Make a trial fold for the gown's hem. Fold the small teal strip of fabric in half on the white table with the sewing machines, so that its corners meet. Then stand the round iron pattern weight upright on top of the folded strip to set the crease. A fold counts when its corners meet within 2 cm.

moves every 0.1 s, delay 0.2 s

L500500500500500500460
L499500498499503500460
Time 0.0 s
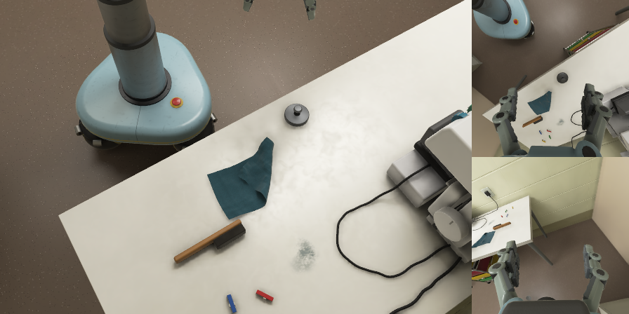C562 R341685370544549425410525464104e324671491 L524679425501600500600499492104e560611495

L498501494497507500460
L496502490495511500460
L495502489494513500460
L495503487493515500470
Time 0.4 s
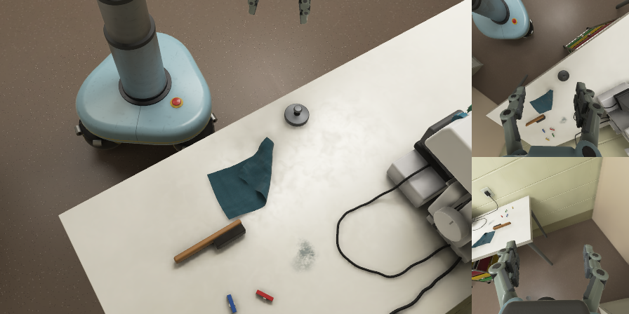C562 R341685370544549425410525464104e324671491 L524679424501600498599499486077e560614495

L495503485492517499500
L494504484491518499500
L493503484491518499500
L493503484491517498500
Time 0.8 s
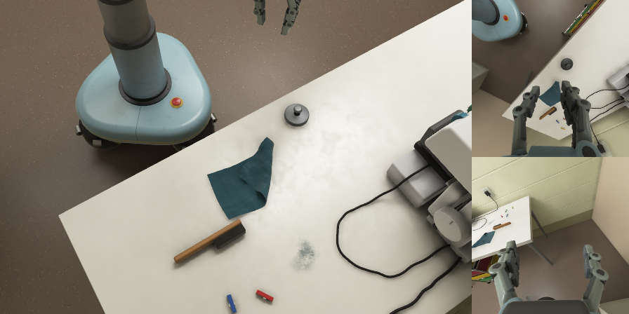C562 R341685370544549425410525464104e324671491 L521681418499599488594496465040e558621496

L493503483491517497500
L493504482490518496500
L493504482490518496500
L493504482491517496500
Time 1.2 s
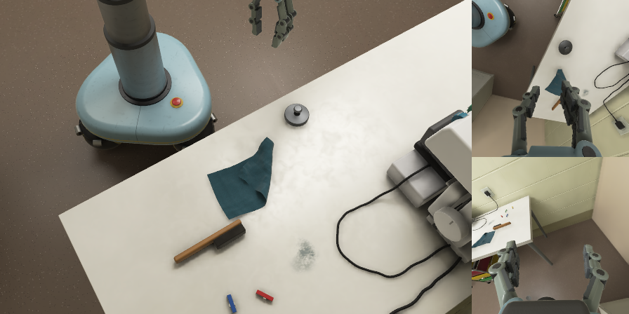C562 R341685370544549425410525464104e324671491 L519682411497597476582488444040e555628496

L493504482491517495500
L493504481491517494500
L493504481491517493500
L493503481491516493500
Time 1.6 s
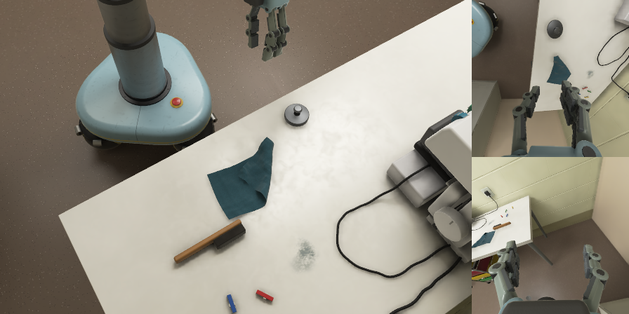C562 R341685370544549425410525464104e324671491 L516684404496594465564476427040e551638497

L493503481491516492500
L493504481491516492500
L492504481491516491500
L492504480491515490500
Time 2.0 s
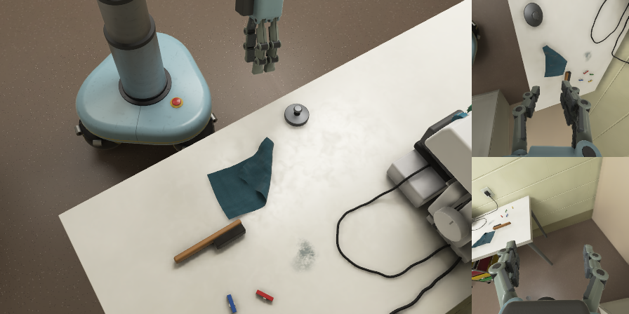C562 R341685370544549425410525464104e324671491 L513686396495589455543461418040e544648496

L492504480492515489500
L493504480493515488500
L493504480493515488500
L493503480493514488500
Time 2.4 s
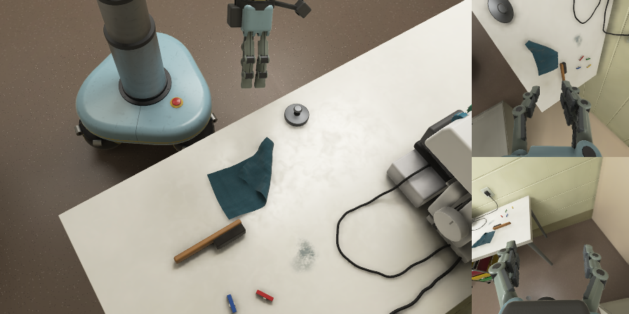C562 R341685370544549425410525464104e324671491 L509688388496584446518447417040e535658494

L493504481494514487500
L492504481495513486500
L492504481496513485500
L493503480496513485500
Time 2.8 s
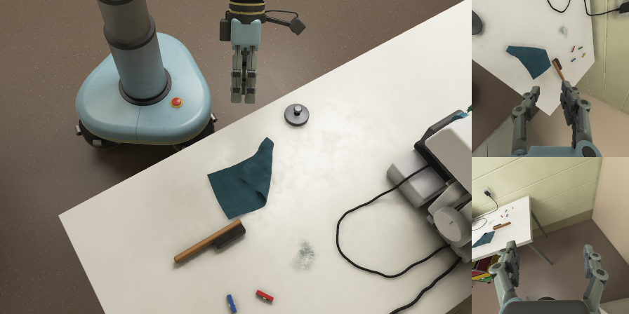C562 R341685370544549425410525464104e324671491 L506690380498580439491440421040e525665490

L493504481497513485500
L493504482498513485500
L493504482498513485500
L493504482499513484500
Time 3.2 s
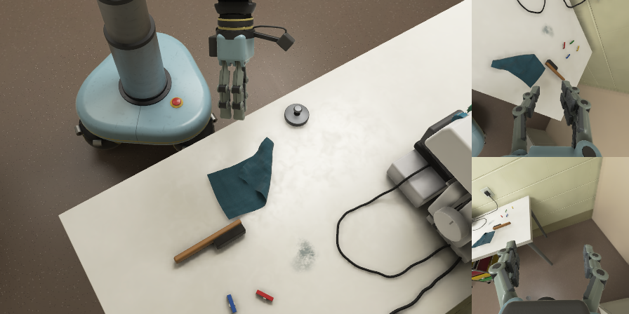C562 R341685370544549425410525464104e324671491 L503692372503576436464441428040e514670485

L493504483500512484500
L494503483500512484500
L494503483501512484500
L494504484502512484500
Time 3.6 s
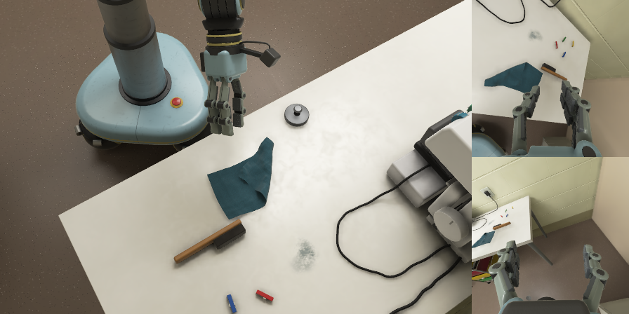C562 R341685370544549425410525464104e324671491 L500694365508574434440450437040e504673480

L494504484502512484500
L494504486502511485500
R500499501 L495503488502509487500
L496501490502508489500
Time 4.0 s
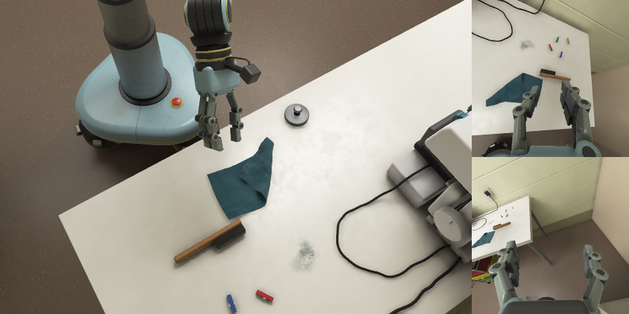C562 R341685370544549425410525464104e324671491 L498696358513574433421467449040e496673474

L497501491502507491500
L498501494502505493500
hold
hold
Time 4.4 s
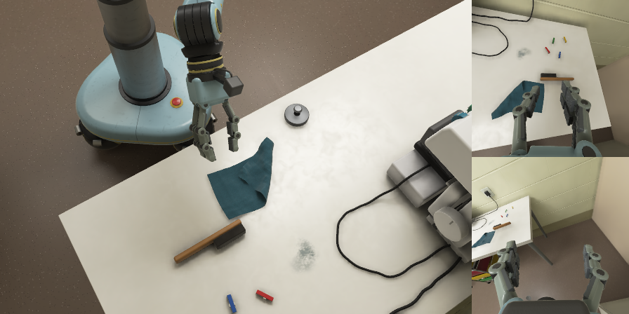C562 R341685370544549425410525464104e324671492 L496696354517573434412481457040e490672470

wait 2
R500500500 L500500500
R500504500e500504500 L500504500e501504500
R500511500e500511500 L500511500e501511500
R500519500e500519500 L500520500e501519500
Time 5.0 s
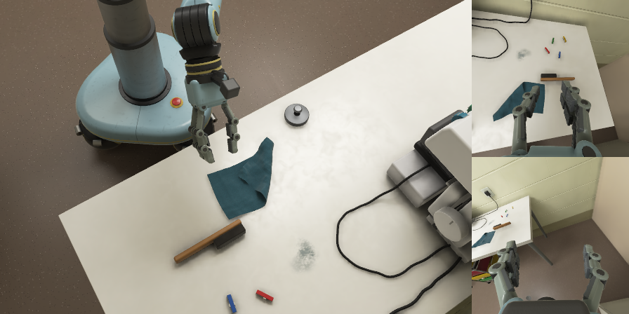C562 R341685370544549425410525464104e324671492 L496697354517573434411483458040e489672469

R500525500e500523501 L500525500e501523501
R500528501e501524501 L500528500e500524501
R500526501e500523501 L500525501e500523501
R500522501e500522500 L500522501e501523500
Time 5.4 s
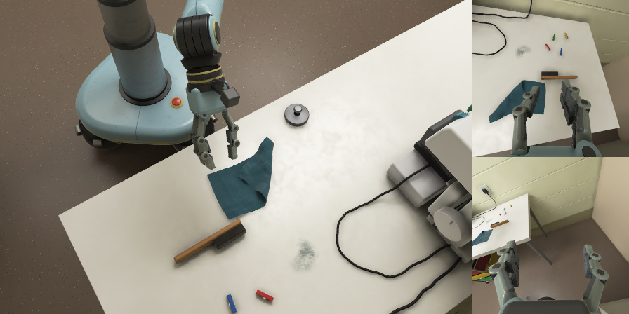C562 R341692370544549425410525464104e324678491 L496704354517573434411483458040e489679469

R500520500e499522499 L500520501e501523500
R500522500e499523500 L500522500e501523500
R500522500e499523500 L500521500e501523499
R500522500e499523500 L500522500e501523499
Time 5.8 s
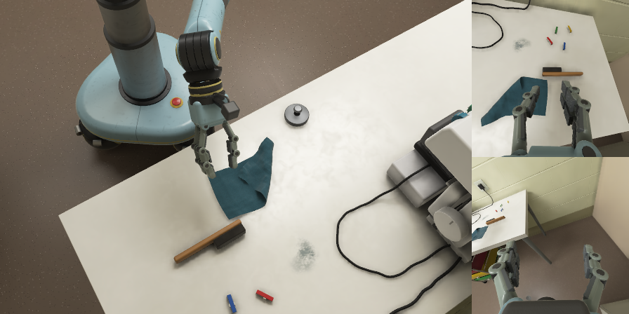C562 R341702370544549425410525464104e324687492 L496714354517573434411483458040e489688469

R500521500e499523500 L500521500e501523500
R500520501e499523500 L500521500e501523500
R500516501e497522500 L500517500e502523499
R500510500e497518499 L500510500e502518498
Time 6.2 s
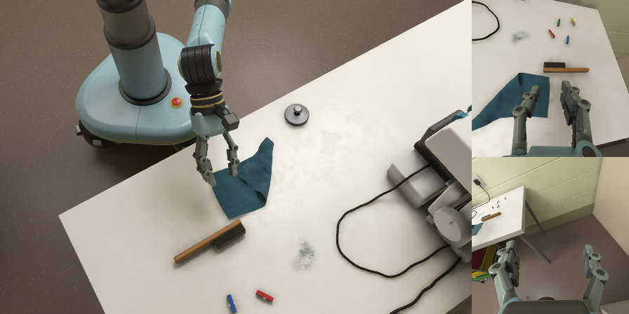C562 R341711370544549425410525464104e323696492 L496723354517573434411483458040e489697469

hold
hold
hold
hold
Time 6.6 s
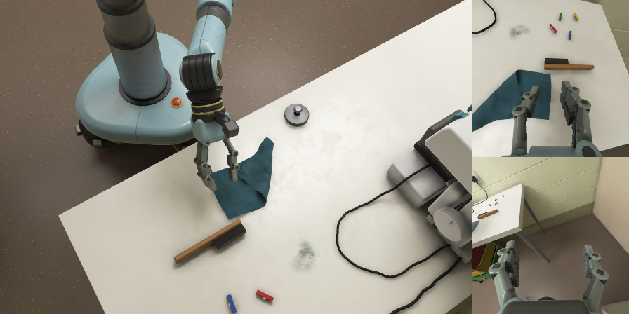C562 R341716370544549425410525464104e322703491 L496728354517573434411483458040e490705469

hold
L499512499
L499524498
L499531498
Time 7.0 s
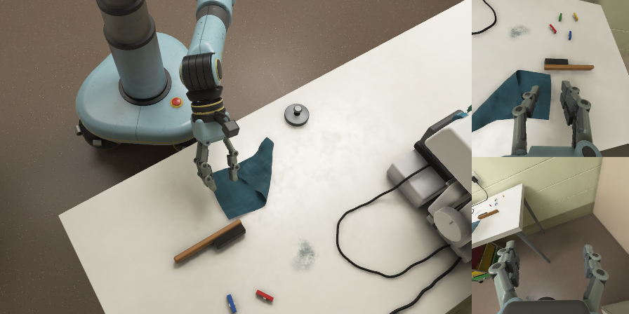C562 R341716370544549425410525464104e322703491 L496728354517573434411483458040e490704469

L499528498500501500500
L499523499
L499517500
L500509501
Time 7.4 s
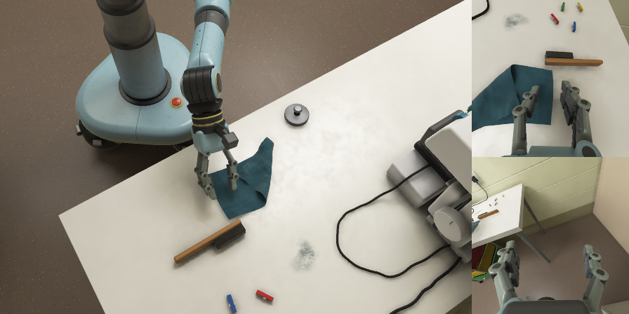C562 R341716370544549425410525464104e322703491 L496738353517573434411483458040e488705469

hold
hold
hold
L501504501500500502500
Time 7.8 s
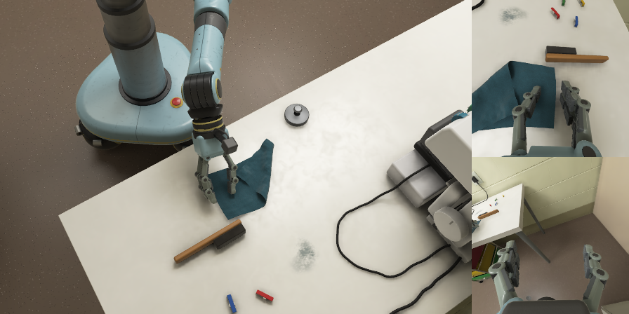C562 R341716370544549425410525463104e322703491 L496742353517573434410483459039e488705470

L502505502500500502494
L503505502500500503500
L503505503499500504490
L505505504499500504500
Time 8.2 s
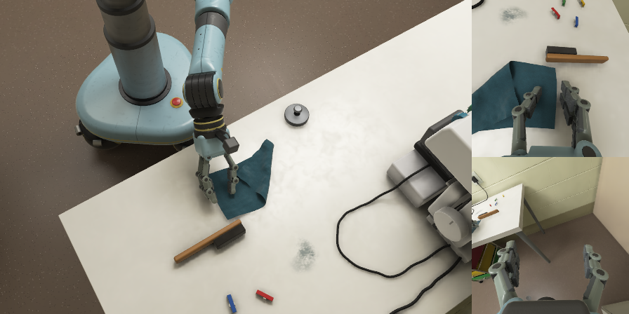C562 R341716370544549425410525464104e322703491 L496742353516572433411482459038e488705470

L505505504500499503494
L505505503500499504500
L506506504499500504493
L506506504498500505500
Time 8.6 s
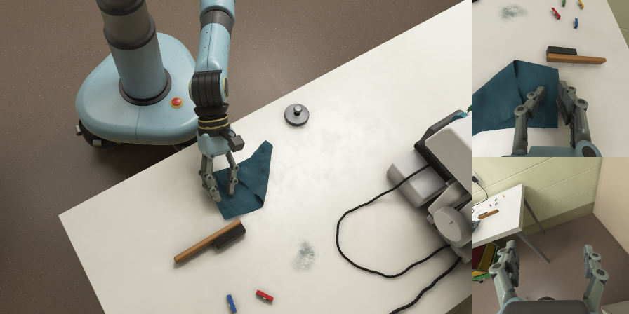C562 R341716370544549425410525463104e322703491 L496742353512572431412476459025e491705472

L507506504498500506493
L507506504498500507500
L507507504497500508494
L507508504496500511500
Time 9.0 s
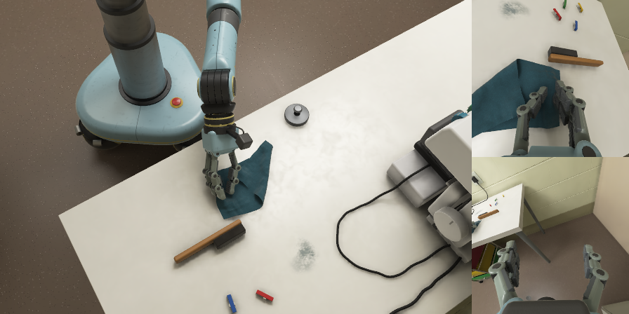C562 R341716370544549425410525463104e323703491 L498742354506569428414467461015e495705474

L507508505496500512494
L507508504498500508494
hold
L505508503
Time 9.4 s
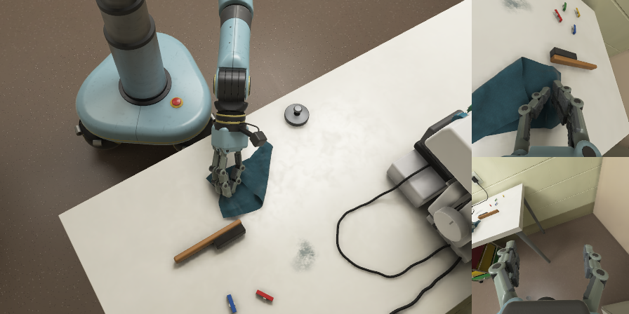C562 R341716370544549425410525463104e322703491 L499742354495564424421451464006e502705477

hold
L504508503
L504506503502499499490
L506496504
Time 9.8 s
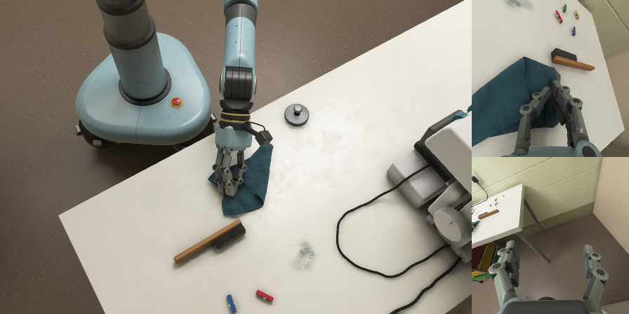C562 R341716370544549425410525463104e322703491 L500742355493563423422448465004e503705478

L509485505502500498500
L513473506503500494500
R500499501 L516467509504500489500
L518468510506499485500
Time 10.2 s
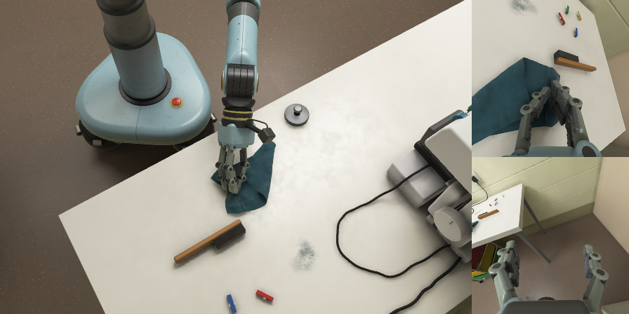C562 R341716370544549425410525463104e322703491 L503740356495564424422450463003e505704479

L519471510507499484500
L519472509507499483500
L520471510506500483500
L522468511506500483500
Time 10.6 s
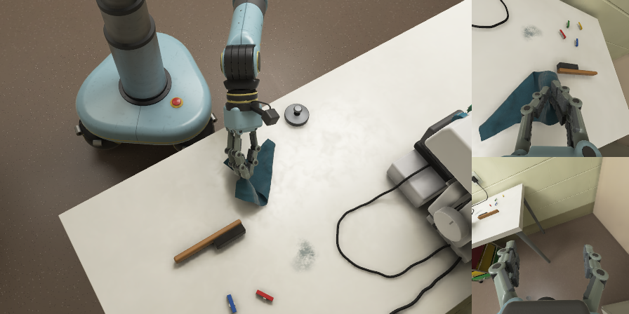C562 R341716370544549425410525464104e322703491 L509727359507569428414468460002e510702478

L525467513506500484500
L528466514505499487500
L531466515503499491500
L533467516501499495500
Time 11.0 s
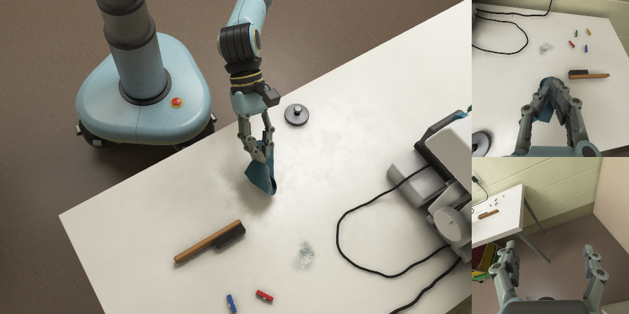C562 R341716370544549425410525464104e323703491 L518715363523571433409491459002e514699476

L532470516
L527475514500500499500
L521480511
R499500500 L511489507
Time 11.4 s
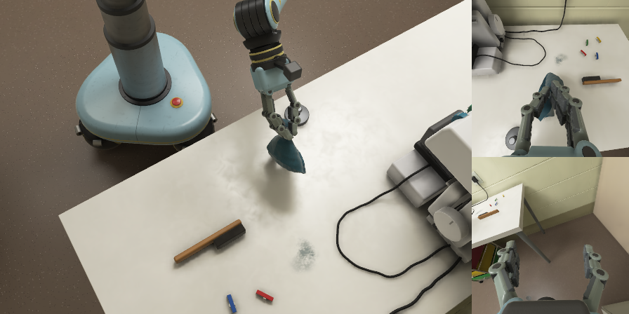C562 R341716370544549425410525463104e323703491 L531702369530570435410500457002e529690479

L504496503
hold
hold
hold
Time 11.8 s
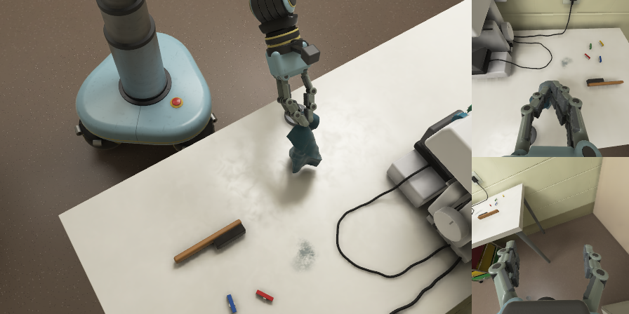C562 R341716370544549425410525463104e322703491 L536697372530570435409500458002e539682482

hold
hold
hold
hold
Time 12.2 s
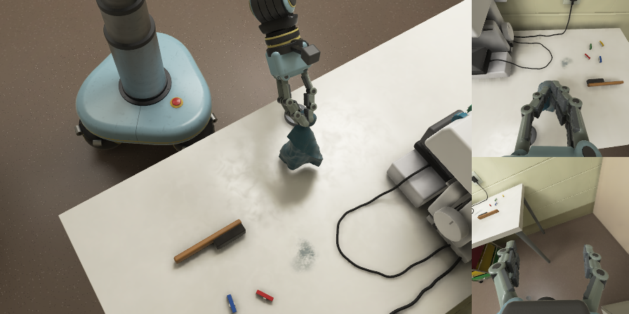C562 R341716370544549425410525464104e322703491 L536697372531570435410500457002e538682482

hold
hold
hold
hold
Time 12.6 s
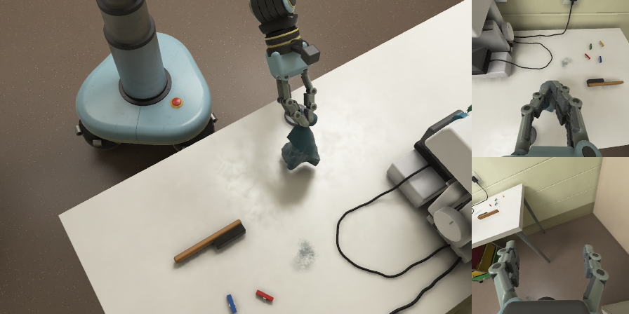C562 R341716370544549425410525464104e322703491 L536697372531570435410500457002e538682482

hold
hold
hold
hold
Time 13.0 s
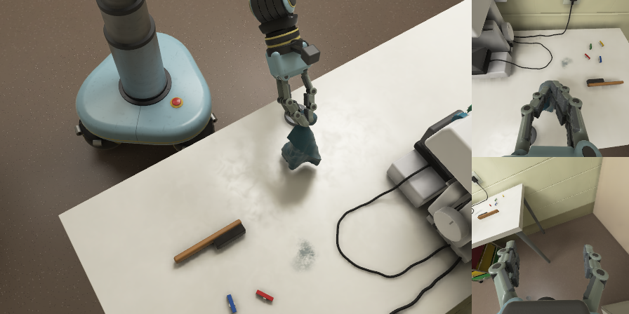C562 R341716370544549425410525464104e322703491 L536697372531570435410500457002e538682482

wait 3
L495505497500505500500
L490511493500509500500
L483518490500512500500
L479523488500512500500
L476528487500509500500
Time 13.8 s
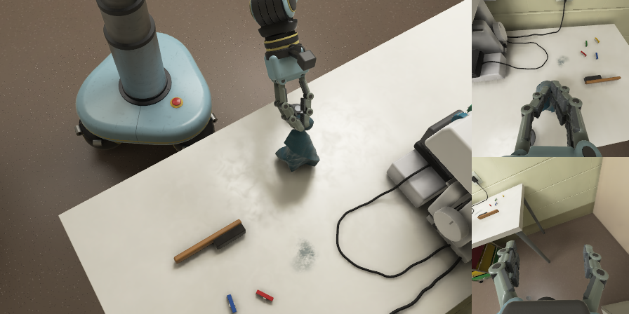C562 R341716370544549425410525464104e322703491 L534700370525570433406500465002e538683482

L475530487501505501500
L474531487501500501500
L475532487502496501500
L475532488502494500500
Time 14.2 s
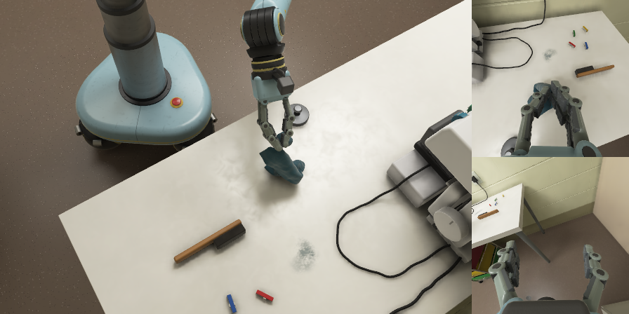C562 R341716370544549425410525464104e323703491 L524711365518571432403500475002e527692480

L475531488502494500500
L474530489501494500500
L474528489501494501500
L474526490501493503500
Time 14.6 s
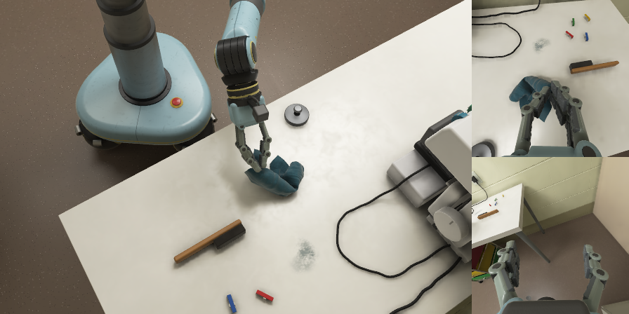C562 R341716370544549425410525464104e323703491 L515723361522573435405500468002e508701475

L474522489499494505500
L477517491497496508500
L481511492496497510500
L485507493495499510500
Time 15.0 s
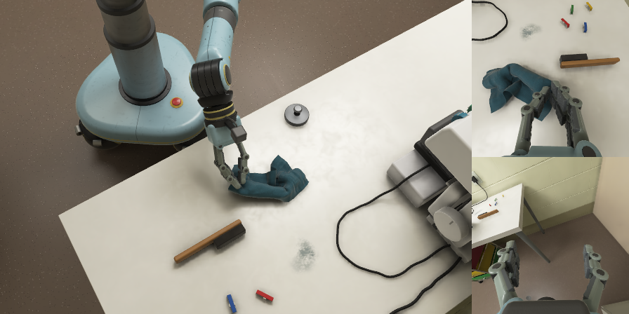C562 R341716370544549425410525464104e323703491 L503735356524574437409496460002e493705471

L487504494495500510500
L489503495495500510500
L491501496496500508500
L495500498498500505500
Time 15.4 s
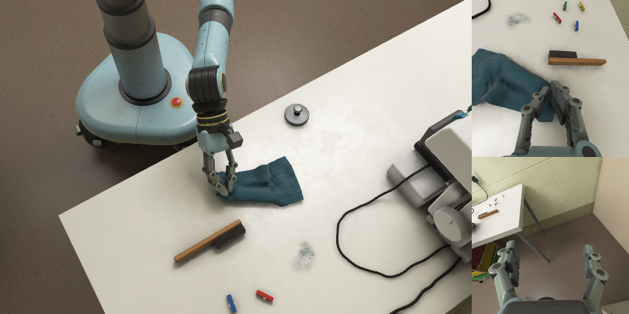C562 R341716370544549425410525464104e323703491 L497738353515573433411480459002e490705471

hold
hold
hold
hold
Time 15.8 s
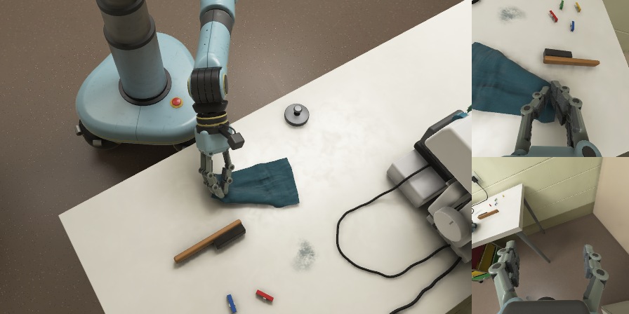C562 R341716370544549425410525464104e322703491 L495739353511572431413474459002e491705471

hold
L506495502497501503500
L513490504495503507500
L520485507493505510500
L524483508493505512500
L529483509493505512500
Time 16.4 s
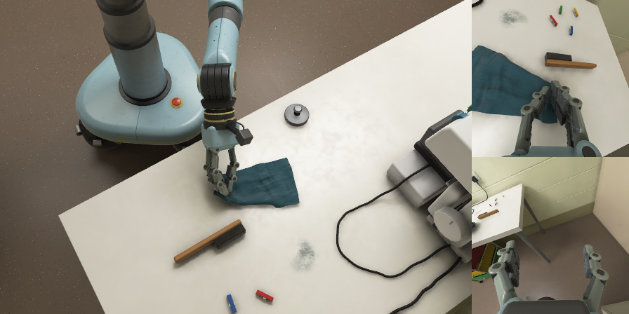C562 R341716370544549425410525463104e322703491 L498736353505570428413467462002e495705473

L534484510493504510500
L537489511495503506500
L535494509497502503500
L523498505
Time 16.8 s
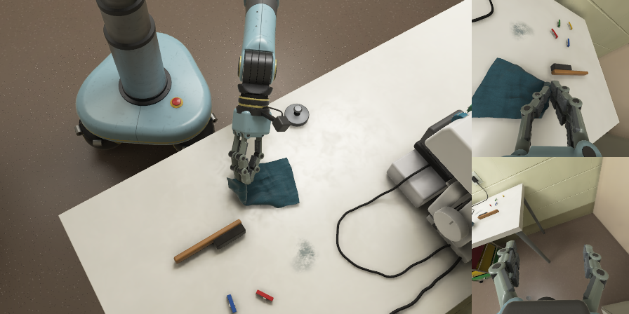C562 R341716370544549425410525463104e322703491 L511729357490562422417451471002e515700480

hold
hold
hold
hold
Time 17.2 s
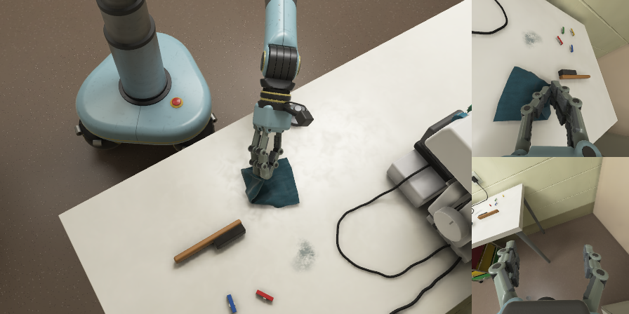C562 R341716370544549425410525464104e322703491 L518728358488561422418450473002e524695483

hold
hold
L500499501
hold
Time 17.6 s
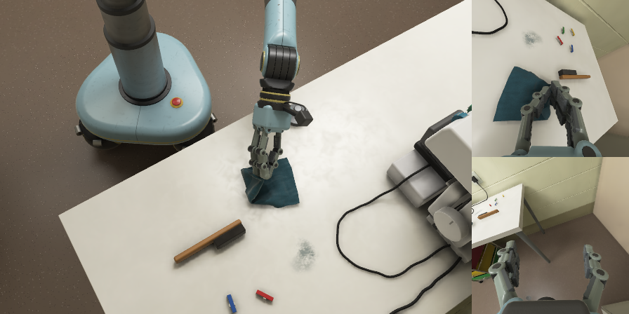C562 R341716370544549425410525464104e322703491 L518728358488561422418450473002e524695483

hold
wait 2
L500496500502497497500
L500493500503494494500
L500489500504491491500
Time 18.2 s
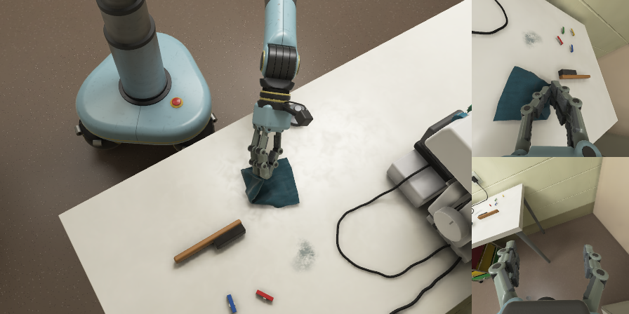C562 R341716370544549425410525464104e322703491 L519728358489561422418450473002e524695483

L500489501504490490500
L500488501504490490500
L500488501504490490500
L500488501504490490500
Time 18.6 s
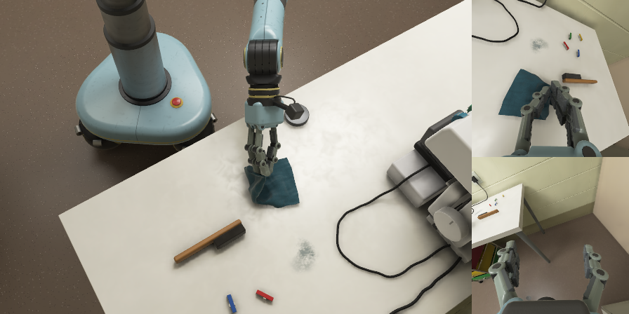C562 R341716370544549425410525464104e322703491 L518724359506565425416462461002e520697481

L500488501504490489500
L500488501504490489500
L500488501505490490500
L500487501505490490500
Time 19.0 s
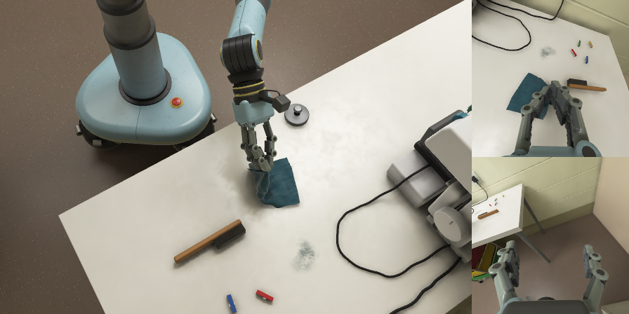C562 R341716370544549425410525464104e323703491 L519719359525567430418476448002e511701476

L500488501505490490500
L499489502504491490500
L499491501503492492500
L499495501502495495500
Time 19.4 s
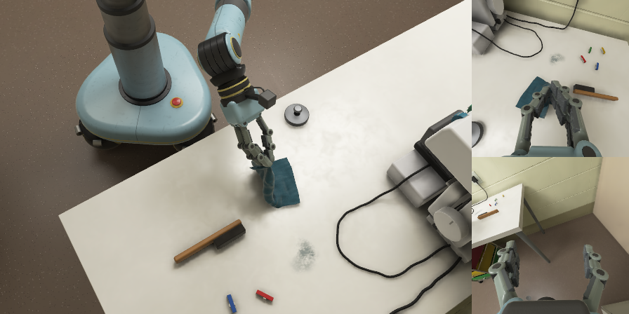C562 R341716370544549425410525464104e323703491 L519715359543566439424491436002e501702470

hold
L500500501
hold
hold
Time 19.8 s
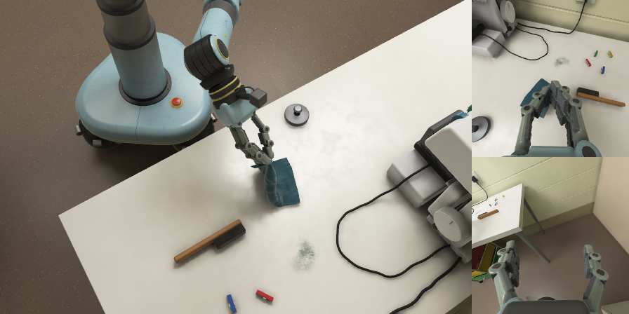C562 R341716370544549425410525464104e323703491 L518713360551564443427497432002e494703467

hold
L505506501498502503500
L509513502495504507500
L513519504494506510500
L513520504493507511500
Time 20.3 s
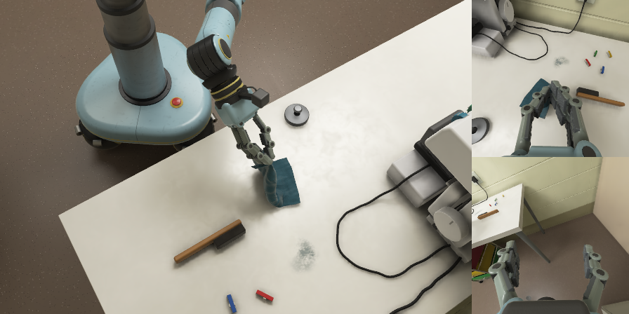C562 R341716370544549425410525464104e322703491 L519714360548565441426494433002e495703468

L513520504493507511500
L513520504493507511500
L512518503494508510500
L511516503495508510500
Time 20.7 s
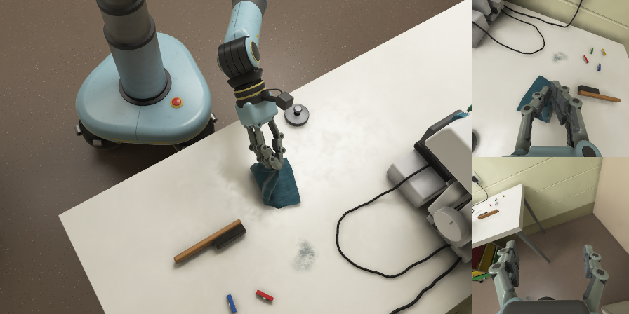C562 R341716370544549425410525463104e322703491 L525722361533565431423477441002e509702477

L510514502495508509500
L510514502496508509500
L510513502496508508500
L509512502496507508500
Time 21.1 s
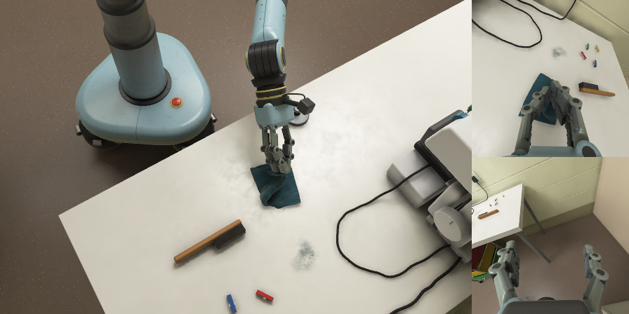C562 R341716370544549425410525463104e322703491 L529729362517563424421463451002e521698484

L508510502497507507500
L507509502498506506500
L505505501498504504500
hold
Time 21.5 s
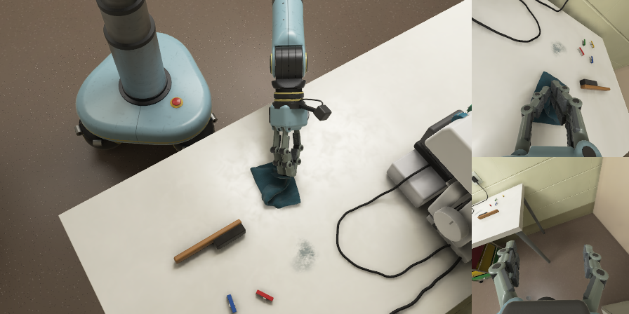C562 R341716370544549425410525463104e322703491 L533734362502561421421452461002e527694487

hold
hold
hold
hold
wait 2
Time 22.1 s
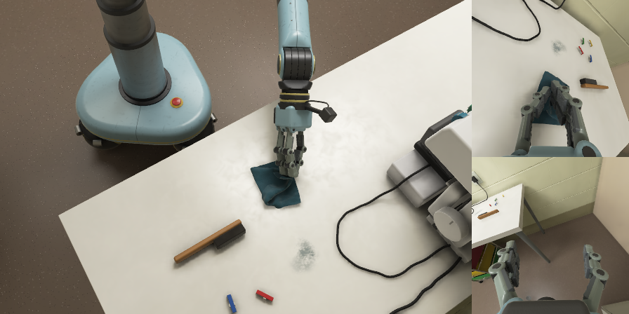C562 R341716370544549425410525464104e322703491 L534735362499560420422450463002e529693487

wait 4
L496489503501500499500
L493480507501499498500
L492479515501499497500
L493489521
L498502520500500500500
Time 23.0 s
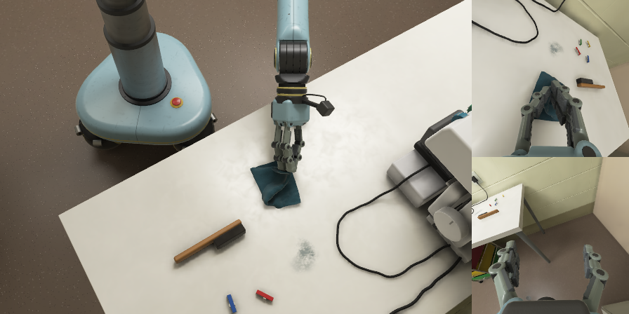C562 R341716370544549425410525464104e323703491 L532730364501561421421452462002e531692488

L503514513499501502500
L506520502499502503500
L507519493499504502500
L506515487499505501500
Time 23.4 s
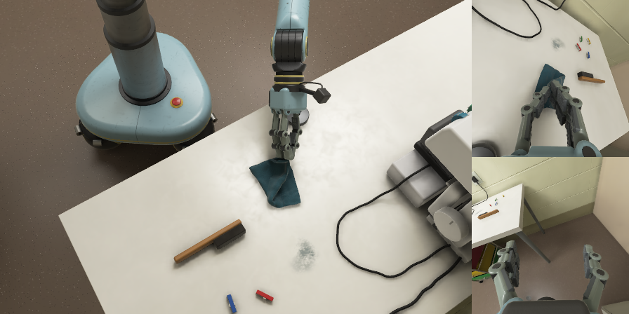C562 R341716370544549425410525463104e322703491 L532732371500561421421451463002e535689495

L506512485500505500500
L506509484500505500500
L506507485500505500500
L503504491
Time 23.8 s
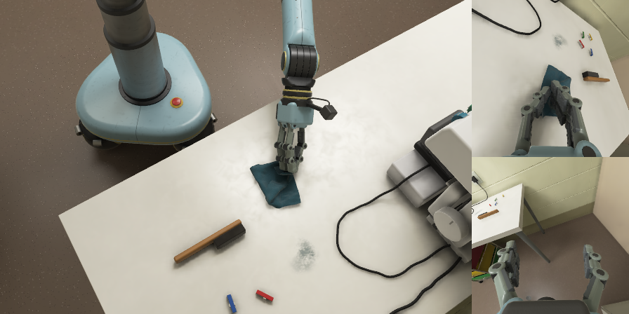C562 R341716370544549425410525464104e322703491 L534738365494560421419450468002e531692490

L501501497
hold
L500499500500501500500
hold
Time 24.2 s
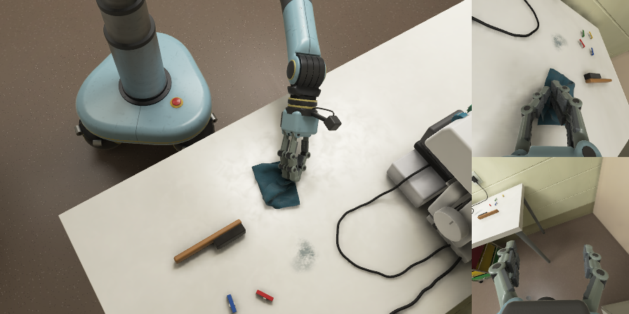C562 R341716370544549425410525464104e323703491 L535739362491560421418450471002e529692485

hold
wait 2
L499501500500498500500
L498501500500497500511
hold
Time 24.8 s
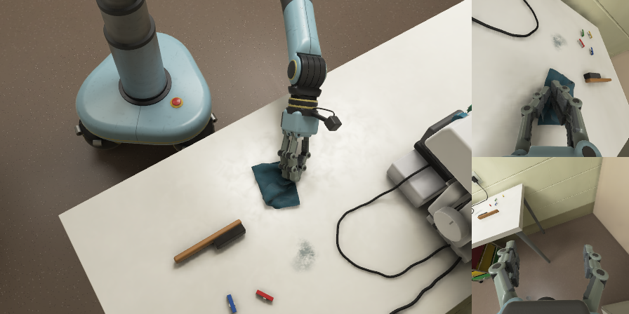C562 R341716370544549425410525464104e322703491 L535739362490560421418450472002e529692485

L500498501500499500526
L501497501
L501496501
L501496501
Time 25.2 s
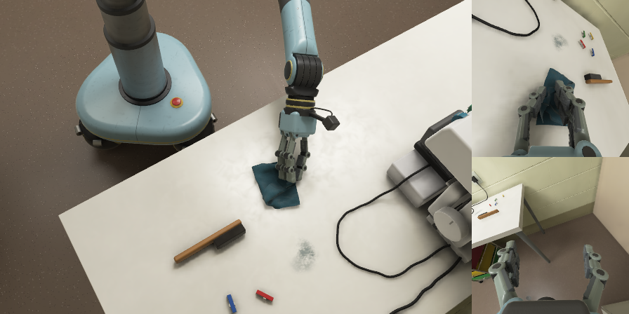C562 R341716370544549425410525464104e322703491 L535740362493560421419450469023e528693485

L502496501500500499500
L505491502501500496500
L508486503502500492500
L506484503505500490500
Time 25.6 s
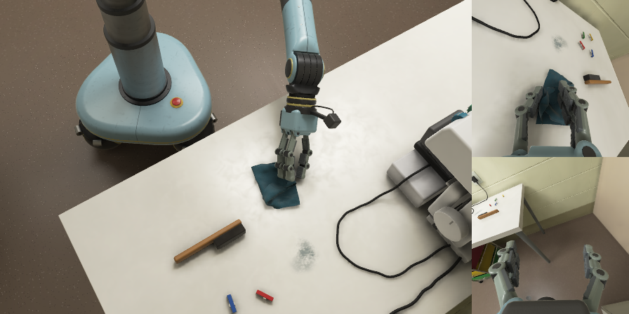C562 R341716370544549425410525464104e322703491 L536738362493561421419450469030e529692486

L502487503508500490500
L497490502509500490500
L494493502510500490500
L492494502511500489500
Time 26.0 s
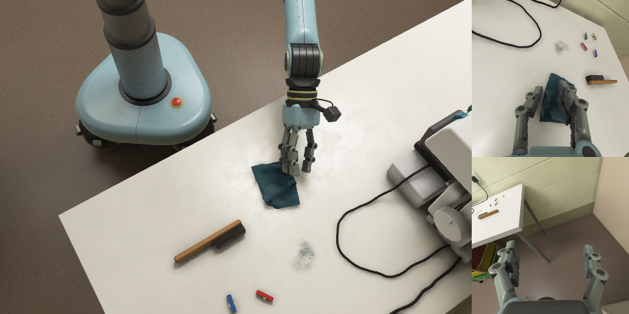C562 R341716370544549425410525464104e322703491 L538733363501566425413463467030e532690486

L492495502512500489500
L491495502513500490500
L490495502513500490500
L490495502512500490500
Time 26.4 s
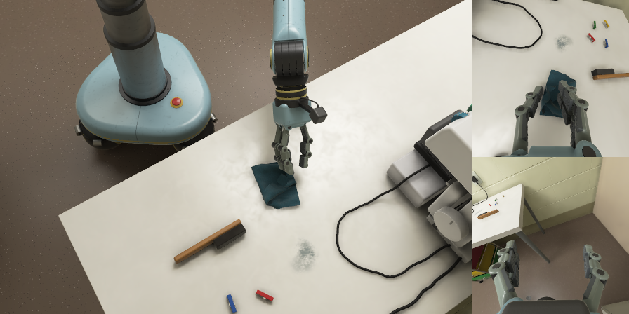C562 R341716370544549425410525464104e323703491 L535730364511575435409482463030e527692481

L491495503512500490500
L492496502510500491500
L494496502508500493500
L496498501505500496500
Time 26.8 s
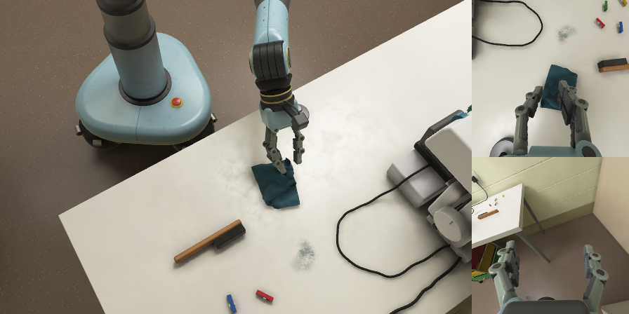C562 R341716370544549425410525464104e323703491 L531729365523583448408501461030e519695473

L499499501
hold
hold
hold
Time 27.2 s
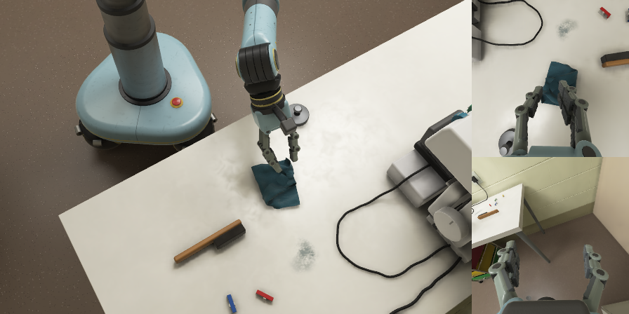C562 R341716370544549425410525464104e323703491 L529728366529585455408511462030e514696469

L500502498502497503494
L500504496504493505500
L500506494506490507500
L500508494507489509500
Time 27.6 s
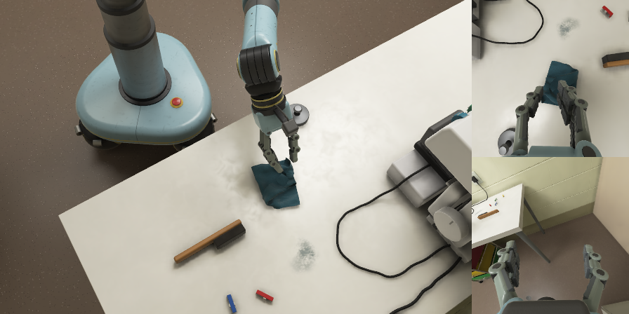C562 R341716370544549425410525464104e322703491 L530728366528586457409509459024e514696469

L501508494507489510500
L501507494507488509500
L500507494507488509500
L500507493507488509500
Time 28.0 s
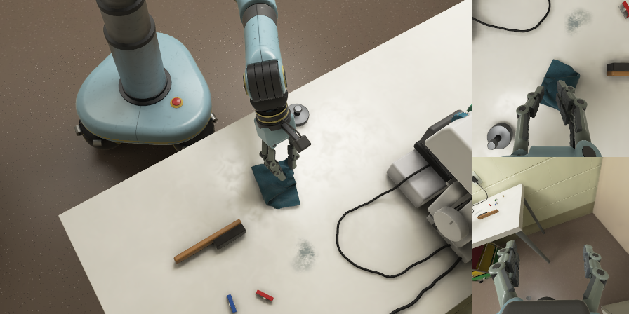C562 R341716370544549425410525464104e322703491 L530732363523593470416503446024e511693460

L500507494507489509500
L500507494506490508500
L500510495505491507500
L500513496505492506500
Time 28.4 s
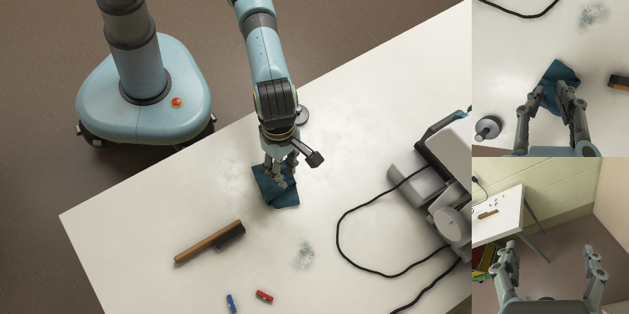C562 R341716370544549425410525464104e323703491 L530735361515597483426499433024e508686450

L500514497
L500513499501498501500
L500508500
L500503501
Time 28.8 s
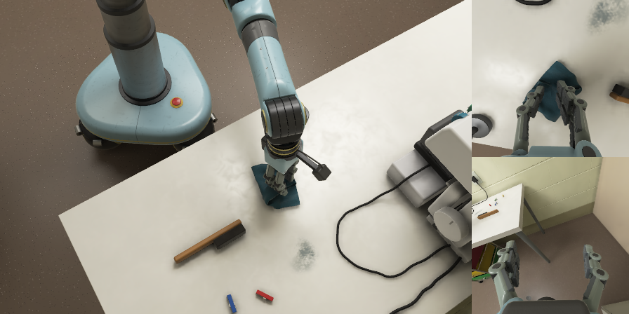C562 R341716370544549425410525464104e323703491 L530741359509599490432499427024e506680442

hold
hold
hold
L501499501498500502500
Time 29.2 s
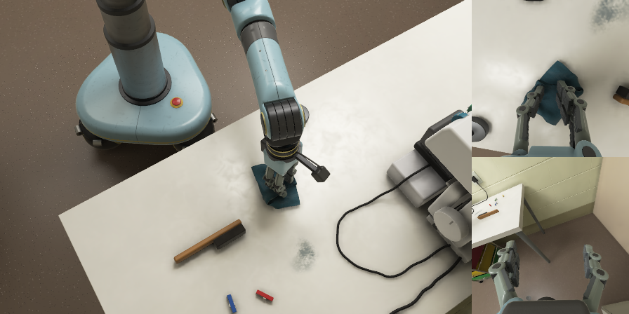C562 R341716370544549425410525464104e322703491 L530742359509599490432499426024e505680442

L502499502496500504494
L503499504496500504500
L503499503497500502500
L502499502
hold
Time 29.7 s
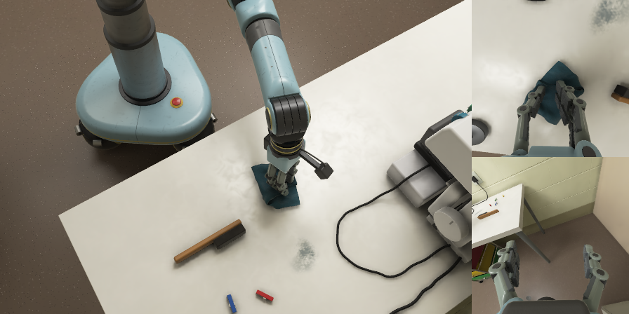C562 R341716370544549425410525463104e322703491 L531742360505599486433493426018e508681445

L500500501
L500500501500500500494
hold
hold
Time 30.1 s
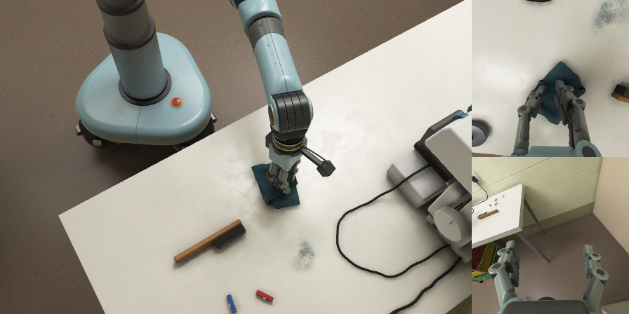C562 R341716370544549425410525464104e322703491 L531742360505599485433492427018e509682446

hold
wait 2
L501500501500500501500
L501500501499500501497
L502500502499500501497
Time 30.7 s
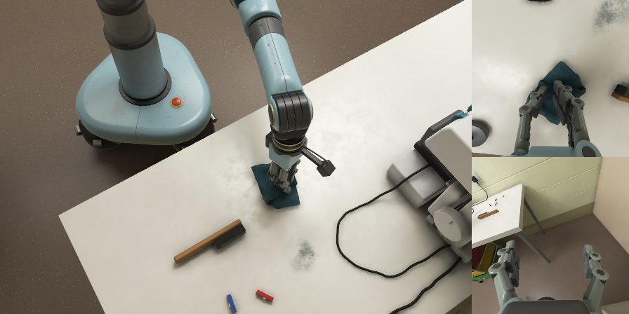C562 R341716370544549425410525464104e322703491 L531742360505599485433492427012e509682446

L501500502499500501494
L501500502499500501500
L501500501499500501495
L501499501
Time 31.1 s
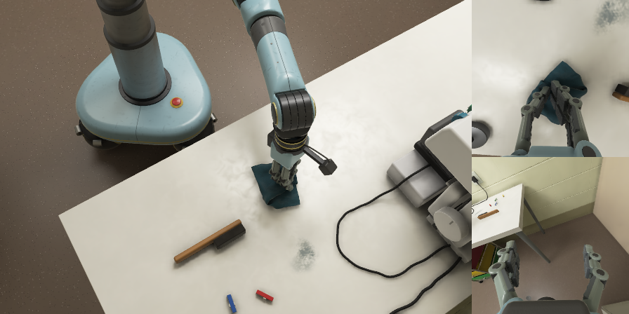C562 R341716370544549425410525464104e322703491 L532742361503599484433490427001e510683447

L501499501
hold
L501498501
L504490501
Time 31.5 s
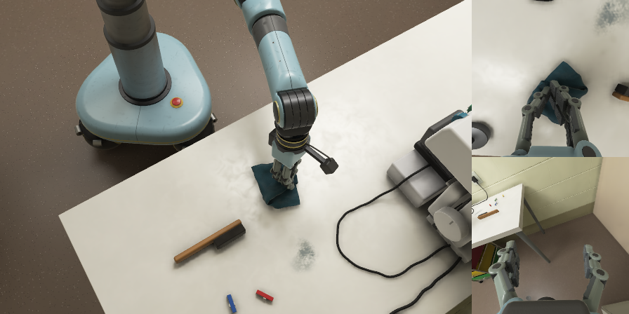C562 R341716370544549425410525464104e322703491 L532742361503598483433489427000e511683448

L507483501
L506485500
hold
hold
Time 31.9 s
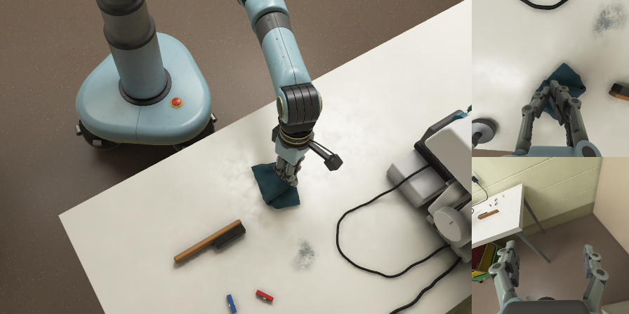C562 R341716370544549425410525463104e322703491 L534738361503598483433489427000e512682448

hold
hold
L496502499500500496521
L493504498500500494500
L492508498501500494500
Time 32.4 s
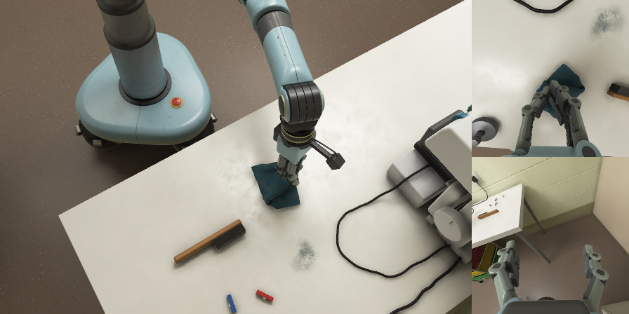C562 R341716370544549425410525464104e322703491 L534737361503598483433489427000e513682448

L494510498501500496500
L497511499
L499509500
L501504501499500500500
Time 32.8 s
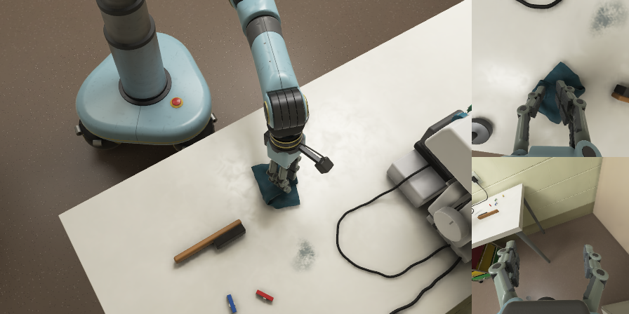C562 R341716370544549425410525464104e322703491 L532741360510598484432495427021e508684447

L502501502498500501495
L503501503
L502501503498500502500
L501501502
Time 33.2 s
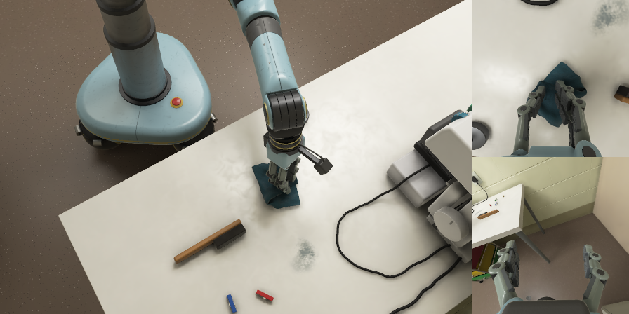C562 R341716370544549425410525464104e322703491 L532742361510598482432493427016e508684448

hold
hold
L500501501500500500496
hold
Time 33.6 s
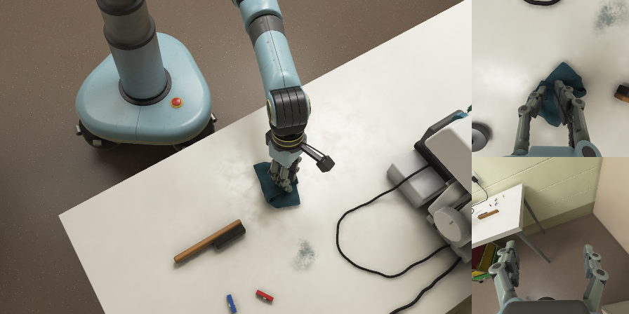C562 R341716370544549425410525464104e322703491 L532742361508598481432491427016e510685449

hold
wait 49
L501500501498499502500
L502500502496499504497
L503501503492500507500
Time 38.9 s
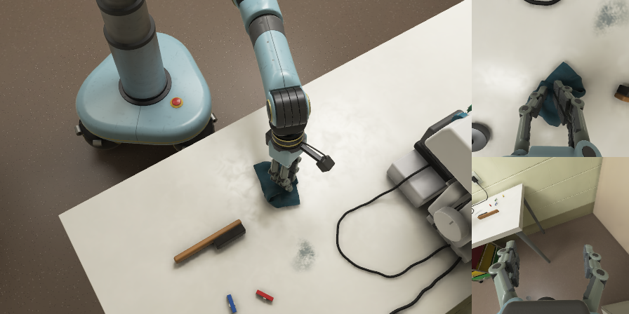C562 R341716370544549425410525464104e323703491 L532742361508598481432491427012e510685450

L502500504490500509495
L502500503492500507500
L501500502
L501500501
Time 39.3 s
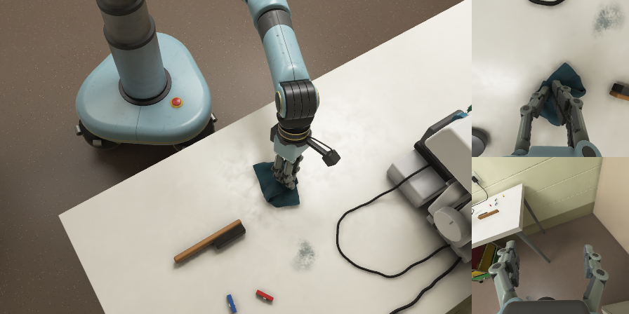C562 R341716370544549425410525463104e322703491 L533742362500596472434479428003e515687455

hold
hold
L501498501
L503491501
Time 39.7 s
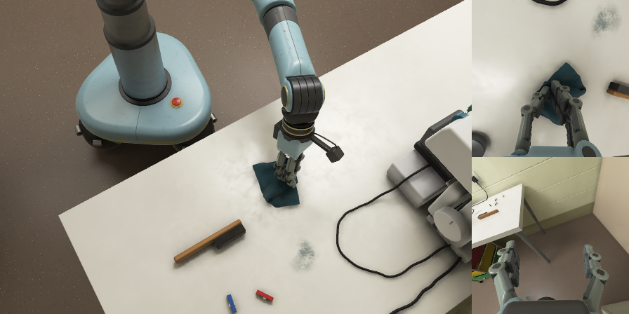C562 R341716370544549425410525464104e322703491 L534742362498595469435475429003e517687458

L505484500
L505486500
L502494500
hold
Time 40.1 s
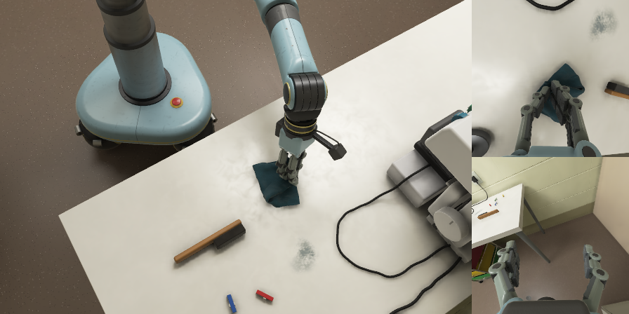C562 R341716370544549425410525464104e323703491 L535739363498595469435475429003e518687458

hold
hold
L501498500500495502500
L503496499500489504500
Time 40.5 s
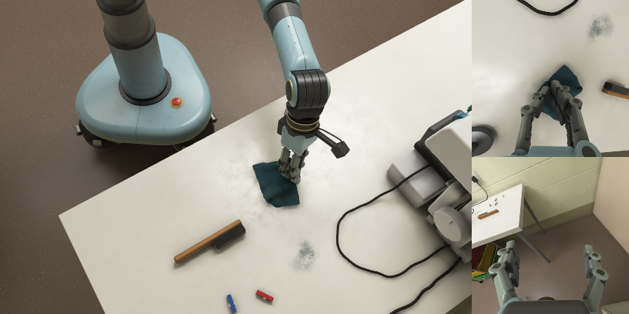C562 R341716370544549425410525464104e322703491 L535738363498595469435475429003e519686458

L504494498500485506500
L505494498500482507500
L505494499500481507500
L505494499500481507500
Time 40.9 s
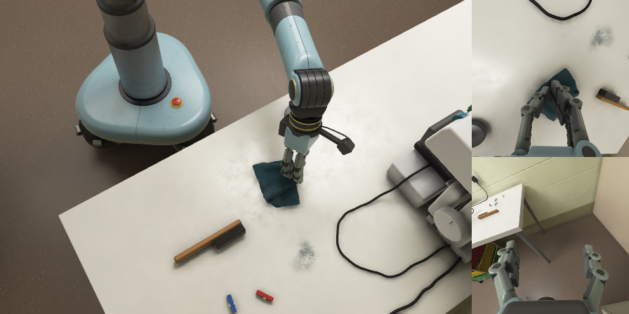C562 R341716370544549425410525464104e322703491 L536736362497595469448472419003e519685457

L504494498500482507500
L504494498501481507500
L504495498501481507500
L505496498500481508500
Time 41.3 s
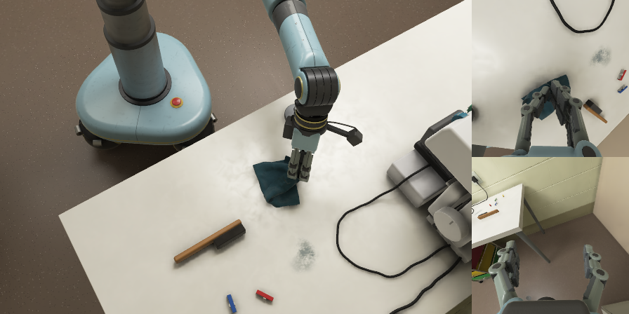C562 R341716370544549425410525464104e322703491 L538734361496595468474468409003e521684457

L504496498500482508500
L504496497500482508500
L504497497500482507500
L504498497500481507500
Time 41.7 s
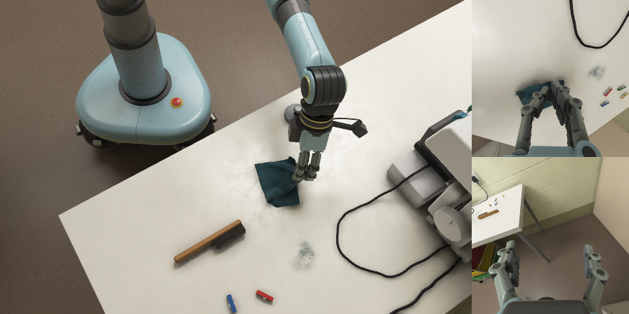C562 R341716370544549425410525464104e322703491 L540732360494594467503467405003e522682455

L504499497500481508500
L504499497500482508500
L504500498500482508500
L503499497500482508500
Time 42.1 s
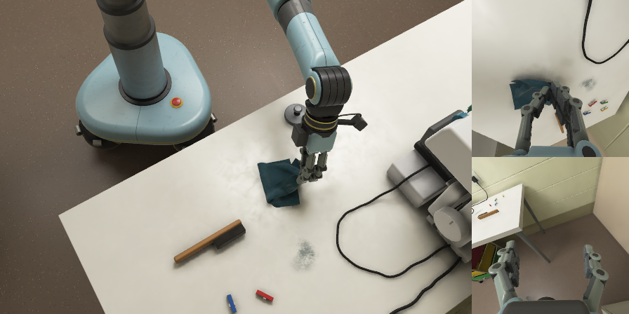C562 R341716370544549425410525464104e322703491 L542732359492594466531470410003e522681454

L503500497501482508500
L502501497501482508500
L502502497500482509500
L502502497500482509500
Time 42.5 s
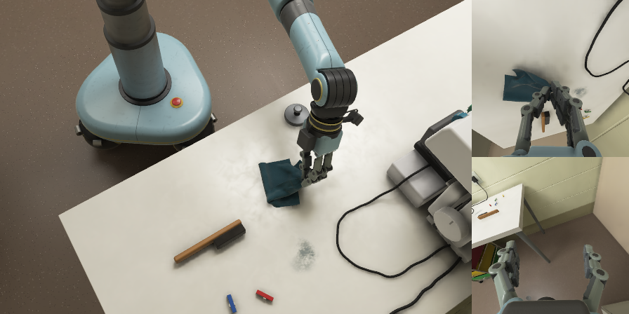C562 R341716370544549425410525464104e322703491 L543732357491593464556475421003e522679453

L503502497500482509500
L502503497501482509500
L502503497501482509500
L501503497501482509500
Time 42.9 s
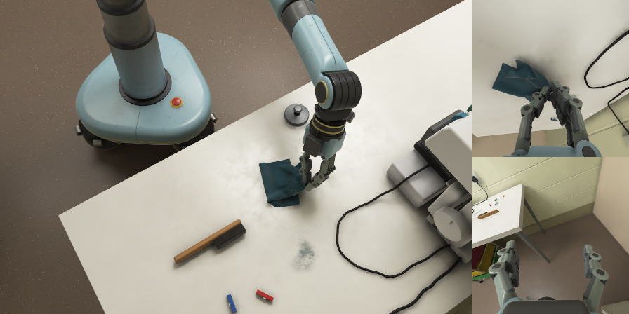C562 R341716370544549425410525464104e322703491 L544733356488592462577484438003e522678452

L501504498500483509500
L501504498500483509500
L502504498500485508500
L501503498501488507500
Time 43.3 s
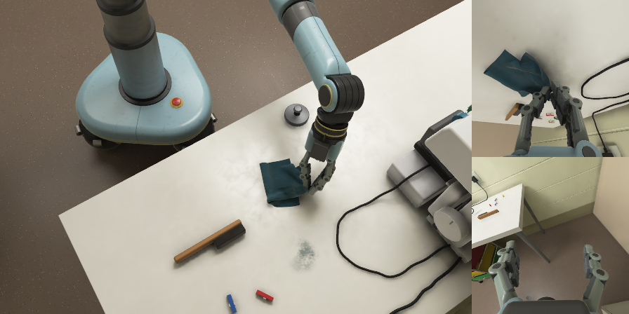C562 R341716370544549425410525464104e322703491 L544735355486591460591496459003e522678451

L500501498500493504500
hold
hold
hold
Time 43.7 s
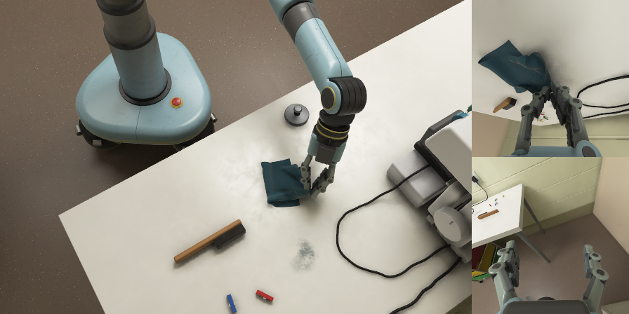C562 R341716370544549425410525464104e322703491 L545736354485590459596504473003e522677450

hold
L497498502502497502500
L493496502504493503500
L490496502504491504500
L489496502504491504500
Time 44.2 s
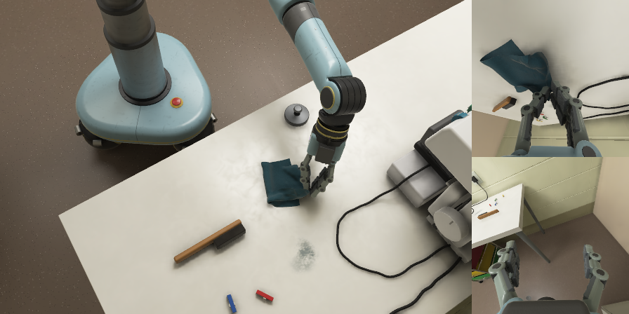C562 R341716370544549425410525464104e322703491 L544735354485590460597505475003e522677451

L489497503504492505500
L489497502505492505500
L489498502505492505500
L489497501504491504500
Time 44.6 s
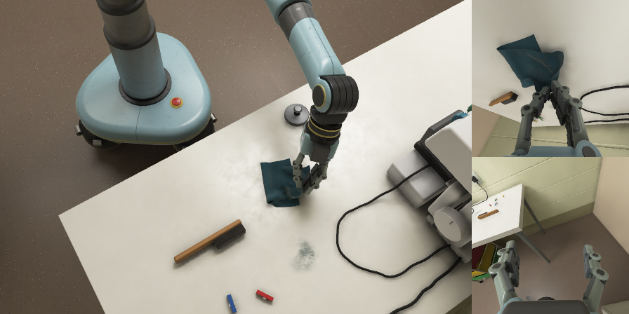C562 R341716370544549425410525464104e322703491 L540734355484592463599512488003e521678451

L490498501504492504500
L490499501504492504500
L490500501505492504500
L490500501505493503500
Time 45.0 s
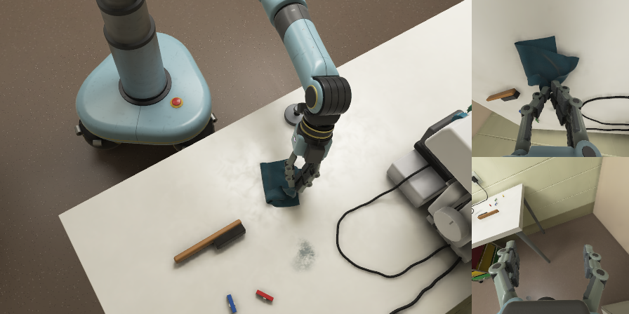C562 R341716370544549425410525464104e323703491 L535734356483593467598518501003e519679450

L490500501504493503500
L491500501503494503500
L495500501502496502500
hold
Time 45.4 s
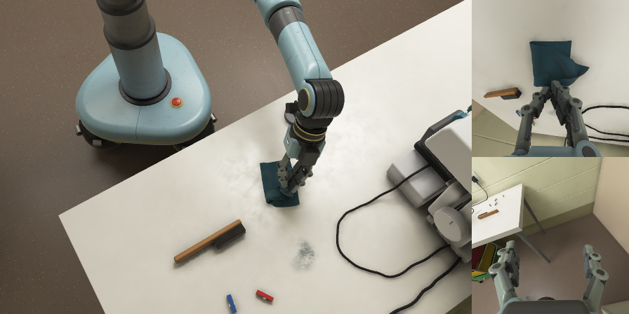C562 R341716370544549425410525464104e323703491 L531734356482594471597522512003e517679448

L500500500
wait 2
L509501504499502500500
L519503508498505501500
L525506511498506502500
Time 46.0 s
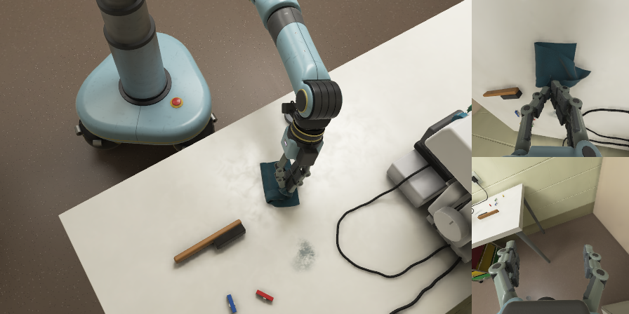C562 R341716370544549425410525464104e322703491 L530734356482594472596523515003e516679448

L523507511497506502500
L519508510497504501500
L516509509497503501500
L510506505
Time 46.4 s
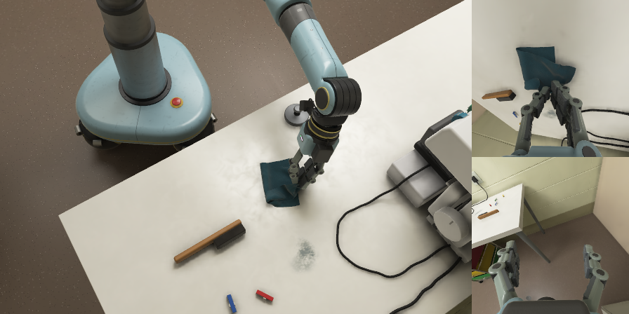C562 R341716370544549425410525463104e322703491 L539736359478593470596525507003e521677450

hold
hold
hold
hold
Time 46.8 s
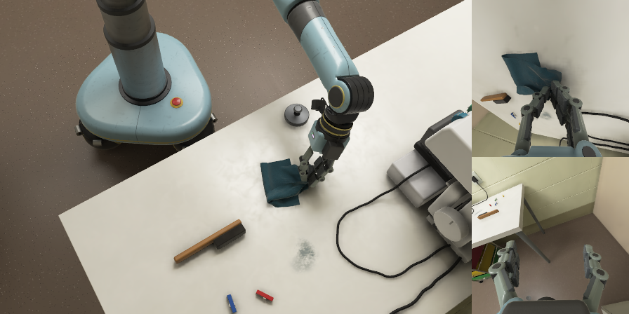C562 R341716370544549425410525464104e322703491 L543739361476592468596527504003e523676451

L500499496497500500500
L500498491494499500500
L501497488492499499500
L501498487492499499500
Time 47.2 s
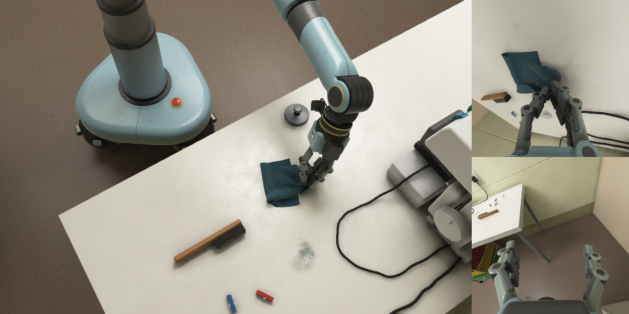C562 R341716370544549425410525464104e322703491 L543738360476591466596527503003e523676451

L501499486492499499500
L501501485492499500500
L500502484493499500500
L500503484494499500500
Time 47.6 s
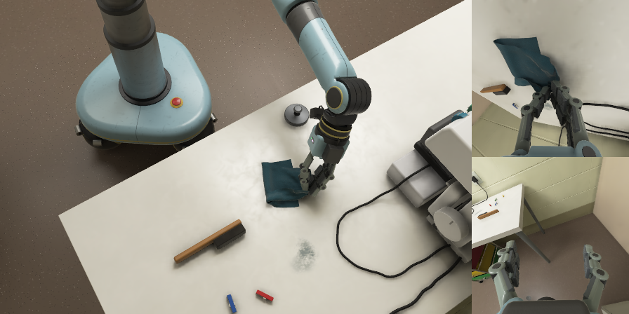C562 R341716370544549425410525464104e322703491 L544738355477587456597526502003e523677451

L500502490
L501501496498500500500
L500500500
hold
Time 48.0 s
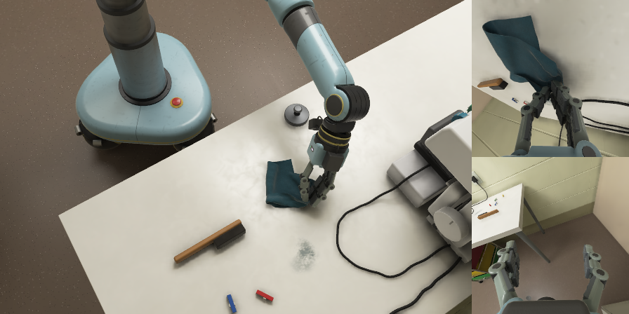C562 R341716370544549425410525464104e323703491 L543739350477584450596527501003e521675448

hold
hold
L496490503502496499500
L492480505504493497500
L487474506505491496500
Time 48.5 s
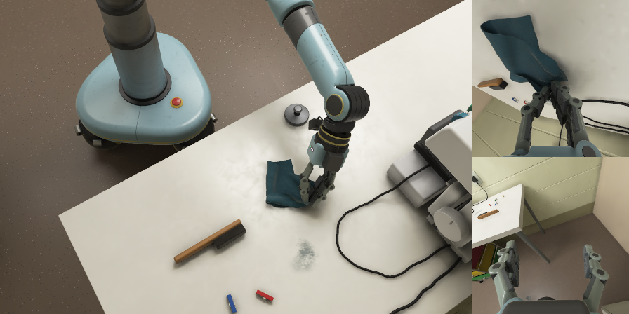C562 R341716370544549425410525464104e322703491 L543739350477583450596527501003e521675448

L484475505505490496500
L482479504505489496500
L480482504505489496500
L478485503504489496500
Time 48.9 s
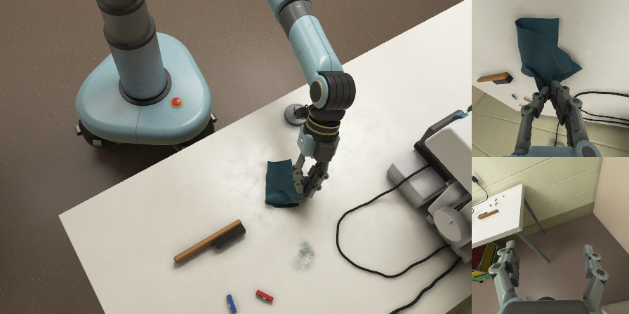C562 R341716370544549425410525464104e323703491 L539731351487587453597521513003e522681454

L477487501504488495500
L476490500504489495500
L476492499504489494500
L477495498504490494500
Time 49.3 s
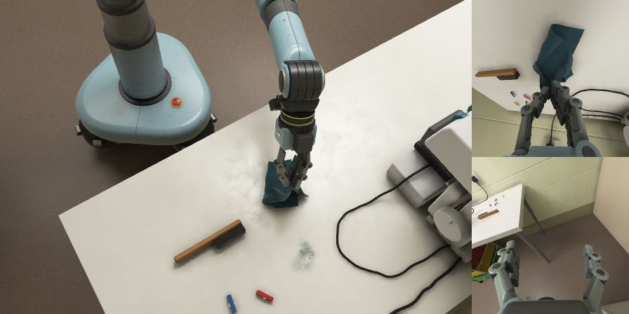C562 R341716370544549425410525464104e323703491 L530724353500590457595514529003e517685455

L477497497503490494500
L476499496503490493500
L476500497503490493500
L478500496502492494500
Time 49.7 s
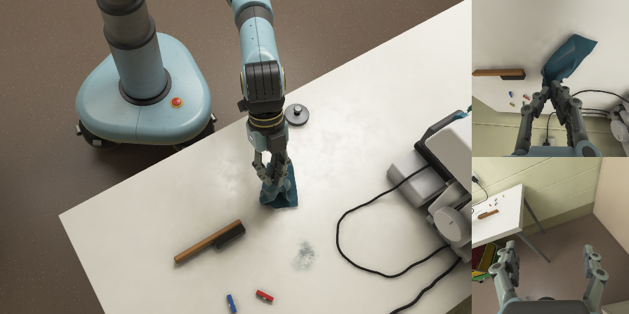C562 R341716370544549425410525464104e323703491 L521722352514591462590504543003e506688451

L483500497502493495500
L490500499
hold
L500499500500500499500
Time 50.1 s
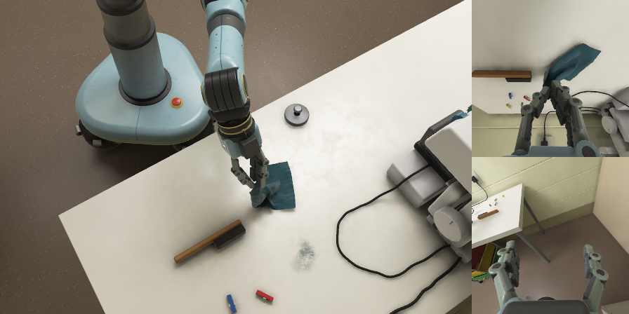C562 R341716370544549425410525464104e323703491 L512723351526591467584495554003e494689447

hold
hold
hold
hold
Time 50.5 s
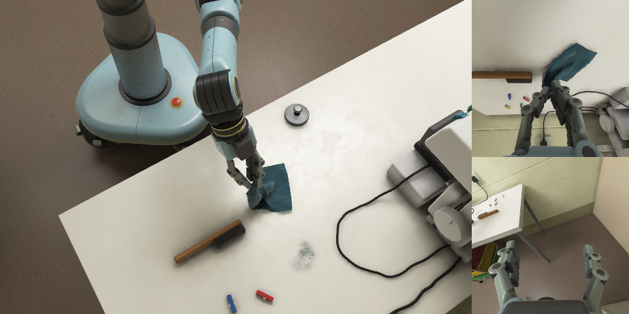C562 R341716370544549425410525464104e323703491 L511723351528591468583493555003e492689446

L499500500499496502500
L498500499497491503500
L497500499496487503500
L497500499496485503500
L496501499496484504500
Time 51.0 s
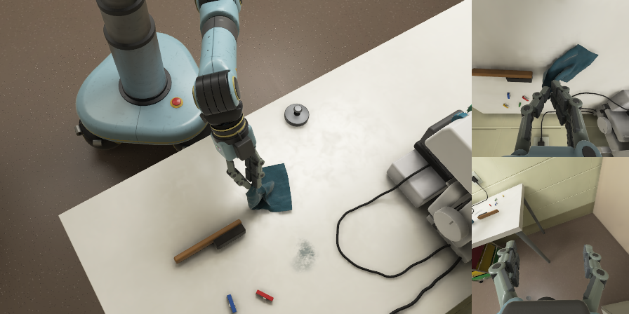C562 R341716370544549425410525464104e322703491 L511723351528591468580496560003e492689446

L496501499496484504500
L496501499496484504500
L497500499495484504500
L497500499495484505500
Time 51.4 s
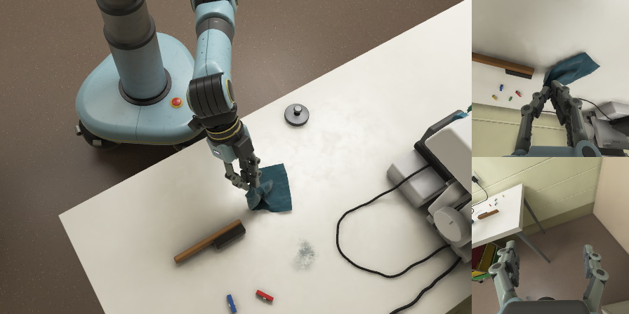C562 R341716370544549425410525464104e322703491 L509723350530590470566503575003e489689445

L496500499496484505500
L496500498496484504500
L496500498496484504500
L496500499495484504500
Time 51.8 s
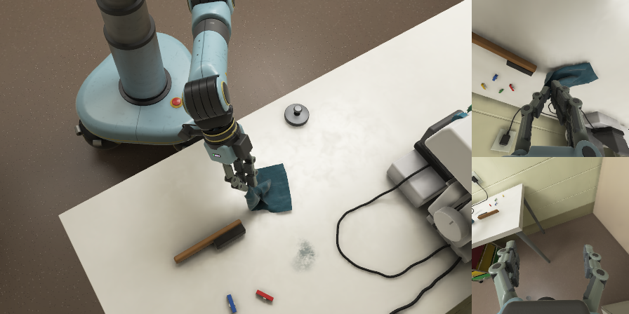C562 R341716370544549425410525464104e322703491 L508723350531591471546512588003e488688444

L497500500495484504500
L497501499495484504500
L496501499496484504500
L496500499496484504500
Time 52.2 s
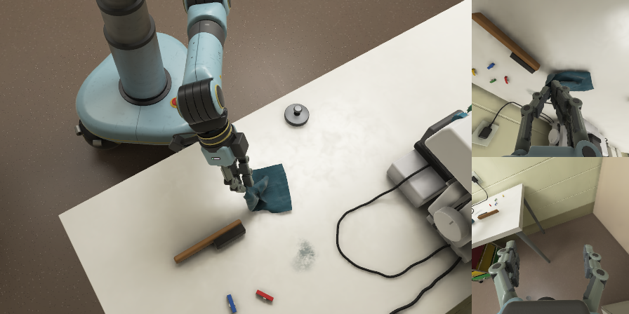C562 R341716370544549425410525464104e322703491 L506724349532590472524520595003e486687443

L496500499496484504500
L497500499496485504500
L497500499496486504500
L497500499496487504500
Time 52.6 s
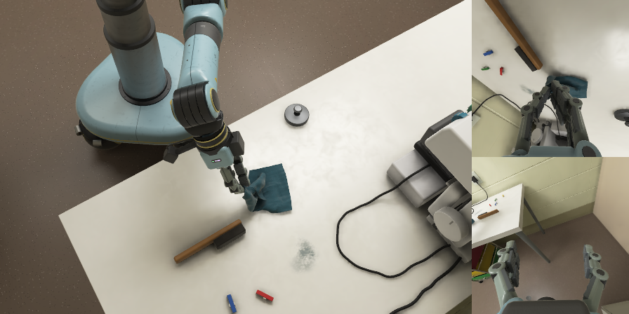C562 R341716370544549425410525464104e322703491 L505724349533591475501526596003e484686441

L497500499497489503500
hold
L500499500499498500500
hold
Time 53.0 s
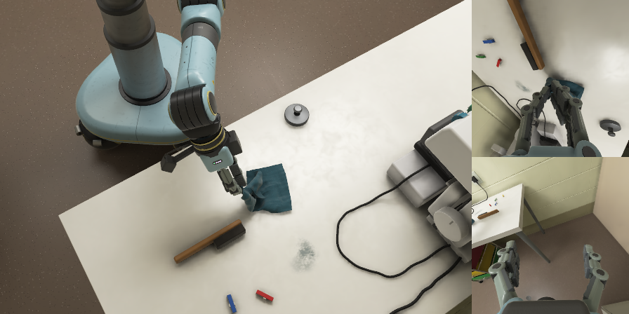C562 R341716370544549425410525464104e322703491 L504725348533591476482531593003e483685440

hold
hold
hold
L490504498503499498500
L480508496506498495500
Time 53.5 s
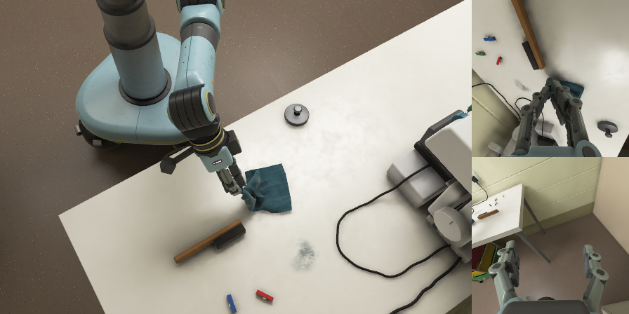C562 R341716370544549425410525464104e322703491 L504724348533591476480532593003e483685440

L473511495508499493500
L475512497508500493500
L478513499508501493500
L481513500507501494500
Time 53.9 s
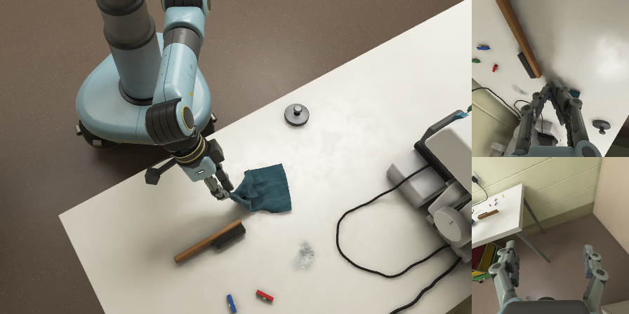C562 R341716370544549425410525464104e323703491 L496728347540590484481525595003e476681436

L483512500507502494500
L485511501506502495500
L491506501504502497500
hold
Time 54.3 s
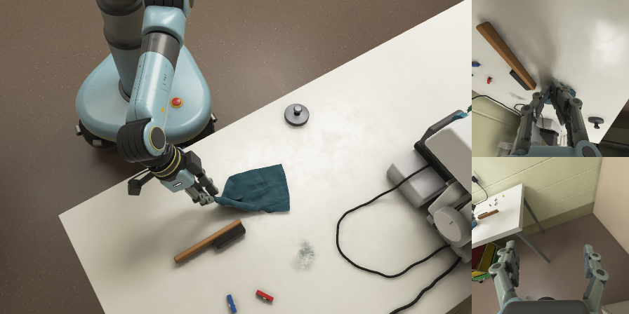C562 R341716370544549425410525464104e323703491 L489734347548587493484517597003e468672430

hold
hold
hold
hold
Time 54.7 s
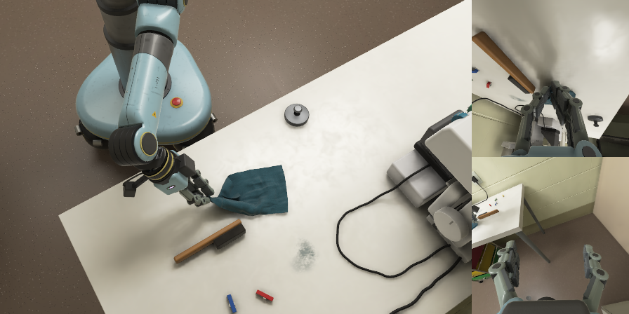C562 R341716370544549425410525464104e323703491 L487735347550587494486515598003e466667428

L500501500499502501500
L499503500499505501500
L499505501499506500500
L498505500499506500500
L499505500498506500500
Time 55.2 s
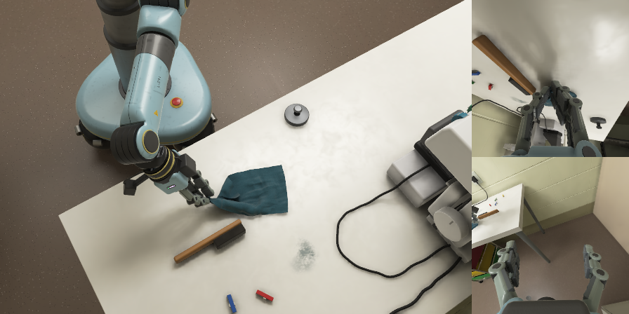C562 R341716370544549425410525464104e322703491 L487736347548587491490516598003e467670429

L499504500498507500500
L499504500498507500500
L499504499499506500500
L499505500499506500500
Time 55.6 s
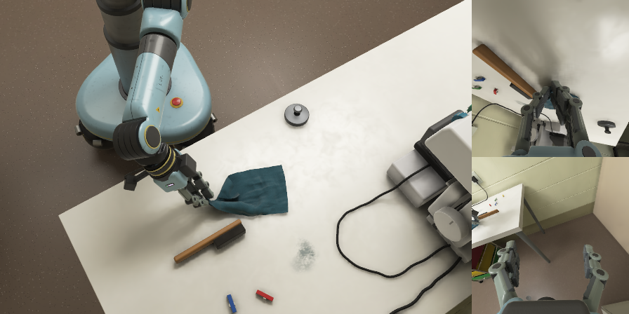C562 R341716370544549425410525464104e322703491 L486738347547587485499518598003e467676434

L499504500499505500511
L499502501499504500500
hold
hold
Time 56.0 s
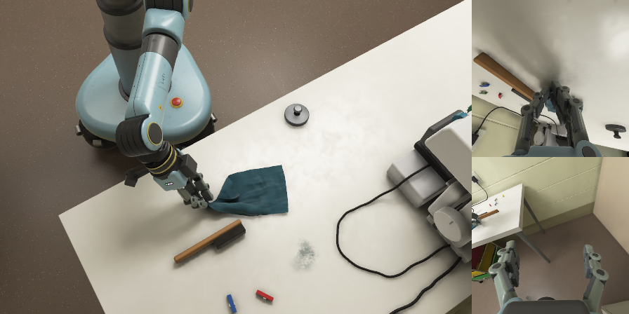C562 R341716370544549425410525464104e323703491 L486740347546587480506519598005e467680437

L500500500500500500516
L500499500
hold
L500497500
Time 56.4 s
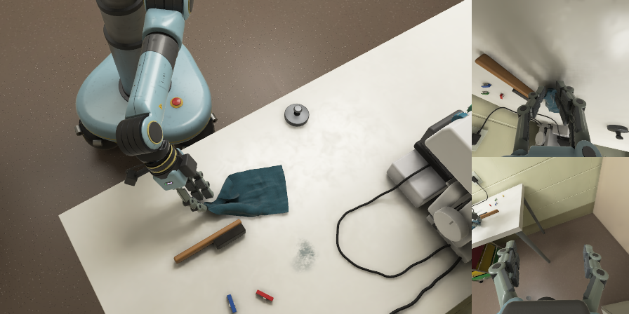C562 R341716370544549425410525464104e322703491 L486740347546586479508519598026e467681437

L500496500
L499488501499500502500
L499481502497501504500
L501479504495501507500
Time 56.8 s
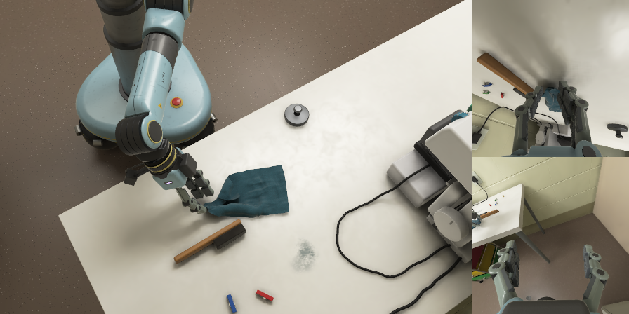C562 R341716370544549425410525464104e322703491 L486738347546587479508519598030e467681437

L503484505494502510500
L504487505493503511500
L504489506493503511500
L503490505494502509500
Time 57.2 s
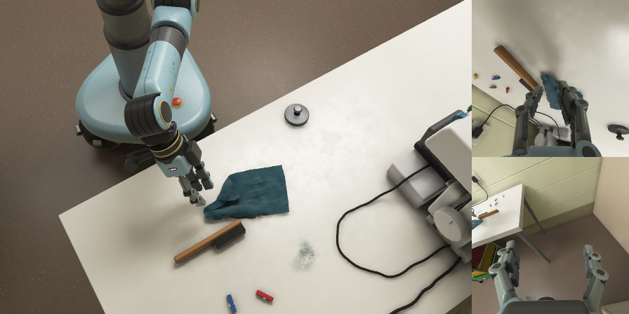C562 R341716370544549425410525463104e322703491 L486731348535589472507527596030e470687442

L503492504495502508500
L501495502
L501498502
L500500501500500500500
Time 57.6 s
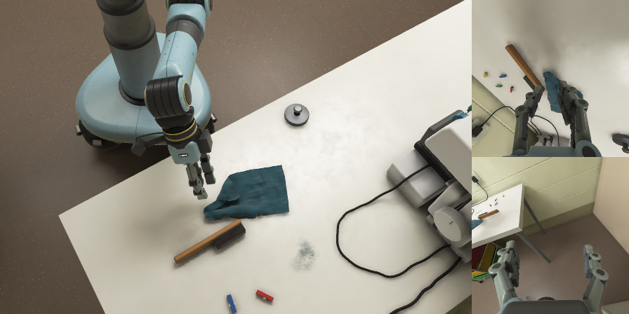C562 R341716370544549425410525463104e322703491 L487727350523591464506536593030e476692447

L500500500
hold
L500499500501505498483
L500499501503514494500
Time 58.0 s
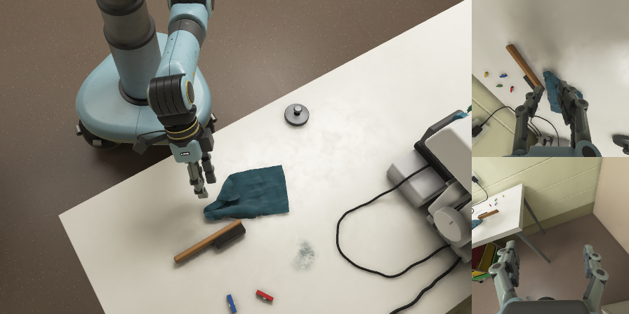C562 R341716370544549425410525464104e322703491 L487727350522591464506536593030e477693448

L500500501506525490500
L500500500508534487500
L500499500510539485500
L500499500510541484500
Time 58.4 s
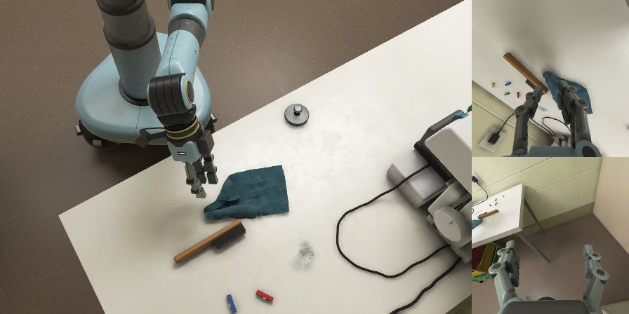C562 R341716370544549425410525464104e323703491 L487727350522590464532529590029e477693448

L500499500510541483500
L500500501510541483500
L500500501510541484500
L500500500510541484500
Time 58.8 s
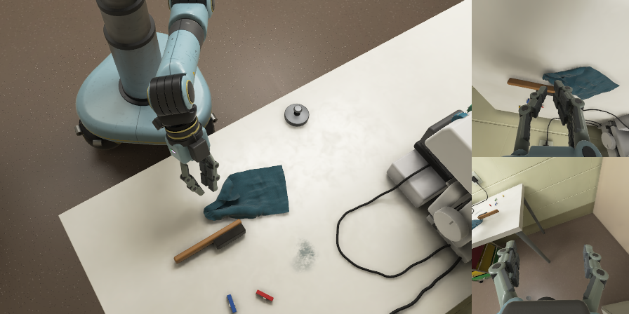C562 R341716370544549425410525464104e322703491 L487727350522590463580504560013e477693448

L505501500508536487500
L513504500504528492500
L520508501500522497500
L523509501499520499500
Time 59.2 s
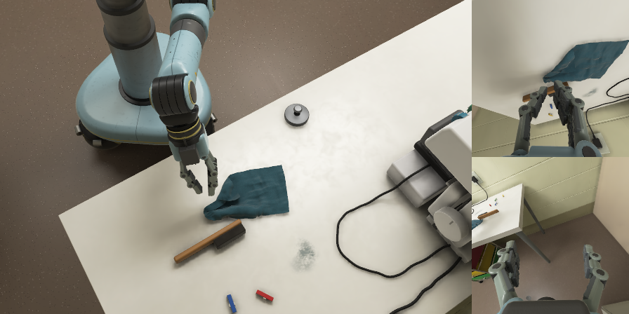C562 R341716370544549425410525464104e322703491 L488727350521591463598482510013e478693448

L523510501499520500500
L523509501499520500500
L523510502499520500500
L522510501499520500500
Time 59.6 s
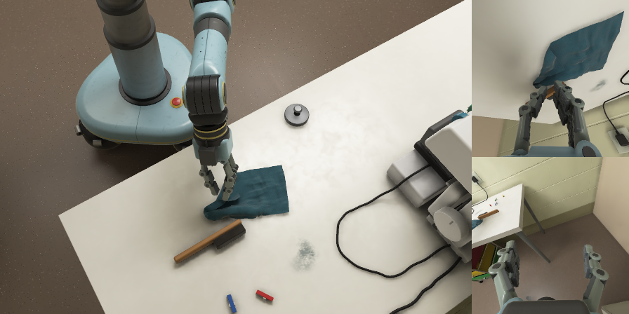C562 R341716370544549425410525463104e322703491 L497731349510590458596480482013e488694451

L518512500499517500500
L513517501500512500500
L507520501500507500500
L503518501
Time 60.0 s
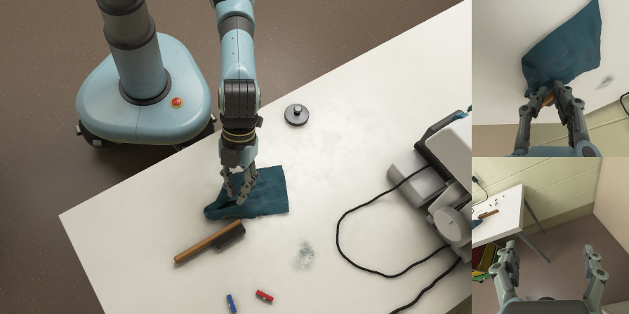C562 R341716370544549425410525463104e322703491 L505736349499590456589480458013e499693454

L501513501
hold
hold
hold
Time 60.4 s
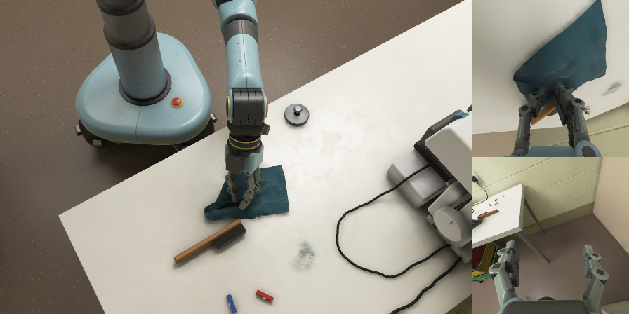C562 R341716370544549425410525464104e322703491 L507742350497590455587480455013e500693454

L498503501502500503506
L496503502503500507517
L494503503504500507500
L494503504503500506521
L493503503503500504500
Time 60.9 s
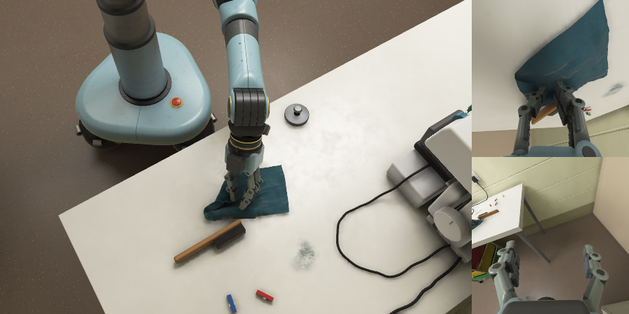C562 R341716370544549425410525463104e323703491 L506742350494590457588484454020e501692453

L494504504502500503516
L493504504502500503500
L493504504502499503516
L493505503
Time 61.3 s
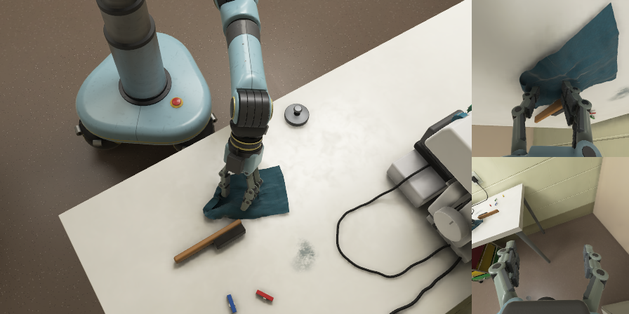C562 R341716370544549425410525464104e323703491 L504742351488591460588491454047e501692453

L493505503501500502515
L493505504
L493505503501500501515
L493505503
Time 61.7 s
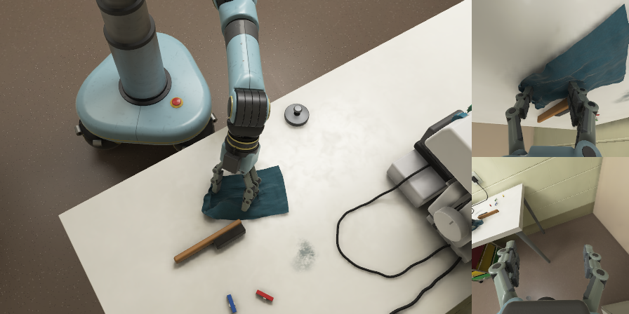C562 R341716370544549425410525464104e322703491 L501743352486591461589494454069e500692453

L493505503501500501515
L493505504
L493505504501500501509
hold
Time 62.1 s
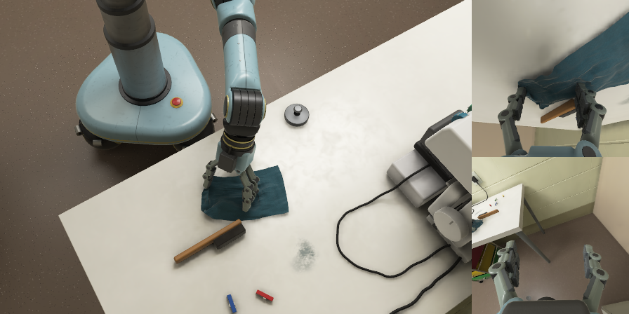C562 R341716370544549425410525464104e322703491 L499743353485591462589495454092e499693454

hold
hold
hold
L499494500500503500500
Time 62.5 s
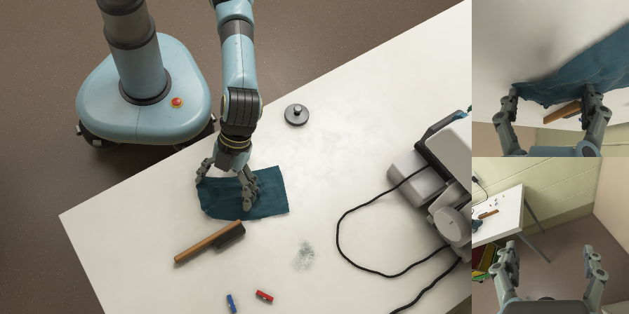C562 R341716370544549425410525464104e322703491 L497744354485591462589496454103e499694454

L498486499500506500490
L498482495500511500490
L498485494500516500460
L499487493500518500466
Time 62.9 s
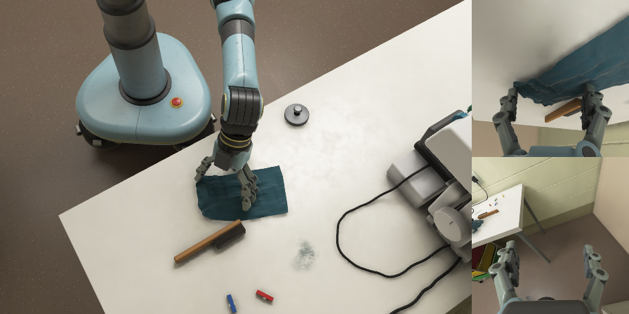C562 R341716370544549425410525464104e322703491 L497742353483591463587496450102e499694454

L500489494500517500500
L500489495500515500500
L500492496500512500500
L500495497500507500500
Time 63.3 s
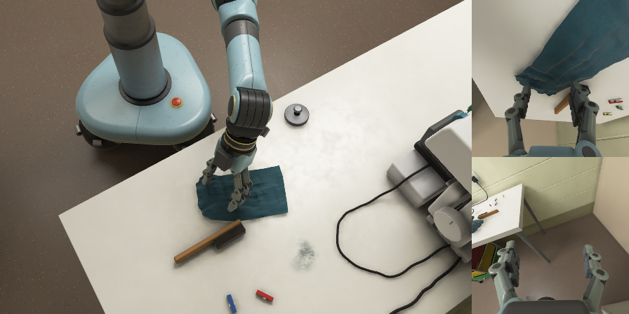C562 R341716370544549425410525464104e322703491 L496736351475591468573496432062e500688448

hold
hold
hold
L496501504502498498466
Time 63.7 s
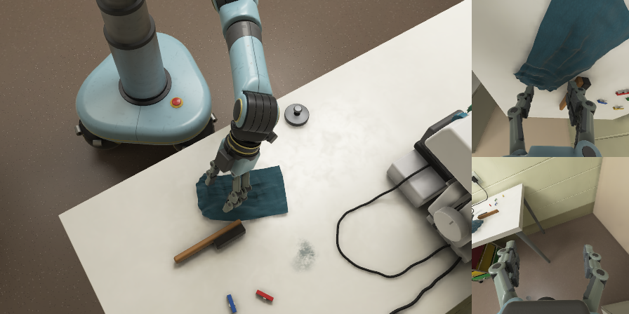C562 R341716370544549425410525464104e322703491 L496734350471591471565496424060e501685445

L492503507504496495500
L488506510506494493500
L488507510507494492500
L489512509506495493500
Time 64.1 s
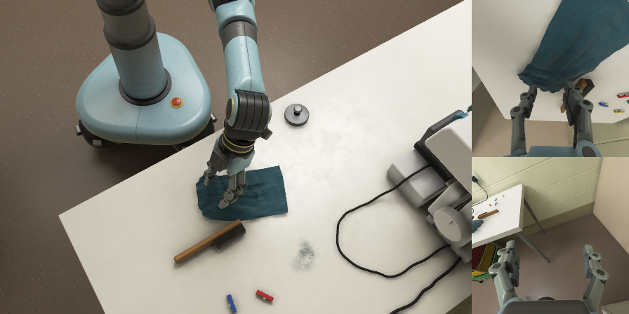C562 R341716370544549425410525464104e322703491 L494735351477593473567496426043e499686445

L492515507504496495500
L496516505
L498513502501499499505
L498508501501500500500
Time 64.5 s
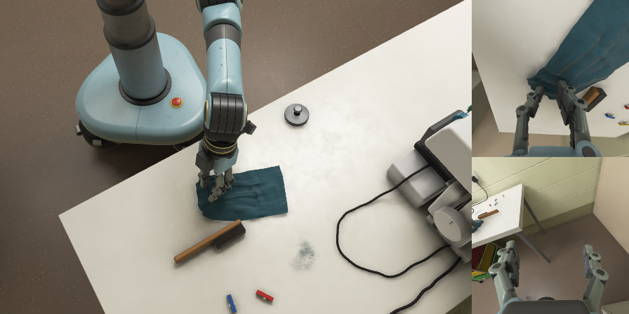C562 R341716370544549425410525464104e323703491 L490740355486597479572495431026e492689446

L496503503501500501514
L495502505
L495502505501500501514
L495503505
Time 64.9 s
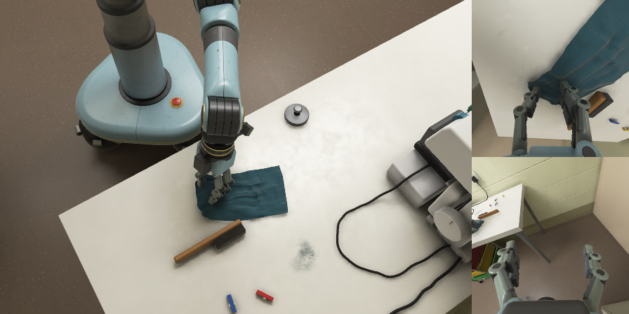C562 R341716370544549425410525464104e323703491 L489743356486597480572496431040e491689446

L495503504501500501514
L495503505
L495503505501500501509
hold
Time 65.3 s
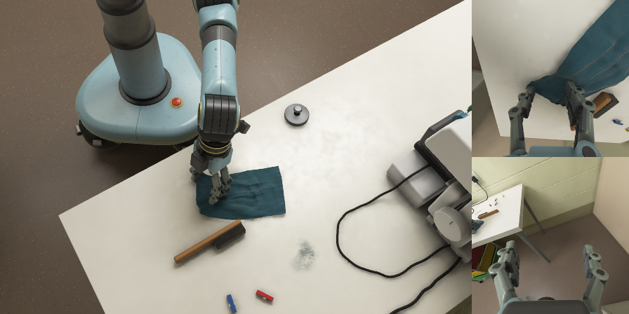C562 R341716370544549425410525464104e322703491 L487743357486597480572496431060e491691448

L499501502
L500495500500498501500
L501488499500495501490
L502485497499491500460
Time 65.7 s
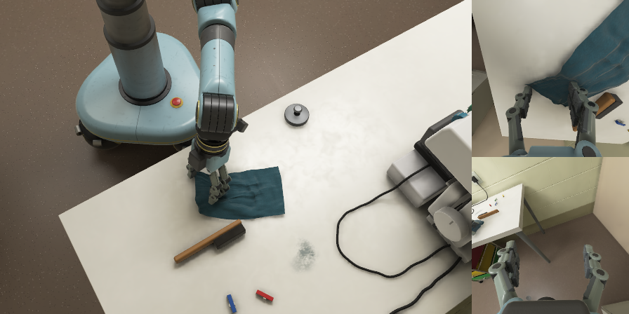C562 R341716370544549425410525464104e322703491 L486743358486597481572497431066e490692448

L503487495499487500500
L503492494499484500500
L504492493499483499500
L504493494499483499500
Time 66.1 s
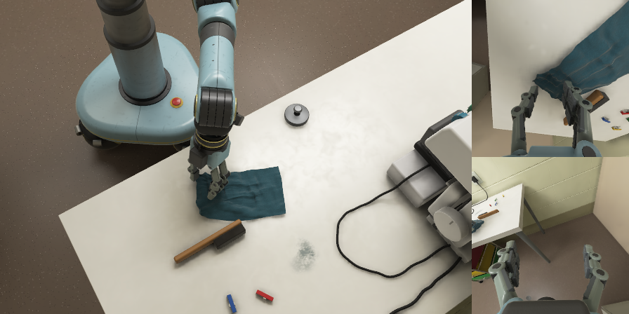C562 R341716370544549425410525464104e322703491 L487738357488597478582497442039e490692448

L503492494499483499500
L503494495499484499500
L503494495499487499500
L502497498500492500500
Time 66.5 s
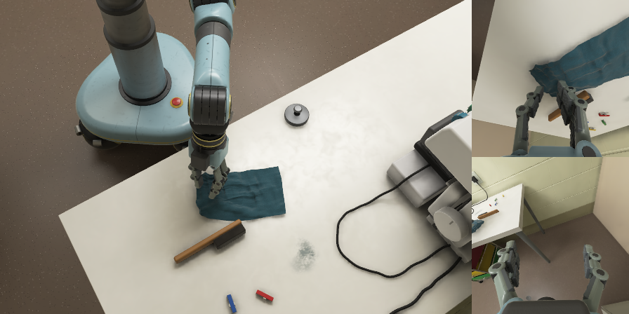C562 R341716370544549425410525464104e322703491 L489735354496597474593495463026e489691447

hold
hold
L500499500
hold
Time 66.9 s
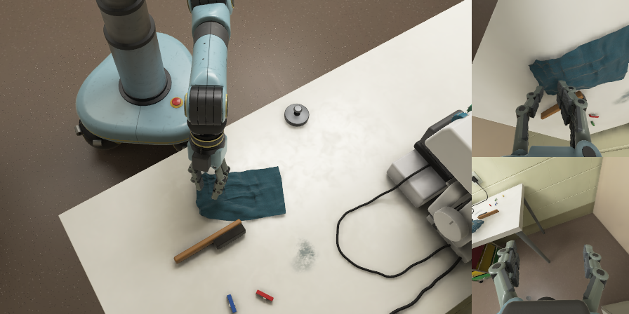C562 R341716370544549425410525464104e322703491 L489734353498597474596494473026e488690447

hold
L500500500500491502500
L500500500500482505500
L500500500500473508500
L500499501500467509500
L500499501500464510500
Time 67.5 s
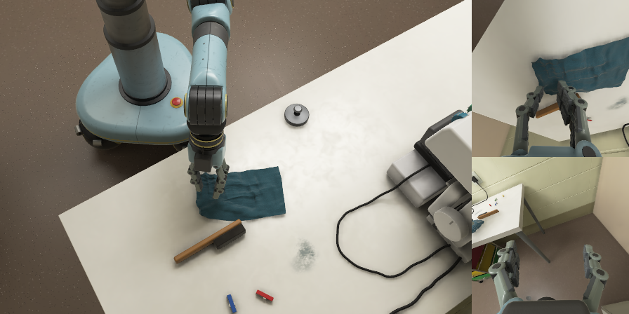C562 R341716370544549425410525464104e322703491 L489734353498597474599499488026e488690446

L500500500501465509500
L502501498501471503500
L502501496501478496500
L502501495500482493500
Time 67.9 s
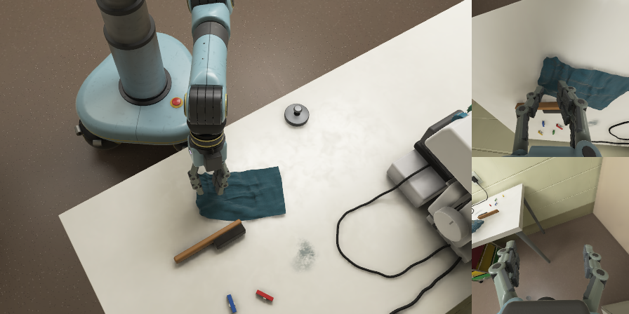C562 R341716370544549425410525464104e322703491 L489735353499597474593510536026e488691447

L503501495501483492500
L504503496501484492500
L502502496501485493500
L502504497501487493500
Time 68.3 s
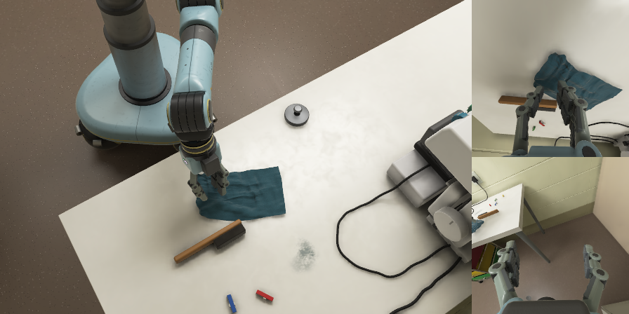C562 R341716370544549425410525464104e322703491 L491735351515596477581502559026e482689444

L502504497501488494500
L502508498501490495500
L501510498500493497500
L500513500
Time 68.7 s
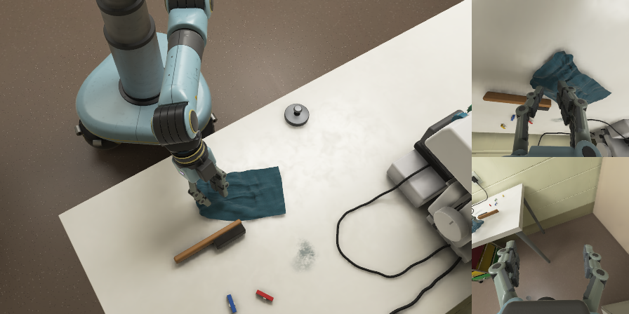C562 R341716370544549425410525464104e323703491 L492737349528594482568494573026e477685440

L500513500500499499505
L499509499499500500500
L497503496498500501514
L497503496498500502500
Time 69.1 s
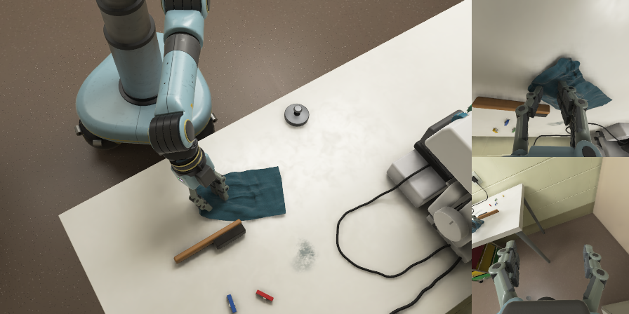C562 R341716370544549425410525464104e323703491 L492742349531594483565492576031e476683438

L497503496499500502514
L497503496
L496503495499500501514
L496503495
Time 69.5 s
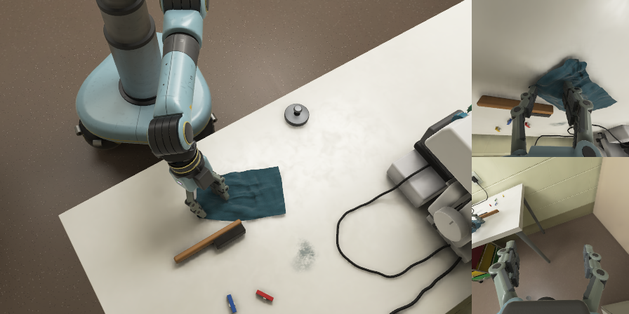C562 R341716370544549425410525464104e322703491 L490743347529594482565495576051e475682437

L497504496499500501508
hold
L499501499499501500500
L502492501499502500500
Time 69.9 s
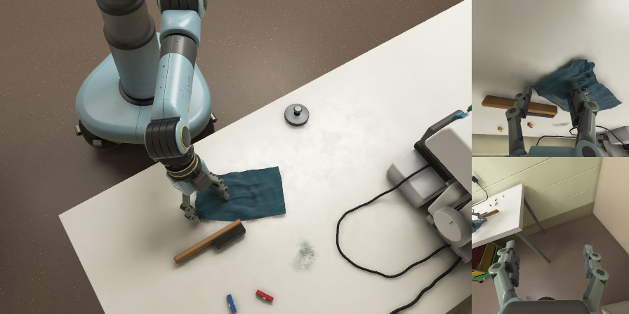C562 R341716370544549425410525464104e323703491 L489743345528594481564496576066e474679435

L507481502499504500490
R500499501 L518476505498510498474
L528479509497515497500
L534485511497518496500
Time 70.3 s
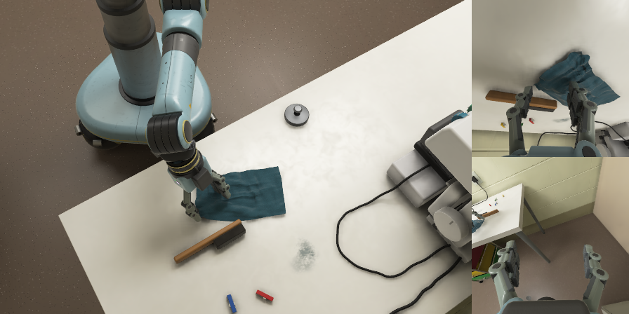C562 R341716370544549425410525464104e322703491 L490738345528594479568496574059e475681437

L535488510497519496500
L534492510497520495500
L534495510497520495500
L534497511498519495500
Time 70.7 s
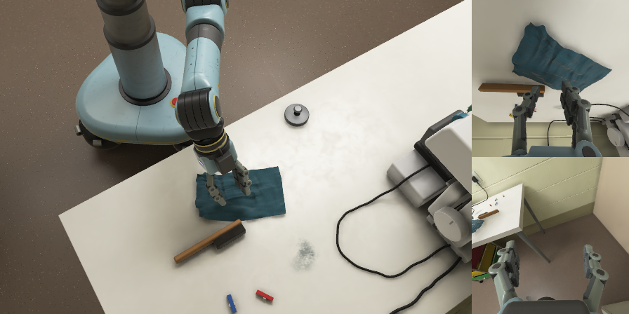C562 R341716370544549425410525463104e322703491 L503732349526591468584495554040e485690445

L534497510498519496500
L533497510497519496500
L531497510497518496500
L526498509498515497500
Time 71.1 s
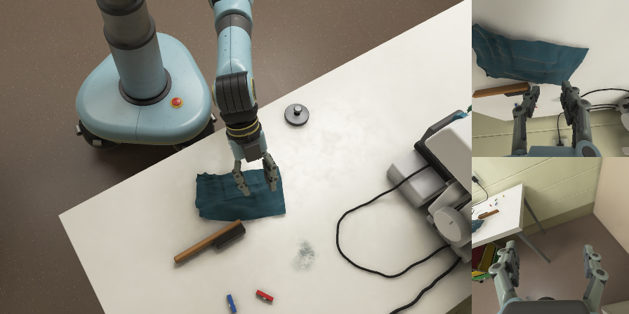C562 R341716370544549425410525463104e322703491 L517730352522588458595491530040e498693454

L519498506498511498500
L510499503499506499500
hold
hold
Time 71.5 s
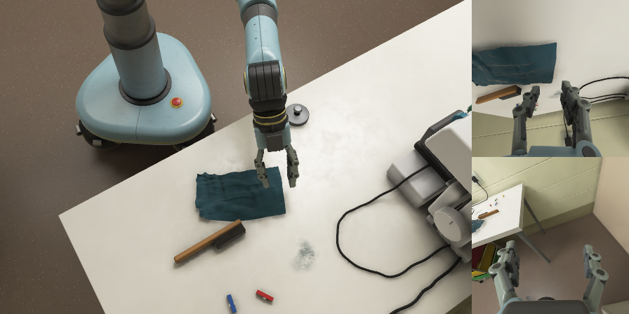C562 R341716370544549425410525463104e322703491 L527730355516586452599488511040e511693461

L501511501
L503522501500500500500
L502528501
L501525501
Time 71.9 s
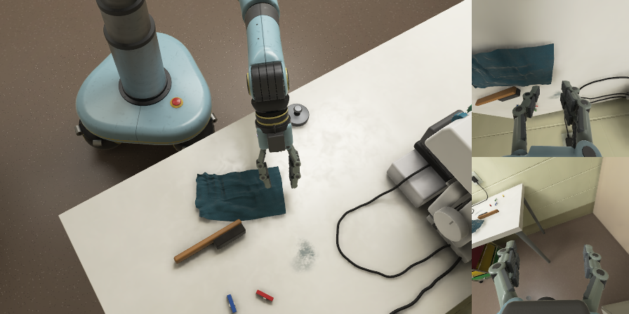C562 R341716370544549425410525464104e322703491 L527732355516586452599488510040e512693461

L500520501
L500514501
L500507500
hold
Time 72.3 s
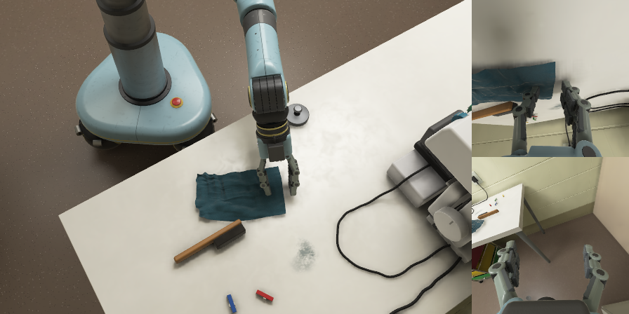C562 R341716370544549425410525464104e322703491 L528742355516586452599488510040e510695462

hold
L499505500501500499500
L498504500501500498494
L497504500
L497504500501500498489
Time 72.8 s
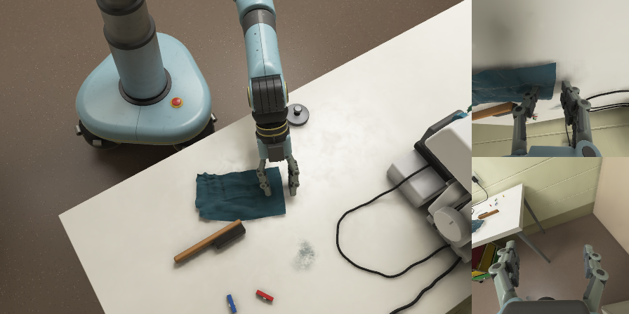C562 R341716370544549425410525464104e322703491 L528742355517586451599487510040e509695462

L496504500501500498500
L495505500501500497495
L495505500501500497500
L494505500501500497493
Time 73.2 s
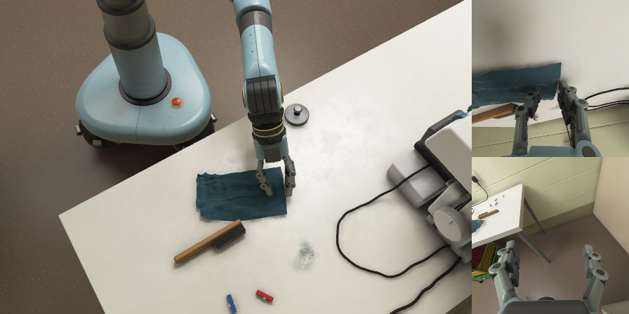C562 R341716370544549425410525464104e322703491 L527742355519585452598483510030e508695462

L495505500501500496500
L494505500501500495493
L494505500501500494500
L493505500501500493494
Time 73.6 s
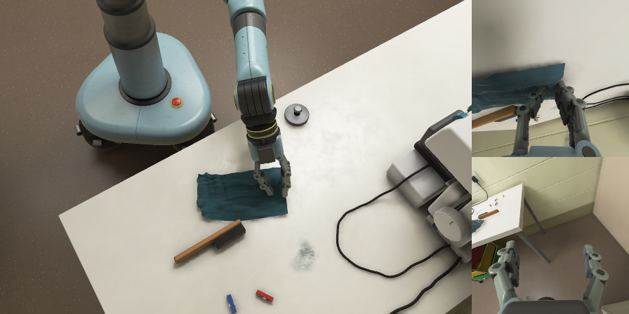C562 R341716370544549425410525464104e322703491 L526742355525584452597477510020e505696461

L493505500502499491500
L492505500502499490494
L494505500501500493494
L495505500
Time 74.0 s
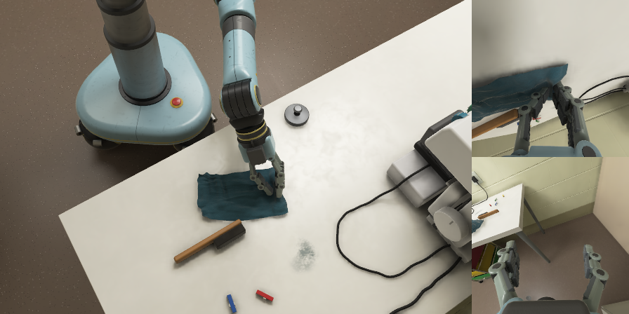C562 R341716370544549425410525464104e322703491 L524742355535581453593465509010e499698461

hold
L497505500
hold
L497504500
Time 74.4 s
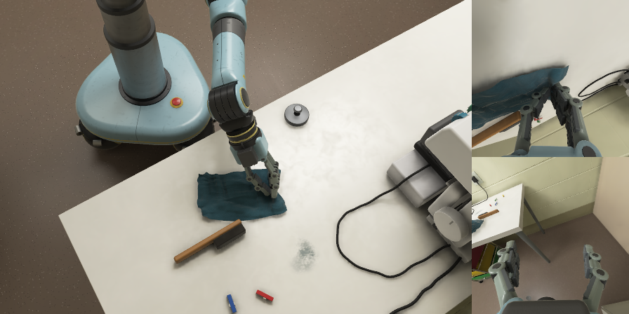C562 R341716370544549425410525464104e322703491 L523742355541578453591459509003e496699461

L495496500
L491485500
L486474499500500499500
L480470498501500497500
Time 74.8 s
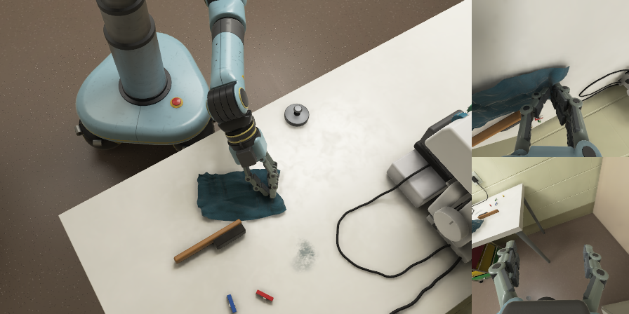C562 R341716370544549425410525464104e322703492 L522742355540579454591459509003e495699461

L472475497501500495500
L467481496501500493500
L465488496501500492500
L468493496501500492500
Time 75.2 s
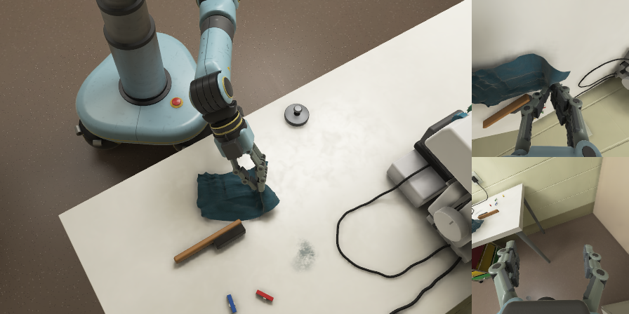C562 R341716370544549425410525464104e322703491 L514732354543578454589456508003e489699459

L479498498
hold
hold
hold
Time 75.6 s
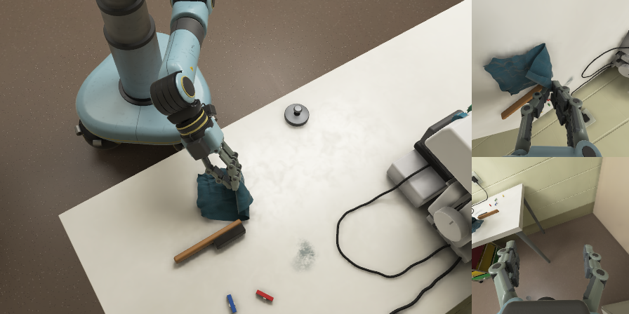C562 R341716370544549425410525464104e322703491 L501729353550574455585447508003e476699457

hold
hold
hold
hold
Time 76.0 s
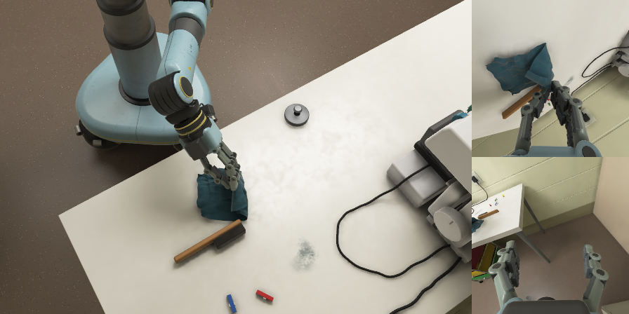C562 R341716370544549425410525464104e322703491 L501729353550574455585447508003e476699457

hold
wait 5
L491503499500502497500
L482506499500504495500
L478511499500505495500
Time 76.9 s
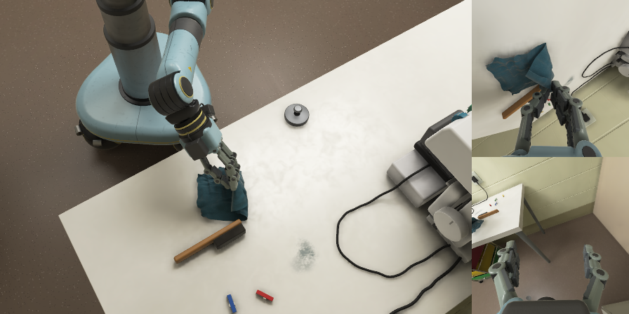C562 R341716370544549425410525464104e322703491 L501729353550574455585448508003e476699457

L481512499500505496500
L486516499500505497500
L489516499500505499500
L492516500
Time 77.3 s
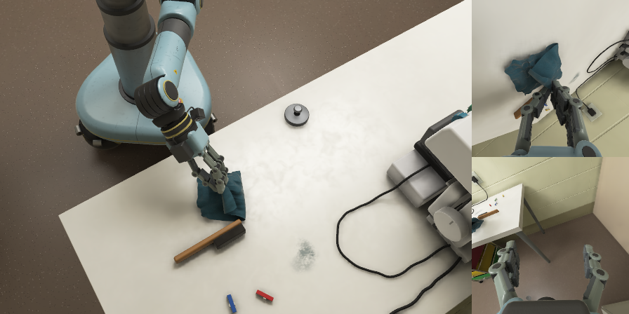C562 R341716370544549425410525464104e322703491 L494733353552571452582442503003e470700459

L494513500500502500500
L496508500
hold
hold
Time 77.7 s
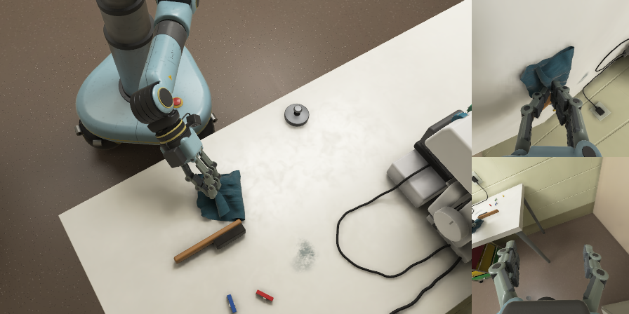C562 R341716370544549425410525464104e322703491 L490739352550570449581441499003e468701461

hold
hold
hold
L501499500
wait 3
L500498501500500500511
L500497501500500500531
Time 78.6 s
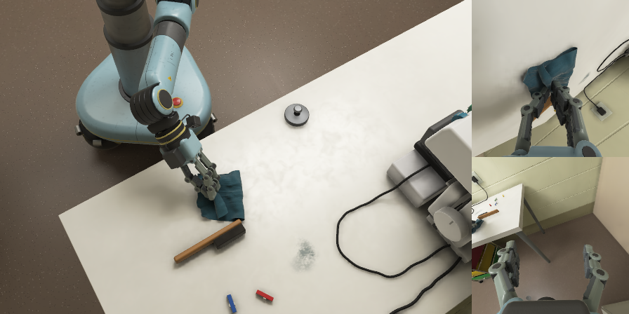C562 R341716370544549425410525464104e322703491 L490740352550570449581441498003e468701461

L499496500
L499495500
L499495500
L499494501500500501500
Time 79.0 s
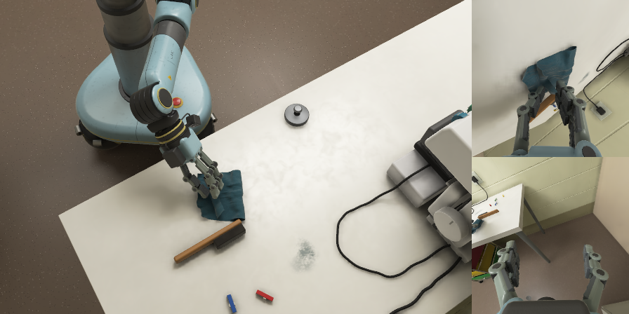C562 R341716370544549425410525464104e322703491 L490739352550570449581441498028e468701461

L499491501501499504500
L499487500502497508500
L501486499502495511500
L505488499503494513482
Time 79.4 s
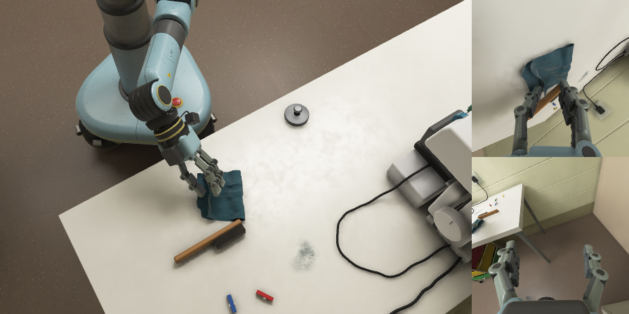C562 R341716370544549425410525464104e322703491 L489736353549572450582443498034e468701460

L511493498503494514500
L516496496503494515500
L518499496504494515500
L518499496504494515500
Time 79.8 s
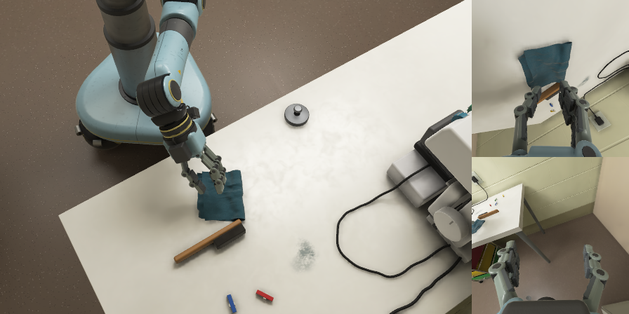C562 R341716370544549425410525463104e322703491 L491732352539581456591458503034e473698455

L516499497503495513500
L513499498502496510500
L507499499501498506500
hold
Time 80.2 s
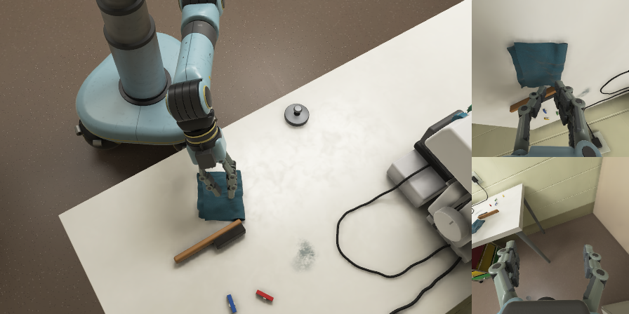C562 R341716370544549425410525464104e322703491 L498731350526590464597476510016e484693449

hold
hold
L510505501504499499500
L519511502508498499500
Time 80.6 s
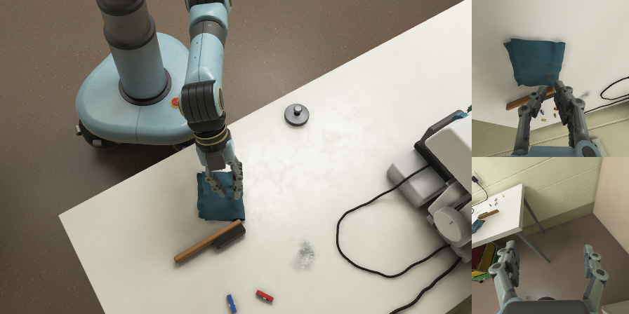C562 R341716370544549425410525464104e322703491 L500731350522591465598481511016e487692448

L522517502509498499500
L516519501507499500500
L508517501504499500500
L503513501
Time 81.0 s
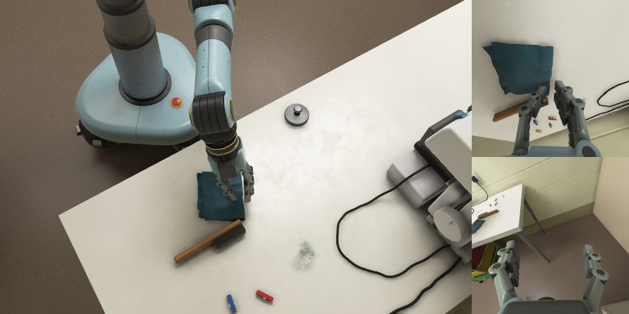C562 R341716370544549425410525464104e322703491 L507737350523594475597479511016e489688444

L498508501
L496503500
L495500500
L495499500
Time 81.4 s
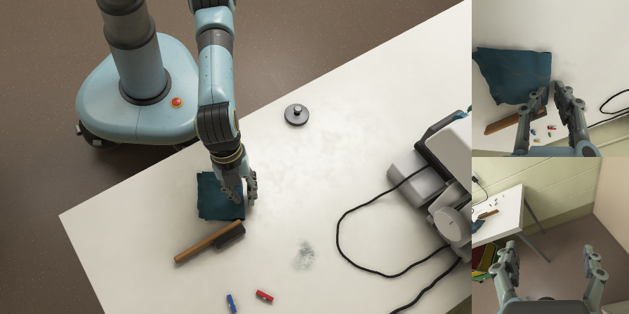C562 R341716370544549425410525464104e322703491 L508741350524594477597479512016e489687443

L495499501
L496497501
L500487503
L505474507500500500534
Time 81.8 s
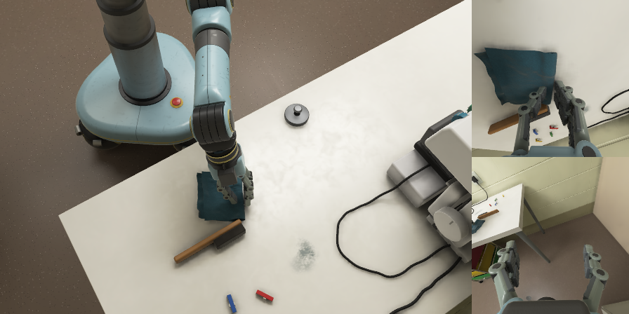C562 R341716370544549425410525464104e322703491 L506741350524594477597479512016e488687443

L514467517
L520468525
L516479519
hold
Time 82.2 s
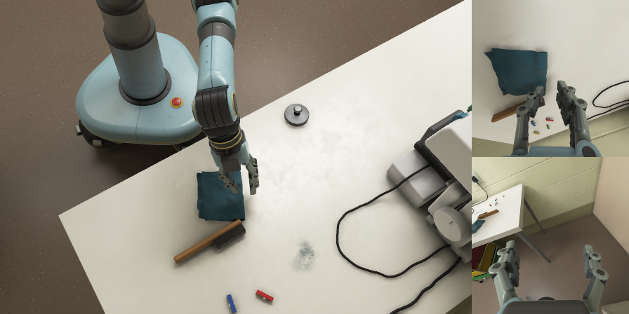C562 R341716370544549425410525463104e322703491 L509731354524594476597478512031e490689445

L500499501
L500500500
hold
hold
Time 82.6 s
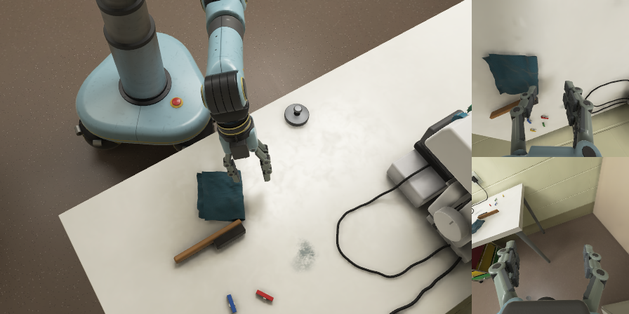C562 R341716370544549425410525464104e322703491 L512727358524594477597479512050e495691449

hold
L500499500503511497528
L500499501506523494500
L500499501509535491500
L500500501511542490500
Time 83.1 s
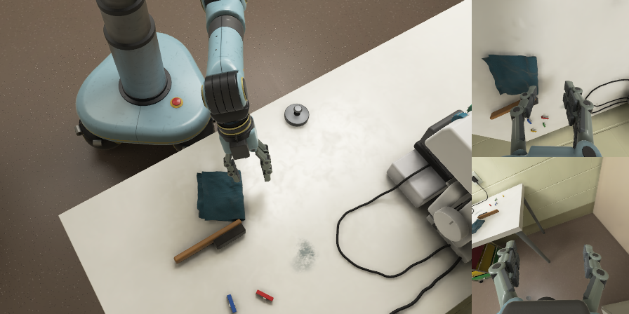C562 R341716370544549425410525464104e322703491 L512728358524594477597477507052e495690448

L500500500512546489500
L501500500512547489500
L500499500511547489500
L500499500511547489500
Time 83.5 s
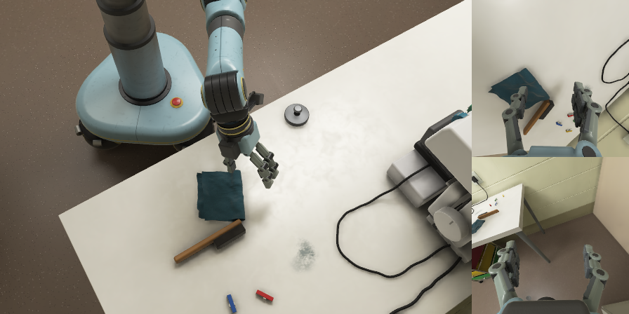C562 R341716370544549425410525464104e322703491 L512728358524594477582468452078e495690448

L500500501512547489500
L500500501512547488500
L500499500511547488500
L501499502510544489500
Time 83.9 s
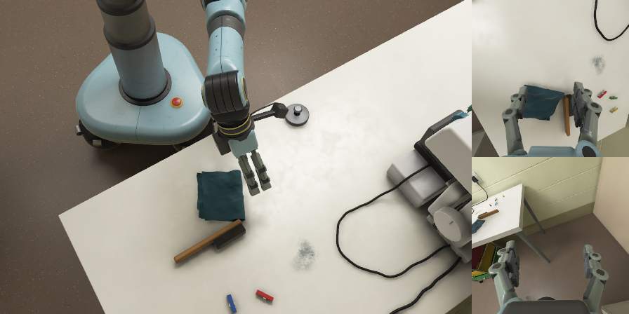C562 R341716370544549425410525464104e322703491 L512728358524594477528471409078e495690448

L507497515505532488500
L514495530498520488500
L518494540493513487500
L518494541491511487500
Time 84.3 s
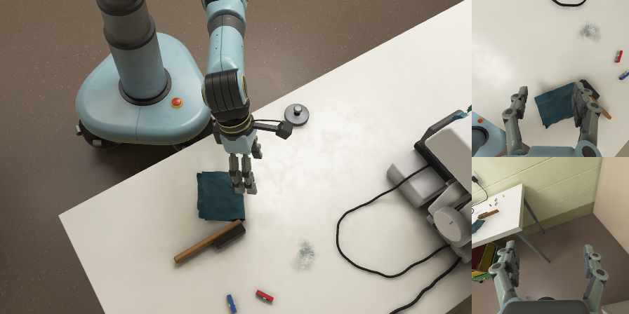C562 R341716370544549425410525464104e322703491 L513727359525593475469484406078e496692451

L518496541492511488500
L518497542492511488500
L519500543492511488500
L519502545492511487500
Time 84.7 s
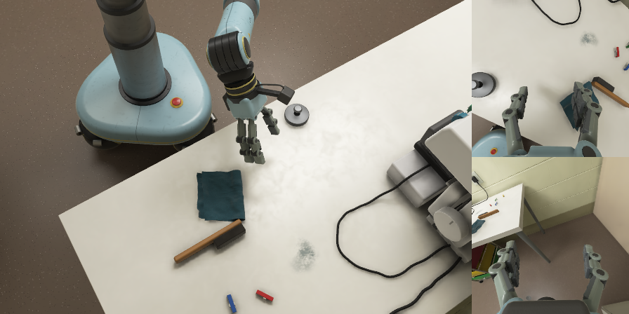C562 R341716370544549425410525463104e322703491 L520725375535584459449481416078e507701473

L520505546492511487500
L520507546492511488500
L519509545493510489500
L517508542494510489500
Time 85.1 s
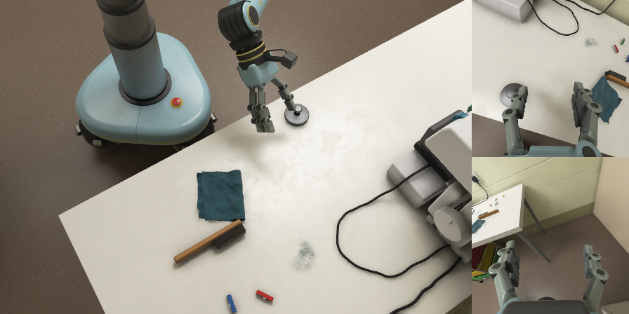C562 R341716370544549425410525463104e322703491 L528725392541572444433482428078e525697500

L513507534495508491500
L509505524496506494500
L505503512
hold
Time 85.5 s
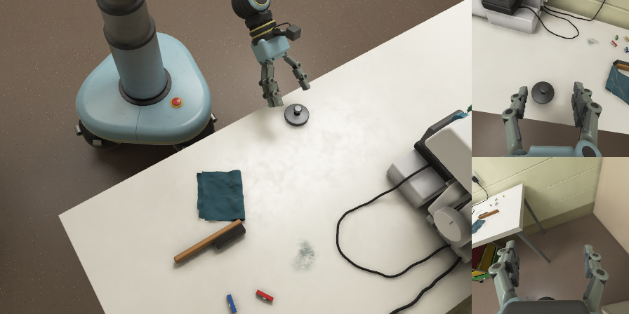C562 R341716370544549425410525463104e322703491 L535728408541560431421486440078e543679519

hold
L505507493
L510516487
L512522483
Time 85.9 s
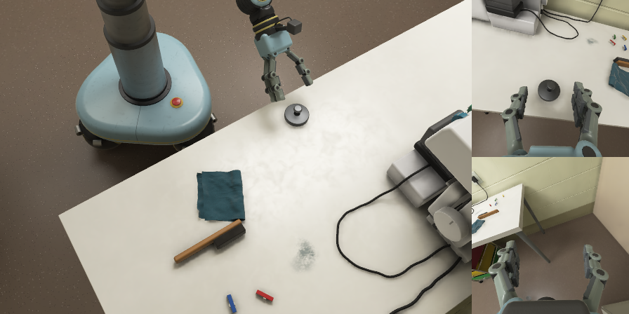C562 R341716370544549425410525464104e322703491 L536729411541557429419487443078e546674521

L510523485
L507520489
L504516494
L501509497
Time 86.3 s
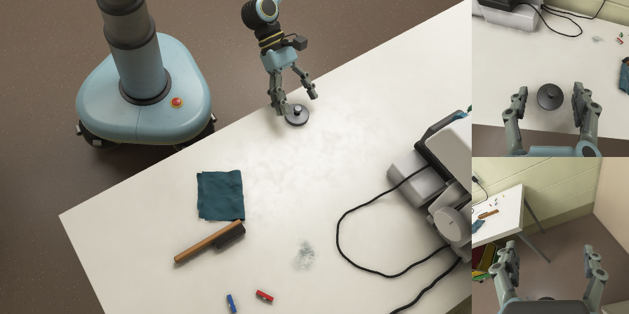C562 R341716370544549425410525464104e322703491 L540737405541558429420487442078e539684519

hold
L500500500
L500500500500500500466
hold
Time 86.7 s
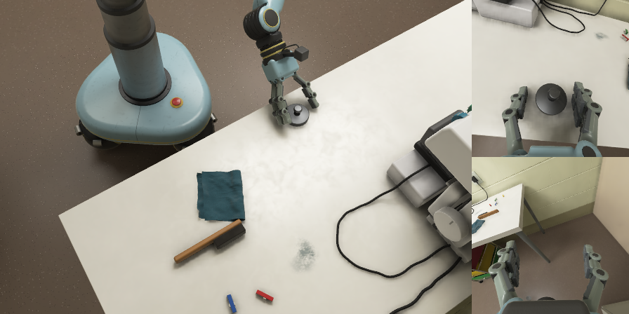C562 R341716370544549425410525464104e322703491 L541741404541557429419487442078e535688519

hold
hold
hold
hold
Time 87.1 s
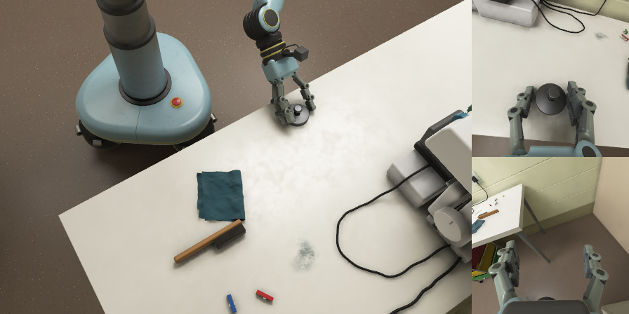C562 R341716370544549425410525464104e322703491 L541741403541557429419487442056e535688519

hold
L501500501
L501498501
L500490502
L498481503
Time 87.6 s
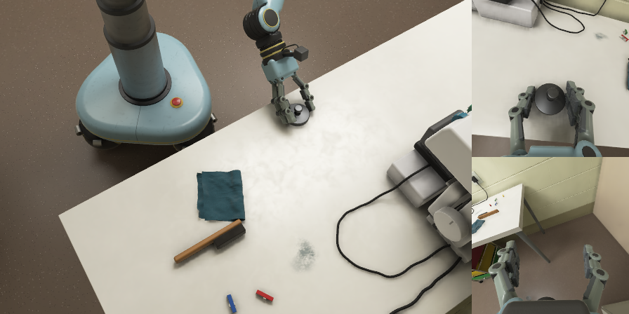C562 R341716370544549425410525464104e322703491 L541741404541557429419487442056e535688519

L497474504
L498473504
L499481502
L499492501
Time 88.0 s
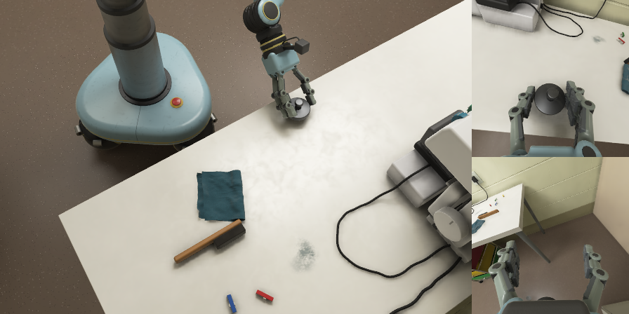C562 R341716370544549425410525463104e322703491 L541735405541558429419487442056e540682519

hold
hold
hold
L492498489500502500500
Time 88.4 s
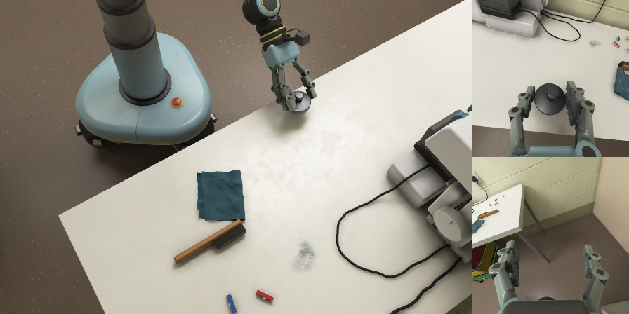C562 R341716370544549425410525464104e322703491 L540731405541558429419487442056e544678518

L483497477500504500500
L474495465500505500500
L470495459499506500500
L467494455499506500500
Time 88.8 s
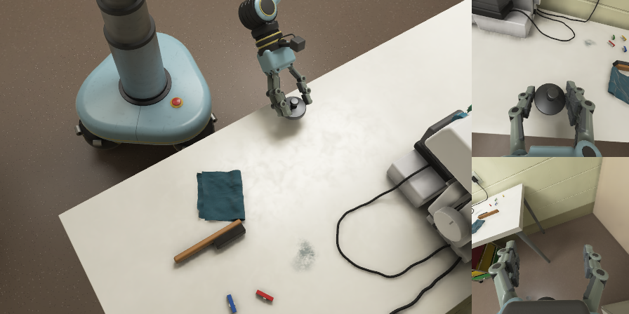C562 R341716370544549425410525464104e322703491 L536730400539558428418487445056e540683516

L466494455499507500500
L466494455500507500500
L467495456500507500500
L467495456500507500500
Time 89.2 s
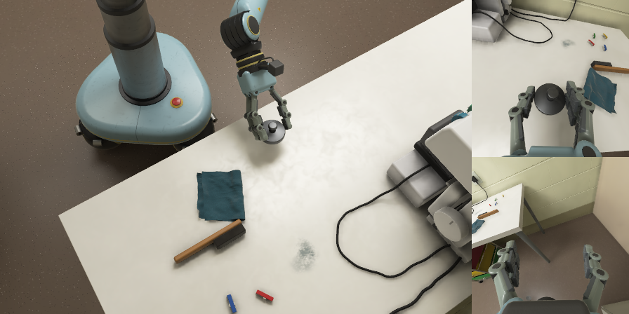C562 R341716370544549425410525464104e322703491 L522729382533558425413487452056e521700505

L466495456499507500500
L467495456499506500500
L469499458499506500500
L474508465500505500500
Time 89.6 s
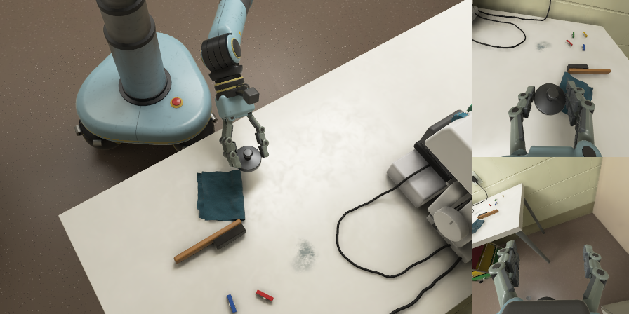C562 R341716370544549425410525464104e322703491 L509728364526558423409487460056e503707489

L480518475500503500500
L488524485
L494525493499501500500
L498522499
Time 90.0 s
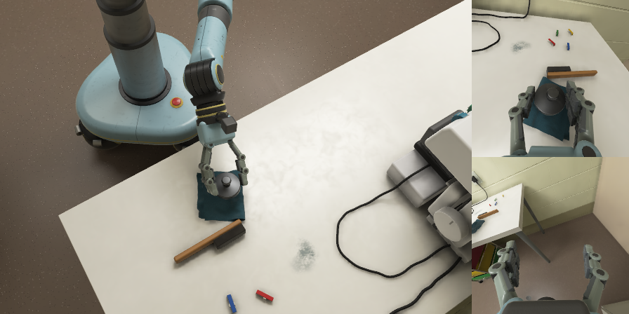C562 R341716370544549425410525464104e322703491 L499732351522558421407488465056e490707476

L500516501
L500508502
L501503501501500500518
L501499501
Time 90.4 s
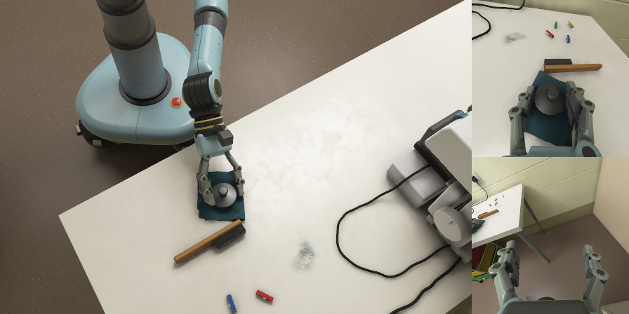C562 R341716370544549425410525464104e322703491 L498740350522557421407487465056e487707475

L501496501
L499486504
L498473508500500500530
L496462516
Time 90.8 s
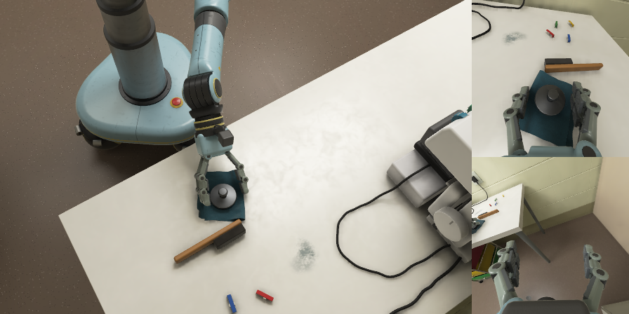C562 R341716370544549425410525464104e322703491 L498740350522558421407488465074e487707475

L495459522
L494463523
L495472519
L497486512500499500500
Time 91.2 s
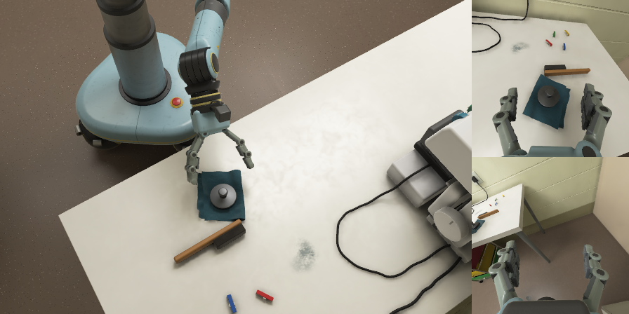C562 R341716370544549425410525463104e322703491 L496725357521557421407487466104e489708479

hold
L500500501
hold
hold
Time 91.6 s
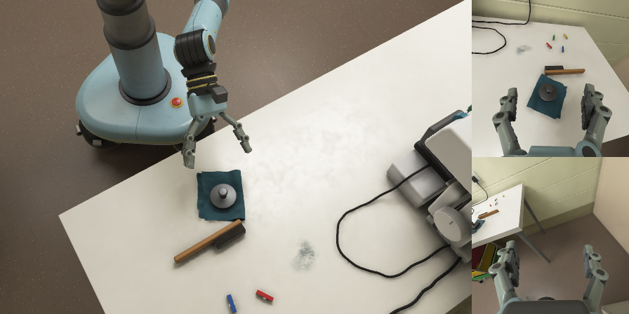C562 R341716370544549425410525464104e322703491 L495720361522557421407487465104e489709482

hold
hold
hold
hold
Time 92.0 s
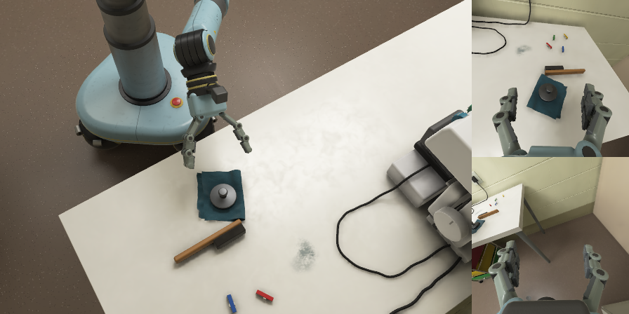C562 R341716370544549425410525464104e322703491 L495719361522557421407487465104e489709482

hold
hold
hold
hold
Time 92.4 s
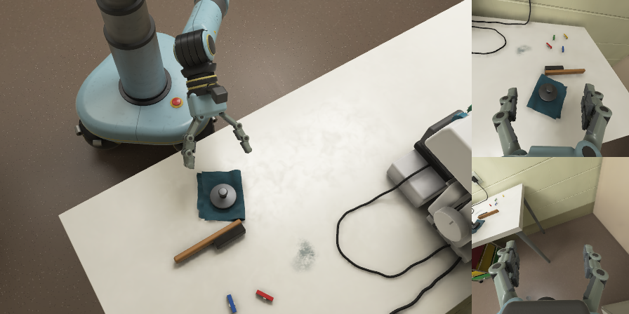C562 R341716370544549425410525464104e322703491 L495720361522557421407487465104e489709482

done
